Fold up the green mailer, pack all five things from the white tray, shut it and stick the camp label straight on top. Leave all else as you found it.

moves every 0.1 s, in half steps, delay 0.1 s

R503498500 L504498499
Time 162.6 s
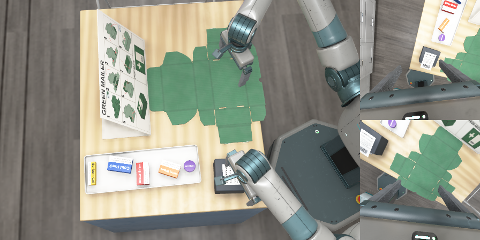C572 R549839410500600500454500589128e596781480 L550834307500600500454500589128e609796254

R504492499 L504492499
R504480499e497482497 L504480499e498484504
R504462499e497464497 L503462500e498466504
R503444500e497448497 L503444500e498450504
R503434500e497440497 L504434499e498442507
R502432499e499438496 L503432497e498440507
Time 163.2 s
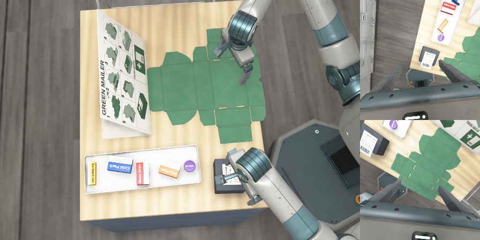C572 R549833410500600500454500589128e596774480 L550828307500600500454500589128e609789254

R503436497e497442497 L503438497e498444504
R503442497e497444497 L502444499e498446504
R504448499e496448498 L503448500e497450503
R503456500e494452500 L503456500e497454500
Re493466501 Le497472500
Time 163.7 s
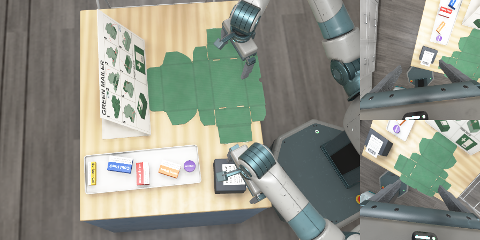C572 R549821410500600500454500589128e596762480 L550815307500600500454500589128e609777254

hold
L503496497
hold
hold
hold
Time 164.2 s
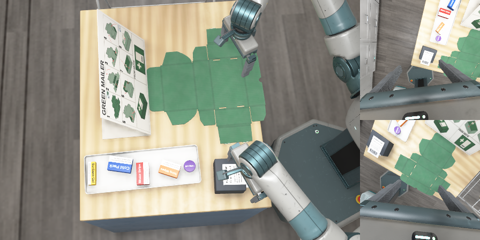C572 R549819410500600500454500589128e596761480 L550813307500600500454500589128e609776254

hold
B499499497
B494494486
B486486469
B479479452
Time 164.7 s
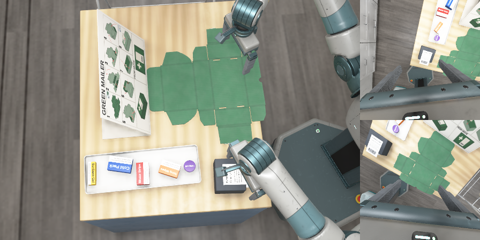C572 R552819417501600501458499591128e603761488 L548814315500600501458499591128e606776261

B473475440
B470472432
L504498499 B468471430
B470472433
B474476441
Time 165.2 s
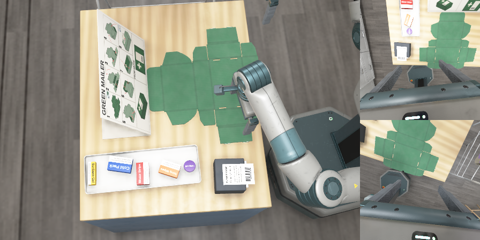C572 R579819469500600499480501598128e644761523 L552813370500600500481500598128e594776302

B480481452
B486487468
B494494485
hold
hold
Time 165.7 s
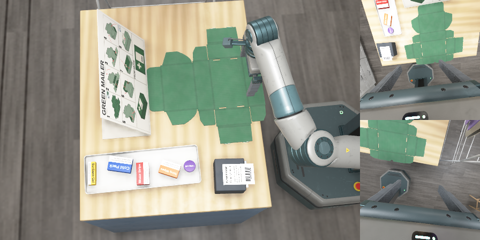C572 R594819487500600500490500600128e663760534 L557813391500600500491500600128e592776319

hold
hold
hold
hold
hold
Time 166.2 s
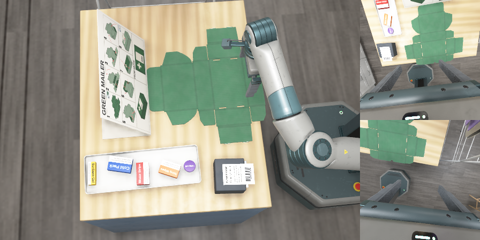C572 R594819487500600500490500600128e664761535 L557813392500600500491500600128e592776320

hold
hold
hold
hold
hold
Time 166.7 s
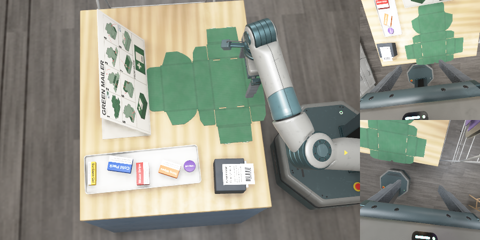C572 R594819487500600500490500600128e663760535 L557813391500600500490500600128e592776320

hold
R503500500500502500500
R504502505498504501500
R503506510496506501500e506512508
R503508516496506501500e509516511
R503512519496508501500e510518512
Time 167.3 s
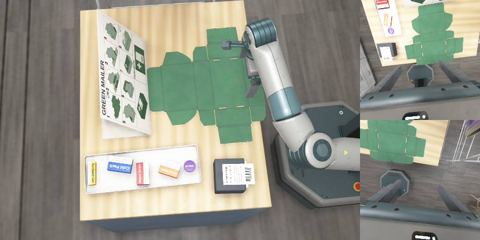C572 R594820488500600498493502600128e665762536 L557813391500600500490500600128e592776320

R503514521493510501500e513524515
R504520523491514502500e516532518
R504524526490514501500e520536520
R503530529490516501500e518542521
R503534529487516500500e518546521 L503498497
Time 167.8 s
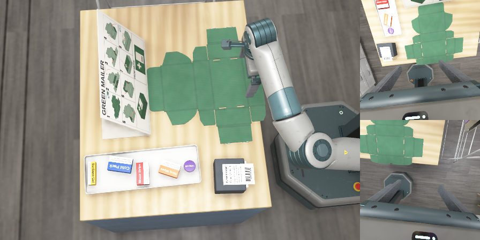C572 R594824493499600493501507600128e669769540 L557813391500600500490500600128e592776320

R502538527487516500500e518552524
R501544526486516499500e516558525
R498550523486516499500e509562523
R497556518483516499500e508566522
R495562512483516499500e504570520
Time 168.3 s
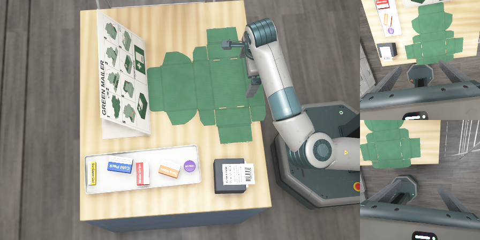C572 R593833499498598482512518598128e672782545 L557813391500600500490500600128e592776319

R492566506482514497500e498576520
R487570498483514496500e489582518
R485572489483512496500e480584514
R482576479483510496500e472588511
R478576471483506496500e468590509
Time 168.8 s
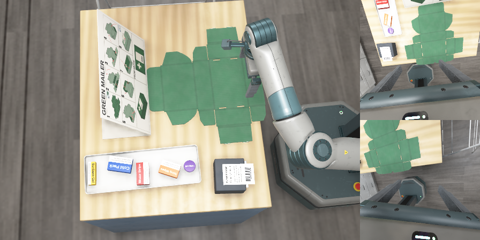C572 R591847499498595470523530593128e671797549 L557813391500600500490500600128e592776319

R475576461484504493500e456590504
R470576452485502492500
R466574442486500493500e438582495
R464570433489498493500e433574489 Le500500506
R462566427490498495500e428564483
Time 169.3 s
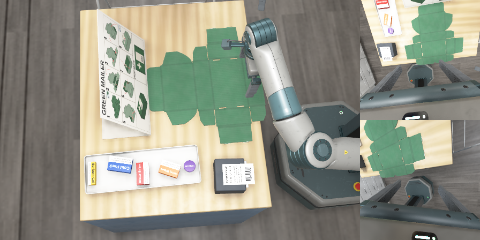C572 R584864491502591459526539588128e661814548 L557813391500600500490500600128e592775319

R460560419493494495500e418558478
R456556411495492494500e407554471
R456548411499490496500e407538469
R456540411500488497500e406530464
R456532411504486499500e402516460
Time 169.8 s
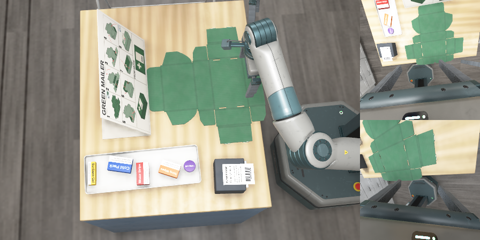C572 R576876475508589455524542588128e644824543 L557813391500600500490500600128e592776319

R457524413506486500500e400508454
R459518414508486501500e404498453
R457512419510486502500e403486448
R458506423512484505500e406480446
R457500429515484505500e411470445
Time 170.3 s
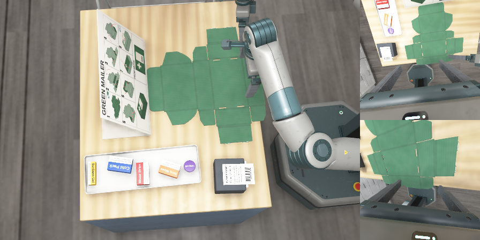C572 R566881457513591461515537592128e624823533 L557813391500600500490500600128e592775319

R460496434516486507500e419466445
R462492443518486509500e424456444
R464490449518488509500e429452445
R465488456519488510500e436450447
R466486463521490509500e445446447
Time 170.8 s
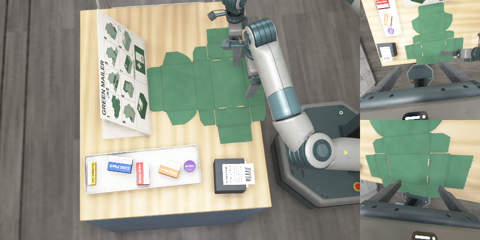C572 R558881445512596473504527596128e609814522 L557813391500600500490500600128e592776319

R468484472519490510500e452444449
R471482478519492510500e456448451
R472480482519492510500e463448453
R473478486519494510500e465452456
R475482490516496510500e472458461
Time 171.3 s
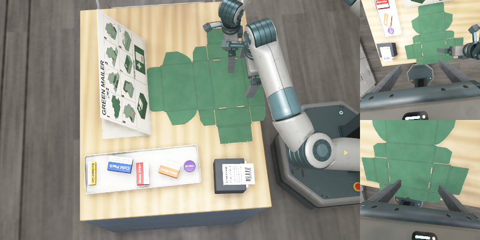C572 R551877440507599487496513599128e600803512 L557813391500600500490500600128e592776320

R477480491515496508500e476458463
R482484494512496508500e481464469
R483484496511496507500e484468472
R487486498510498505500e487478479
R490488498507500505500e489484481
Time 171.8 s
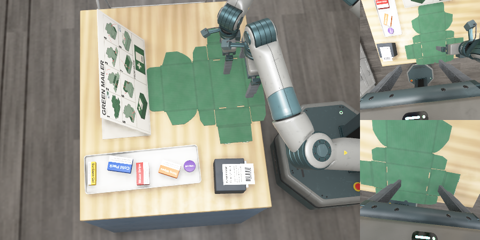C572 R546874439502600497493503600128e597795507 L557813391500600500490500600128e592775320

R496492498505500503500e491486484
R499494498e495494491
hold
hold
hold
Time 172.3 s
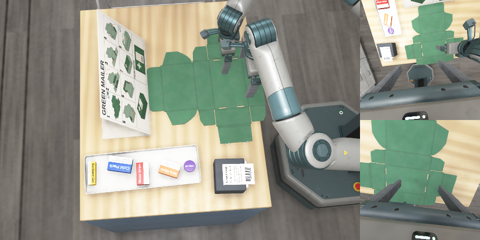C572 R545873439500600500492500600128e596794506 L557813391500600500490500600128e592775320

hold
hold
R503496497
R505496496
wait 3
R504544483500500500476 L526546506510474502460e502500462
R505590472500498500500 L551594514517448504460e506504427
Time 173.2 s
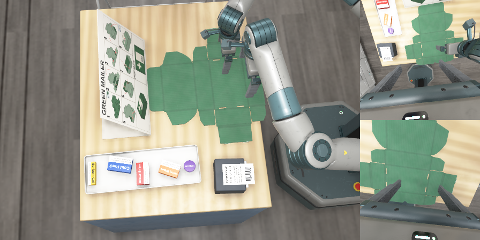C572 R545874438500600500492500600126e596794505 L557814392500600501488499599119e592775318

R507630468 L571634518524428506460e502524407
R505634475 L578644518526422509460e494552416
R504612486 L579646522526420512460e488568434
R503582495 L580644523524420513460
R503544497 L582644525523422515461
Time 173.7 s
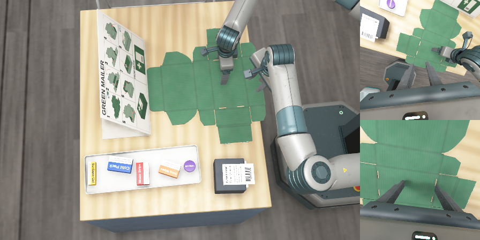C572 R546899433501600500492500600104e591806501 L571843396487598513440482578010e592783303

L580642523520424517500
L578640523517424520500
L573638521515424521500
L571636521514424522500
L571636521509426523500
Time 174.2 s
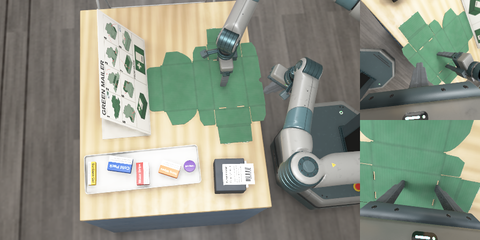C572 R546900434500600500492500600104e591807501 L586873401466593512413464533000e587795313

L558638516508426525500e487592645
L542636512505430525500e498596646
L524600506503448519500e503574602
L511554501501470510500e505546559
L506518498e501520517
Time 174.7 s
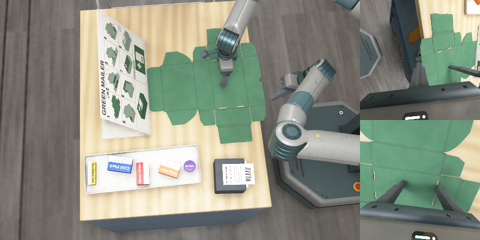C572 R546900434500600500492500600104e591807500 L595897403451587496413450494000e586812337

hold
hold
hold
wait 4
R503512497 L495512497
R503516497 L489526496
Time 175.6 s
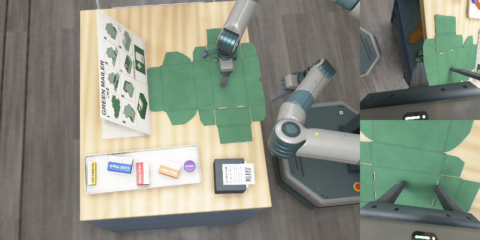C572 R546900434500600500492500600104e591807501 L595897403451587495414450493000e586812338

R503518497 L483540496501500502500
L480542496
L477534498
L476518497
L482492497
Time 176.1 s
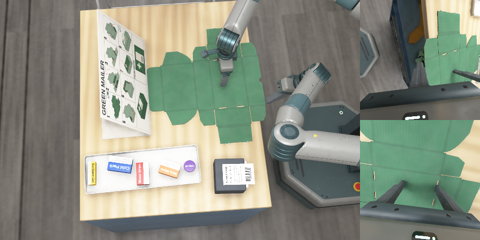C572 R546900434500600500492500600104e591807501 L591905403450587496414450492000e586817336

L487468498
L482440497500500497500
L468422496502500493500
L446418496502500487500
L428424496503500482500
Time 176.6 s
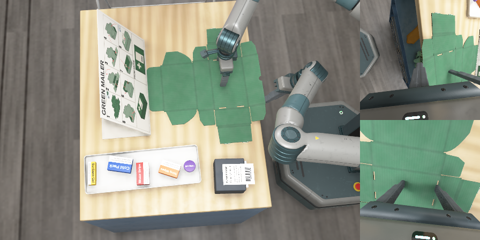C572 R546900433500600500492500600104e591807500 L587896402453588496412452493000e586809331

L410446493503500476500
R504518499 L401470492504500471500
L399502489503498466500
L403528491504498465500
L418556491504500468500
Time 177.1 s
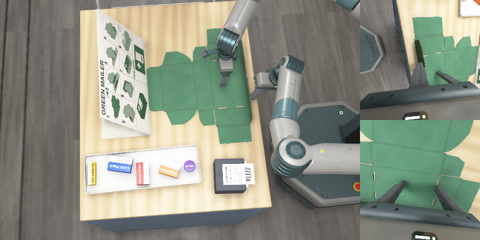C572 R546900433500600500492500600104e591807500 L570888401471596497405471492000e586807320

L438572492504500473500
L462560493503500485500
hold
hold
R504518499500498497500
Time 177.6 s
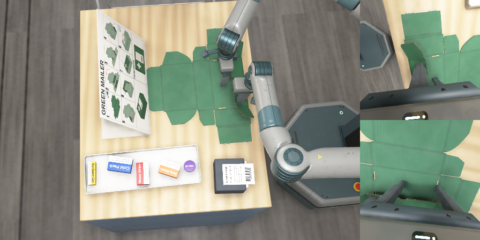C572 R546900433499600500492500600104e591807500 L562895401486599499401486492000e586813319

hold
hold
hold
hold
hold
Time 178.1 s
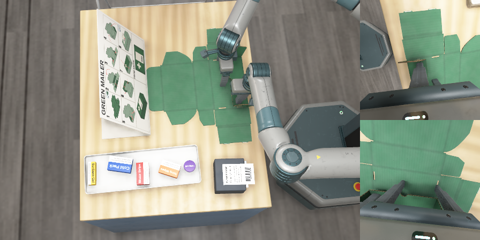C572 R546900433499600500492500600104e591807500 L561897400486599499401486492000e585815319

hold
hold
L490516495
L495504494498500513500
L503490495497500521500
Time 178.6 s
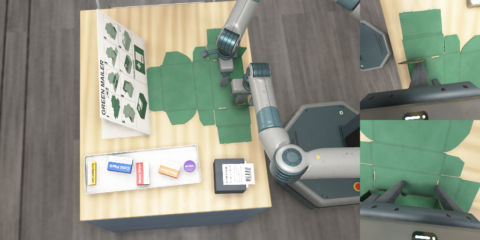C572 R546900433499600500492500600104e591807500 L561897400485599499401485492000e585814319

L520466496498500523500e500458494
L543446498
L571440500
L586454503498506501500
L584476502493540498500
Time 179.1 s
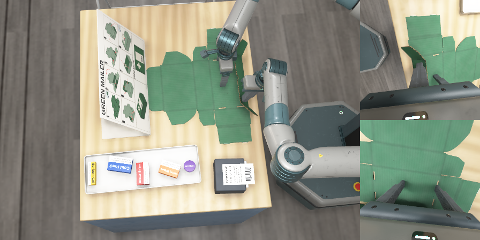C572 R546900433500600500492500600104e591806500 L570888401475597499403475492000e586806318

L571494497487578498500
L555508490483612499500
L542516485482628500500
L533522480481634503500
L526524478481634506500
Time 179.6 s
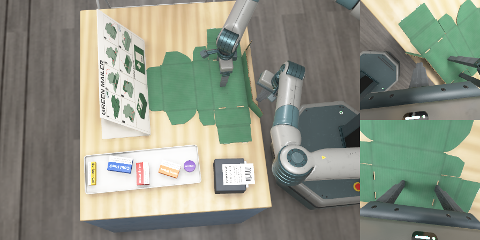C572 R546900433500600500492500600104e591806500 L582889399476597506423478560000e586803314

L520528475485636510500e508492451
L512526471486628512500e510490447
L497520453492594509500e514492430
L474510436
L447504432
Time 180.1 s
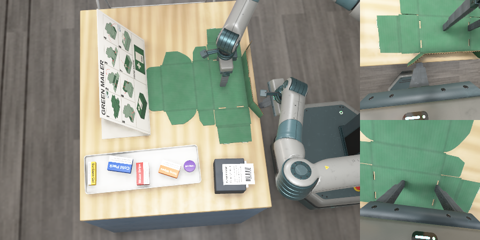C572 R546900433500600500492500600104e591807501 L583893392478596515490482598000e588801302

L428502443
L413500472500500497500
L409502501499502493500
L419506535501504483500
L434514561500504476500
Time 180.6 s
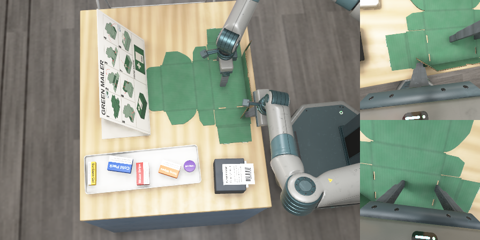C572 R546900433500600500492500600104e591807501 L566894387482597516492482598000e589803296

L458518580502504472500
L484518590502504475500
L517514588503502482500
L542508577e492510562
L543506553
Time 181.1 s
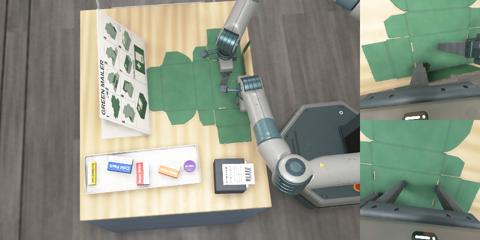C572 R546900433500600500492500600104e591807501 L564896403499598517491483598000e586809312

L529506528
hold
hold
hold
L479500473
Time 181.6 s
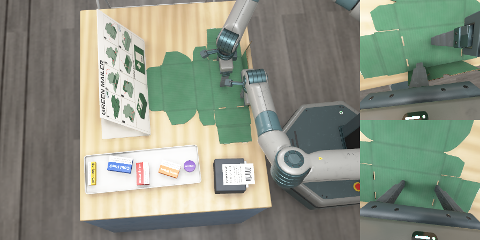C572 R546900433500600500492500600104e591807501 L567897407498599517491483598000e586808315

L459498443501500502500
L463490408499498514500
L489480391498496525500
L501476378491498521500
L501476368485498505500e524458414
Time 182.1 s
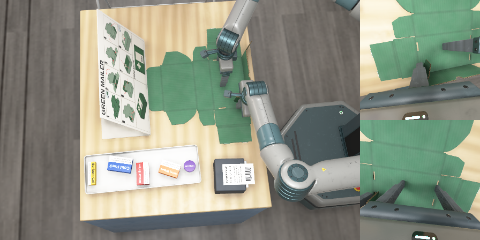C572 R546900433500600500492500600104e591807501 L562895390488598516492483598000e588804300

L491478360481500490500e524466424
L488482360480500486500e524472432
L490488372481500484500
L493498390483500486500
L495518415485502489500
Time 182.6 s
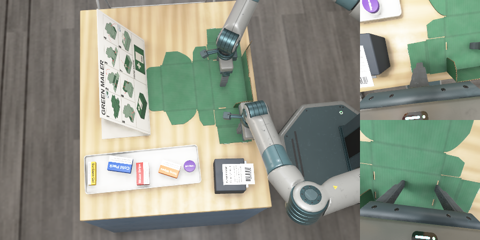C572 R546900433500600500492500600104e591807501 L560892363496600504491496600000e593799286

L498536436487502490500
L500548460
L500548482495500497500
L500534497
L499518508
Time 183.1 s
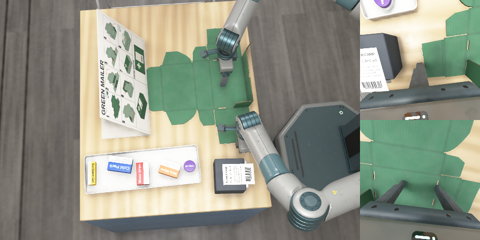C572 R546900433500600500492500600104e591807501 L560900355500600498492502600000e593803284

L499506514
L499500514
L499500511
L499498511
L499494511506500500500
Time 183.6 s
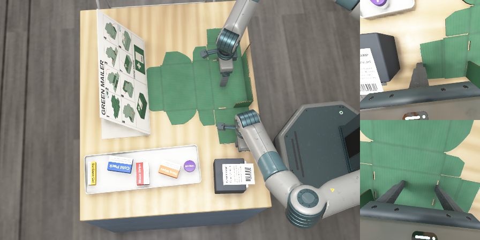C572 R546900433500600500492500600104e591807501 L560901357500600497492503600000e592804286

L499486511513500502500
L499474514523500502500
L499466517528500502500
L498460523531500502500
L498460525532500504500e524504448
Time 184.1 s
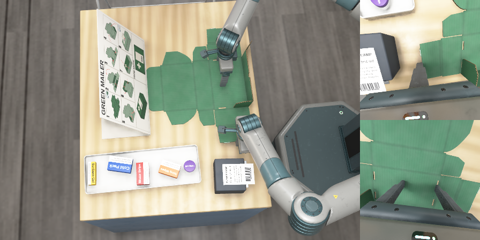C572 R546900433500600500492500600104e591807501 L560896357500600509492491599000e596804279

L496462529534500503500e524510451
L497466534537500503500e525516450
L497472537539500503500
L497478539544500505500
L497486542544498505500
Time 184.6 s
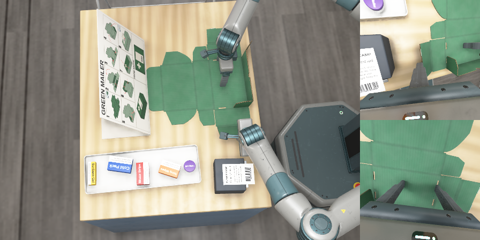C572 R546900433500600500492500600104e591807501 L559889362497595532492468594000e601807268

L497492542539498506500
L497492542525498505500
L497484539511498504500
L496464545504498505500
L496454554502498506500
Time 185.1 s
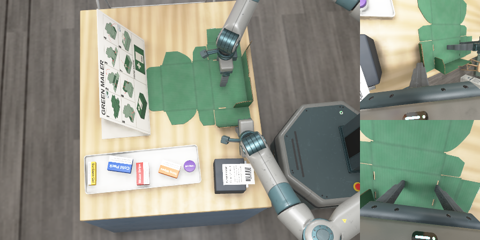C572 R546900433500600500492500600104e591807501 L559886370494588547492452588000e603811265

L496450564506496508500
L496454569511496507500
L495464575514496507500e480492535
L494476579514498504500
L494488582515500503500
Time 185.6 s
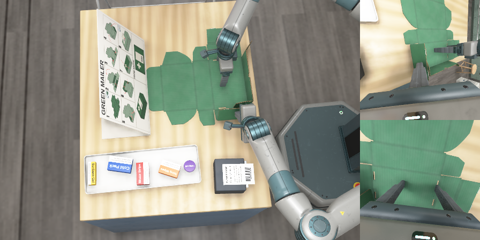C572 R546900433500600500492500600104e591807501 L558877384489584552493447584000e599808272

L494500579514500501500
L496504556511500501500
hold
hold
hold
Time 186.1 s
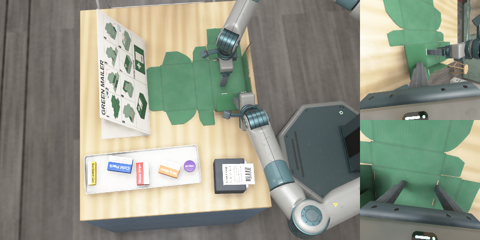C572 R546900433500600500492500600104e591807501 L557877395488581558493441580000e596811278

hold
L502502451493500498500
L502506401483500496500e528478447
L498516359469502495500
L495526352459502493500
L485534368457502492500
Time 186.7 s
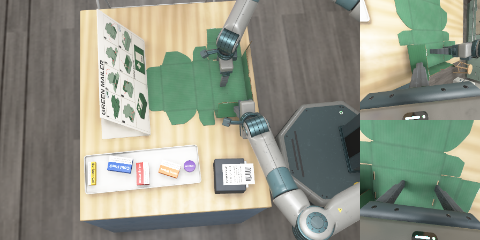C572 R546900433500600500492500600104e591808501 L557879380490586550492449586000e600807270

L474536393459502493500
L457532421465502493500
L437526448466502494500e470486557
L411522476464500494500e451484602
L390518497461500494500e439488641
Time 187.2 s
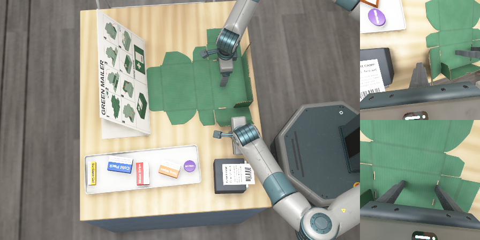C572 R546900433500600500492500600104e591807501 L549885361495596526492474596000e597803276

L395518516461500494500
L415514530466502494500
L447516543472502498500
L472522550477500498500
L488538547484500500500
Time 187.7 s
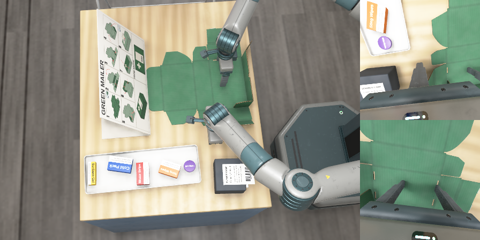C572 R546900433500600500492500600104e591807501 L531889366500600503492497600000e587804305

L496552538
L500558521
L500554513
L501538510
L499520511
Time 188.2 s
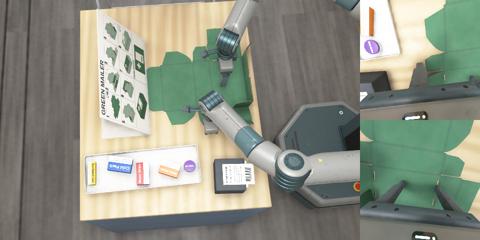C572 R546900433500600500492500600104e591807501 L530899372501600497492503600000e586811314

L499504514
L499500514
L500500513
L501500510503500500500
L501496510511500501500
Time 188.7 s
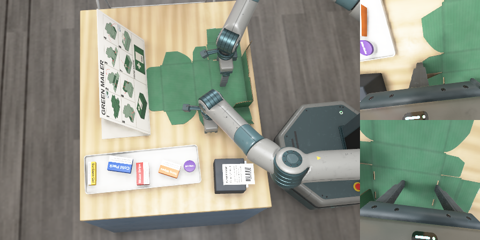C572 R546900433500600500492500600104e591807501 L530901374500600497492503600000e586811316

L501490510520500502500
L501482510534500503500
L500474513542500503500
L501468517542500503500
L500464521534500503500
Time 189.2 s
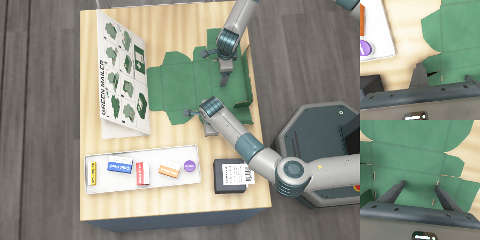C572 R546900433500600500492500600104e591807501 L530898374499599514492486599000e587813303

L501464526523502502500
L499466533
L499466551
L496466572503500500500
L494476592e487488580
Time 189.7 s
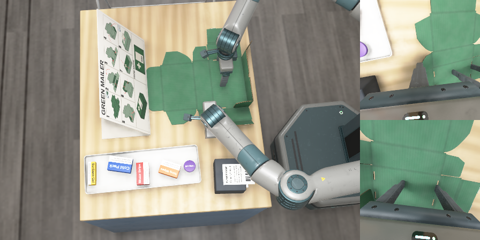C572 R546900433500600500492500600104e591807501 L529890379498597525492475596000e588811302

L495496602
L493524600503500500500
L494550589
L494554573
L497558558503500503500
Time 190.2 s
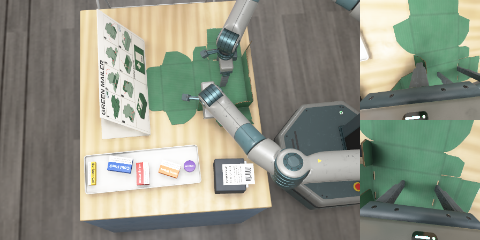C572 R546900433500600500492500600104e591807501 L528891398499596527492473596000e585814319

L500548537
hold
hold
hold
L501478486493500498500
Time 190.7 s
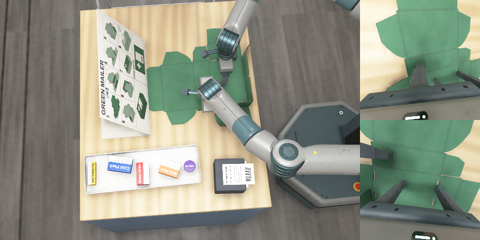C572 R546900433500600500492500600104e591807501 L528898404497596527492473596000e585818324

R504512499 L504454471487500498500
R503480503 L504438449487500498500
R499448508 L506434437492502499500
R490430519 L512424440
R477432535503500500460e512468514 L522408458
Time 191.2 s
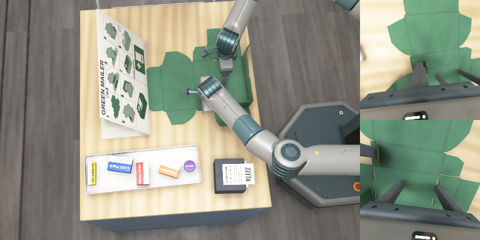C572 R545899434500600500492500600104e592806501 L528891398499598521492479597000e585811320

R459458566503500500460e512480514 L533416483498500501500
R438478597503500500460 L544438505494500502500
R422494622503500500460 L563468533487498503500
R416496627503502500460 L582484556480498507500e503452550
R426502616503502500476 L598496572477498509500e504448573
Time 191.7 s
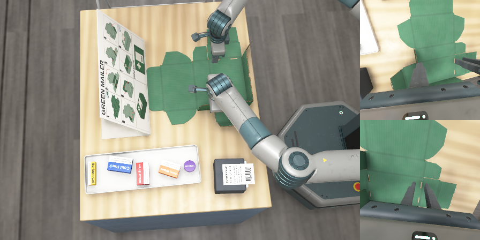C572 R534890451500600501491499600009e596803507 L536876396497598517492483598000e587798316

R438508597 L601502572477500509500
R458528568503500503500 L583516558478500508500
R471544543 L561534540481500506540
R486540520 L536566524488500505540
L520596512494500502540
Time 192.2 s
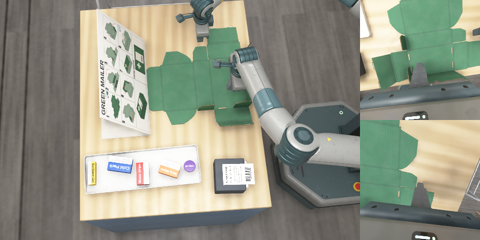C572 R523895468500600502492498600000e595807507 L552879409490600501492498600025e588792331

R500506500 L510610502498500501531
R502502499 L506606500
R503516497 L503580500
R502528496 L502552499
R503528492 L502524499
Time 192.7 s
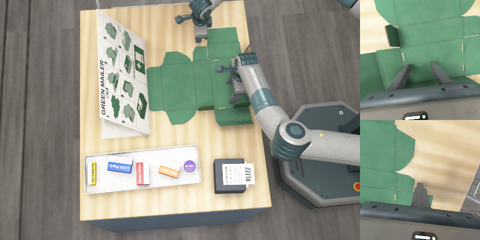C572 R522898468500600502492498600000e595809507 L554899410490599499492500600070e586804334

R504516486
R501504483
R501500483
R501498483
R502498487
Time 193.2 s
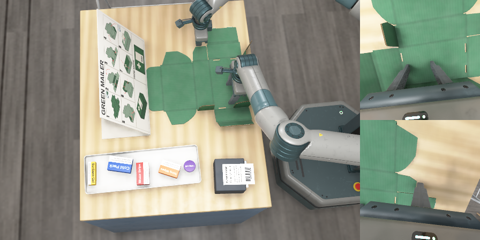C572 R523901466500600503492497600000e594810505 L554900410490599499492500600070e586804334

R502494490492500499500
R502490490482500497500
R504480489469500498500
R502472487461500497500
R504466483463500497500 L502510499
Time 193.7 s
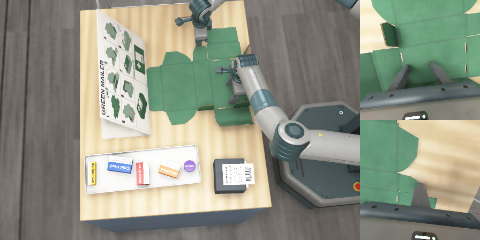C572 R523899466501600493492507599000e597811509 L554900410490599499492500600070e586804334

R504464480469500498500
R503466476
R504466471
R505464451e488484486 Le500512503
R507464428497498500500e483478477
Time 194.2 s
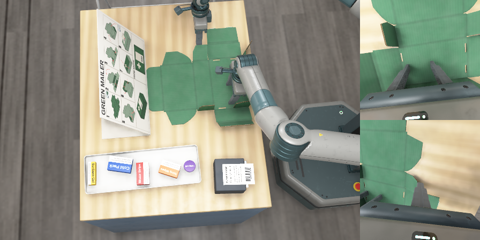C572 R523892463501597477493523597000e599811511 L554900410490599499492500600070e586804334

R510474407 Le499508508
R511492399499498498500
R509512403502500499500
R507526413503500500500
R507550425504500502500
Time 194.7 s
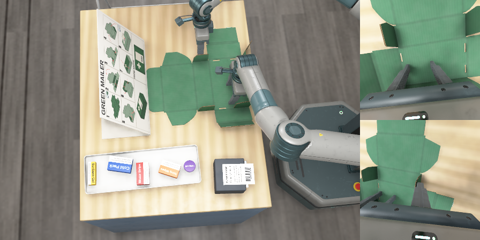C572 R524889445502597477492523597000e593808504 L554900410490599499492500600070e586804334

R506562442504500502500
R504550462503500500500
hold
hold
hold
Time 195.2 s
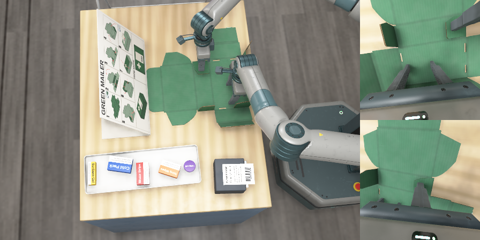C572 R525899436502598480492521598000e590812500 L554900410490599499492500600070e586804334

R500476513
R498452528500498500500
R496436548
R495436559502498499500
R494440561511498488500
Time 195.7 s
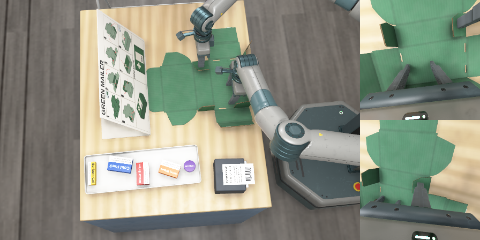C572 R525892441502598479492521597000e593808503 L554900410490599499492500600070e586804334

R493440553522496473500
R492436525530496464500
R495436497531496463540
R499456483525496474540
R502488487515498484540
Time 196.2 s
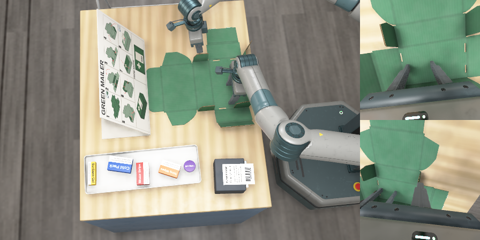C572 R523879448520598494492508599019e584802488 L554900410490599499492500600070e586804334

R505522496
R503544500
R502554499
R502556496500500500497
R502540496
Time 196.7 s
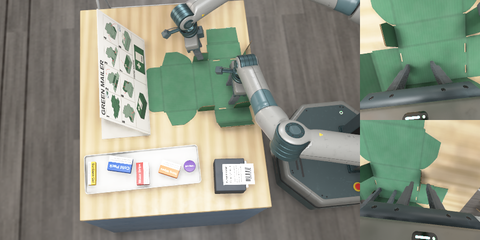C572 R523885447525597499492503600043e582807484 L554900410490599499492500600070e586804334

R502522499501500502497
hold
R502500499500500503497
hold
R502498499500500500497
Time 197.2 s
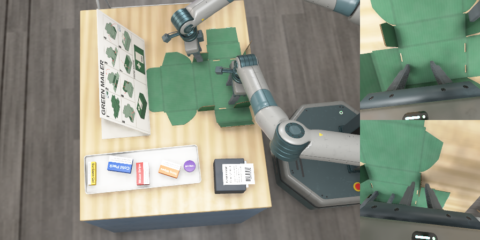C572 R523889447524597499492503600034e583808485 L554900410490599499492500600070e586804334

hold
R502498499500500500497
hold
R502498499500500500497
hold
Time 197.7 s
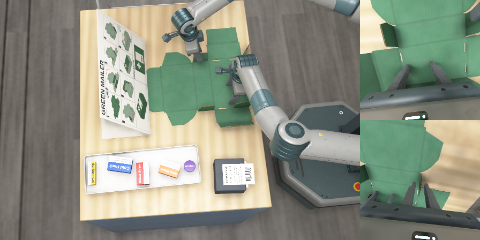C572 R523889447524597499492503600025e583808485 L554900410490599499492500600070e586804334

R502498499500500500497
hold
R502498499500500500497
hold
R502498499500500500497
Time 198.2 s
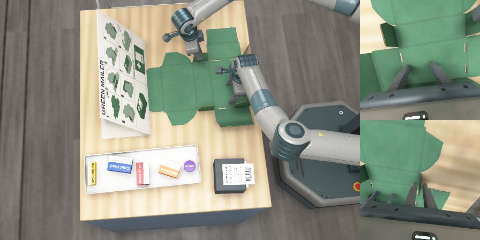C572 R523889447524597499492503600019e582808484 L554900410490599499492500600070e586804334

hold
R502500499500500500497
hold
R502498499500500500497
hold
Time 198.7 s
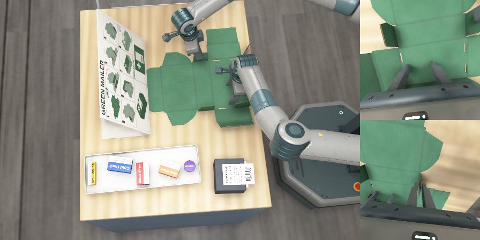C572 R523889447524597499492503600010e582808484 L554900410490599499492500600070e586804334

R502498499500500500497
hold
R502498499500500500497
hold
R502498499500500503500
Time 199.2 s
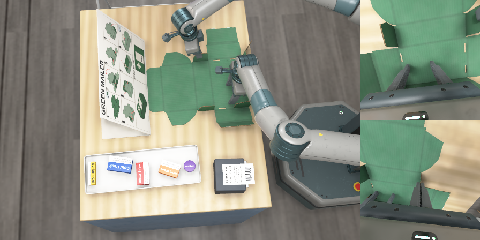C572 R523889447524597499492504600002e582808484 L554900410490599499492500600070e586804334

R508494501501500517500e517480535
R514490501500500534500
R521486503499502548507
R528484505497502558500
R532484504495502562500
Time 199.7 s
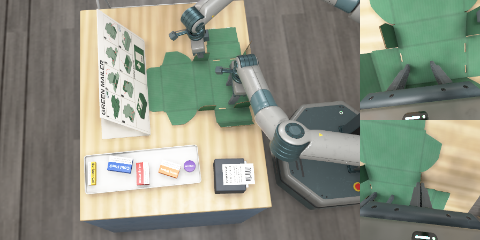C572 R525888447506600499491502600002e591802499 L554900410490599500492500600070e586804334

R535484501495500565507
R540486500495500562500
R544492499497498558500
R551498498496498551500
R558506498498496541500
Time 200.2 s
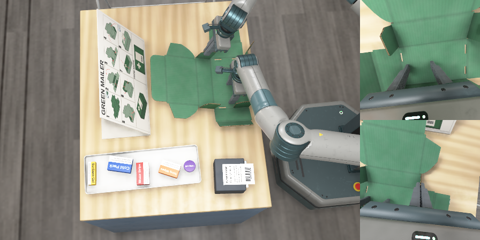C572 R531886449460592497493500600002e607803519 L554900410490600500493500600070e586804334

R564518498499496533500e542534540
R565530499502496527500e534534534
R562544499503496521507
R557554499501496517500
R543552498
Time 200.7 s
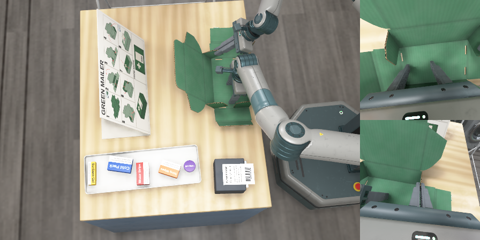C572 R542888449438578497493498600003e614810527 L554900410490599500493500600070e586804334

R526538496500498503500
R513522497
hold
hold
hold
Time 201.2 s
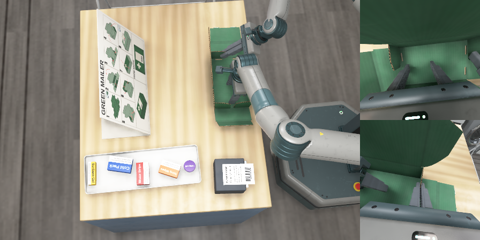C572 R546893450435576496492499600003e616814528 L554900410490599500493500600070e586804334

hold
hold
L499462496
L499412496
L500370494
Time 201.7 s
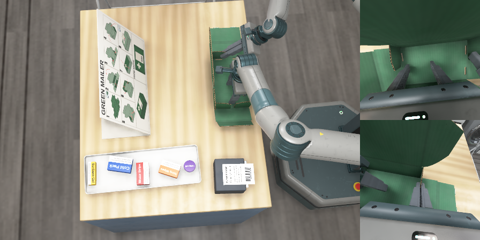C572 R546894449435576496492499600003e616814528 L554896410490599499492500600070e586801333

L503360492500500500460
L506382479500500500460
L507408462502500499460
L511430433510500499463
L512444406519502497500e512474363
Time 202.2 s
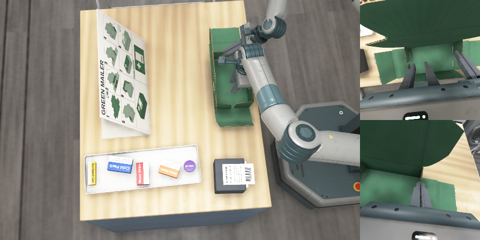C572 R546894449435576495492499600002e616814528 L554873405490599501492498600000e588787325

L515452382529504497500e521490322
L516460368535504494500e533508301
L517470362537504494500e545530294
L514484362537504494500e556548300
L512504366537504494500e564568314
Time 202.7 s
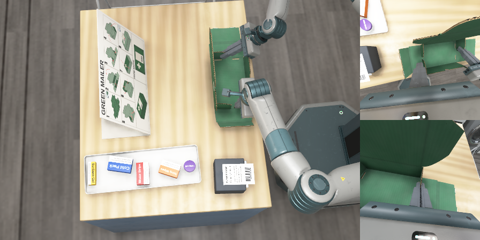C572 R546894449436576495492499600002e616814528 L557865379492597524495476597000e596788285

L509518374535504494500e570574335
L507534397530504495500
L505548422526504496500
L504570455519502497500
L503588479514502498500
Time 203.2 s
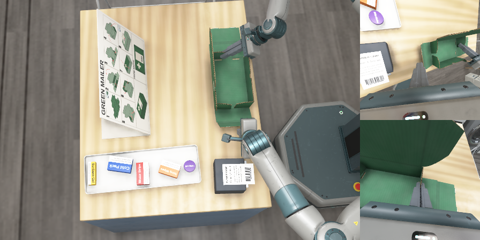C572 R546894449436576496492499600002e616814528 L558873359496590544496456590000e608803259

L503584503
L502568524
L501544554e468518543
L499522579
L498494581500498503500
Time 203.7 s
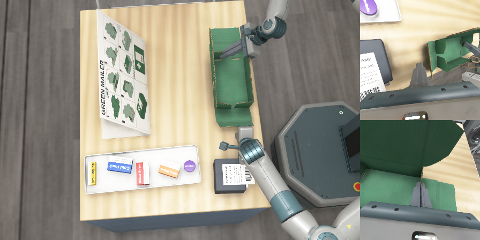C572 R546894449436576496492499600002e616814528 L558886365496588547497453588000e605812262

L497472568504498505514
L500462555508496506509
L501464554511496507525
L501474557515496505500
L501486562517498504522
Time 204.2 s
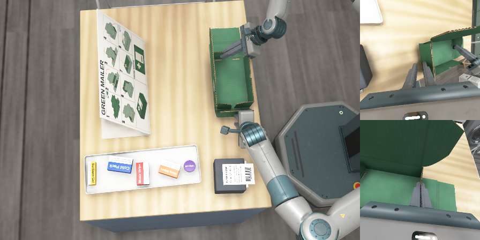C572 R546894449436576496492499600002e616814528 L557880379492585551496448586025e600810269

L501502562515500503500
L501512562513500502514
L500516558503500500500e474510546
L500516555494500500500
L500514555486500499500
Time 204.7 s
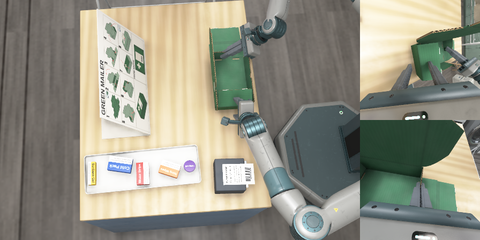C572 R546894449436576495492499600002e616814528 L557882391491582556497443582056e596813276

L502514551482500500500
L501514541472500501500
L501516528460500500504
L501520517449500499500
L502524509446500499500
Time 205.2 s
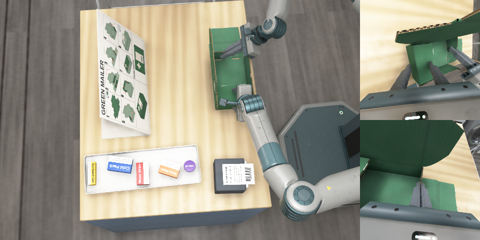C572 R546894449436576496492499600002e616814528 L557885399492592538496462592060e589805295

L502532499446500499500
L501540492450500500488
L501546486456500501500
L501548483463500500488
L503534482473500499500
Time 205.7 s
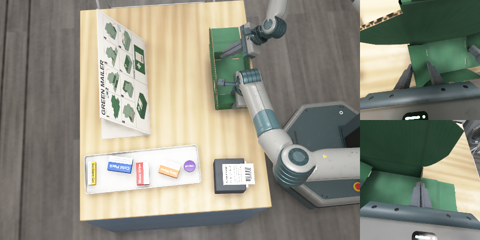C572 R546894449435576496492499600002e616814528 L557893398493600505496495600037e586801318

L503520482479500500490
L503508479482500500487e502490533
L503504482484500500490
L504502486489500499490
L502500490494502500490
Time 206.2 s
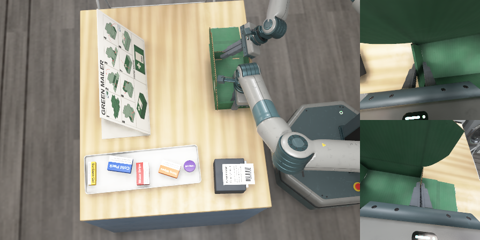C572 R546894449435576496492499600002e616814528 L557896396493600493495507600018e586799324

L503500495496502498491
L503500497497502500493
L503500497494502500494
L502500499494502500494
L502502499494502500495
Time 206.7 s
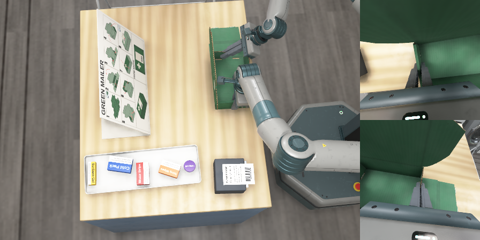C572 R546894449435576496492499600003e616814528 L557895395493600494495505600009e586799323

L503504497493502498495
L503504497492502499495
hold
hold
hold
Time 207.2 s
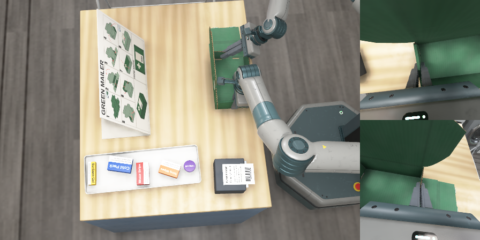C572 R546894449435576496492499600003e616814528 L556895395493600496495504600009e586799322

R503502497502498499527
hold
hold
hold
R507472499
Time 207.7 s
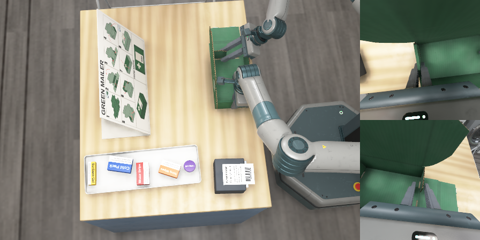C572 R546894449436577496492498600030e616814528 L556895395493600496495504600008e586799322

R516426500e512462508 Le499506527
R523396496498494501500e528452518
R525398489495482504500e546460529
R528426471491468508500e554478533
R528456447487456509500
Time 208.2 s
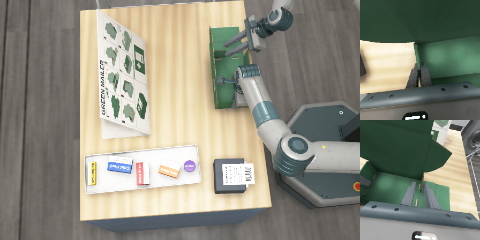C572 R550878448435575489484500599030e622807532 L556895395493600496495504600008e586799322

R534476416483442511500
R540486387479428513500
R547492368476418515470
R551496357472412516500e493506495
R553496352473420515500
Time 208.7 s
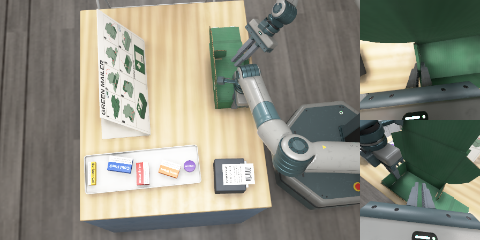C572 R558875426445566449438509578000e628809536 L556895396493600496495504600008e586799322

R553496352478432514500
R548500365485452510500
R539508385
R523518412
R508530438
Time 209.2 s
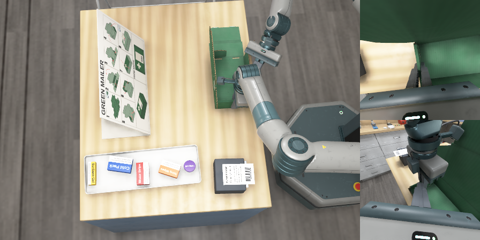C572 R567876400461556427416511553000e615813527 L556895396493600496495504600008e586799322

R499530462
R499522480
hold
hold
hold
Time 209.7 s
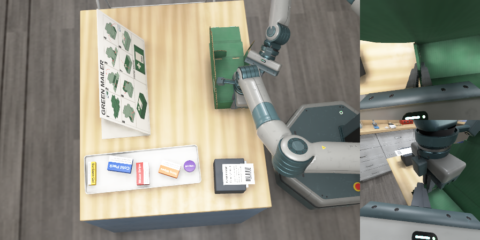C572 R566880396461556427416511553000e612818524 L556896395493600497495503600009e586800321

R502508496 L505500496489502499508
R500514497
R500520497e500522500 L505500496489502499500
R500522500e502526499 L504498499494502500508
R500524500
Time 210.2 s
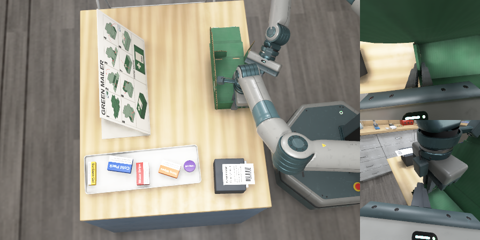C572 R567880396461555426416511553000e612821525 L556896395493600493496507600011e586799324

hold
hold
hold
hold
hold
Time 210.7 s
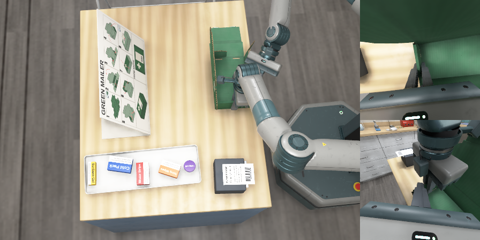C572 R567880396461554425416511552000e613822525 L556896395493599493496507600012e586800324

hold
hold
hold
hold
hold
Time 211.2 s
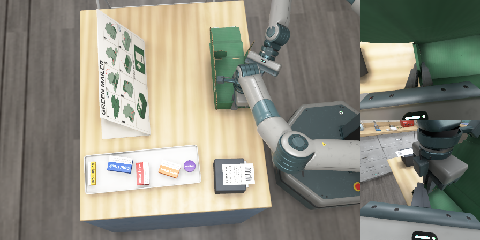C572 R567881396461554425416511552000e613822525 L556896395493599493496507600012e586800324

hold
R504496520508512488500 L504498499497500500490
R508472540515522477500
R509460560520538465500
R509456566523548456500 L503500492492500499495
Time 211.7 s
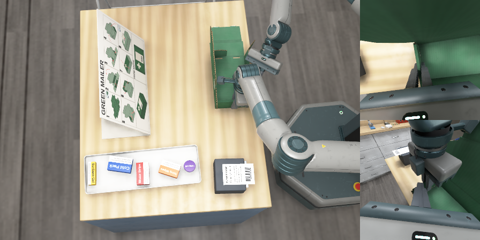C572 R567878401460561432423517561000e614816526 L556895396493600496496504600009e586799322

R507474570527556451500 L503502492
R504488570528560447500 L504502486
R513496565527558448500e470434468 L503502463489502499500
R527498556525556450500 L505504435
R547500539527556451500 L507504413
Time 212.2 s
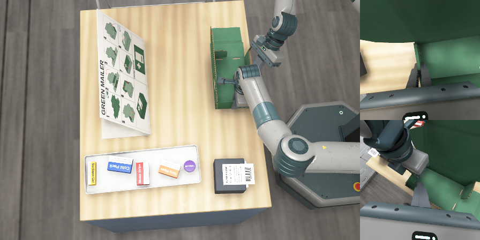C572 R568875414464584460461525589000e610803522 L557895393493600496496504600008e586799319

R562502521527556451500 L506504403
R572504507523546459500 L507504400
R572512499517534470500 L505504401
R563526494e469496463 L505504401e511488446
R543546489e473516468 L506504403
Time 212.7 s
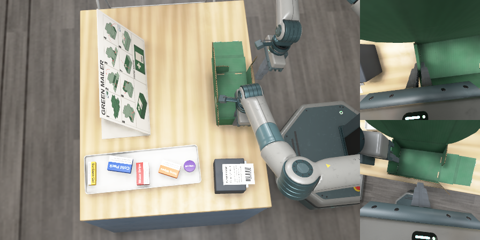C572 R581877417479596481495518598000e601796512 L557895374493600496496503600008e589797302

R521582482e467544468 L507504400
R506608476 L506506403
R500592479 L504506415
L504506434
R500516494 L505504456
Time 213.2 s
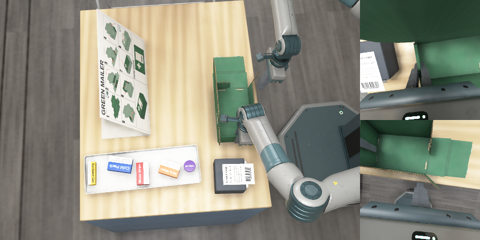C572 R583894413480596482496517598000e595806507 L558895358493600497496503600008e593795288

hold
L504510486
L502516490
hold
L502514490
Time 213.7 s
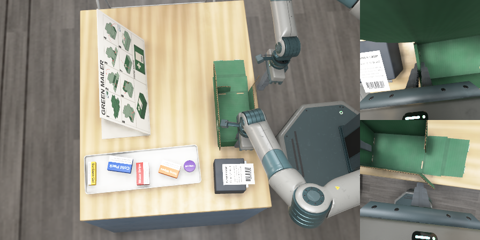C572 R583894413480596482495517598000e595807507 L558896356493600497496502600009e594796285

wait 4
R500500500
hold
hold
hold
R486498527500502500500
R468498551502504499500
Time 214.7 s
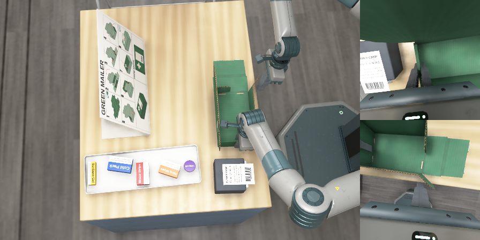C572 R583894414480596482496517598000e596807507 L558896356493600497496503600009e594796285

R443498562
R425498548
R414500516500500497500e500492500
R412500486499500493500e473490465
R423508456500498484500
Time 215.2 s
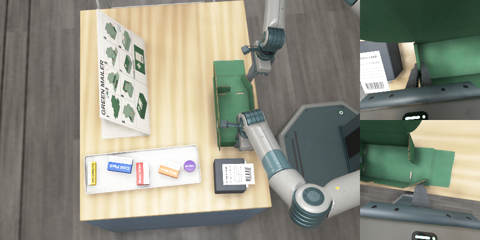C572 R568894421482597483497517598000e600806512 L558896356493600497496503600009e594797285

R440512430500496476500
R469518414501494473500
R495516407501496473500
R528512413
R550504426501498492500e467502439
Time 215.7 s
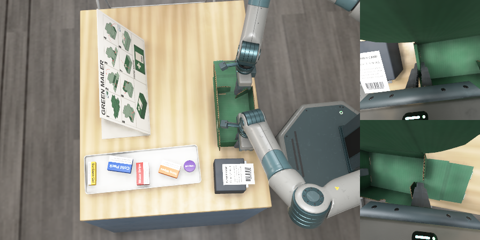C572 R562897406500599483498517599000e587807495 L558896356493600497496503600009e594796285

R548500451e481496466
hold
R512498492
hold
hold
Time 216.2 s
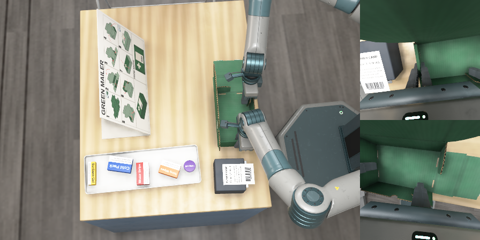C572 R568897400500599483497517599000e585806490 L558896356493600497496503600009e594796285

hold
R472500526
R450498556500500503500
R453490587499504514500
R477480606500506524500
R489474620507504520500e562478591
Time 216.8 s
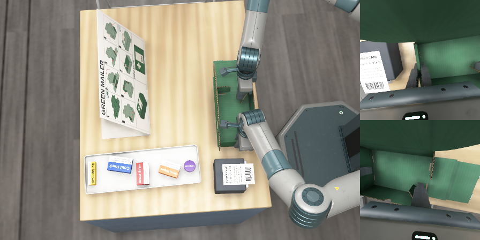C572 R561897409497598483497517598000e591806500 L558896356493600497496503600009e594796285

R485474631514502507500e556476575
R476478636519500494500e543474550
R474480636522500489500
R477488624521498487500
R483496606519498489500
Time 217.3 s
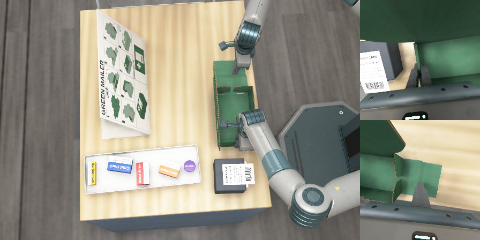C572 R557892436494600492498508600000e601801513 L558896356493600497496503600009e594796285

R488516584518498490500
R492530562515500493500
R496530538
R499518517506500498500
hold
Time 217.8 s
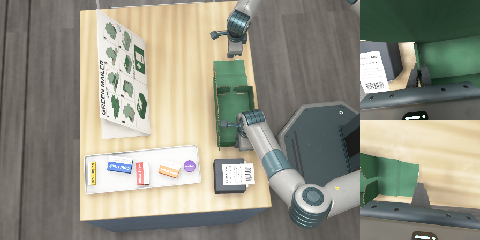C572 R555896451500600502497498600000e602803515 L558896356493600497496503600009e594796285

hold
hold
R503514500
R504528502500502500500
R503528497
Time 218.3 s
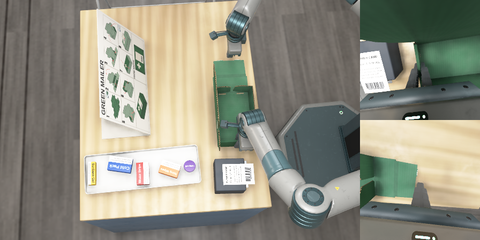C572 R555898451500600503497497600000e602804515 L558896356493600497496503600009e594796285

R501516492
R501504486
R503500485
R503500485
R501500486
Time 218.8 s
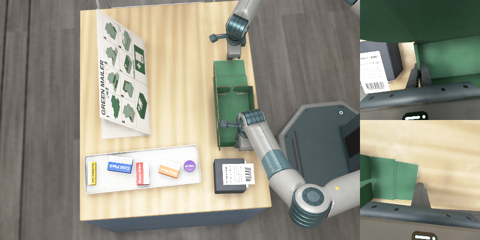C572 R555901450500600503498497600000e601805513 L558896356493600497496503600009e594796285

R501494489494500500500e500498500
R502488490487500500500e510498512
R501476489480500501500e524496525
R501464486474500501500
R500460482472500501500
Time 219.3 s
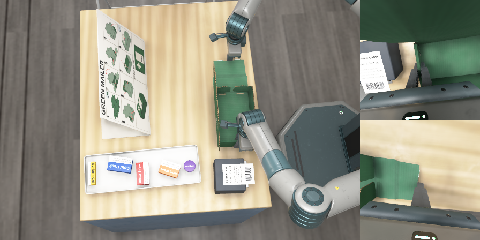C572 R555899449500600497498503600000e604805517 L558896356493600497496503600009e594796285

R502458477469500500500
R501460473467500499500
R501464470466500500500
R503470466462500501500
R501476465457500502500
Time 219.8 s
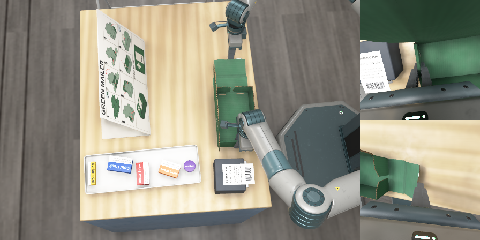C572 R555891445501597476498524597000e611806524 L558896356493600497496503600009e594797285

R502482462457502502500
R500486460460502503500
R502484462
R502478462490502503500
R502468459498502504500e484480487
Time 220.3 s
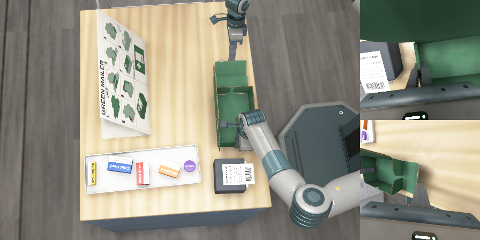C572 R555888438500588453498547588000e616811528 L558896356493600497496503600009e594797285

R501458455497502505514
R501458449494502505509
R503464445488504505525
R503474439485504505500
R502488438484504503517
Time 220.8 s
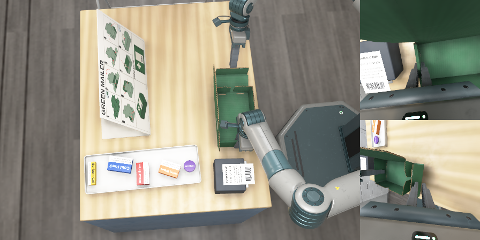C572 R556881429496586450498550586025e613808526 L558896355493600497496503600009e594796285

R502502435484502503500
R501514436487500500514
R502518438496500501500
R502518441507500499500e452490457
R503514442514500501500
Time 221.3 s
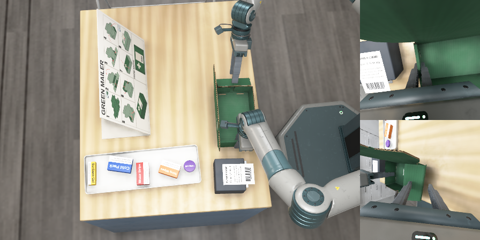C572 R556882416494582443499557582056e608810521 L558896355493600497496503600009e594796285

R503512445520498502500
R505514456530498501500
R504516471541500499504
R503520482550500500500e429444398
R499522490554500501500
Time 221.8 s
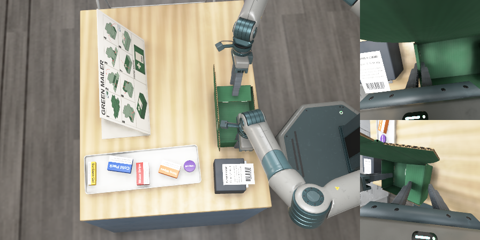C572 R556885407495591459498541591060e596803507 L558896355493600497496503600009e594796285

R499532498554500501500
R500540506549500502488
R500548513544500502500
R500548516537500503476
R501534517528500502500
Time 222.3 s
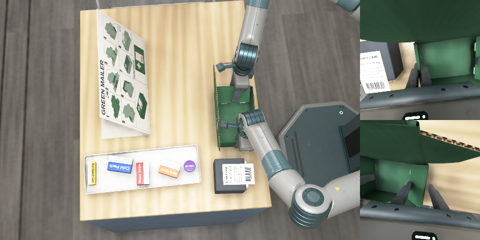C572 R556893407494599492498508600060e585796487 L558896356493600497496503600009e594796285

R501518517523500502464
R500504518518500500500
R500498518516500500460
R500496516511500501500
hold
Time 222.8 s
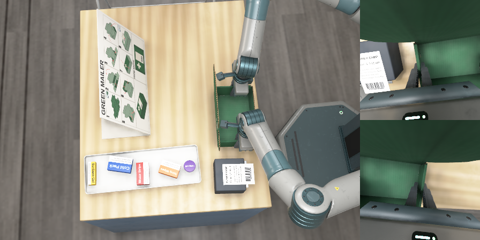C572 R556896411493600505497495600010e583796483 L558896356493600497496503600009e594796285

hold
hold
R501498504511502501500 L506508495486498499521
hold
hold
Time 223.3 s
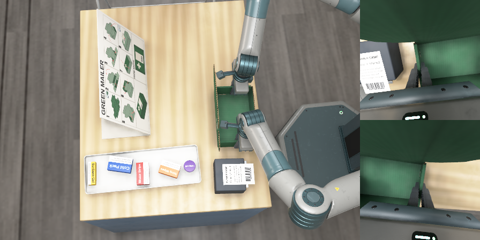C572 R556895411493600503497497600008e584796484 L558897355493600496496504600028e593797287

hold
L500490497
L500450497
L502404499501502502500
L503384503510514512500e530432461
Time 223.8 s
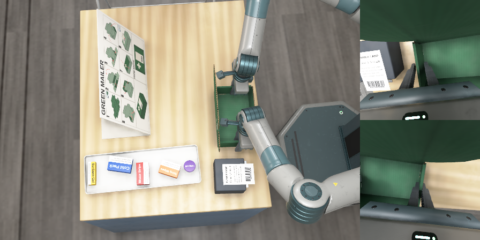C572 R556895411493600503497496600008e584795484 L558894355494599491496508600030e594792288

L505394512518528524500
L508426525524538532500
L511452546527542535500
L513476573532548541500
L516490596537554547470
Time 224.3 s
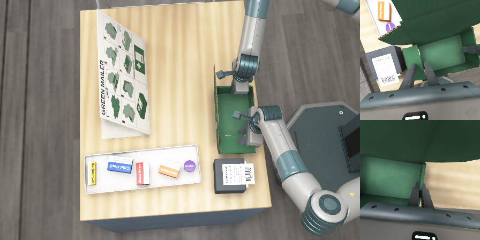C572 R556895411493600504497496600008e584795483 L559876360475597508517496599030e600785277

L523496610541562552500
L526496617544566555500
L527496619544566555500
L526496620544564555500
L527496624539554546500
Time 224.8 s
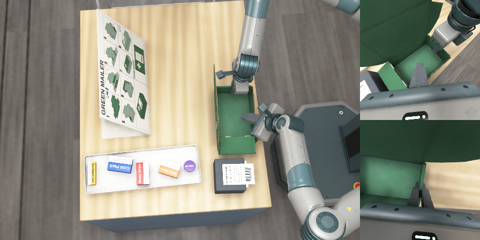C572 R556895411493600504497496600008e584795484 L563875382456575549560485578000e601804268

L528498626531544537500e484612521
L522502618521526524500e472586553
L515510600e468564567
L504524576
L495534549501502502500
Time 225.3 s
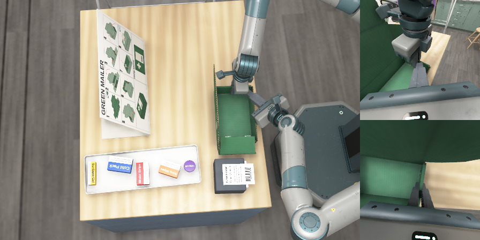C572 R556895411493600504497496600008e583796483 L567876406457556570580488559000e596821277

L494528526
L496516511
L500506503
hold
R503502503
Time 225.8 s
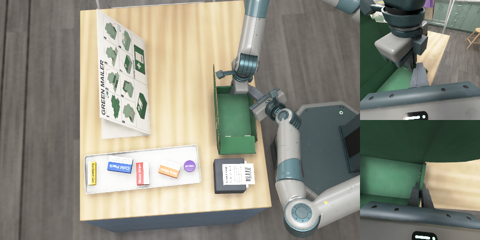C572 R556895411493600503497497600008e584796484 L566880410457556571580488558000e595824280

hold
R503502503513502500508 L500506503
L500512503
L500516503
R503498497507500502508 L500518500
R503496497506500500500 L500520500
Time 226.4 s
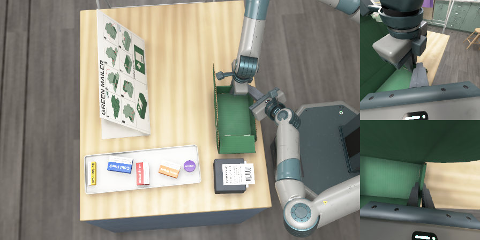C572 R556896412493600507498493600011e583796482 L566881411457555571581488558000e595826280

hold
hold
hold
L500520500
hold
hold
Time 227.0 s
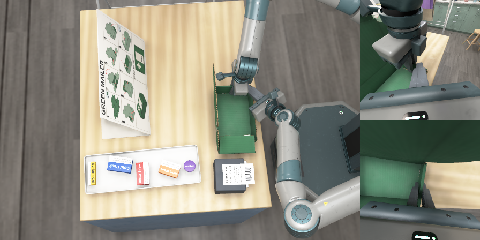C572 R556896412493599507498493600011e583796482 L566881411457554572581488558000e596827279

R503496497503500500490 L509488482498496491500
L514458461499492483500
R503496500506502500495 L513442441500486469500
R504502507511502501495 L504436428502480459500
R503504529511502501500 L493450411506474445500
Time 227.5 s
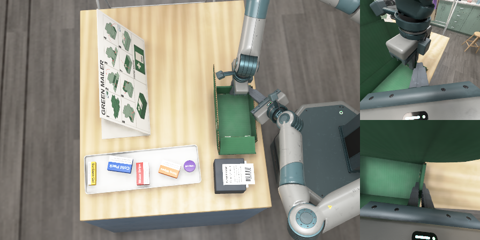C572 R556895411493600504497496600008e583796483 L568874403460560569574477563000e598816273

R501506554e507494515 L484460401506468437500
R500506571e515494530 L480468399508468435500e544376447
R500506574e515494530 L478474403508470438500e545390454
R502504567e511496522 L477480402509470440540e547446447
R501504554e508496512 L476486395509468437540e545510438
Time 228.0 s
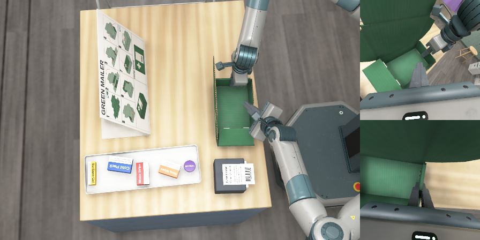C572 R556895421493600503498497600008e588795493 L563868383474571566542447574003e607796261

R503504537 L476494389508468433540
L481498388510468431526
R503508513 L485504402509474443500
R502514512 L489512423
R503516510 L493536448503494485500
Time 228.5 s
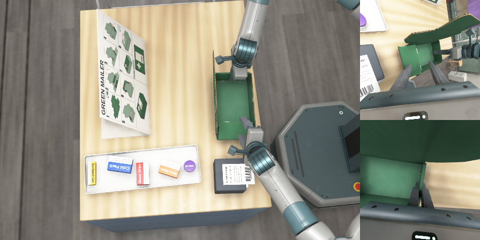C572 R556895425493600503498497600008e590795496 L559868361491574567501433574060e615804250

L494564468
L496570483e499540498
L499550493
R502508509 L500522497
hold
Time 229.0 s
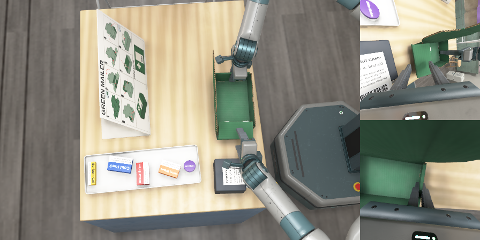C572 R556896425493600502498497600008e590796496 L558878357492574567499433574060e616810248

hold
R502508509
hold
hold
L500498503
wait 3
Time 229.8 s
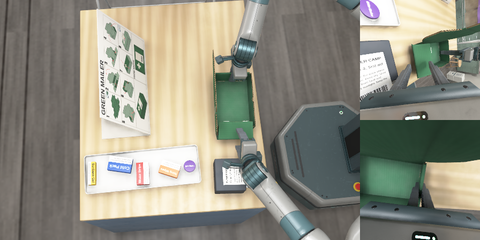C572 R556896425493600503498497600009e590796496 L557879357492574567499433574060e616810248

R502508506 L501512510
R504508505 L498524520
R503508503 L496530529
R503508500 L494524534
L497512537
L499502543497500500500
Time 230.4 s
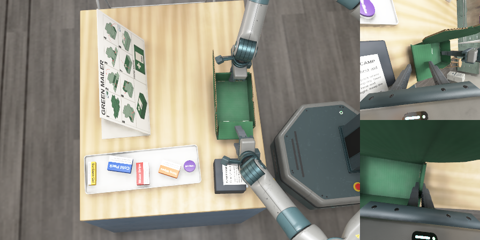C572 R555896425493600503498497600009e589796496 L557883362492574567499433574060e612813252

L501498547486500499500
L500500550473500499497e446434575
L502504548463500500500
L501508541456500501500
L500512531453500501500
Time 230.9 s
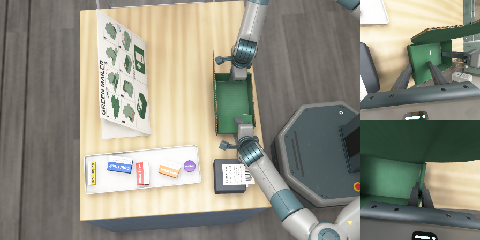C572 R555896425493600503498497600009e589796496 L556884372493583555499444583057e602801267

L500516518450500500503
L501520510450500500500
L501524504450500500497
L502532499453500501500e467464618
L502540493456500501491e471476611
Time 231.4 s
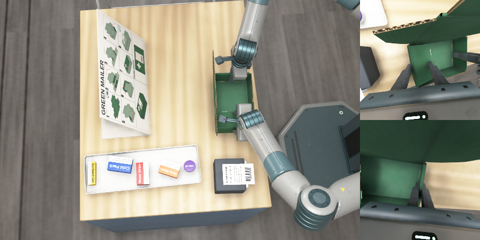C572 R555896425493600503498497600009e589796495 L556888375493597524499476597057e594788290

L501544486462500501500e477490596
L501546486469500500487
L501532483476500500500
L504520486482500500490
L503506482484500500488
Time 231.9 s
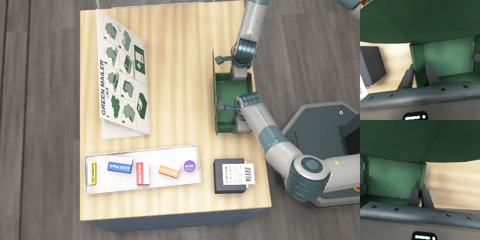C572 R555896425493600503498497600009e589796495 L556895372493600499499501600027e590786305

L504502486487500500490
L502500490490500501490
L503500497494500500491
L503500500497500500492
L503500503499500498494
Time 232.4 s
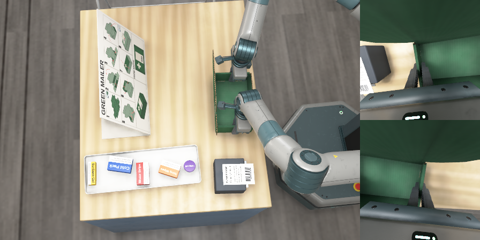C572 R555896425493600503498497600009e589796496 L556896370493599492498508600012e590785307

L503500503497500500494
L503500503494500500495
hold
L503500503492500499500
hold
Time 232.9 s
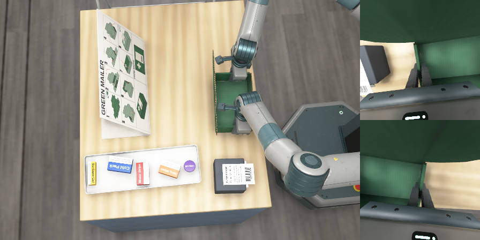C572 R555896425493600503498497600009e589796496 L556896370493600495498505600010e590786306

hold
hold
hold
R503508500513500500519
hold
hold
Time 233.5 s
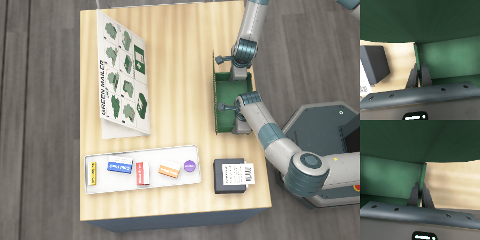C572 R556897425494600505498495600028e588796494 L556895371493600495498505600009e590786306

R502498499
hold
hold
hold
hold
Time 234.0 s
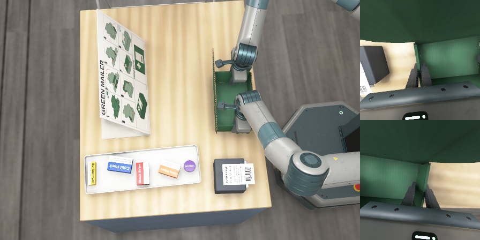C572 R556897425493599509498491600028e587795492 L556895371493600495498505600009e590785306

R501448502
R502400499500498503500
R502376496491488511500e534436531
R507388489484476519500e544450552
R509420474478468527500e544474557
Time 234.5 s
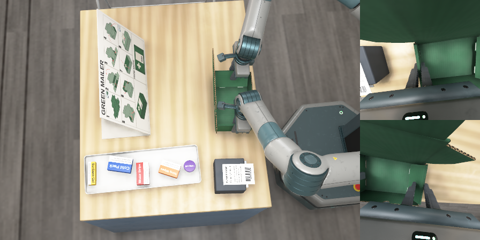C572 R556881425488599504493495600028e592787497 L556895371493600495498504600009e590786306

R512448453473462531500e537500555
R517476428467454539500e530524553
R523490407461444547500e527548556
R528498394455438552500e527570559
R531498389452434554472
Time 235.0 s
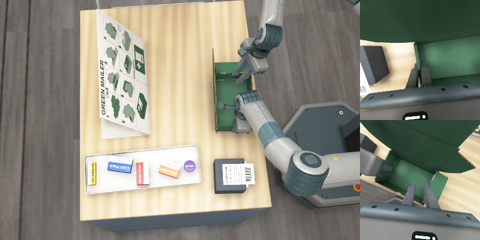C572 R559875411465590474460511591028e599791508 L556895371493600495498504600009e590786306

R530498387452434554500
R532498386453434553500
R535498381458444546500
R535500375466454537500
R531504382478472524500e465604459
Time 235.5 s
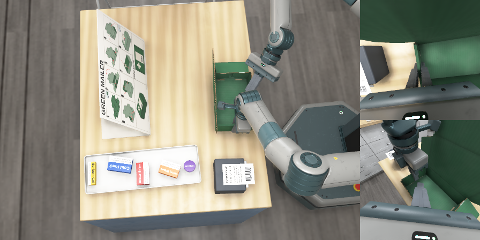C572 R565875387458562433422513561000e601813514 L556895371493600495498505600009e590786306

R521512398
R509526424
R499534446e475564458
R495528470
hold
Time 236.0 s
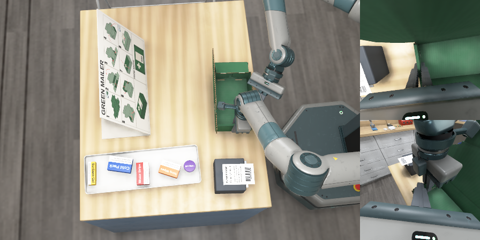C572 R567880372460556428418512555000e594827504 L556895371493600495498504600009e590786306

hold
hold
R500502497
hold
R500506497 L505502493490500501508
R500510497e503518500
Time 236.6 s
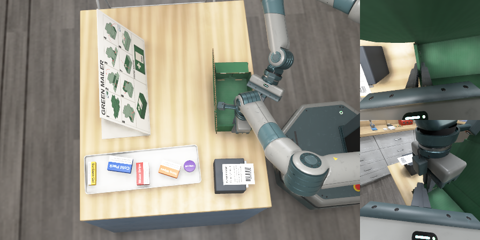C572 R566880372459556428418512555000e594828504 L556896371493600496498504600009e590786306

R502516499500500500500e506526500
R500522500e510538502 L503500497494500500508
R500524500
hold
hold
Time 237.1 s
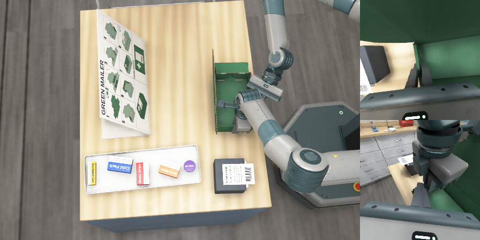C572 R567881372459554426417512555000e596833505 L556896371493599492498508600012e590786308

hold
hold
hold
L503500497499500498515
L503500497499500498512
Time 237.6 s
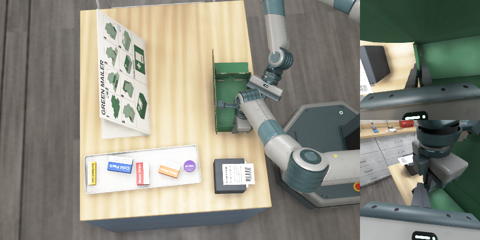C572 R567881372459554426417512555000e596834505 L556896371493599492498508600012e590786308

hold
hold
hold
hold
hold
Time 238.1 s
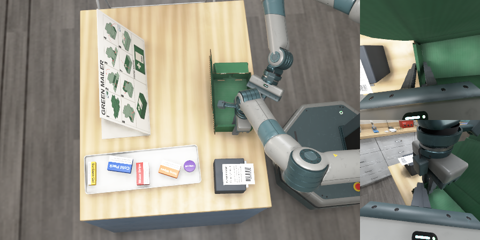C572 R567881372459554426417512555000e596834505 L556896371493599492498508600024e590786309

hold
L502498496
L500500494
hold
hold
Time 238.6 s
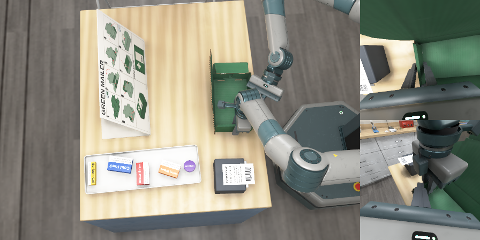C572 R567881372459554426417512555000e596834505 L556896370493599492498508600024e590786309

R500514500
R500510500
R500504500
R500496500
R501486502
R505474503
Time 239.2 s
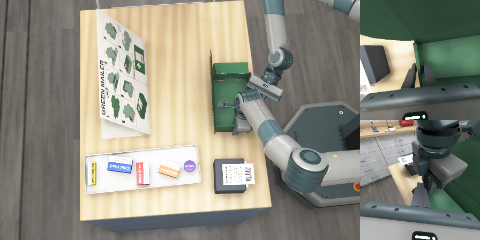C572 R566881372460555427417513555000e596832505 L556896370494599492498508600024e590786308

R505474503
hold
hold
hold
hold
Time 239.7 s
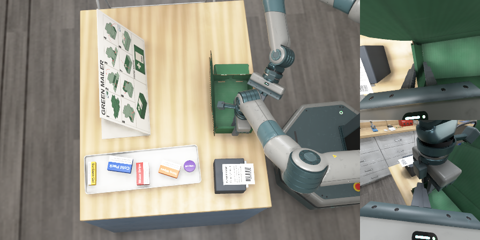C572 R567877372460556428418512555000e595829505 L556896370494599492498508600024e590786308

hold
hold
R503500497
R505500496
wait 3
R502510493
R500520487
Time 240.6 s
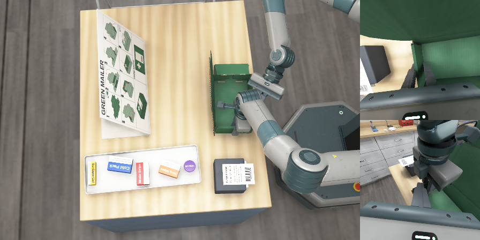C572 R567878372460556428418512555000e595830505 L556896370494599492498508600024e590786308

R500526487
R498524491 L502498499
R500522497
R502520499
hold
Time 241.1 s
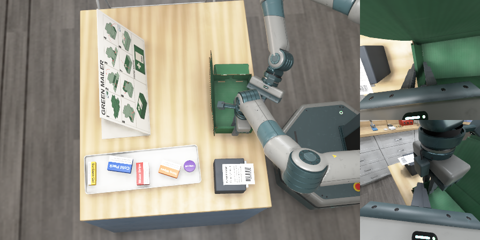C572 R567882371459555427417512555000e595834504 L556896370493599492498508600024e590786308

hold
hold
hold
R502492496
R502474493
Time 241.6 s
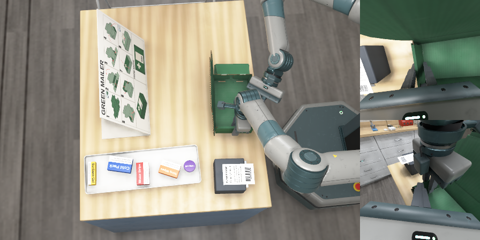C572 R567882371459555427418512555000e596834504 L556896370494599492498508600024e590786308

R501472489
R502480487
R502498490
R503510495
R503514497
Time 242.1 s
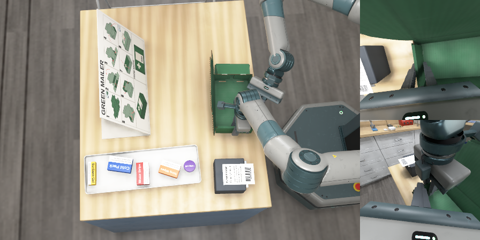C572 R567880369460556428418512555000e594832502 L556896370494599492498508600024e590786308

R503516497
R503520497
R503526497
hold
hold
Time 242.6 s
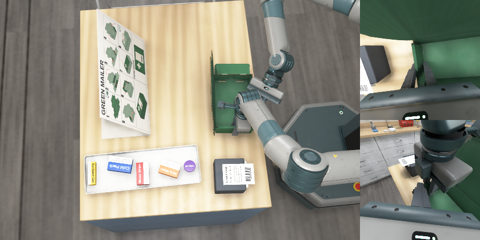C572 R567881369459554427417512555000e595835502 L556896370493599492498508600024e590786308

hold
hold
hold
hold
hold
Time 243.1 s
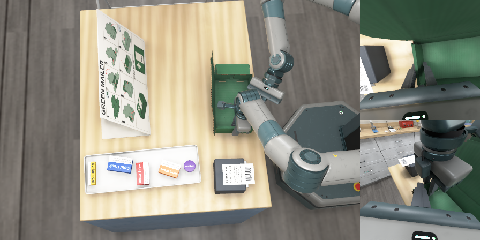C572 R567881369459553426417512555000e595835503 L556896370493599492498508600024e590786308

hold
hold
hold
hold
hold
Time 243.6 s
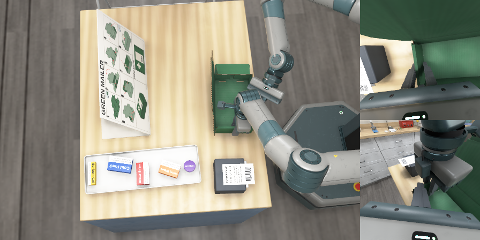C572 R567881369459554426417512555000e595835503 L556896370494599492498508600024e590786308

hold
hold
hold
hold
hold
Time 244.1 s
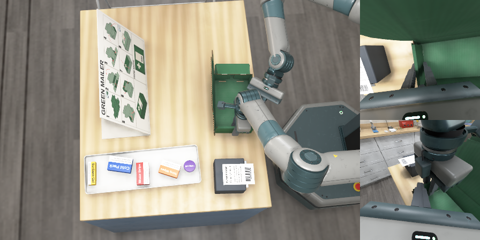C572 R567881369459554426417512555000e595835503 L556896370494599492498508600024e590786308

R503516497
R503512497 L502498499500500500490
R503510497 L502498499500500500490
L502500496
L503500497498500501495
L502500496
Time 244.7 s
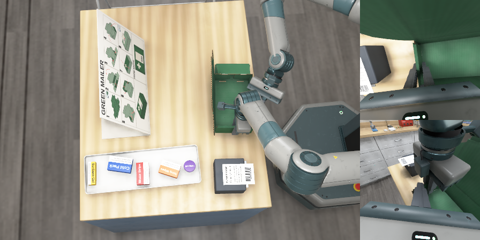C572 R567881369459555427418512555000e595834503 L556896369493600493499507600014e590786307

L502500499
L502500499497500500493
L502500499497500500493
L502500499497498500494
L503500497494498500495
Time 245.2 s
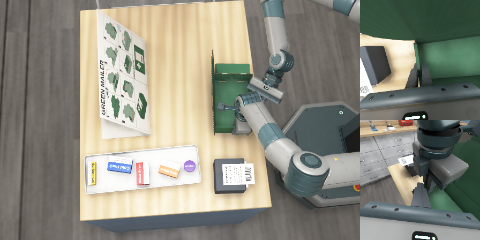C572 R566881370459555427418512555000e595834503 L556896369493600495500505600010e590786305

L503500497493498501495
hold
hold
hold
hold
hold
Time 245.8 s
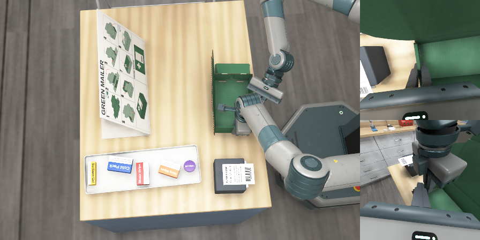C572 R566881370459555427418512555000e595834503 L556896369493600496500504600009e591786304

R503514495 L502500496489496499507
R503518495
R503520495
R502522496 L502500499494498500507
R502526496
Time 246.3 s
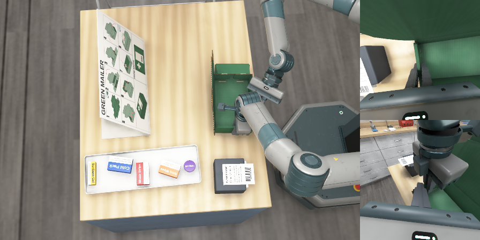C572 R567881369459554427417512555000e595835503 L556896369493600494499506600011e590786306

R502528496
R502530496
R502534496
hold
hold
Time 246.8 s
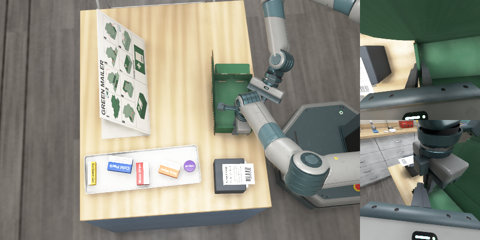C572 R567881370458553426417512555000e595836503 L556896369493600493499507600011e590786306

hold
hold
hold
hold
hold
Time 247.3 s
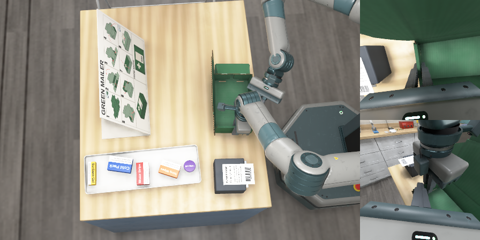C572 R567881370458553426417512555000e596836503 L556896369494600493499507600011e590786306

hold
hold
hold
hold
hold
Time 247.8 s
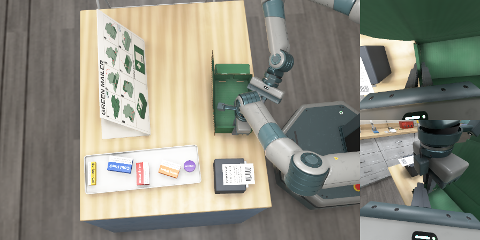C572 R567881370458553426417512555000e596836503 L556896369494600493499507600011e590786306

hold
hold
hold
hold
R503532495
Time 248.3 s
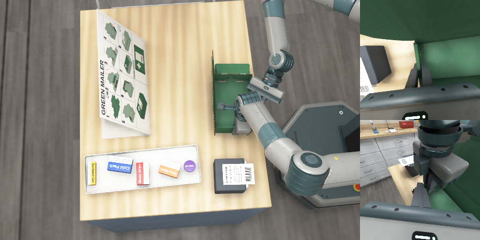C572 R567881370459553426417512555000e596836503 L556896369494600493499507600011e590786306

hold
hold
R508502501e489476493
R519476507
R539468512
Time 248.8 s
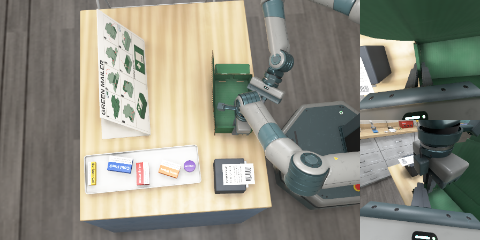C572 R567881370459554427418512555000e595834503 L556896369494600494499506600011e590786306

R560466517505498496500
R569484520505500488500
R571504518507500478500
R552534511504500486500
R531558505500498500500
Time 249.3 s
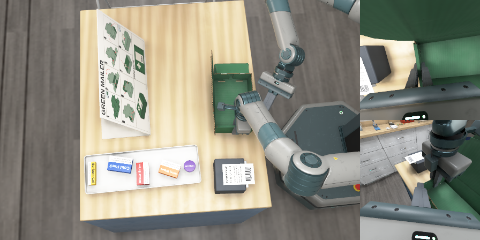C572 R579878374464560429419517556000e596830505 L556896369494600494499506600011e590786306

R507562502496498511500
R493550501496500517500e532582510
R482528500e526564506
R480514498e518544503
R479502500e511522504
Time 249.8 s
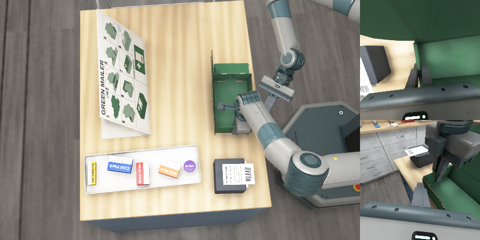C572 R578887374460556428417512555000e601844507 L556896369494600494499506600011e590786306

R482500500e507512502
R484498500
hold
hold
hold
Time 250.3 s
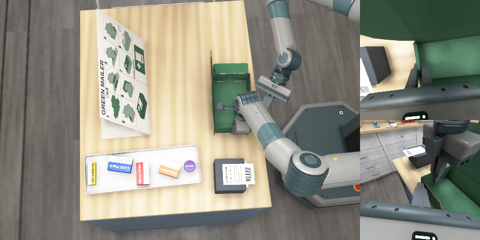C572 R576888374460556427417512555000e602845507 L556896369493600494499506600011e590786306

hold
R493500498
R494498500
R508488503
R525476510502504499500
R524454519510514478500
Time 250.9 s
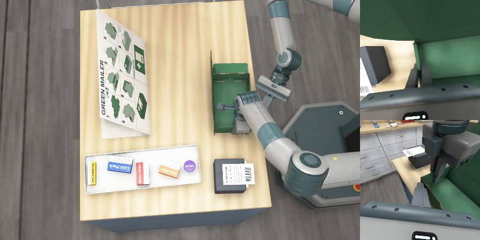C572 R577886375460556428418512555000e602845508 L556896370493600494498506600011e590786306

R516438525519524458500
R499436533525534452500
R485446541530542461500
R466466558532554478500
R446482575532566494500e457446450
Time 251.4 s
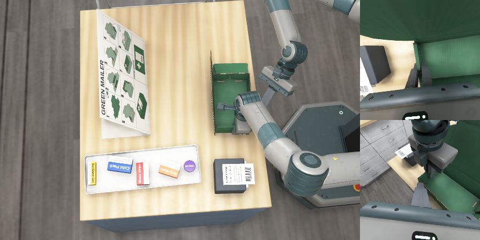C572 R576876382461576447438521576000e593827501 L556896370493600494498506600011e590786306

R428494588528576505500e463466447
R419498596522582513500
R416504598522584507500
R415510601523580499500
R417518600519560494500
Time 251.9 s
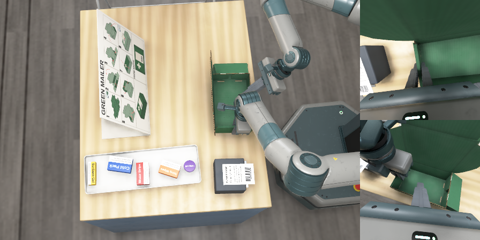C572 R560876401442580488487505599000e587823493 L556896370493600494498506600011e590786306

R423526597512534495500
R444524601
R466516602
R486510583
R497508555
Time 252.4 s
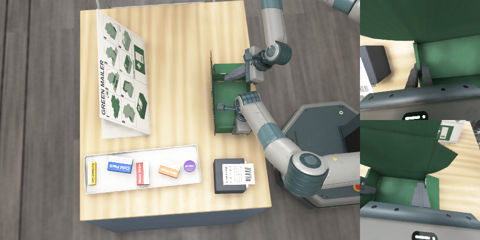C572 R548881421443582501502500600000e594823505 L556896369493600494498506600011e590786306

R499510527
R501514510
R504516502
R507518499
R509516498
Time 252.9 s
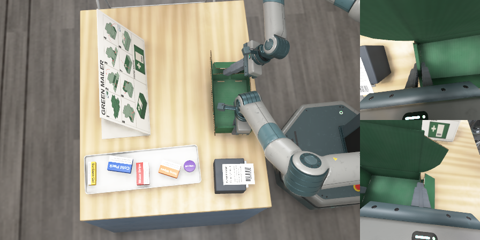C572 R548884425443582501502500600000e597825508 L556896369493600494498506600011e590786306

R509516498
R509512498
R507512499
hold
hold
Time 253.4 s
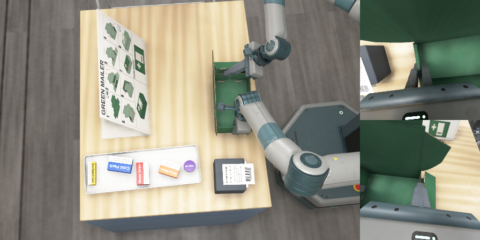C572 R549885425442581501502500600000e597826508 L556896369493600494498506600011e590786306

hold
R504510499
R504508499
R500486494
R495462485
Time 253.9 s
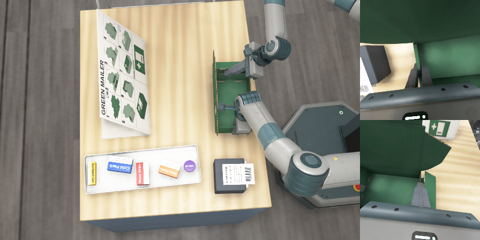C572 R550885425442582501502500600000e597826508 L556896369493600494498506600011e590786306

R499454459
R511460430498496501500
R527472406492474506500
R541476394486450515500
R550476392478428521500
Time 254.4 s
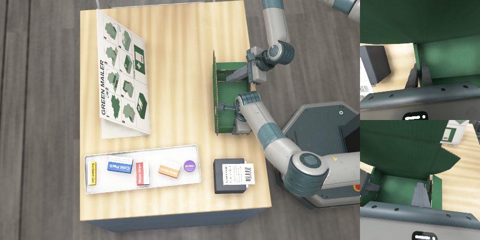C572 R552878411440580492490503599000e592824502 L556896369493600494499506600011e590786306

R557474394474414525500e547516558
R555478392472408526500e554518567
R554482388472408526500e548518556
R550492383474412525500
R546496382475422524500
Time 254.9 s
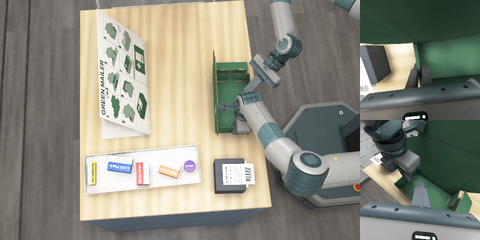C572 R562875389448564443434512574000e600827511 L556896369493600494498506600011e590786306

R538504391482446516500
R532512405
R517526428
R502534451
R495530473498500501500
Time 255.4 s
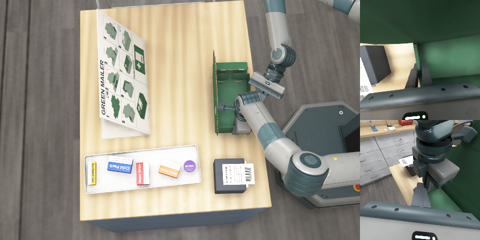C572 R567878371460556428418512556000e596835504 L556896369493600494498506600011e590786306

hold
hold
hold
hold
R502508499
R502514499
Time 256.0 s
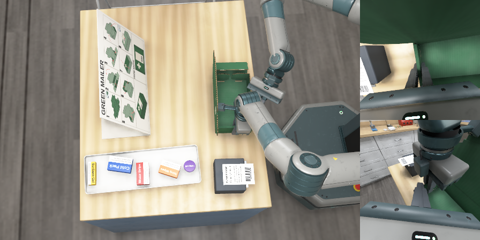C572 R567880370459555427418512556000e596838503 L556896369494600494498506600011e590786306

R502522499
R502528499
hold
hold
R502526496
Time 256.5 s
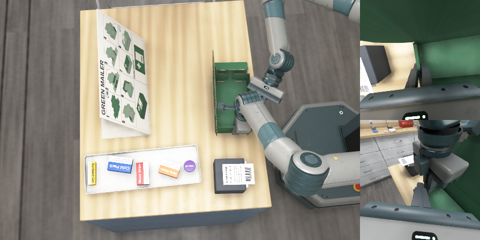C572 R567881370458553426417512555000e597839504 L556896369493600493499507600011e590786306

hold
hold
R507492518505500493500
R508460540504502489500e509436535
R506442569500506479500e525410560
R500432584494512465500
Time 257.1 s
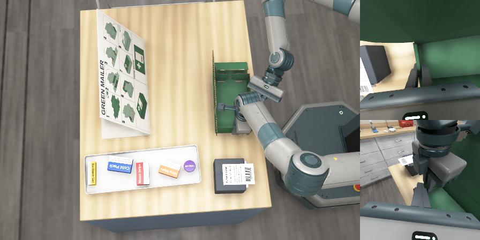C572 R567879373460555427418514556000e599833508 L556896369494600494499506600011e590786306

R494446597491518452500
R486454607487520445500
R481462613486522444500
R480468615485522445500
R479476618486522444540e579482564
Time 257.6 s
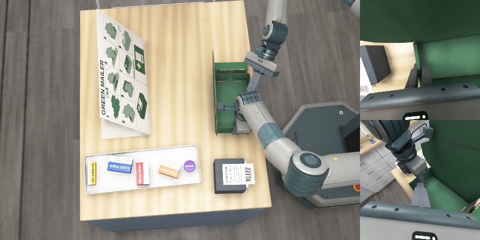C572 R565869395470562427436544563000e613816525 L556896369494600494498506600011e590786306

R477482624485524439540
R480488633483524433540
R482490639481526432520
R483492641480524433500
R484496629483522443500
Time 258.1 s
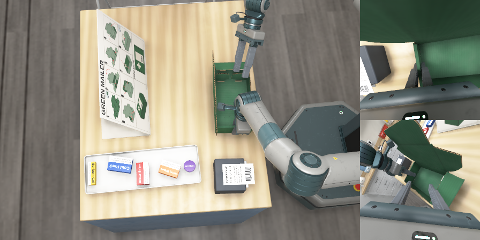C572 R559866422485563424474572565060e628817536 L556896369494600494499506600011e590786306

R487504611487516454500
R491520582492510472500e519502510
R491540555e504506502
R495574531
R496596514
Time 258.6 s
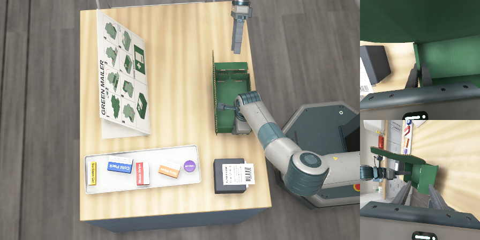C572 R556870442494560420499580560060e633819539 L556896369494600494499506600011e590786306

R501580504
hold
R502512499
hold
hold
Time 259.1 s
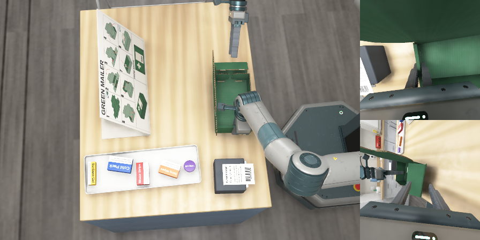C572 R556882443494560420499580560060e633822538 L556896369494600494499506600011e590786306

hold
R502498499
R502496499
R500496497
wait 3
R501508486
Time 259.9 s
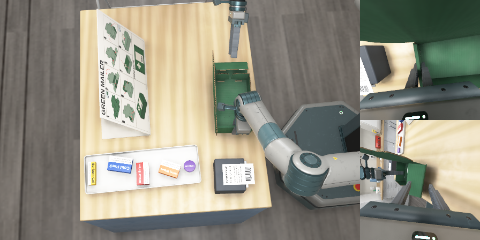C572 R556882443494560420499580560060e632822538 L556896369494600494499506600011e590786306

R501518473
R502524462502500499500
R501520457504500499500
R501508457510500499500
R502496453516500500500
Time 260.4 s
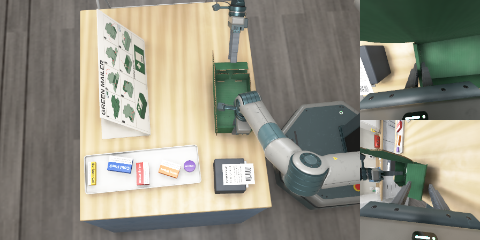C572 R555885437494561421500579561060e628824536 L556896369494600494499506600011e590786306

R504486452526500499500
R502482451534500500500
R502484451540500500500e432448458
R502494451543500501497e427446452
R502500453544500502500e422450443
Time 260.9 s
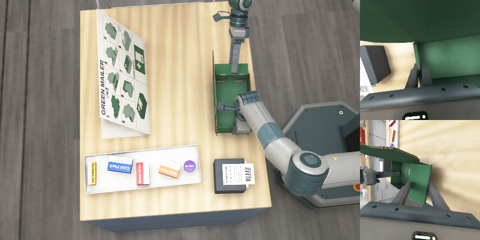C572 R556884428495576435500565576060e618816529 L556896369494600494498506600011e590786306

R502506456544500502500e420454434 Le496500517
R503510466547500502500
R502516477548500501503 L503502497496500501500
R501518486551500501500
R500522494551500501500
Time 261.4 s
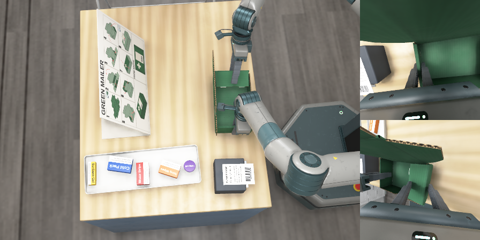C572 R556886421494593463499537593060e602806515 L556896369494600494498506600011e590786306

R503532500548500501497
R502538506543500501488
R501544510537500500500
R500544513533500501488
R502532514525500502500e471498454
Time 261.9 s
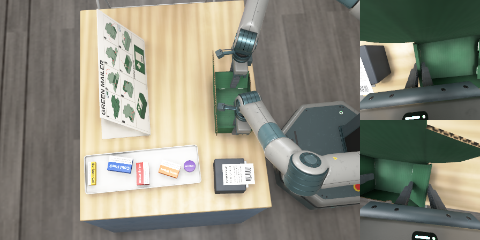C572 R556893421493600493499507600037e591803500 L556896369494600494498506600011e590785306

R502516514520500502488e479494463
R503502516517500501500e486490475
R502498514516500500500e488490476
hold
R502496506
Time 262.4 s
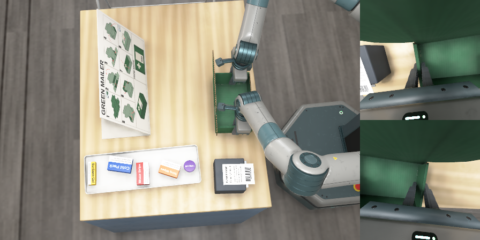C572 R556896424493600507499493600024e588801495 L556896369494600494498506600011e590786306

hold
R501498502501500502476
hold
L502500496
R502500499
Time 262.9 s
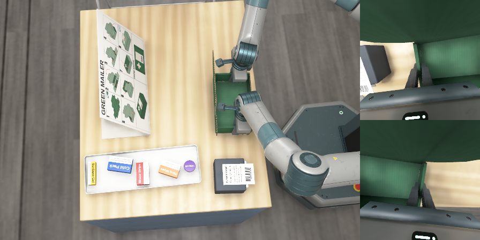C572 R556896425493600506499493600010e589801496 L556896369493600494498506600011e590786306

hold
hold
R501500502510502499500
L502500499494500500517
hold
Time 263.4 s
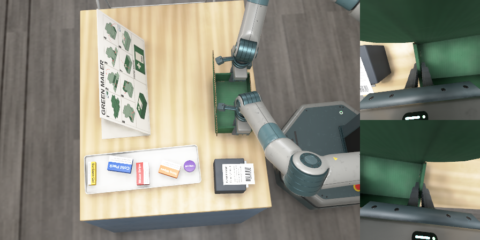C572 R556895425493600504499496600008e590801497 L556896369493600494498506600012e590786306

hold
hold
L500498497498500501500
hold
hold
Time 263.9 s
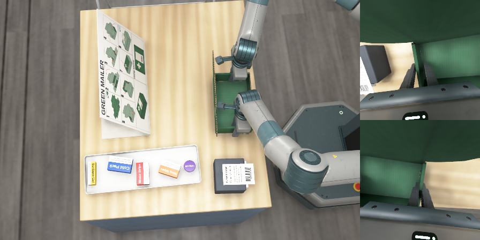C572 R555895425493600504498496600008e590801497 L556896369494599491498509600028e590786308

L503448497
L503400497501502502500
L503380503506510508500e529426470
R504504502 L506398513513520515500
L509432532521530524500
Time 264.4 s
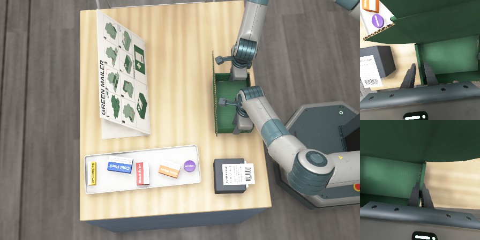C572 R555895425493600504498496600008e589801497 L556882370491599493501507600028e594775304

L513458552529538533500
L517480575534548542500
L522490594540558550500
L528496607544564552500e492564444
L531496610547566552471e483616428
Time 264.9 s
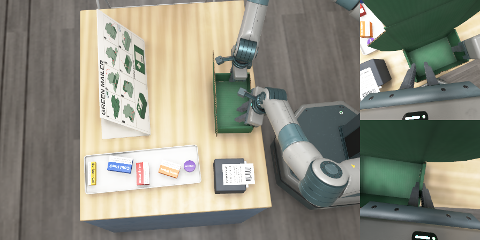C572 R556895424493600504499496600008e589801497 L559876383466592520533491594028e597774295

L529496612547566552500e480650425
L528496610545564553500
L528496616542556549500
Re485498473 L530496622535546541500e482658497
Re485498473 L526502614523528527500e481636530
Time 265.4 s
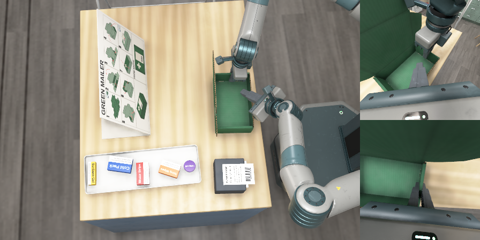C572 R556895424493600504499496600008e590801497 L564875406457565563574486566000e593804285

L520510601e479604555
L507524576507504505500
L496532554
L493530529
hold
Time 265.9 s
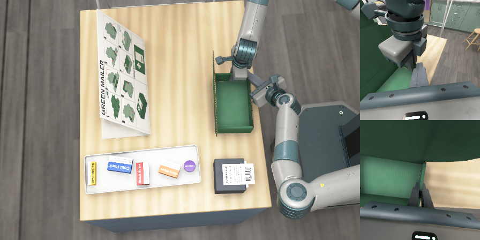C572 R556895424493600504499496600008e589801497 L567879424458556571581488558000e590820295

hold
hold
R504502502513502500507 L500512500
L501520502
R503500500 L500526500
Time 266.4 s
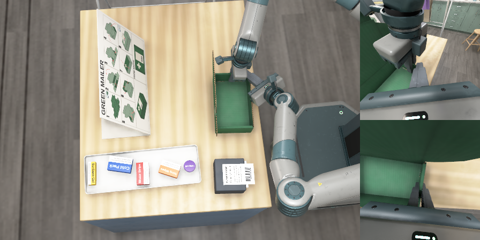C572 R555896425493600505499495600010e589801496 L566880425458555572581487557000e590821295

R503496497508500501507 L500530500e503534503
L500532500e503534503
L500532500496500498500e501526504
R503496497503500500507
hold
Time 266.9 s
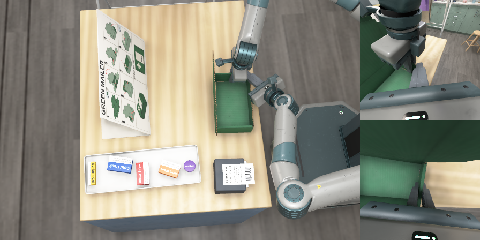C572 R555896425493599507499493600012e589801496 L566881425457553573581488557000e590826293

hold
R503496497504502499504 L505494478
L509466453
L505454420
R503498503507500499504 L498450399496498495500
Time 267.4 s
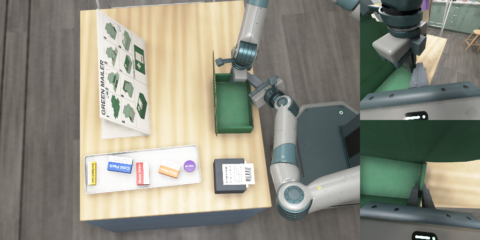C572 R555896425493600506499494600010e589801496 L567879421458555572581487557000e592821288

L489468386490486482500
L481480379484472466500e527382445
R503508503 L480488381477458449500
R503514503 L478490382472450440500
R503514503 L478490382470446434500
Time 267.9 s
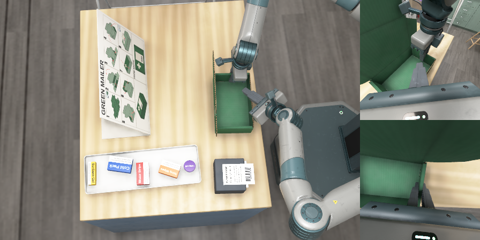C572 R556896424493600506499494600010e589801496 L564874398459569560568479570000e597798277

L478490382470444434500
L478488382468444432500
L479488383468444432500
L481488385468446432500
L482488387472450437500
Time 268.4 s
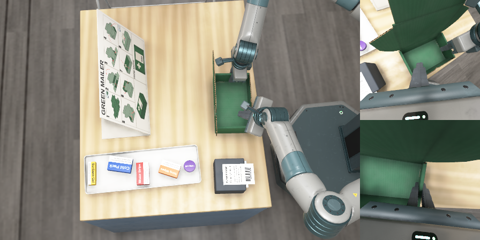C572 R556896425493600505499495600010e589801496 L559872374480593530523475594000e601780279

L478488385481464453500
L469488384e514510467
L453490401e512514468
L434492425
L401492458
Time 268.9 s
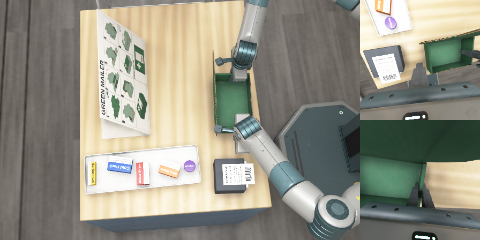C572 R556896425493600505499495600010e589802496 L552870351500598518498482598000e603782274

L377494482
L384496502
L412504517
L456514540
L494524558e479510549
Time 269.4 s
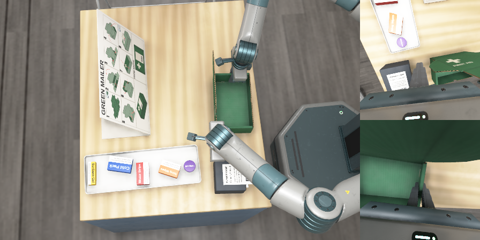C572 R555896425493600505499495600010e589802496 L531869349501598518498482598000e596789285

L540520553508500503500
L574510534518498506500
L587492525520496517500
L583480532515492530500
L565474558497492537500
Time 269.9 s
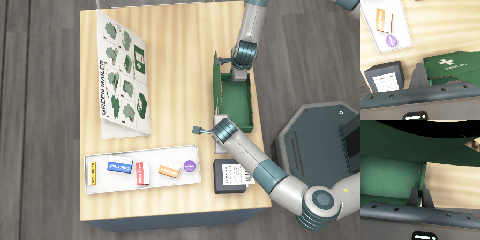C572 R555896424493600505498495600010e589802496 L540872358494597525498475597000e600786277

L543474579480492538500e500406577
L515480595468494533500e477410643
L488488600462496527500
L457494589466498519500
L437496574475500514500
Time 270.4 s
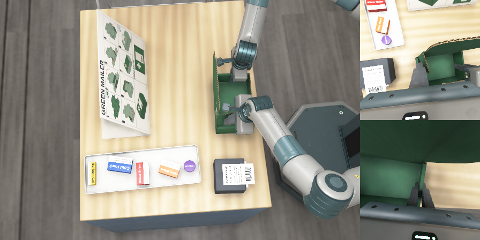C572 R556896425493600505499495600010e589802496 L545868374470595508498490600000e597770301

L445498547484500509500
hold
L487500506
hold
hold
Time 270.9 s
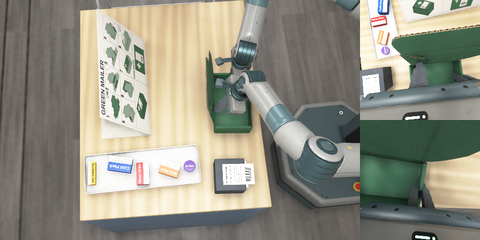C572 R555896425493600505500495600010e589802496 L537868382466594499498500600000e595771312

hold
hold
hold
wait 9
L527498482506500498500
L551498464513500494500
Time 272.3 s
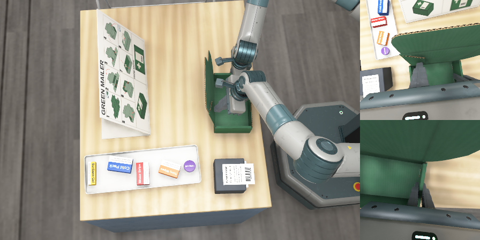C572 R555896425493600505500495600010e589802496 L537868382466594499498500600000e595770312

L562498440521500490500e523498388
L553500423528502487500e528514363
L532502415533502480500
L521508419530504477500
L537520450510502484500
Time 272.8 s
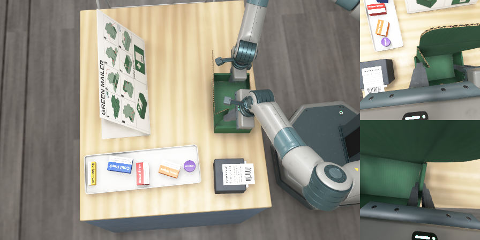C572 R555896425493600505500495600010e589802496 L546868369474595515498484599000e600774286

L561530488485500497500
L582538519467500507500
L584540528462500514540e482450615
L566542522472498511500
L543546513484498506500
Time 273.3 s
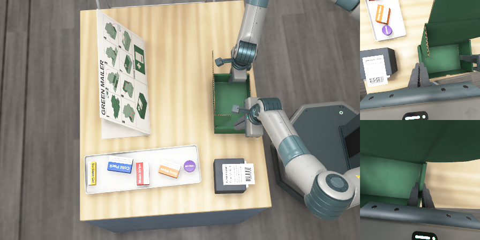C572 R555896424493600505499495600010e589802496 L559875368474596504498495600034e599768296

L517558504
L498572501
L487574500
L486564499
L489540499e487530509
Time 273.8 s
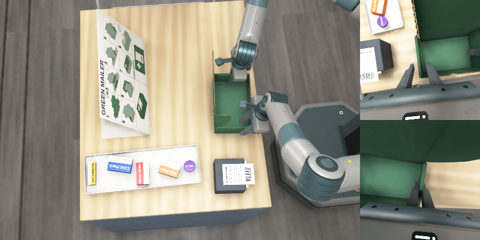C572 R555896424493600505499495600010e589802496 L561888370473596499497500600040e594776302

L496520498
hold
L502500499500500500493
hold
hold
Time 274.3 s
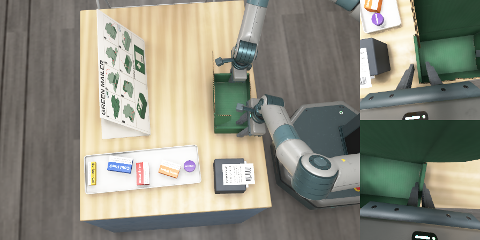C572 R555896424493600505499495600010e589802496 L560892370473596499498500600033e594778303

L502498499501500502493
hold
L502500499500500500493
hold
L502500499500500500493
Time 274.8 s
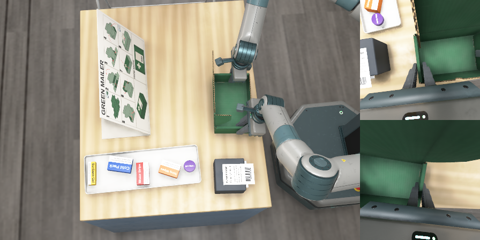C572 R555896424493600505499495600010e589802496 L560892370473596500498500600019e594778303

hold
L503498500500500500496
L503498500500500500500
L501498502500500500497
hold
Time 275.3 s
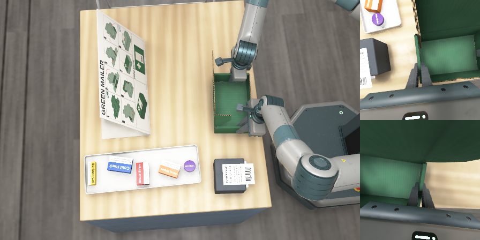C572 R555896424493600505499495600010e589802496 L560892369473596499498500600009e594778303

hold
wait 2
R505508503508500501519 L501504502
R505498503 L501508502501500502497
R503448500 L503510500
R500396500503500500500
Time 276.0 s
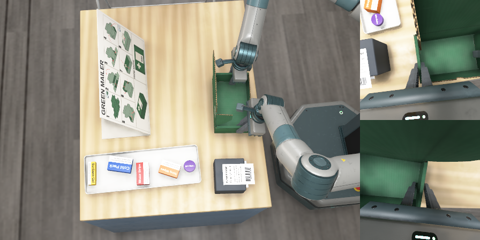C572 R556896425493599508499492600029e588801495 L560892370473596500499500600008e594778303

R500372503495500497500
R500382513488500495500e535450541 L502510499500498500500
R497412539481500493500e549474566
R491438563476502494493e560494583
R482458587472502492500
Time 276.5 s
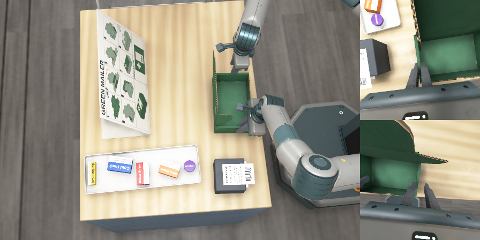C572 R555874430495600499499501600022e596792505 L560892370473596500499500600008e593778303

R473468594472502492493
R455476583476500494500
R434482561482500494494
R402486533
R378490512496500498497e448502442
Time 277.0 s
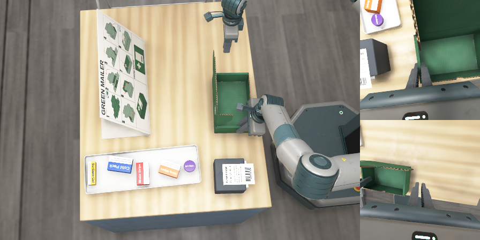C572 R544869445500599483500517599009e604797516 L560892370473596499498500600008e593778303

R386494492
R414502479501502502497
R458514457
R496522440500502503500
R541520447490500503500
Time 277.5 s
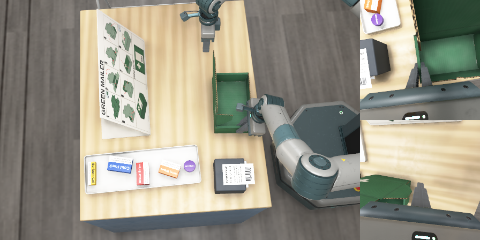C572 R529871441501598482501518598000e595797505 L560892370473596499498500600008e593778303

R575510462481500506500
R587494473480504517500
R584482465486508527500e561492569
R563476441506508537500e526472525
R543474418521508540500e481450466
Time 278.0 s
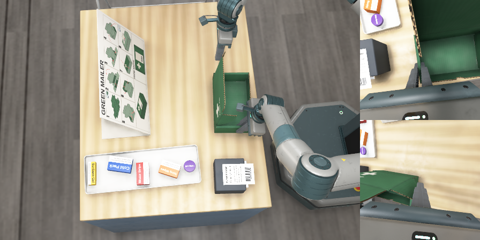C572 R543871433487596475501525597000e604798516 L560892370472596500499500600009e594778302

R515480403533506535500
R488486397536504527500
R456494409531502518500
R437496423524500513500 L503510500
R446498452515500508500
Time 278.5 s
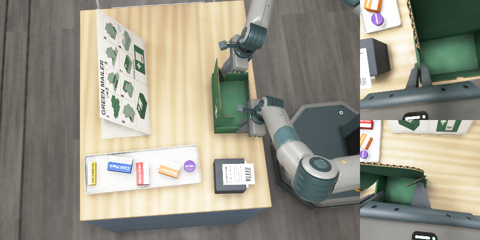C572 R540868415468595497501504600000e591788495 L560892369472596500498499600009e593778302

R466498476
hold
L503510500500502500504
hold
hold
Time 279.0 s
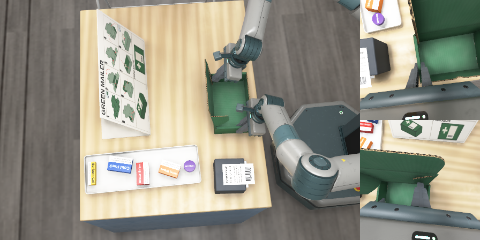C572 R536868412466594500501500600000e588788490 L560892370472596499497500600009e593778302

hold
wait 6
R523500527489492493500 L503510500500504500490
R545500559478486487500
R544502594465486477500
R531504610461490470500e588550638
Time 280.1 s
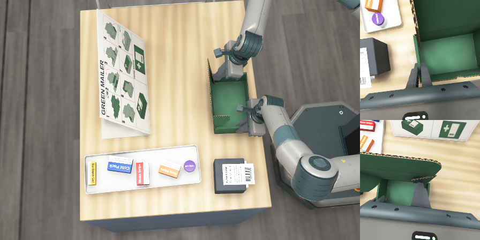C572 R540868417470595492496507600000e595791502 L560892370472596500497499600008e593778303

R533502606482496473500e569530596
R549500595509498482540e547502555 L504510499500500500522
R569496583531498490540e527478522
R573496577539498493540e518468509 L506502495
R554496557532500494521e508478503 L516454497
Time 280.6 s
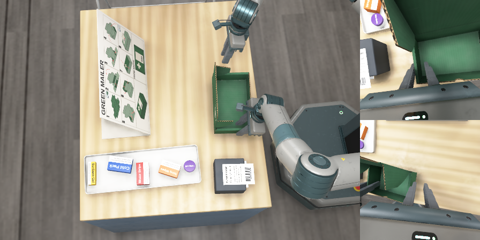C572 R549869437484598489495511599049e606792516 L560894370473596499498500600030e593779303

R533496532e500488497 L530402498
R513498512 L535382491
L536396480
L529426454
L524450430e540466429
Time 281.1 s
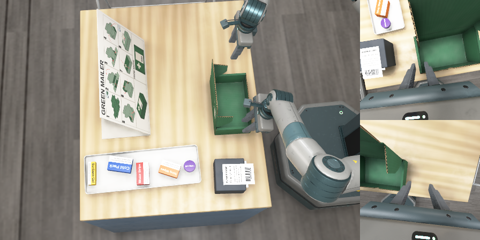C572 R554869443486599499495500600060e606791516 L565876368472596499498500600030e600765297

L523470394503492497500e548480402
L525480366505486496500e558490380
L526486346506476495500e565514355
L526488339505472493500e572538341
L524492337505468493500
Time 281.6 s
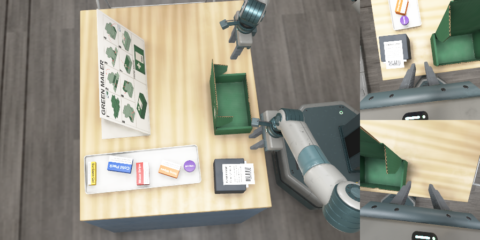C572 R554869443486599499495500600060e606790516 L570870344474596500489497599030e613764271

L524492337505468493540e590566347
L524492337505468493500e601564356
L527490338508468494500e610564370
L524490337506466495500e613570380
L524490337506466495500
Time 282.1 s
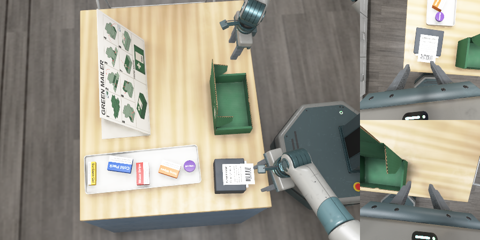C572 R554869443486599499495500600060e606791516 L574869311478598500467493594070e635777241

L524492337505466493500
L524490346505470493500
L517492391503478495500
L512494443
hold
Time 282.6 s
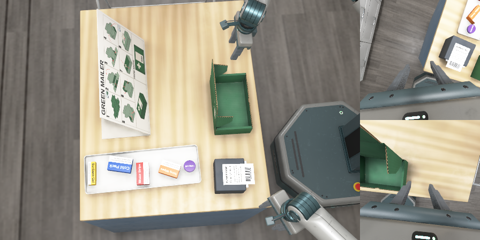C572 R554869443486599499495500600060e606790516 L579867281482598500448491585070e655788226

L500498497
hold
hold
hold
hold
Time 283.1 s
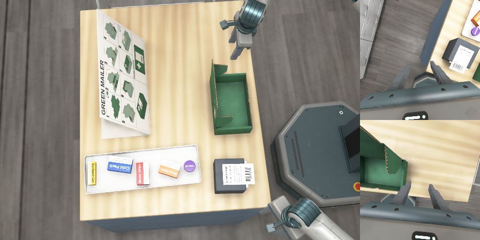C572 R554869443486599499495500600060e606790516 L579867280483599499447491585070e655788226

R504498502 L503496503
R505500503
hold
L503498503
hold
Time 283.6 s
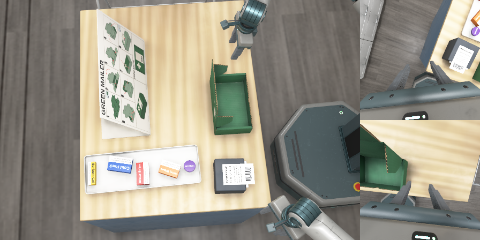C572 R555869443486599499495500600060e606791516 L579867280483599499447491585070e655788226

hold
R501498502
B500502497
B501506489
B503513478
B504520465
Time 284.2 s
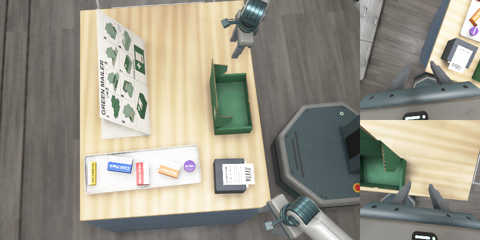C572 R556869446486599500498500600060e610791517 L575867282483598500450491586070e650788226

B506527454
B507533444
B509538436
B510541428
R502498499 B511544423
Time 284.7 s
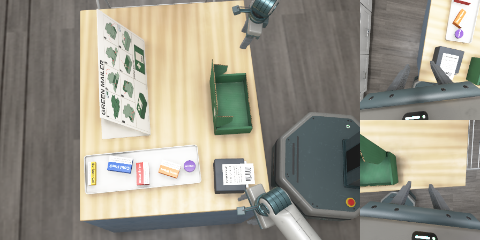C572 R569869457487599503519500598060e637791516 L554867293483599503469491595070e614788223

B511546420
B511546419
B511545420
B511544424
B510542429
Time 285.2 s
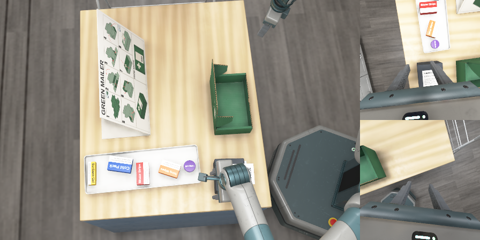C572 R590869469488599506546500589060e671791506 L529867316485599508497491600070e567788232

B509538435
B507532443
B506526453
B504520464
B503514476
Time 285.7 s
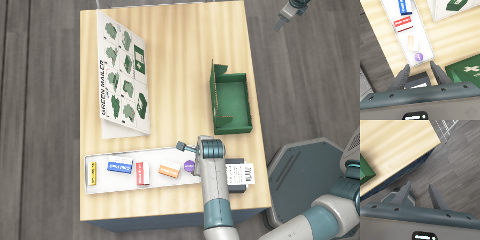C572 R605869473489599509562500578060e693791494 L516867335487599511516491598070e537787245

B501507489
hold
hold
hold
hold
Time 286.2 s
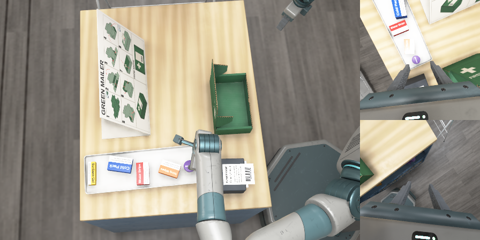C572 R607869474489599509564500577060e695791493 L515867337487599511518491598070e534788246

hold
R463500471490518488534 L453504498500498506500
R424500444478536477500 L408508497499498514500
R388502422467550470500 L368514497498496520500
R375502412463556469500e320506456 L354518496498496520500e485504529
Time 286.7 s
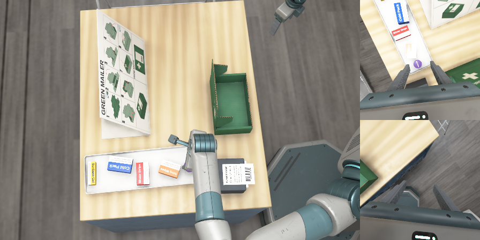C572 R597869467500600500575500566094e678790490 L503868337481598510518493598070e533789248

R375502409458558473500e335520451 L353516497500496521500e485504534
R378500409456558477500e352532450 L356510497498496523500e481514537
R381500410455558481500e372548452 L357510496500496524500e478528539
R379502411453558485500e389560453 L357512499498494523500e477530544
R385510414454556489500e410566459 L357514499498494523500e478526548
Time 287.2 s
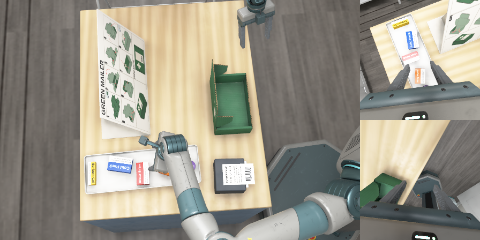C572 R571870448511594467595499530094e648796480 L473872336468594509515496599070e530792254

R390518418455552494500e426570463 L364516498498496523500e477520554
R404536419469538498500 L384522499498496523500
R418548423482522500500 L409532498498498520500
R446542443 L436548499499498514500
L459560498499498511500
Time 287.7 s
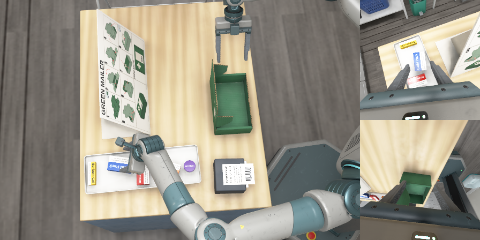C572 R552877432504584446600499506094e634808472 L450878336456590506513500599070e526796263

R494508490 L480548501
R503500500500500503500 L494524502
hold
hold
hold
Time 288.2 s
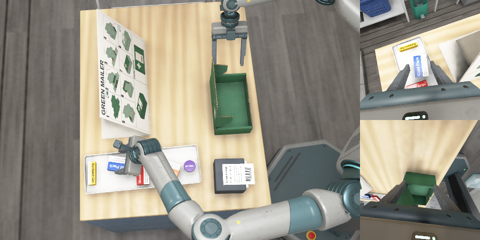C572 R551878431503584446600500506094e633809472 L447884336453588506512500599070e525799265

L502498499
hold
hold
R505498503 L504496502
hold
hold
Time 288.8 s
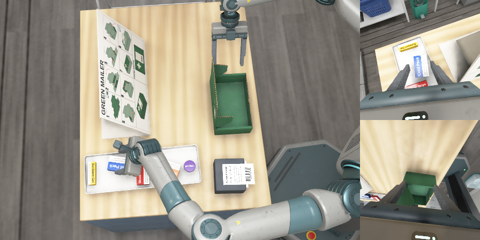C572 R551878431503584446600500506094e633809472 L447885336454588506512500599070e525799265

hold
L503496500
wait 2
L510518499500504500500
L516540497500506500500
L516560494500506500500
L510562497
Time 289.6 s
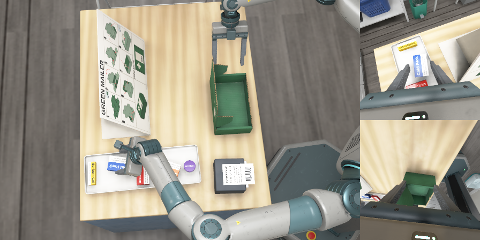C572 R551878431503584446600500506094e633809472 L448889336454588506514500599070e525802264

L506552498
L504538502
L503520500
hold
hold
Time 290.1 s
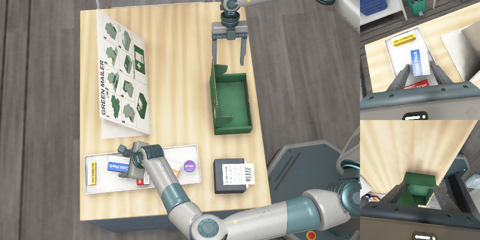C572 R551878431503584446600500506094e633809472 L448898336454588507515500599070e524805265

hold
L503496500500500500496
hold
L503496500500500500496
L503496500501500502496
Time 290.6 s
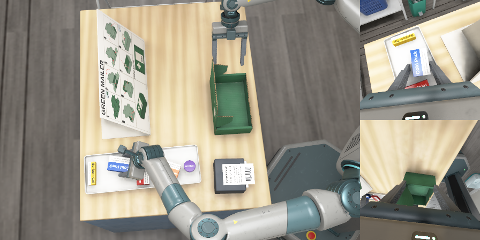C572 R551878431503584446600500506094e633809472 L448898336454588507515500599064e524806265

L503496500501500502496
L504498499500500500496
L503498500500500500496
L503498500500500500496
L503496500500500500496
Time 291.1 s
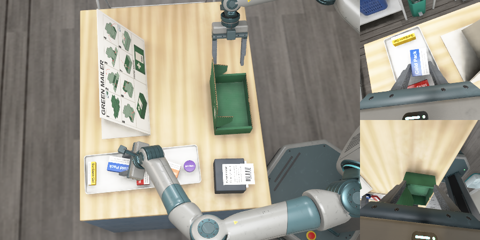C572 R551878431503584446600500506094e633809472 L448898336454588507515500599056e524806265

hold
L503488500500500500496
L503446500e501476502
L504398502500500500505e508454491
L510374502e511444485
L523382502
L538412502498498501500
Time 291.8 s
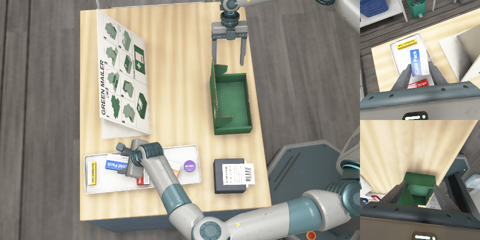C572 R551878431503584446600500506094e633809472 L449884336454588508515499599055e526798262

L561440503498496501500
L593464505500494500500
L626480509500494500500
L647490509500492500500
L658494510500492500500e508488485
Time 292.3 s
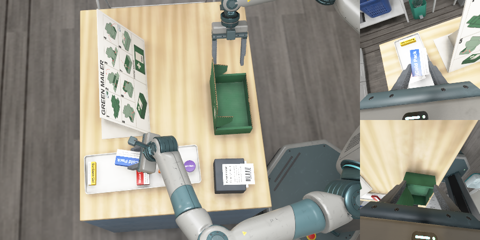C572 R551878431503584446600500506094e633809472 L465874337453588506512500599055e529794255

L662496511499492498500e503488497
L664498510499492498500e499486508
L664500510500492497500e496488517
L662498509500492497500e493484532
L664498510500492497500e488484544
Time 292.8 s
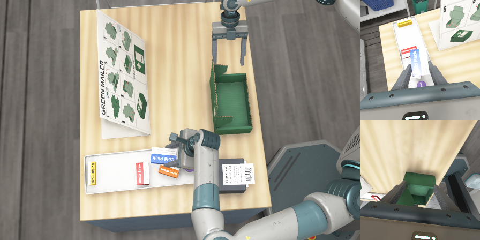C572 R551878431503584446600500506094e633809472 L498873339452588504507500600055e530791255

L664498510497492497500e483478567
L664498510492492491500e481470592
L664498510484492482500e481462613
L664498510474492475500e483456641
L662498511465492472500e489458662
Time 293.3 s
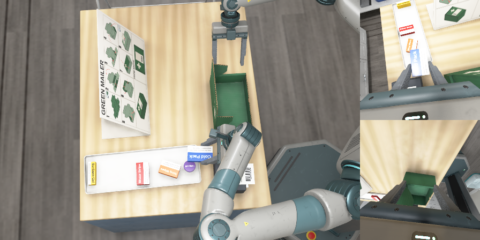C572 R551878431503584446600500506094e633809472 L531873341457590497501504600055e526785273

L656498522465492477500e498462686
L646498536468492488500e510468702
L630498557481494503500e526472712
L613498577495496512500e539482706
L587500596513496518500e546488674
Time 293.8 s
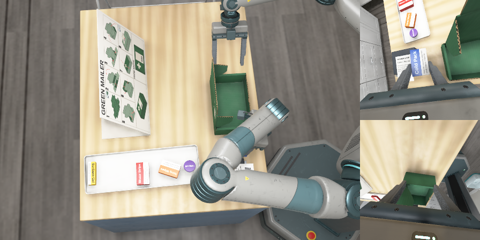C572 R551878431503584446600500506094e633809472 L560873348466591477497523597055e529777313

L561500611528498521500e544494638
L528500628537498519500e536500598
L503500636537500516500e526506570
L482504623526500509500e514514544
L469510600e504520526
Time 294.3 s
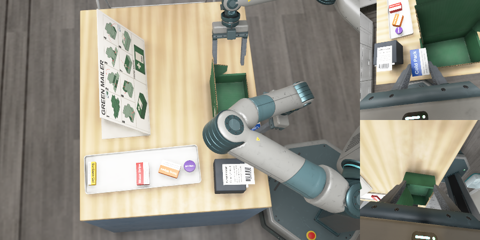C572 R551878432503584446600500506094e633809472 L568873372454589493493505600055e537777335

L462530569507502502500e493534514
L460554545e485550507
L459590522e478574505
L458616507e477588504
L465612499
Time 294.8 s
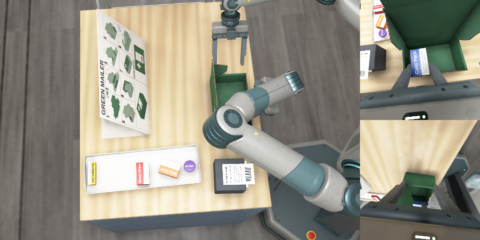C572 R551878432503584446600500506094e633809472 L560883385453588497493500600055e534787338

L472588495
L485550497
L495522497
L499506498
hold
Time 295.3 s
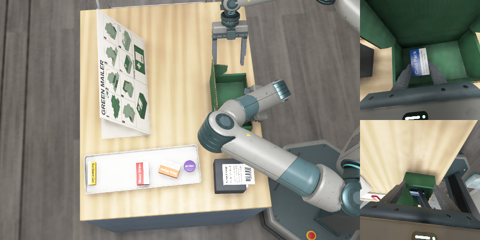C572 R551878432503584446600500506094e633809472 L556898385453588497494500600055e532796338

hold
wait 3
L502498496
hold
hold
hold
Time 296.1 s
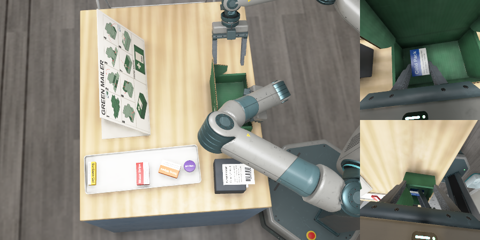C572 R551878432503584446600500506094e633809472 L556898384453588497494500600055e532796338

hold
L502500499500500500514
L502500499500500500510
hold
hold
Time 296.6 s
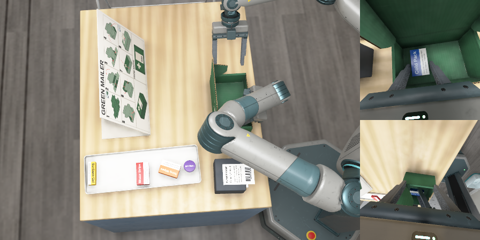C572 R551878432503584446600500506094e633809472 L556898384453588497494500600065e532796338

L502470499
L504422499
L510384497
L518376487e509412471
L526398475500502500500e509424471
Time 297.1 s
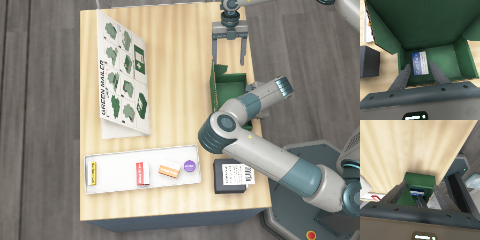C572 R551878432503584446600500506094e633809472 L557884384453588497494500600065e533786334

L536426462499504498500e508442475
L540454442497506497500e502462472
L542474422496508495500e494478465
L532488399487510490500e482486445
L515494379472512479500e474494417
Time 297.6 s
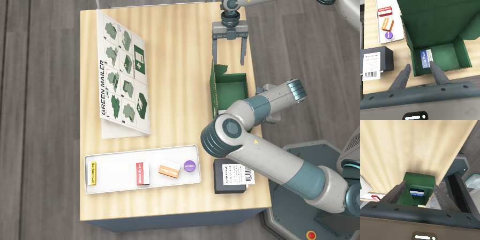C572 R551878432503584445600500506094e633809472 L564873372455589498499502600065e533777328

L492498370463512471500e464502384
L473498373464512467500e462512357
L452500388478510471503e462524332
L435500411493510477500e470530317
L409500433511510488500e485536307
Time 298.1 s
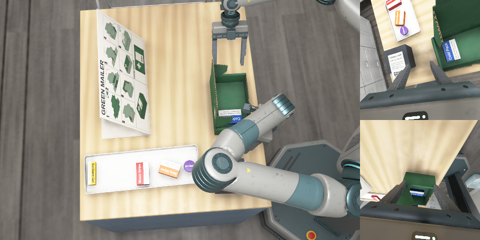C572 R551878432503584446600500506094e633809472 L558873348472595484510519598068e526779298

L383500452523512502500e497542300
L364500464531512515500e511552307
L353502470532514525500e521560322
L348500472528514526500e529560343
L346500474516516518500e531548376
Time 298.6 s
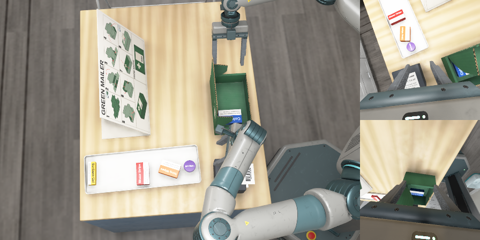C572 R551878431503584446600500506094e633809472 L531874340465594505518502598068e529789259

L345498475508516509500e529538407
L345500475501516502500e522528436
L359506476500514500500e515522459
L381516481500512500500
L412534486500510500500
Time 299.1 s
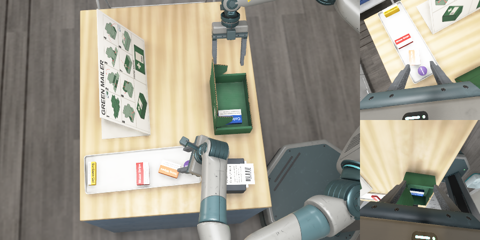C572 R551878431503584446600500506094e633809472 L501876334465593511529500596068e534795244

L440554491
L465556496
L484538500
L496516501
hold
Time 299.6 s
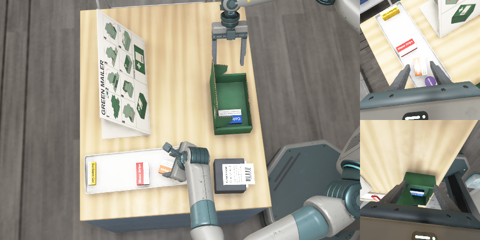C572 R551878431503584446600500506094e633809472 L492885333465593512531500595068e533799244

hold
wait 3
L503496503
hold
hold
hold
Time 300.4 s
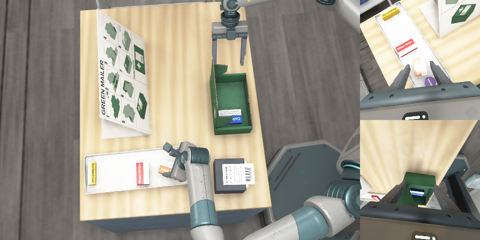C572 R551878431503584446600500506094e633809472 L492885333465593512531500595068e533799245

hold
L504524499
L506548498500498503500
L505564496
L504562499
L503548500500500500500
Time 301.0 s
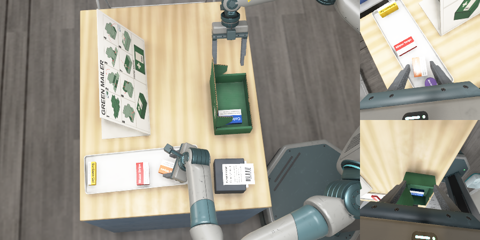C572 R551878431503584446600500506094e633809472 L493892333464593511531500595068e531803246

L503534500e494526508
L503518500
hold
hold
L503498500
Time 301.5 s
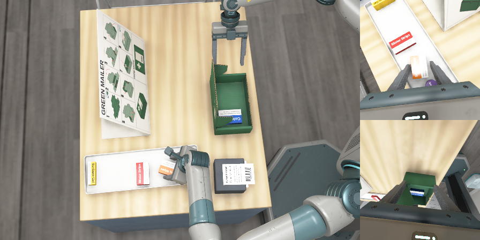C572 R551878431503584446600500506094e633809472 L493898333464593511531500595068e531806247

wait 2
L503498500500500500496
hold
L503498500500500500496
L503496500500500500496
L503496500500500500496
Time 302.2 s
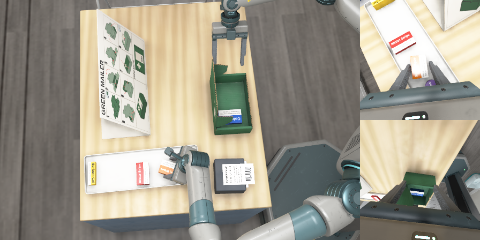C572 R551878431503584446600500506094e633809472 L493899333464593511531500595060e531806247

L503496500500500500496
L503498500500500500496
L503498500500500500496
L503498500500500500496
L503498500500500500496
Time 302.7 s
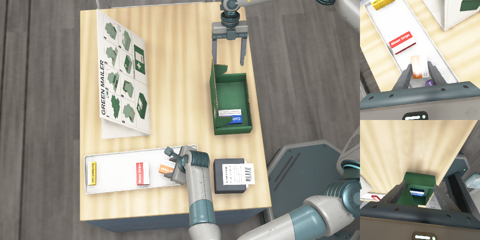C572 R551878431503584446600500506094e633809472 L493898333464593511531500595052e531806247

hold
L503496500500500500496
L503470500500500500505
L503420500
L506382500
L513374502498498501500
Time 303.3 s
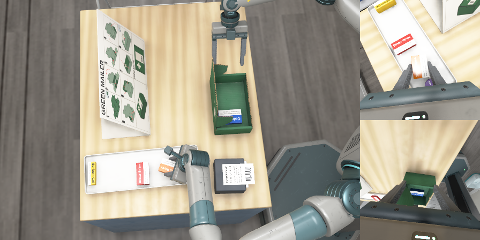C572 R551878431503584446600500506094e633809472 L493889333464593512531500595050e532803244

L528396505498496501500
L547426509498492501500e501468504
L577452513500490500500e497472515
L609474520500488500500e491472529
L636486524500486500500
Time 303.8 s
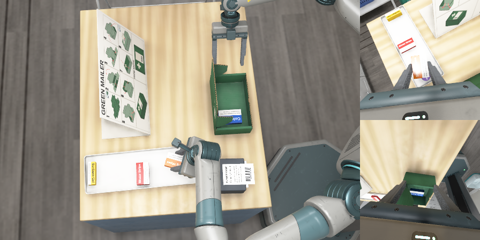C572 R551878431503584446600500506094e633809472 L504874335463592510526500597050e533797245

L651494526500484500500
L658496528496484495500
L661498528490484485500
L661498528482484479500e466454642
L661498528472484474500e470448665
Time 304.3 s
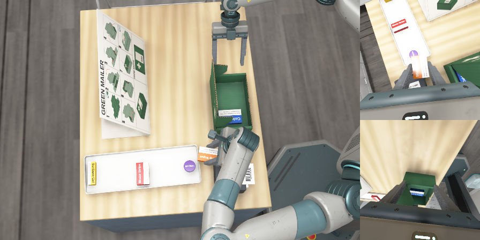C572 R551878431503584446600500506094e633809472 L535873341467594502515503599050e527791262

L654498532471486478500e479452681
L635498538474486485500e491462684
L609498554485488497500e502472677
L582498575498488510500e511480670
L560498601514488520500e520484659
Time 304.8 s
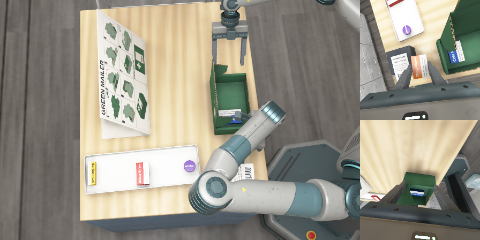C572 R551878431503584446600500506094e633809472 L560873350474595485506517598050e525782299

L544500625529486525500e527488648
L526500641532486522500
L507500647524486513500
L484500648512490505500
L464500649
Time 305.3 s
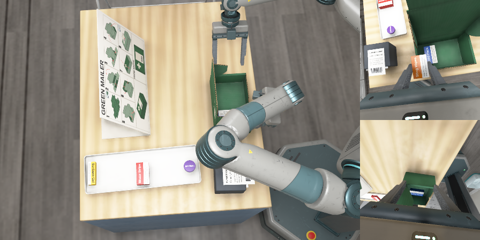C572 R551878432503584446600500506094e633809472 L564873378463593496494501600050e531781326

L452502641503498500500e522516566
L452508625
L457522600
L464540572
L470570544
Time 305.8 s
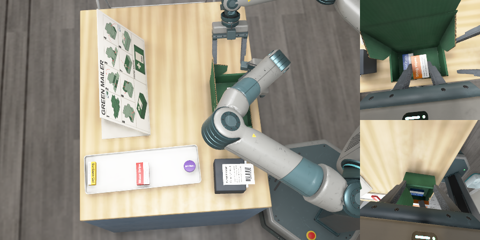C572 R551878432503584446600500506094e633809472 L556877402463593496493501600050e535786339

L474604522
L477614507
L484602500
L489568496
L496536495
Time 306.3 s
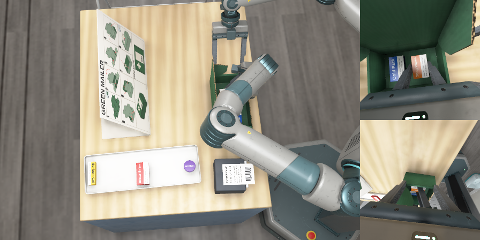C572 R551878432503584446600500506094e633809472 L551896405463593497493501600050e534800342

hold
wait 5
L500498497
hold
hold
L500498497500500500514
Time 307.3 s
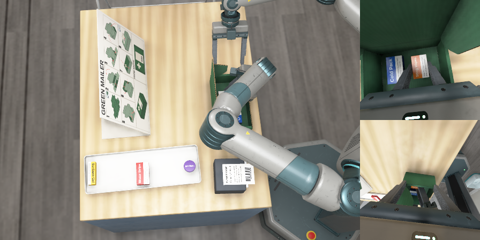C572 R551878432503584446600500506094e633809472 L551898405463593497493500600050e534801342

L502498499500500500510
hold
L502498499
L507470499
L517420499
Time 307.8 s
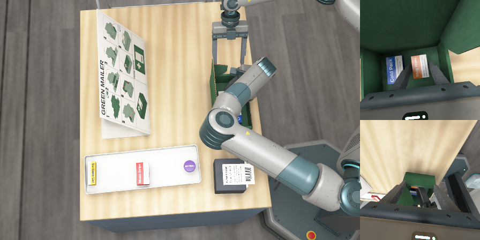C572 R551878432503584446600500506094e633809472 L551898405463593497493500600060e534801342

L523384493e508420488
L527378482
L524402464
L519430439
L514456409
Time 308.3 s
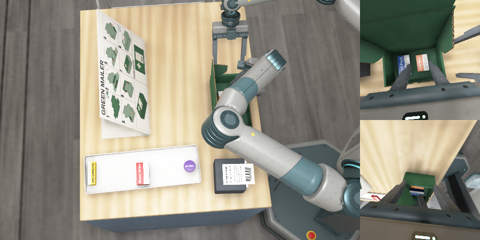C572 R551878432503584445600500506094e633809472 L555877401462593498494500600060e534786337

L513476373
L515488348
L516492334
L513496334495500497500e471490383
L510496339485500492500
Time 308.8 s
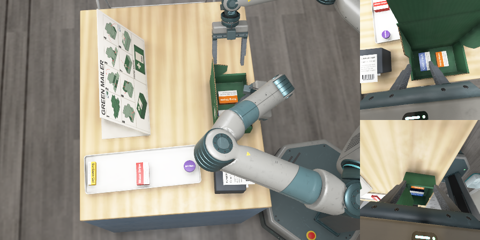C572 R551878431503584446600500506094e633809472 L558874372463593498494500600060e528782316

L497496358480498486500
L480498381480498486500
L449498409489498491503
L413500432503500500500e493522356
L382500448512500508500e500528343
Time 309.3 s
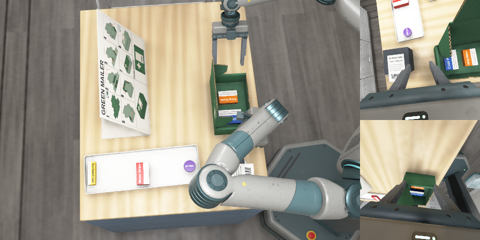C572 R551878432503584446600500506094e633809472 L551873348469595490494508599063e525783290

L359502455515500514500e508534346
L346500458512478514500e511534377
L338500462506442510500e507524431
L337498463501406507500
L338500464500386506500
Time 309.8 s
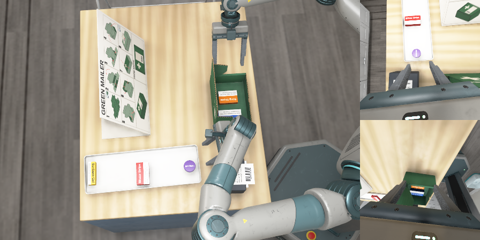C572 R551878431503584446600500506094e633809472 L520874339466593488469501595063e526789267

L341500465498380504500
L344500465500380503500
L350498465500384503500e487512561
L359498468500390503500
L370500471498398504500
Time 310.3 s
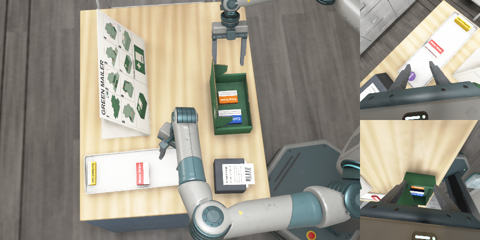C572 R551878431503584446600500506094e633809472 L488875332486593466409502541063e524792276

L387508475498410504500
L404524480498426504500
L430546486500452506500
L454560492
L477550498501492504500
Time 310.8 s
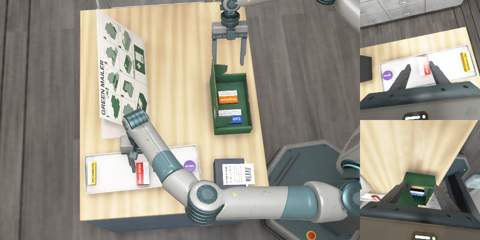C572 R551878431503584446600500506094e633809472 L469881327503592462400501494063e521800289

hold
hold
hold
hold
hold
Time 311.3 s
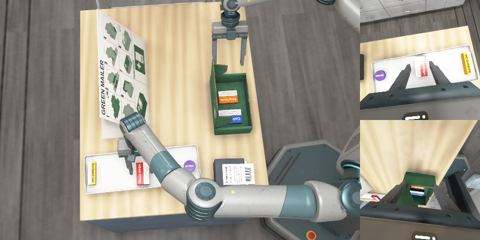C572 R551878431503584446600500506094e633809472 L467885327503593463400500493063e521802290

hold
hold
L504496502
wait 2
L503522500
L503546497
L503564497
L503562497
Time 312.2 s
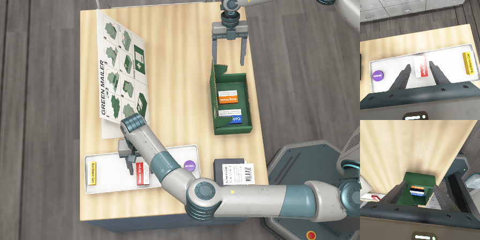C572 R551878431503584446600500506094e633809472 L468891327503593462400500493063e521805291

L503548500
L503534500
L503518500
hold
hold
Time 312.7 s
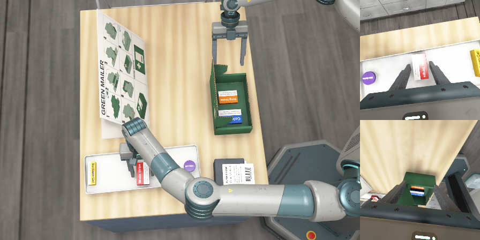C572 R551878431503584446600500506094e633809472 L467898327503593462400500493063e521809292

hold
L503496500500500500496
hold
L503496500500500500496
hold
L504498499500500500496
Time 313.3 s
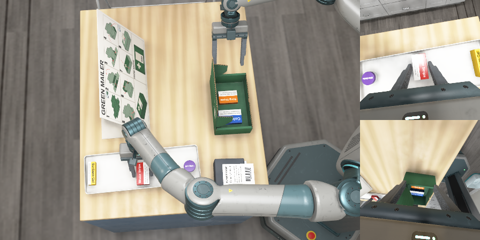C572 R551878431503584446600500506094e633809472 L467898327503593463400500493056e521809292

hold
L503498500498500501496
hold
L503496500500500500496
hold
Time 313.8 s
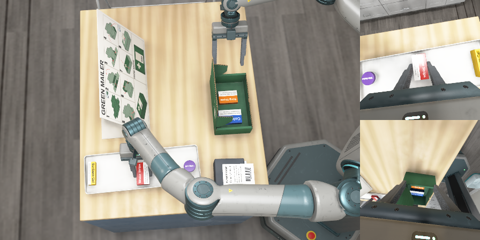C572 R551878431503584446600500506094e633809472 L467898327502592462400500493047e521809292

L504488499500500500496
L503444500500500500505
L504396502
L511372504500506500500e507432489
L524380503500514500500
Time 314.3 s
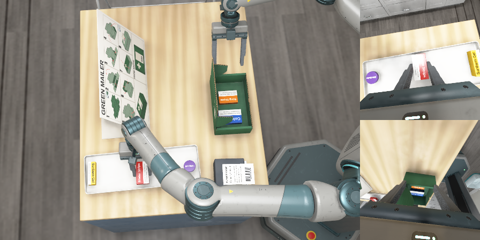C572 R550878431503584446600500506094e633809472 L467889327503593463400500494046e521803289

L545410506498530501500
L564440511500544500500
L594466517499562498500
L618482521499574498500
L638492527499586498500
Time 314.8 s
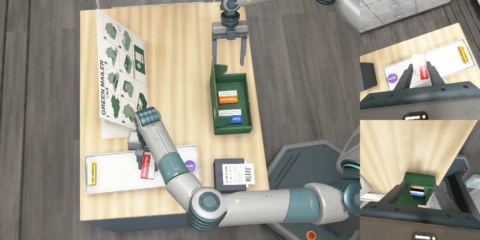C572 R551878431503584446600500506094e633809472 L479874329491593463402499522046e523792278

L652496531500592497500
L659498532500598497500e512484461
L662498533500600497500e509486471
L663498531499602498500e507484484
L665498533499602496500e505488496
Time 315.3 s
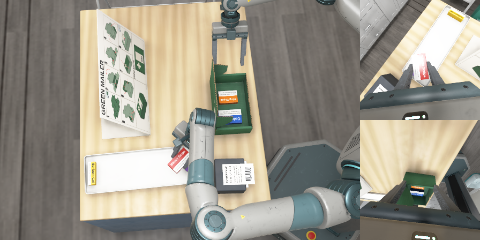C572 R551878431503584446600500506094e633809472 L509873336469592477438499578046e526789269

L668498533495594491500e498486520
L668498533491582484500e495482546
L666498537485556479500e491474597
L663500540478530477500e490468643
L650500553477512483500e499468680
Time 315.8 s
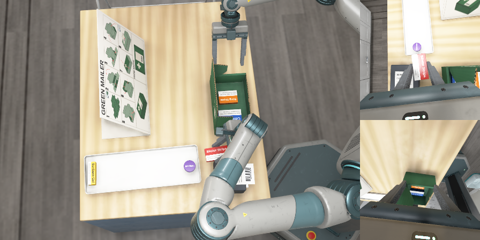C572 R551878431503584446600500506094e633809472 L542873342467594492491506599046e525784281

L635500569482504491500e511472698
L608500589497502503500e522478686
L581500604512500511500
L547500623523500515500
L516500639526500515500
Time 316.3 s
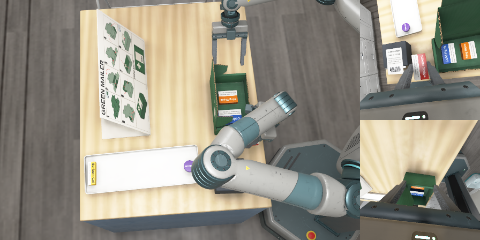C572 R551878432503584446600500506094e633809472 L565873359467594487494511599046e529779317

L487500651521500509500e525510584
L465500656512500505500e523510573
L453502651
L446504643
L452516620
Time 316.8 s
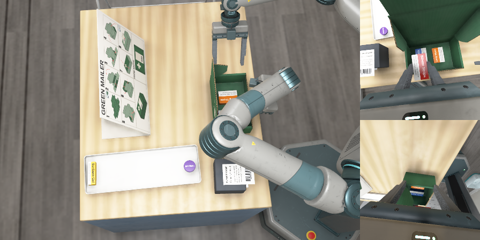C572 R551878432503584446600500506094e633809472 L561873389463593496493501600046e534781334

L457532592
L466562558
L469590532
L475598514
L481588503
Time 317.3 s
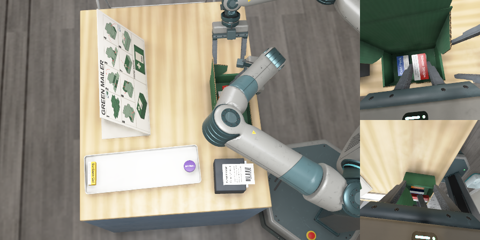C572 R551878432503584446600500506094e633809472 L553884405462593497493501600046e535792341

L489558499
L496530498
hold
hold
hold
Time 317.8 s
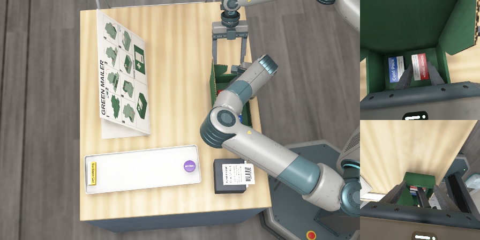C572 R551878432503584446600500506094e633809472 L551894405462593497493500600046e534797342

hold
L500500497
L499500496
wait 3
L500500497500500500515
L500500497500500500510
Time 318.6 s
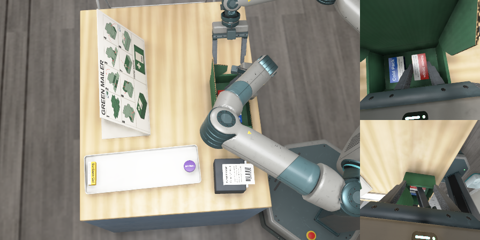C572 R551878432503584446600500506094e633809472 L551894405462592498494500600049e534798342

hold
hold
L506480498
L514438498e507460499
L523402493e509434492
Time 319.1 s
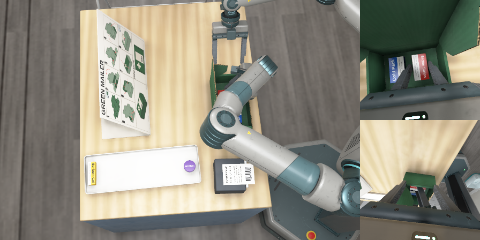C572 R551878432503584446600500506094e633809472 L551893405462593497494500600056e534796341

L528394481e508430485
L527414461e498440467
L521440435
L514462409
L514478378
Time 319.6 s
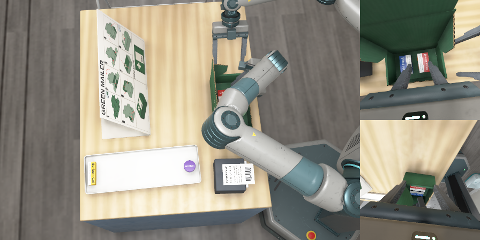C572 R551878432503584445600500506094e633809472 L556876398462592498494500600056e534783334

L513488355500500503500
L514494341498498504500
L514496341494498502500e476486404
L509496348482500497500
L500496361472500489500
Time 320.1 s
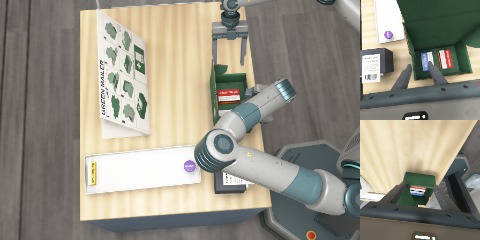C572 R551878431503584446600500506094e633809472 L558874369460592498494500600056e528780315

L484496385473500486500
L462498412
L430500436496500498500
L400500454511500509500e492518373
L374500466521500522500
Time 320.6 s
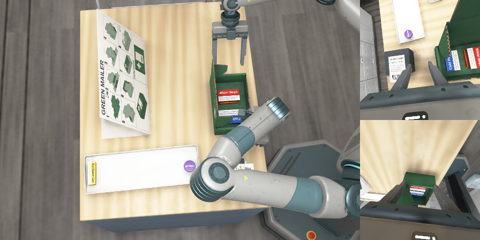C572 R551878432503584446600500506094e633809472 L551873349466593487495512599056e525782292

L356498470522500526540
L349498474515500524540
L342498475507500518540
L342500475502500512510e512524419
L340500476501500510500
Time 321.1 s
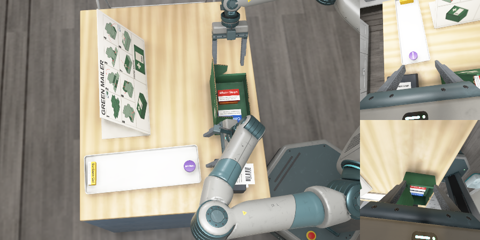C572 R551878431503584446600500506094e633809472 L521874343454588497494500600103e526788267

L340498476
L341496478499500508500
L340496476499500508500
L341498478501502510500e501514489
L341498478501502510500
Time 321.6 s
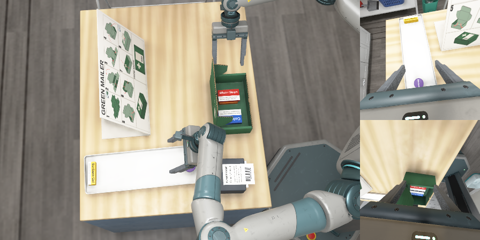C572 R551878431503584446600500506094e633809472 L488874338450587496494500600103e528792258

L341498478501502510500
L343496476501500510500
L341498478501500510500
L341496478501500510500
L343498479499500508500
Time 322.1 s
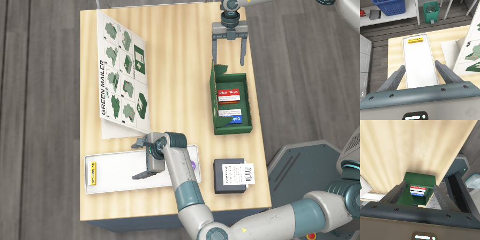C572 R551878431503584446600500506094e633809472 L455875333446584497494500600103e527795261

L343496479499500508500e481518567
L353500481499502508500
L375510483499502508500
L403524488
L434546493
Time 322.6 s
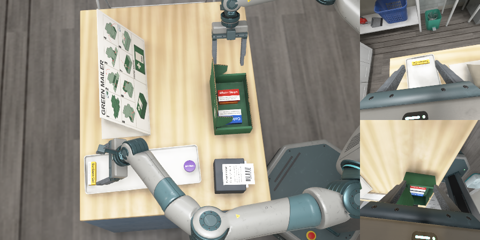C572 R551878431503584446600500506094e633809472 L425876328443582496494501600103e523800273

L459552498501500504500
L480540501
hold
hold
hold
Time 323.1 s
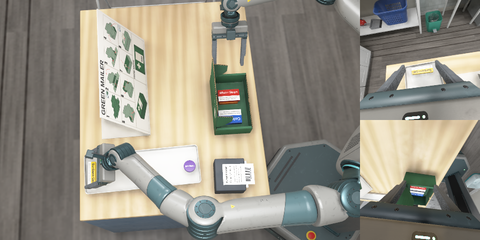C572 R551878431503584446600500506094e633809472 L417884327441581497494500600103e522805278

hold
hold
hold
L506496500
L507494502
L505494503
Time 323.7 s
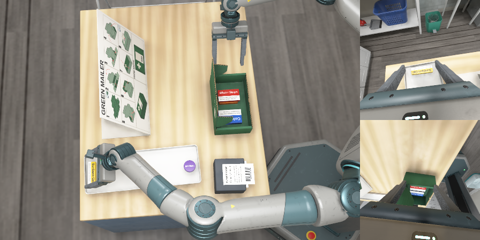C572 R551878431503584446600500506094e633809472 L418884327441581497494500600103e522805278

hold
hold
hold
L505522503
L505548506
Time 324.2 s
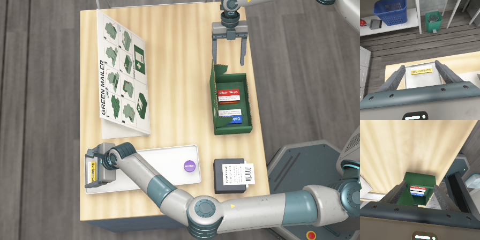C572 R551878431503584446600500506094e633809472 L418885328441581497494500600103e522805278

L505564506
L503562503
L503548500
L504534499
hold
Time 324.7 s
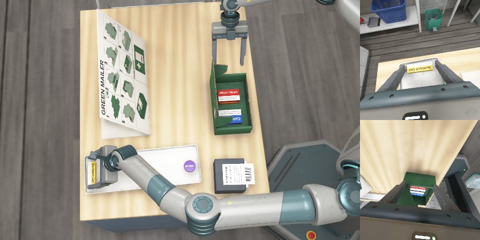C572 R551878431503584446600500506094e633809472 L418897328441581497494500600103e521811281

L506506500
hold
hold
hold
L503496500500500500496
hold
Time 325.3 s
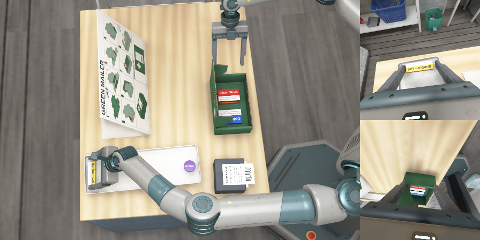C572 R551878431503584446600500506094e633809472 L418898328441581497494500600103e521812281

L503496500500500500496
hold
L503496500500500500496
hold
L503496500500500500496
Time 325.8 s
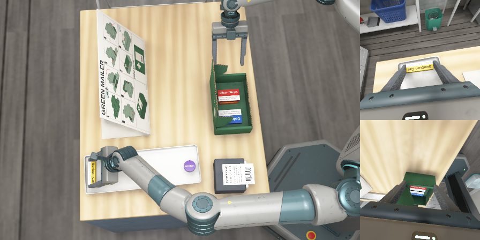C572 R551878431503584446600500506094e633809472 L418898328441581497494500600091e521812281

hold
L504496499498500501496
hold
L504488499500500500496
L503444500
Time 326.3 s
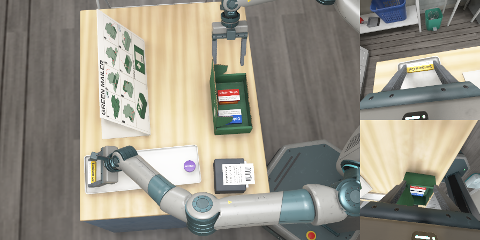C572 R551878431503584446600500506094e633809472 L418898328441581496494500600087e521812281

L504396502
L513374502e505434485
L525384502500498500505e509438479
L545414504
L567442508
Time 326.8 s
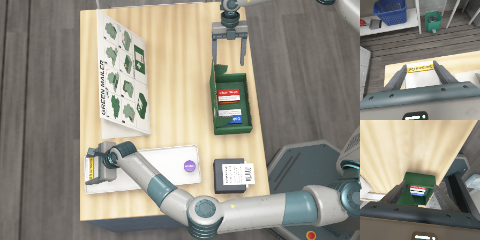C572 R551878431503584446600500506094e633809472 L420879329441581497494500600087e523801276

L601466511
L632482513
L656492517
L666496519e514504443
L667498520
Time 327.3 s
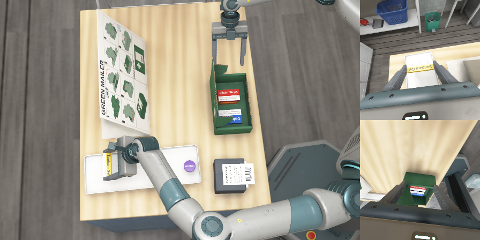C572 R551878431503584446600500506094e633809472 L443873331441580497494500600087e526795262

L667498520
L666498519
L667498520
L667498520e498492510
L667498520e494488526
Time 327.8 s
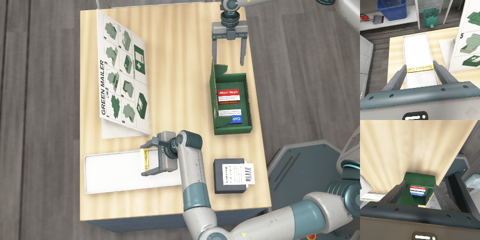C572 R551878431503584446600500506094e633809472 L477873335441580497494499600087e528796256

L667498520e490484538
L669500519e486486551
L667500518e484486574
L669500519496500495500
L667500520485500486500e482464623
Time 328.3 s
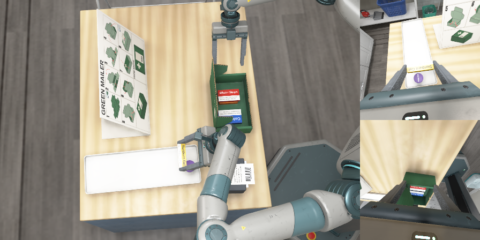C572 R551878431503584446600500506094e633809472 L510873339441580497494499600087e526793266

L667500520474500475500e487454648
L666498522464498470500e495450673
L661498523461498473500e505462685
L649498536466500485500e515476700
L634498552477500498500e529486704
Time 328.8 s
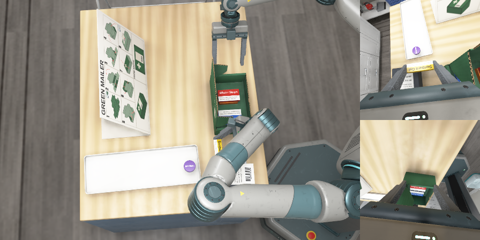C572 R551878431503584446600500506094e633809472 L543873344453586481495519598087e525784300

L613498577495502510500e545486698
L592500598514500517500e558482679
L562500616534500521500e553486639
L534500626547500521500e542496598
L503502636539500514500e529508568
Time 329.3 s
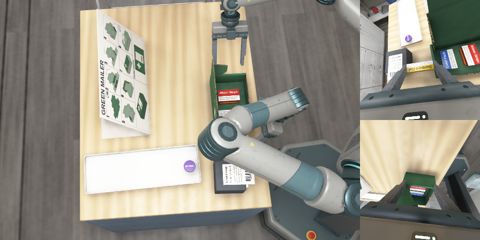C572 R551878432503584446600500506094e633809472 L562873362445582484493514599087e535781335

L480502646525502508500e523512551
L467502652
L463502650
L466510629
L469524603
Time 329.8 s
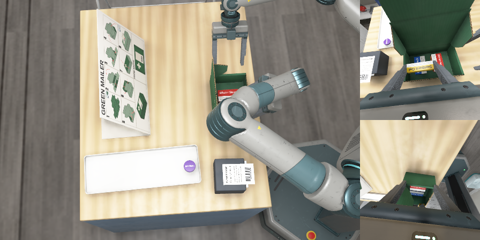C572 R551878432503584446600500506094e633809472 L558874392441581495493501600087e540783346

L472550569
L473572542
L476580518
L481572506
L489546499
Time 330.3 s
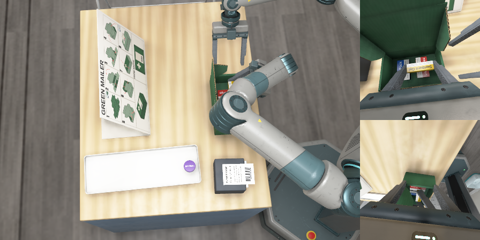C572 R551878432503584446600500506094e633809472 L552886404441581496493500600087e541794351

L496524498500500500500
L500506497
hold
hold
L502502496500500500514
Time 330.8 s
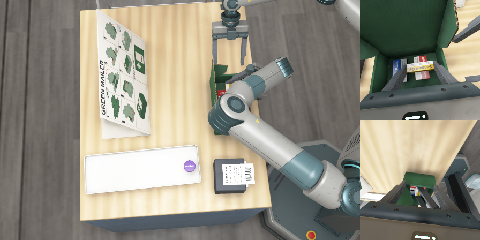C572 R551878432503584446600500506094e633809472 L551890404441581496493500600087e540796352

L502502496500500500510
hold
hold
L503492497
L513458494
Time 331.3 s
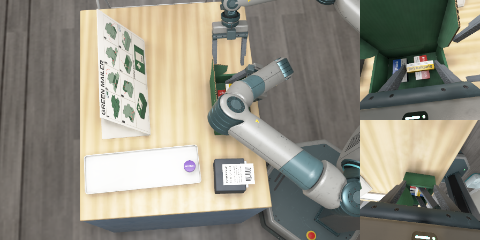C572 R551878432503584446600500506094e633809472 L551890404441581496493500600097e540796352

L525420489
L529408473e506432482
L527420451499500498500
L521448417499500496500
L518468385499500493500
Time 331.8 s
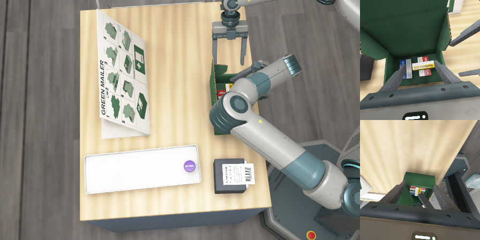C572 R551878432503584445600500506094e633809472 L555878401441581496494500600097e541786349

L514484356499498490500
L513490339498498488500
L513494331487498482500
L512496332475498474496e456492375
L500498352470498471500e462494372
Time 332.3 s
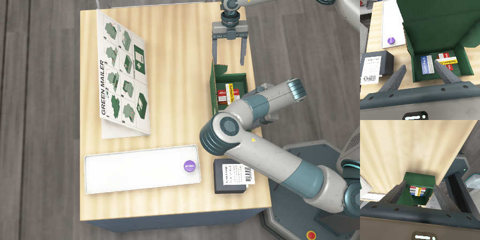C572 R551878431503584446600500506094e633809472 L558873370448585494494503600094e531781325

L483498375473498471496
L454500403485498476500
L424500423500496484496
L390502439517496496500
L365502447528498508496e498540294
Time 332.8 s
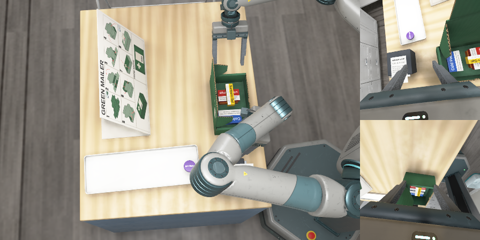C572 R551878432503584446600500506094e633809472 L550873347464592484494515599085e525784292

L351502451526498509500e512542301
L348502454519500507496e523538333
L364512461510500502500
L386524468504500499496
L419546479
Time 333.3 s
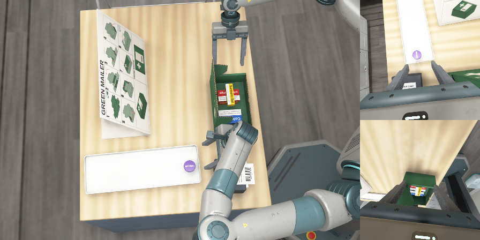C572 R551878431503584446600500506094e633809472 L521875338462592497493501600073e528792259

L447562484502500499496
L472552492
L489528496501500502496
hold
L503498500500500503495
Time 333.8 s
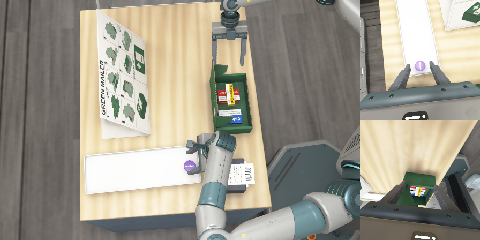C572 R551878431503584446600500506094e633809472 L512885335463593498493500600065e528797256

hold
hold
L503524500
L503550500499500498500
L503566500e489526518
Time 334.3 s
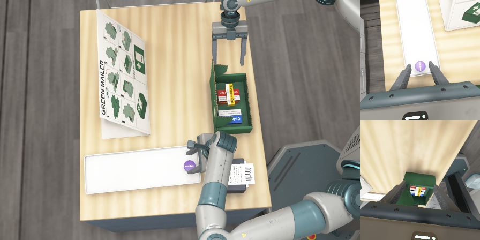C572 R551878431503584446600500506094e633809472 L512886335462592497493500600060e528799257

L503562500e490524519
L503548500
L503534500
L503520500
hold
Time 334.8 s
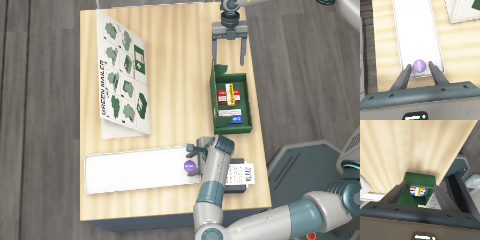C572 R551878431503584446600500506094e633809472 L512898335463593497493501600060e526803259

hold
hold
hold
L502498499500500500496
hold
hold
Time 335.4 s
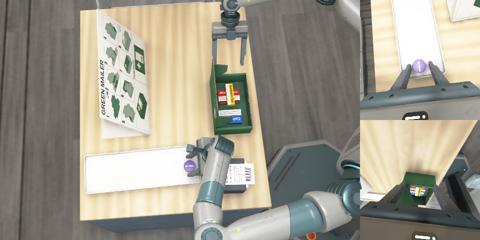C572 R551878431503584446600500506094e633809472 L512899335463593497493501600056e526803259

L503498500501500502496
hold
L503496500500500500496
L503496500
L503496500500500500496
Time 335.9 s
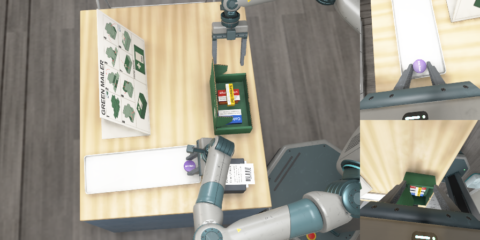C572 R551878431503584446600500506094e633809472 L512899335463593497493500600048e526803259

hold
L503498500500500500496
hold
L503498500500500500496
L503470500
L503418500
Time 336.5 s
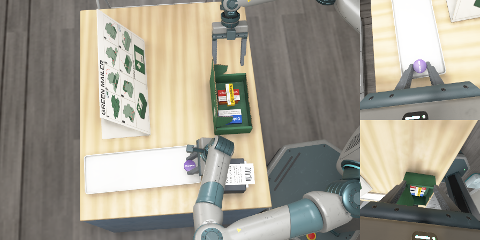C572 R551878431503584446600500506094e633809472 L512898335463593497493500600044e526803259

L507382502500500500505e513446484
L514374504e512442490
L530396511e507446505
L550426518
L577452529
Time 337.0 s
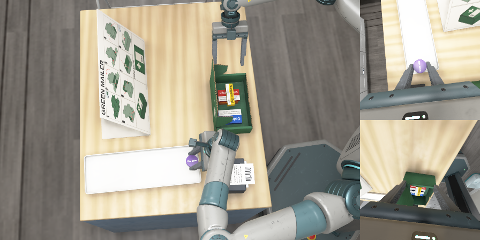C572 R551878431503584446600500506094e633809472 L515877336463593498493500600044e529793256

L610474540
L635488550496500498500e477466617
L652496557492500494500e477464651
L657496558488500489500e484462669
L658498559483500486500e495466688
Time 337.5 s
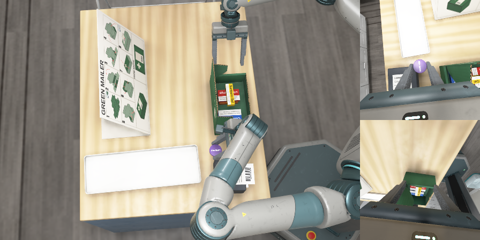C572 R551878431503584446600500506094e633809472 L541873346464593494493503600044e525786280

L646498557482500489500e507470686
L622498559489500493500e518482672
L587498565501500502500e521488635
L552500576515500508500e519496602
L518502592519500510500e518500579
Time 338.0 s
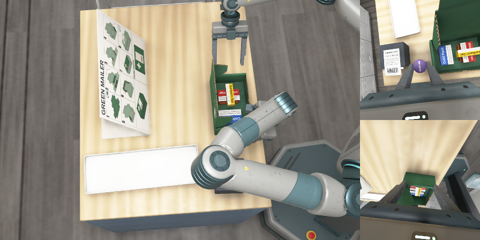C572 R551878432503584446600500506094e633809472 L564873359466594490493508599044e528781313

L491504613518500509500
L474512614
L467526599
L463550568
L459580538
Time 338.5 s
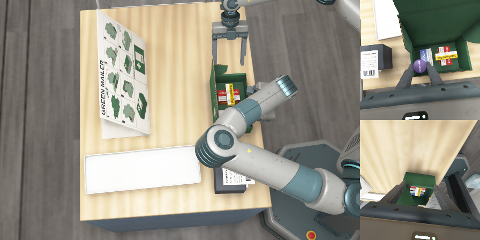C572 R551878432503584446600500506094e633809472 L559877380463593496493501600044e530785325

L459594517
L464588504
L475564498e492546499
L486536496
hold
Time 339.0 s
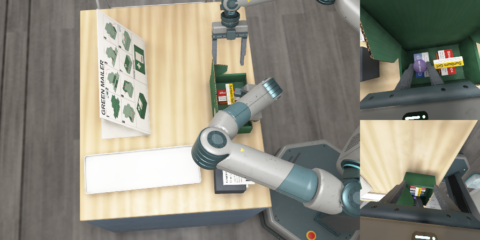C572 R551878431503584446600500506094e633809472 L553893382463593497493501600044e527796326

L500502497
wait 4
L500498497
hold
hold
L502500499501500502514
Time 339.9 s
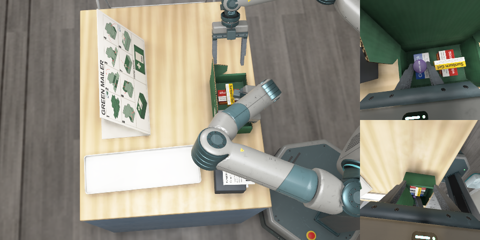C572 R551878432503584446600500506094e633809472 L552893382463593497493501600044e527796325

L502500499501500502510
hold
hold
L509470498
L521422500
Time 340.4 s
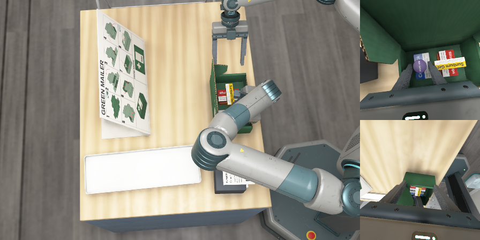C572 R551878432503584446600500506094e633809472 L552894382462593497493500600054e527796325

L529376507500498500500
L532354512502492499500e523400493
L528354521508470494500
L522366529519436489500
L516376534530408485500
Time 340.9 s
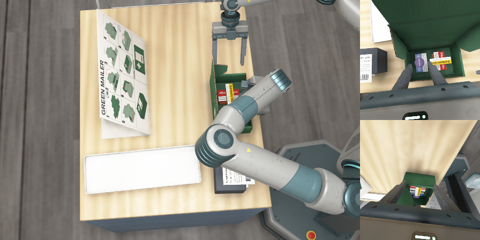C572 R551878431503584446600500506094e633809472 L557869384464593497484497599054e531778324

L513382536536392487500e517442483
L513384536540388492516e524436488
L513382536543386501500e533426496
L510390533539392506500e538428502
L502400530535402510500
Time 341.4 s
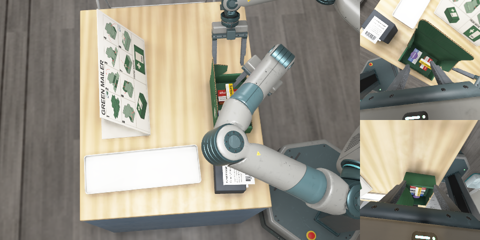C572 R551878431503584446600500506094e633809472 L560845392472596499421478557070e537764321

L488422523529414512500
L465444514524422516500
L433468505517438514500
L394488496512458511500
L390498491
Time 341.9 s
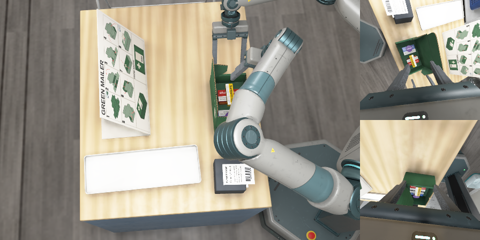C572 R551878432503584446600500506094e633809472 L553832396464593498407464500070e541757320

L421502491
hold
L493498498500500503500
hold
hold
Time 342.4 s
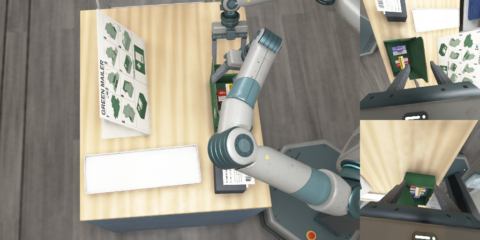C572 R551878431503584446600500506094e633809472 L541832395463593497407463494070e538759317

R503508485 L487524498e493512504
R502518469 L475552495e484526500
R503530463 L464574494
R502536469500498500500 L464576494500500503460
R502536477 L480554496500500516460
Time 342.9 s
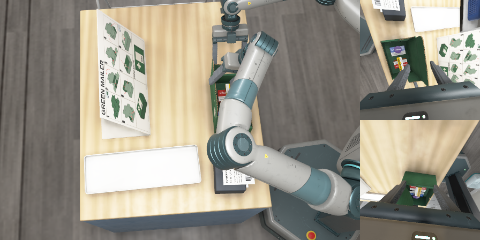C572 R551881428503584446600500506094e633811471 L537840395463593497407463494067e536764317

R504532483 L500530497499500530460
R504520489 L510510499498500541477
L507506499498500547500
L497504500496500548500
L493504501498500541500
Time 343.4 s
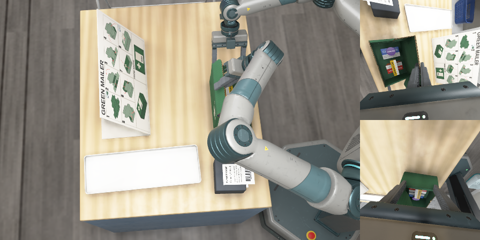C572 R551884425503583445600500506094e632813471 L536846394443582496418443495005e540762326

L494502500500500506500
L497498500503500463500
L496494498504500431500
L499484498506500421540
L502452499505500441540
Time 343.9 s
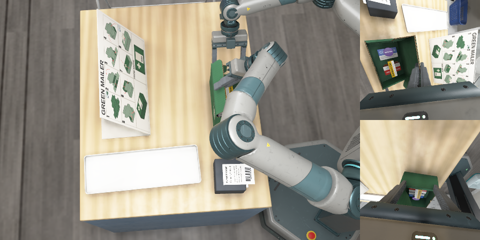C572 R551884425503583445600500506094e632813471 L535846394454588496412453495004e535766319

L508420501503502466540e497486460
L508406503498514486540e512468480
L504416505495530491540e511474491
L485444513492542491516e502496499
L466470519488550489500
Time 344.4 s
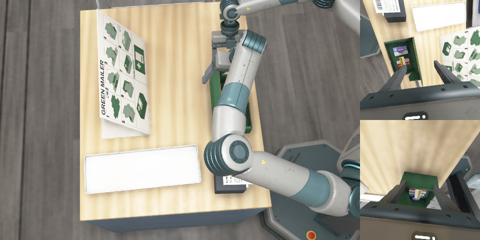C572 R551884425503583445600500506094e632813471 L536831395474597499403474504100e535762313

L447490530487560488500
L438500535485564486500
L451502529491550489500
L473502515495528494500
hold
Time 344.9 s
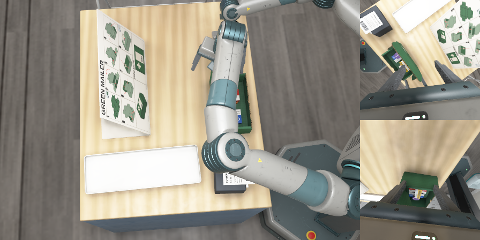C572 R551885425503583445600500506094e632813471 L526830401483598499411485542100e533768317

L499498498
hold
hold
L494504500500502500500
L492510499
L492518499
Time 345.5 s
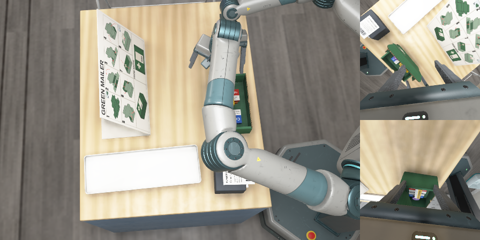C572 R551884425503583445600500506094e632813471 L525830401483599499412485545100e533769317

L497522500
L510520499
L524514500501500502500
L534512500
L540514500
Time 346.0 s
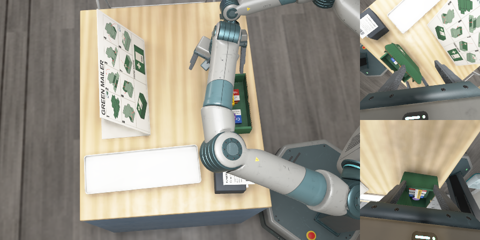C572 R551884425503583445600500506094e632813471 L527833401483599499412485545100e533770317

L543518501
L544522502
L545528501
L547536502
L545542501e501508517
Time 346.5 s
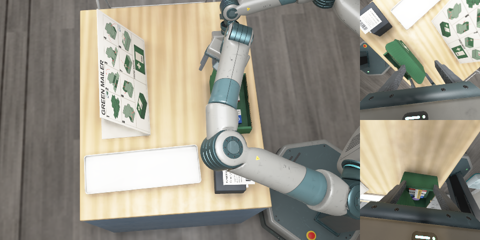C572 R551884425503583445600500506094e632813471 L536837402483599499412485545100e533770319

L541550499
L531554497
L523558493
L519560492
L518560490498498501500
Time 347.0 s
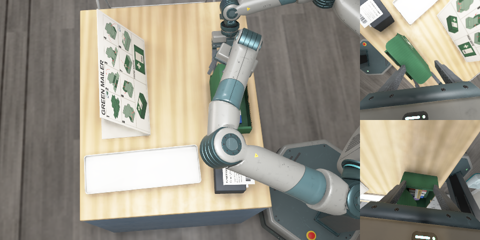C572 R551884425503583444600500506094e632813471 L543847402483599499412485544100e532773320

L523552483501484502500
L530544477504466502476
L533534471510450502500
L536532472511442501460e499500496
L536532477511444501483
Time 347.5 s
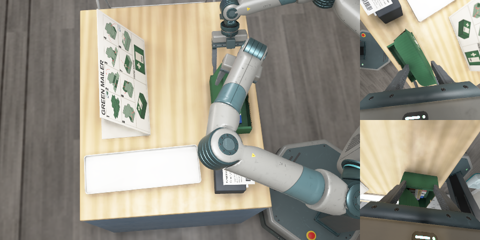C572 R551884425503583445600500506094e632813471 L548856398482598499404483522060e531776320

L535538483508452501492
L535544489506464500500
L532552491503474500500
L526556494500484500500
L520560496499492498508
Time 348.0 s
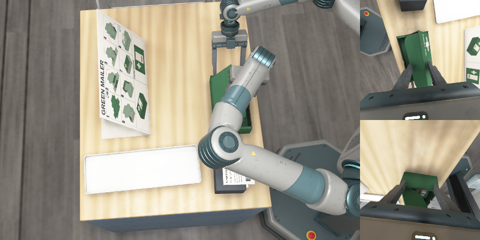C572 R551885425503583445600500506094e632813471 L555864396482598499402482496052e531777323

L513562497
L506560498
L503546497
hold
L502512499500500500497
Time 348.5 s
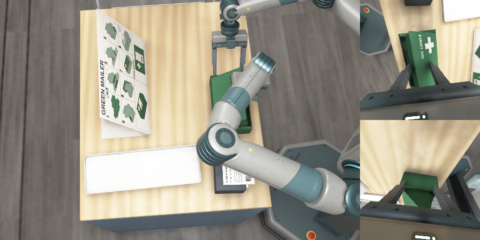C572 R551885425503583445600500506094e632813471 L557874396482598499402482494061e530783325

L502504499500500500508
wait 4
L502502499
L503504497
L507512496
L510520497
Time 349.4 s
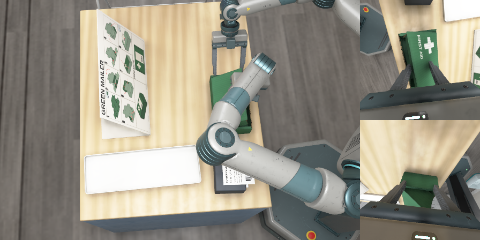C572 R551885425503583445600500506094e632813471 L557875396481598499402481494060e530783326

L516526497
L519526497500500497509
L519524497
L519524497500500497513e502514514
L519524497e503512516
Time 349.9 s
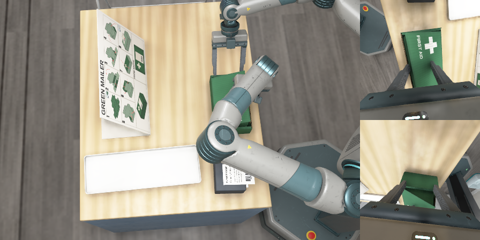C572 R551885425503583445600500506094e632813471 L560879396481598499402481494080e531786328

L517526499
L514526498
L509526498
L506526498
L503522497
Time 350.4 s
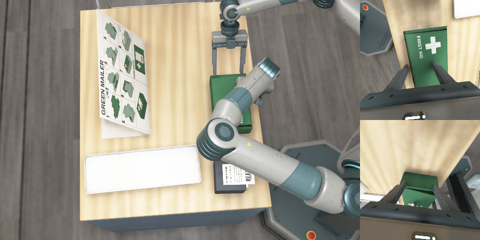C572 R551885425503583445600500506094e632813471 L562884396482598499402482494080e531788330

hold
L502508499
hold
hold
L502460499501504504500
L500422500505510512500
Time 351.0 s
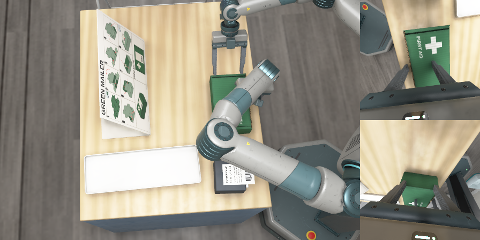C572 R551885425503583445600500506094e632813471 L562886396482598499402482494080e531789331

L491404502509524526500
R505510496 L483418504514536541500e524424498
R503494503 L467444510516546552500
R501474510 L451464516518550558460
R500456524 L435480519520554564460
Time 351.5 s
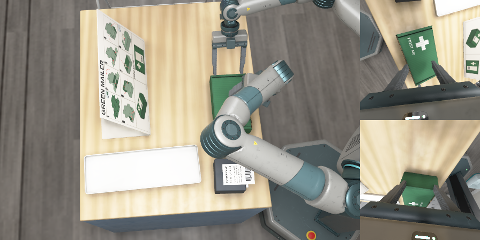C572 R551884426503583445600500507094e632813471 L559871397460591513410458512079e535775330

R497444534 L427490523523560570465
R501458528 L424496522524562571500
L429498521524560569500e480542486
L451498516517544551500
L474498506510526531500
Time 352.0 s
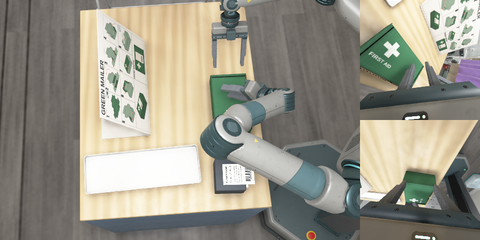C572 R551877431504584445600500507094e633809471 L543869402435560547450420533036e533779328

hold
L500498500
hold
hold
hold
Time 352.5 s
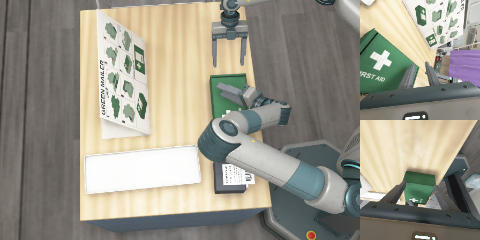C572 R551877431504584446600500507094e633809471 L541869403434552554460415534036e532781328

hold
hold
hold
R500500497
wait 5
R503498500 B499499501
R503498503500502500500 B499499503
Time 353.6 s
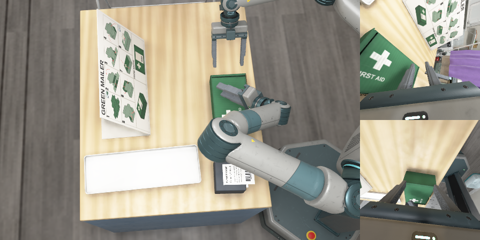C572 R550877431504584445600500507094e633809471 L541869403434553554460415534036e532781328

R504498507 B498498505
R503498510500504500500 B497497506
R503498513 B496496507
R506496516501504502500 B496496508
R504498517501506502500e503494503 B496496509
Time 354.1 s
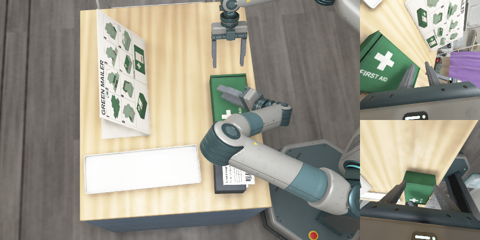C572 R550877430504584445600500507094e633809471 L542869400433552553459415533036e534781326

R504498520e503496503 B495495511
R504498523500506500500 B495494512
R505498525500506500500 B494494514
R505498527500508500500 B494494515
R503498529500508500500 B493493516
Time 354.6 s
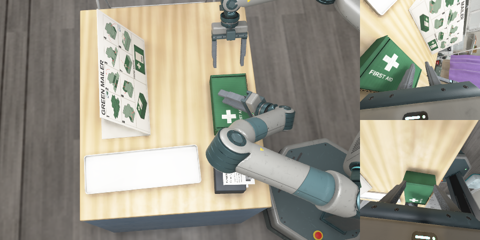C572 R550877430504584446600500507094e632808472 L543869394431552549457415531036e539781319

R503498531500510500500 B492492516
R506498535500510500500 B492492517
R507498536500510500500 B492491519
R506498537500510500500 B491491520
R505498540500510500500 B491490521
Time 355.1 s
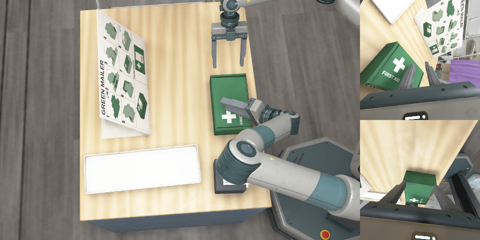C572 R550877430504584446600500507094e632809472 L545869386427553545456415528036e546781311

R507498542501510502500 B491490521
R506496544501510502500 B490489522
R506498547500512500500 B489490523
R508498546500512500500 B489489524
R508498546500512500500 B490489524
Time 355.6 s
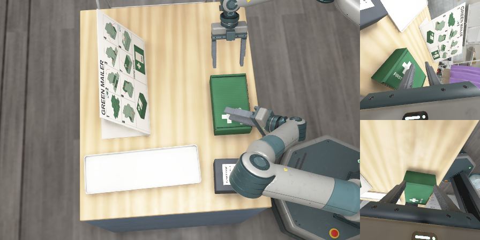C572 R550877430504584445600500507094e632809474 L548869376424552539453415524036e555781302

R506498547500512500500 B489488524
R507498552500512500500 B489488525
R507498549500512500500 B489488525
R509498550501514502500 B489488526
R506500550500514500500e516498515 B488488526
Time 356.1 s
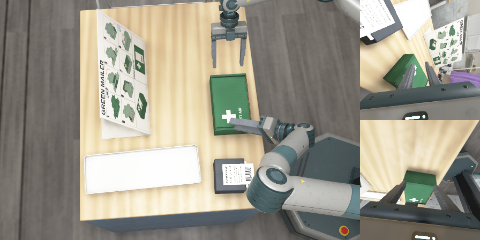C572 R550877430504584445600500507094e632809475 L553869366421552531451415520036e566781292

R509498550500514500500 B488488526
R507496552500514500500 B489488526
R509496550500512500500 B489488526
R507500552500512500500 B489488526
R507500552500512500500 B489488525
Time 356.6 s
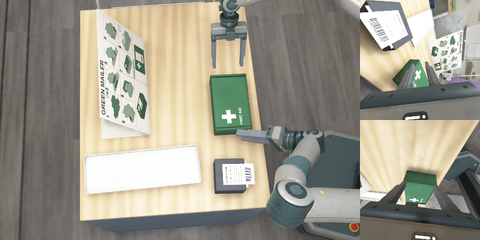C572 R550877430504584445600500507094e632809477 L558869356418553524450415515036e579781283

R509498550501514502500 B489488525
R507498549501514502500 B488488525
R507498549502514499500 B489489525
R509496548502512499500 B489489524
R506498547500512500500 B490489524
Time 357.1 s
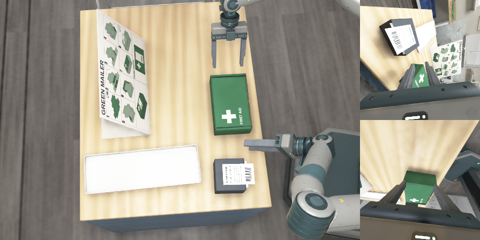C572 R550877430504584446600500507094e631809480 L565869346416552516449415511036e592781276

R506498544500512500500 B490489523
R506498544500512500500 B490489523
R508498543500512500500 B490490522
R507498542500510500500 B490490521
R507498539500510500500 B491491520
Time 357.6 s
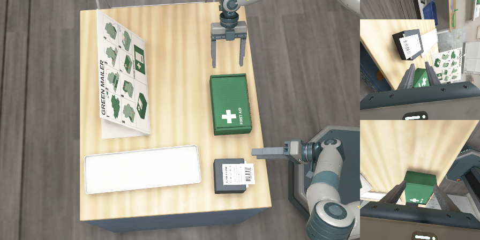C572 R550877430503584445600500506094e631809482 L571869338415552509448415506036e604781271

R506498537500510500500 B492491519
R504498536501510502500e513498515 B492492518
R506498535501508502500e512494514 L500500497 B492492517
R506496532500508500500 B493492517
R506496529500508500500 B493493515
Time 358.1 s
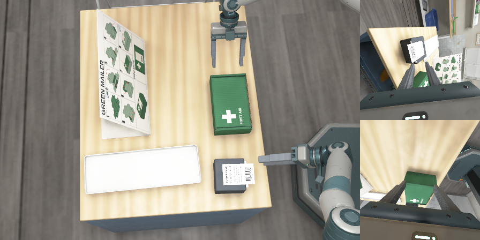C572 R550877430503584446600500507094e631808484 L577869332415552504448415503036e614781267

R505496527500508500500 B494494514
R504498526500506500500 B494494513
R504496520500506500500 B495494512
R504498520 B495495510
R504496517500506500500 B496496509
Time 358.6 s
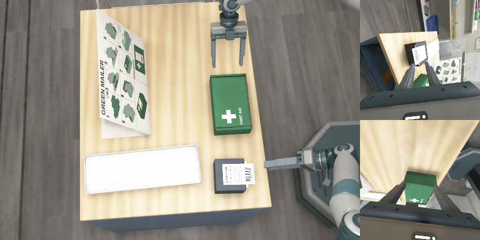C572 R550877431503584445600500506094e630808486 L581869328415552500448415501036e621781265

R505496515 B496497508
R503496510501504502500 B497497506
R504498507 B498498505
R504498507 B499498504
hold
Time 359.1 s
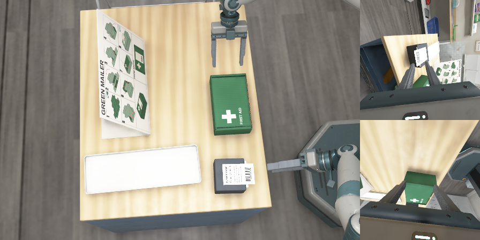C572 R550877431503584446600501506094e630808487 L583869326415552498448415499036e624781263

hold
R503498500500502500500
hold
hold
hold
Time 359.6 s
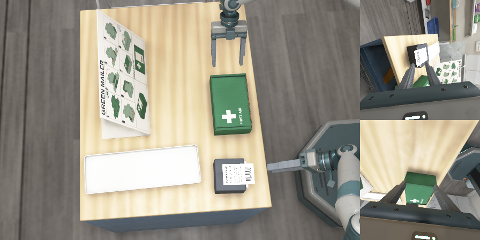C572 R550877431503584446600501505094e631808487 L583869326415552498448415499036e625781264

R505504488 L489524493e495546475
R507512478 L474548488e492576462
R508518469 L460566484502502499500e495598451
R506520466 L453560485e499584456
R506524474 L444542490e503560466
R507528481 L439524494e503532479
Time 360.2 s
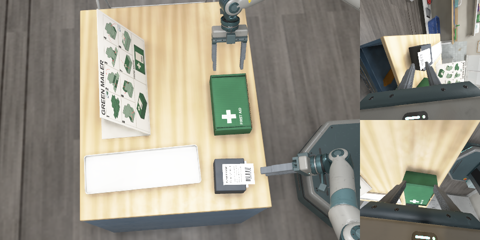C572 R550880427503584446600500505094e630810487 L576879324415553499447415499036e624796256

R507530486 L442508497e502512493
R504530489 L456500498
L475498498
R502516493
hold
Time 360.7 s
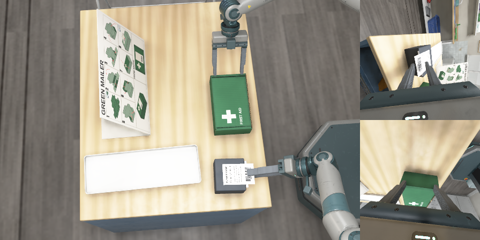C572 R551884425503583445600500505094e629812486 L566881324415553499447415499036e624797255

hold
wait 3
L500500497
L499500496
hold
hold
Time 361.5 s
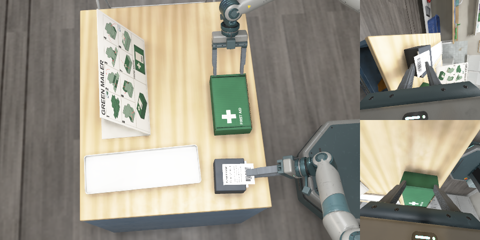C572 R551884425503583445600500505094e629812486 L566881324415553499447415499036e624797255

hold
L502498499500500500497
hold
L502498499500500500497
hold
L500500497500500500497
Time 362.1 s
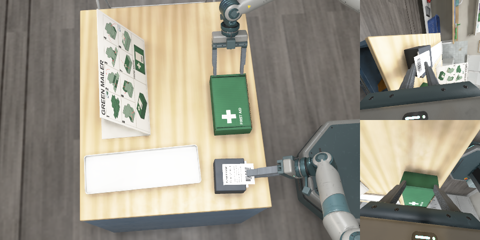C572 R551884425503583445600500505094e629812486 L566881324415553499447415499030e624797255

hold
L500500497500500500497
hold
L502500499500500500497
hold
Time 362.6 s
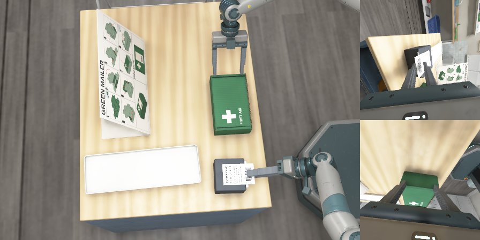C572 R551884425503583445600500505094e629812486 L566881324415553499447415500020e624797255

L502500499500500500497
hold
L499498498500500500497
hold
L499498498500500500497
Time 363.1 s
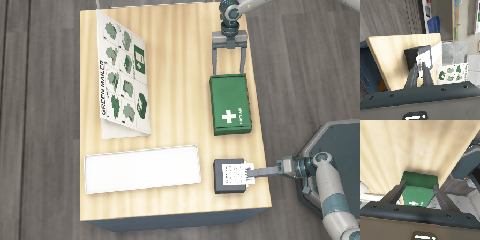C572 R551884425503583445600500505094e629812486 L566881324415553499447415500015e624797255

hold
L502500499500500500497
hold
L502500499501500502497
hold
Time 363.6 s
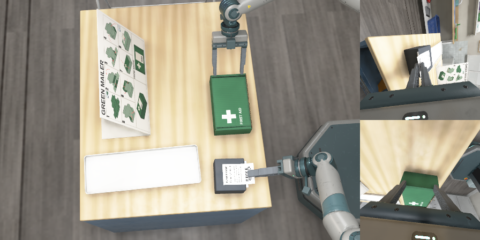C572 R551884425503583445600500505094e629812486 L566880324415552499448415500003e624797255

L503506497500500497500
L503490497
L506466498
L520426499e518436490
L535394501e526412488
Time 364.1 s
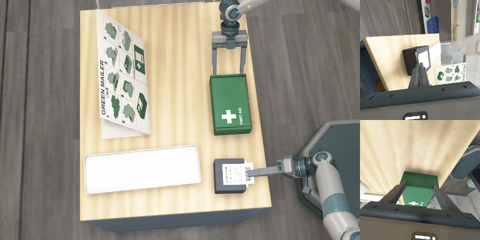C572 R551884425503583445600500506094e629812486 L566877324415552499448415499000e625793254

L546392505e526414494
L552416508e520434502
L548448517e506460516
L539470533e492478533
L518486561e475490566
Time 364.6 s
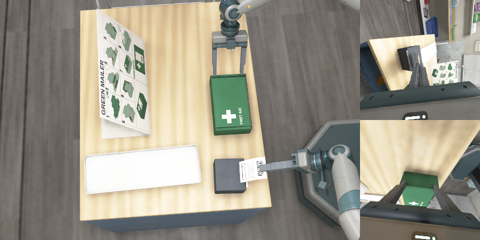C572 R551884425503583445600500505094e629812486 L575860326415553499447415499000e628780255

L500494589500498500500e461500593
L477498617e456502624
L462500635500498500500
L455502644500498500500
L452502647e469522639
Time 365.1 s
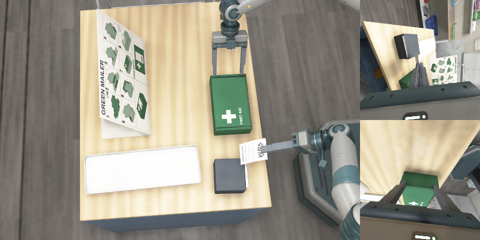C572 R551884425503583445600500505094e629812486 L572859347415553498447415499000e620780279

L452504647501498502500e476524639
L450502648501498502500e485526639
L450504648e491534637
L452504647501498502500e498536636
L456506640
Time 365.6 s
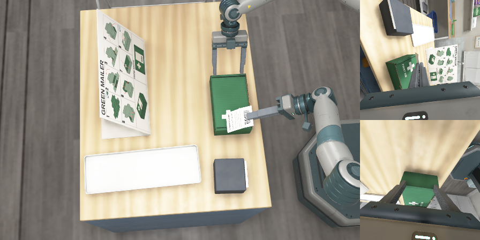C572 R551884425503583445600500505094e629812486 L562860378415553496447415498000e617786307

L464510628
L481516595
L495520562
L502516530
L502510512
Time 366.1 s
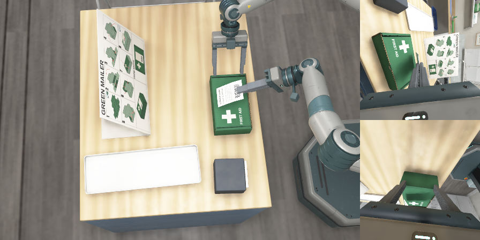C572 R551884425503583444600500505094e629812486 L557863399415553495447415497000e618793325

hold
hold
hold
L504514502502500499500
L504528505
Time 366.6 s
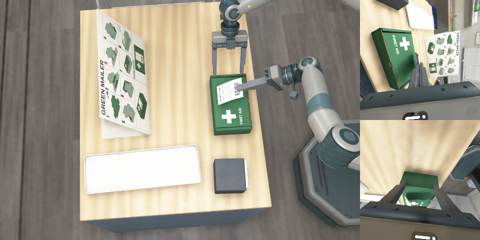C572 R551884425503583445600500505094e629812486 L557864400415552496448415497000e618793326

L510540505500498497500
L513542502
L517544501
L517544499500500500500
L514544498
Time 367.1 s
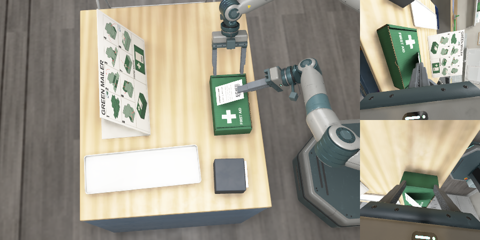C572 R551884425503583445600500505094e629812486 L559872402416554495447416497000e618799328

L512542498
L510532499
hold
hold
hold
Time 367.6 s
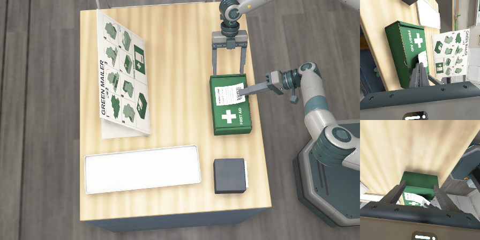C572 R551884425503583445600500505094e629812486 L561879402415553495447415497000e618803329

hold
L502500499500500500516
L503500497
hold
hold
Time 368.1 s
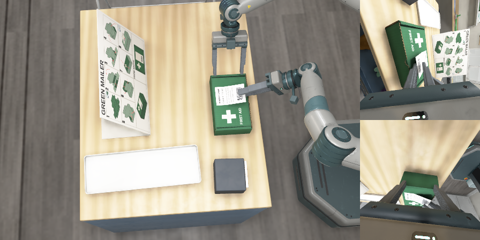C572 R551884425503583445600500506094e629812486 L561879402415553495447415497016e618803330

hold
L503498497
L514498498
L528498499
L543498501
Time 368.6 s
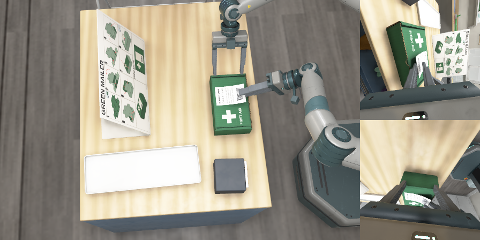C572 R551884425503583445600500506094e629812486 L563879402415553495447415497016e618803330

L549496502
L541484502
L521462500e504472502
L492450497500500497500e502462490
L461454494499500490500
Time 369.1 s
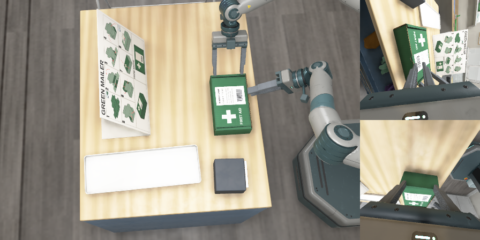C572 R551884425503583445600500506094e629812486 L569874402415553495447415497016e619799330

L428472493502500480500
L396486492501500470500
L377494492504500465484
L374500491503500463500
L393508492504500471500
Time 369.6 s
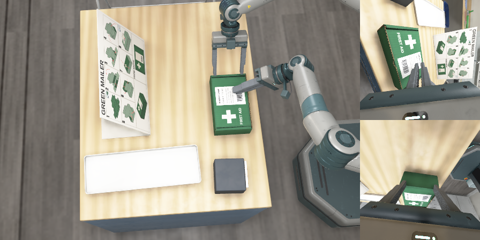C572 R551884425503583445600500506094e629812486 L549871401428569495431427496000e617798325

L421522494503502482500
L452542496
L477562498
L502562499
L526542499
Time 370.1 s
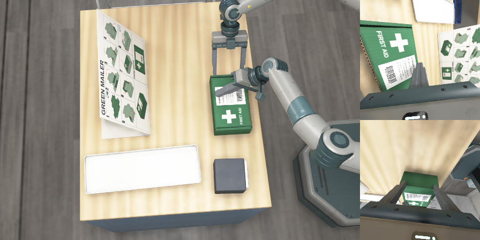C572 R551884425503583445600500506094e629812486 L539880400434575496425434496000e617807328

L547520499
L558506500
L564504501
L564504504
L562504502
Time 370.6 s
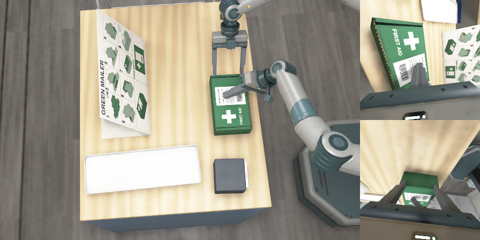C572 R551884425503583445600500506094e629812486 L549882401433574496426433496000e617805325

L562504502
L564504501
L564504501
L554502501
L534502500
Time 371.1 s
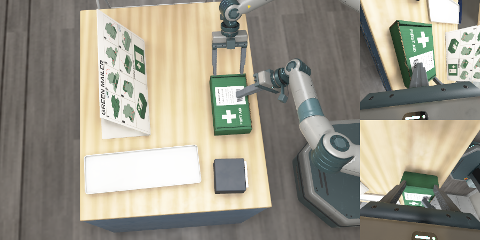C572 R551884425503583445600500506094e629812486 L561882401432573497427432496000e617803324

hold
hold
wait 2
L502504499
L502506499
hold
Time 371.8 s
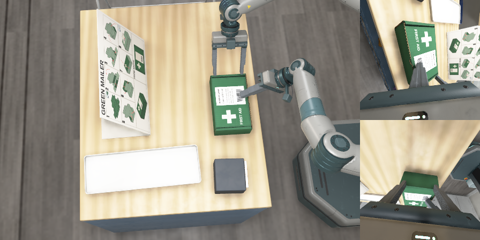C572 R551884425503583445600500506094e629812486 L563882402433574496426433496000e617803324

L496506498
L482506497
L463504497
L446504496
L434504493
L433504492
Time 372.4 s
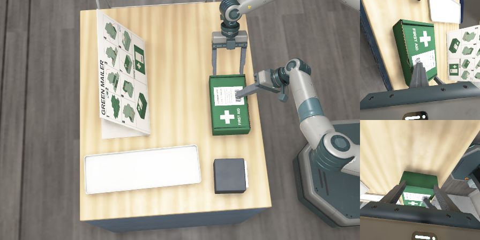C572 R550884424501583445600502505094e629812486 L557882401434575496425434496000e617804325

L434502493
R510514497503498495500 L434502493
L435502495
L438502495
L439500497
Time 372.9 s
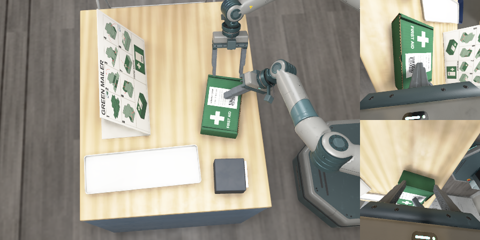C572 R550884425500584445600503504095e630812487 L545882400434575496425434496000e617807326

L456500498
hold
hold
hold
hold
R511476509 L502464496
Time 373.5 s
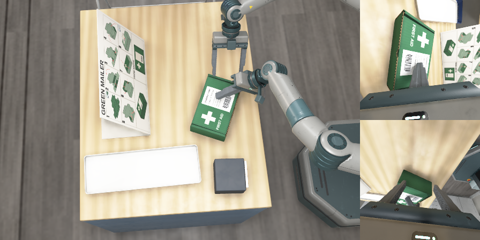C572 R550885424500583445600503504094e630812487 L539882400434575496425433496000e617808327

R515442521 L508430491
R528412536 L515412477
R546398545 L526420457502500499500
R564398556 L534436423501498492500e492444423
R569404559 L544450394501498483540e491446394
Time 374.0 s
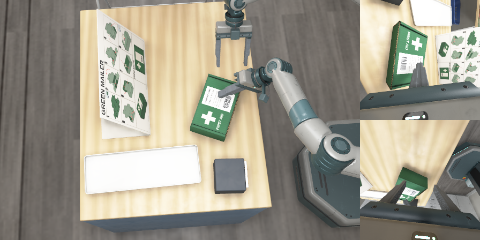C572 R556870432502584446600501505094e636805493 L542869394434575497425434496000e616798319

R552432545 L548456375500498476540e496448375
R529462522 L553458362501500473540e501452365
L554458357502500472531
L554458357502498472500
L555456358501498470500
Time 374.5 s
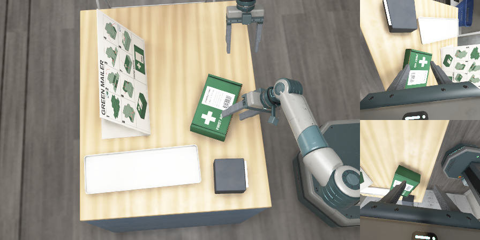C572 R562861438503584446600500505094e643801499 L552860367448585497415448495070e617787290

L558456358501498470500
L557456360501500470500
R504498499 L553460365501500473500
L540470402502500480500
L524484445
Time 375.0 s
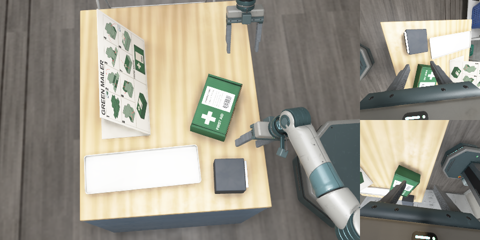C572 R563861438503584446600500505094e643801499 L562852340464593498407464494070e624782265

L510494481
hold
hold
hold
hold
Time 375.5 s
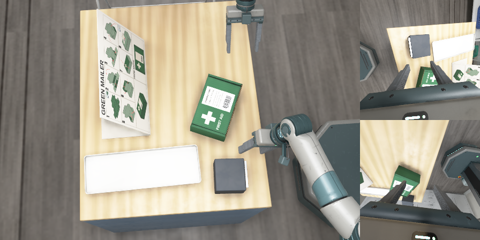C572 R563862438503584446600500505094e643801499 L563851338466594498406466494070e624782263

hold
R502496496 L503498497
R502496496
hold
R502496496
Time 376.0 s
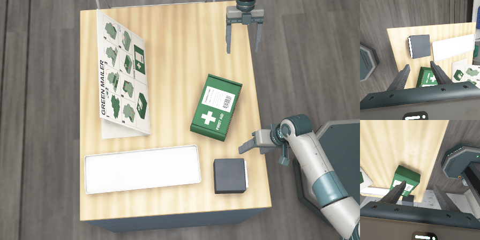C572 R562861437503584446600500505094e643801499 L563851338466594498406466494070e624782263

L503498497
hold
hold
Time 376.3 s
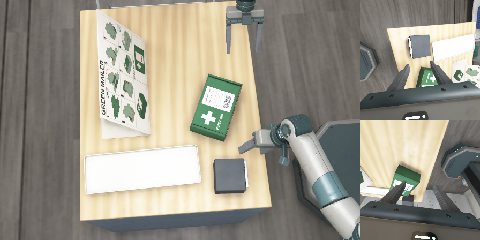C572 R562861437503584446600500505094e643801499 L563851338466594498406466494070e624782263

hold
hold
L503498497
done
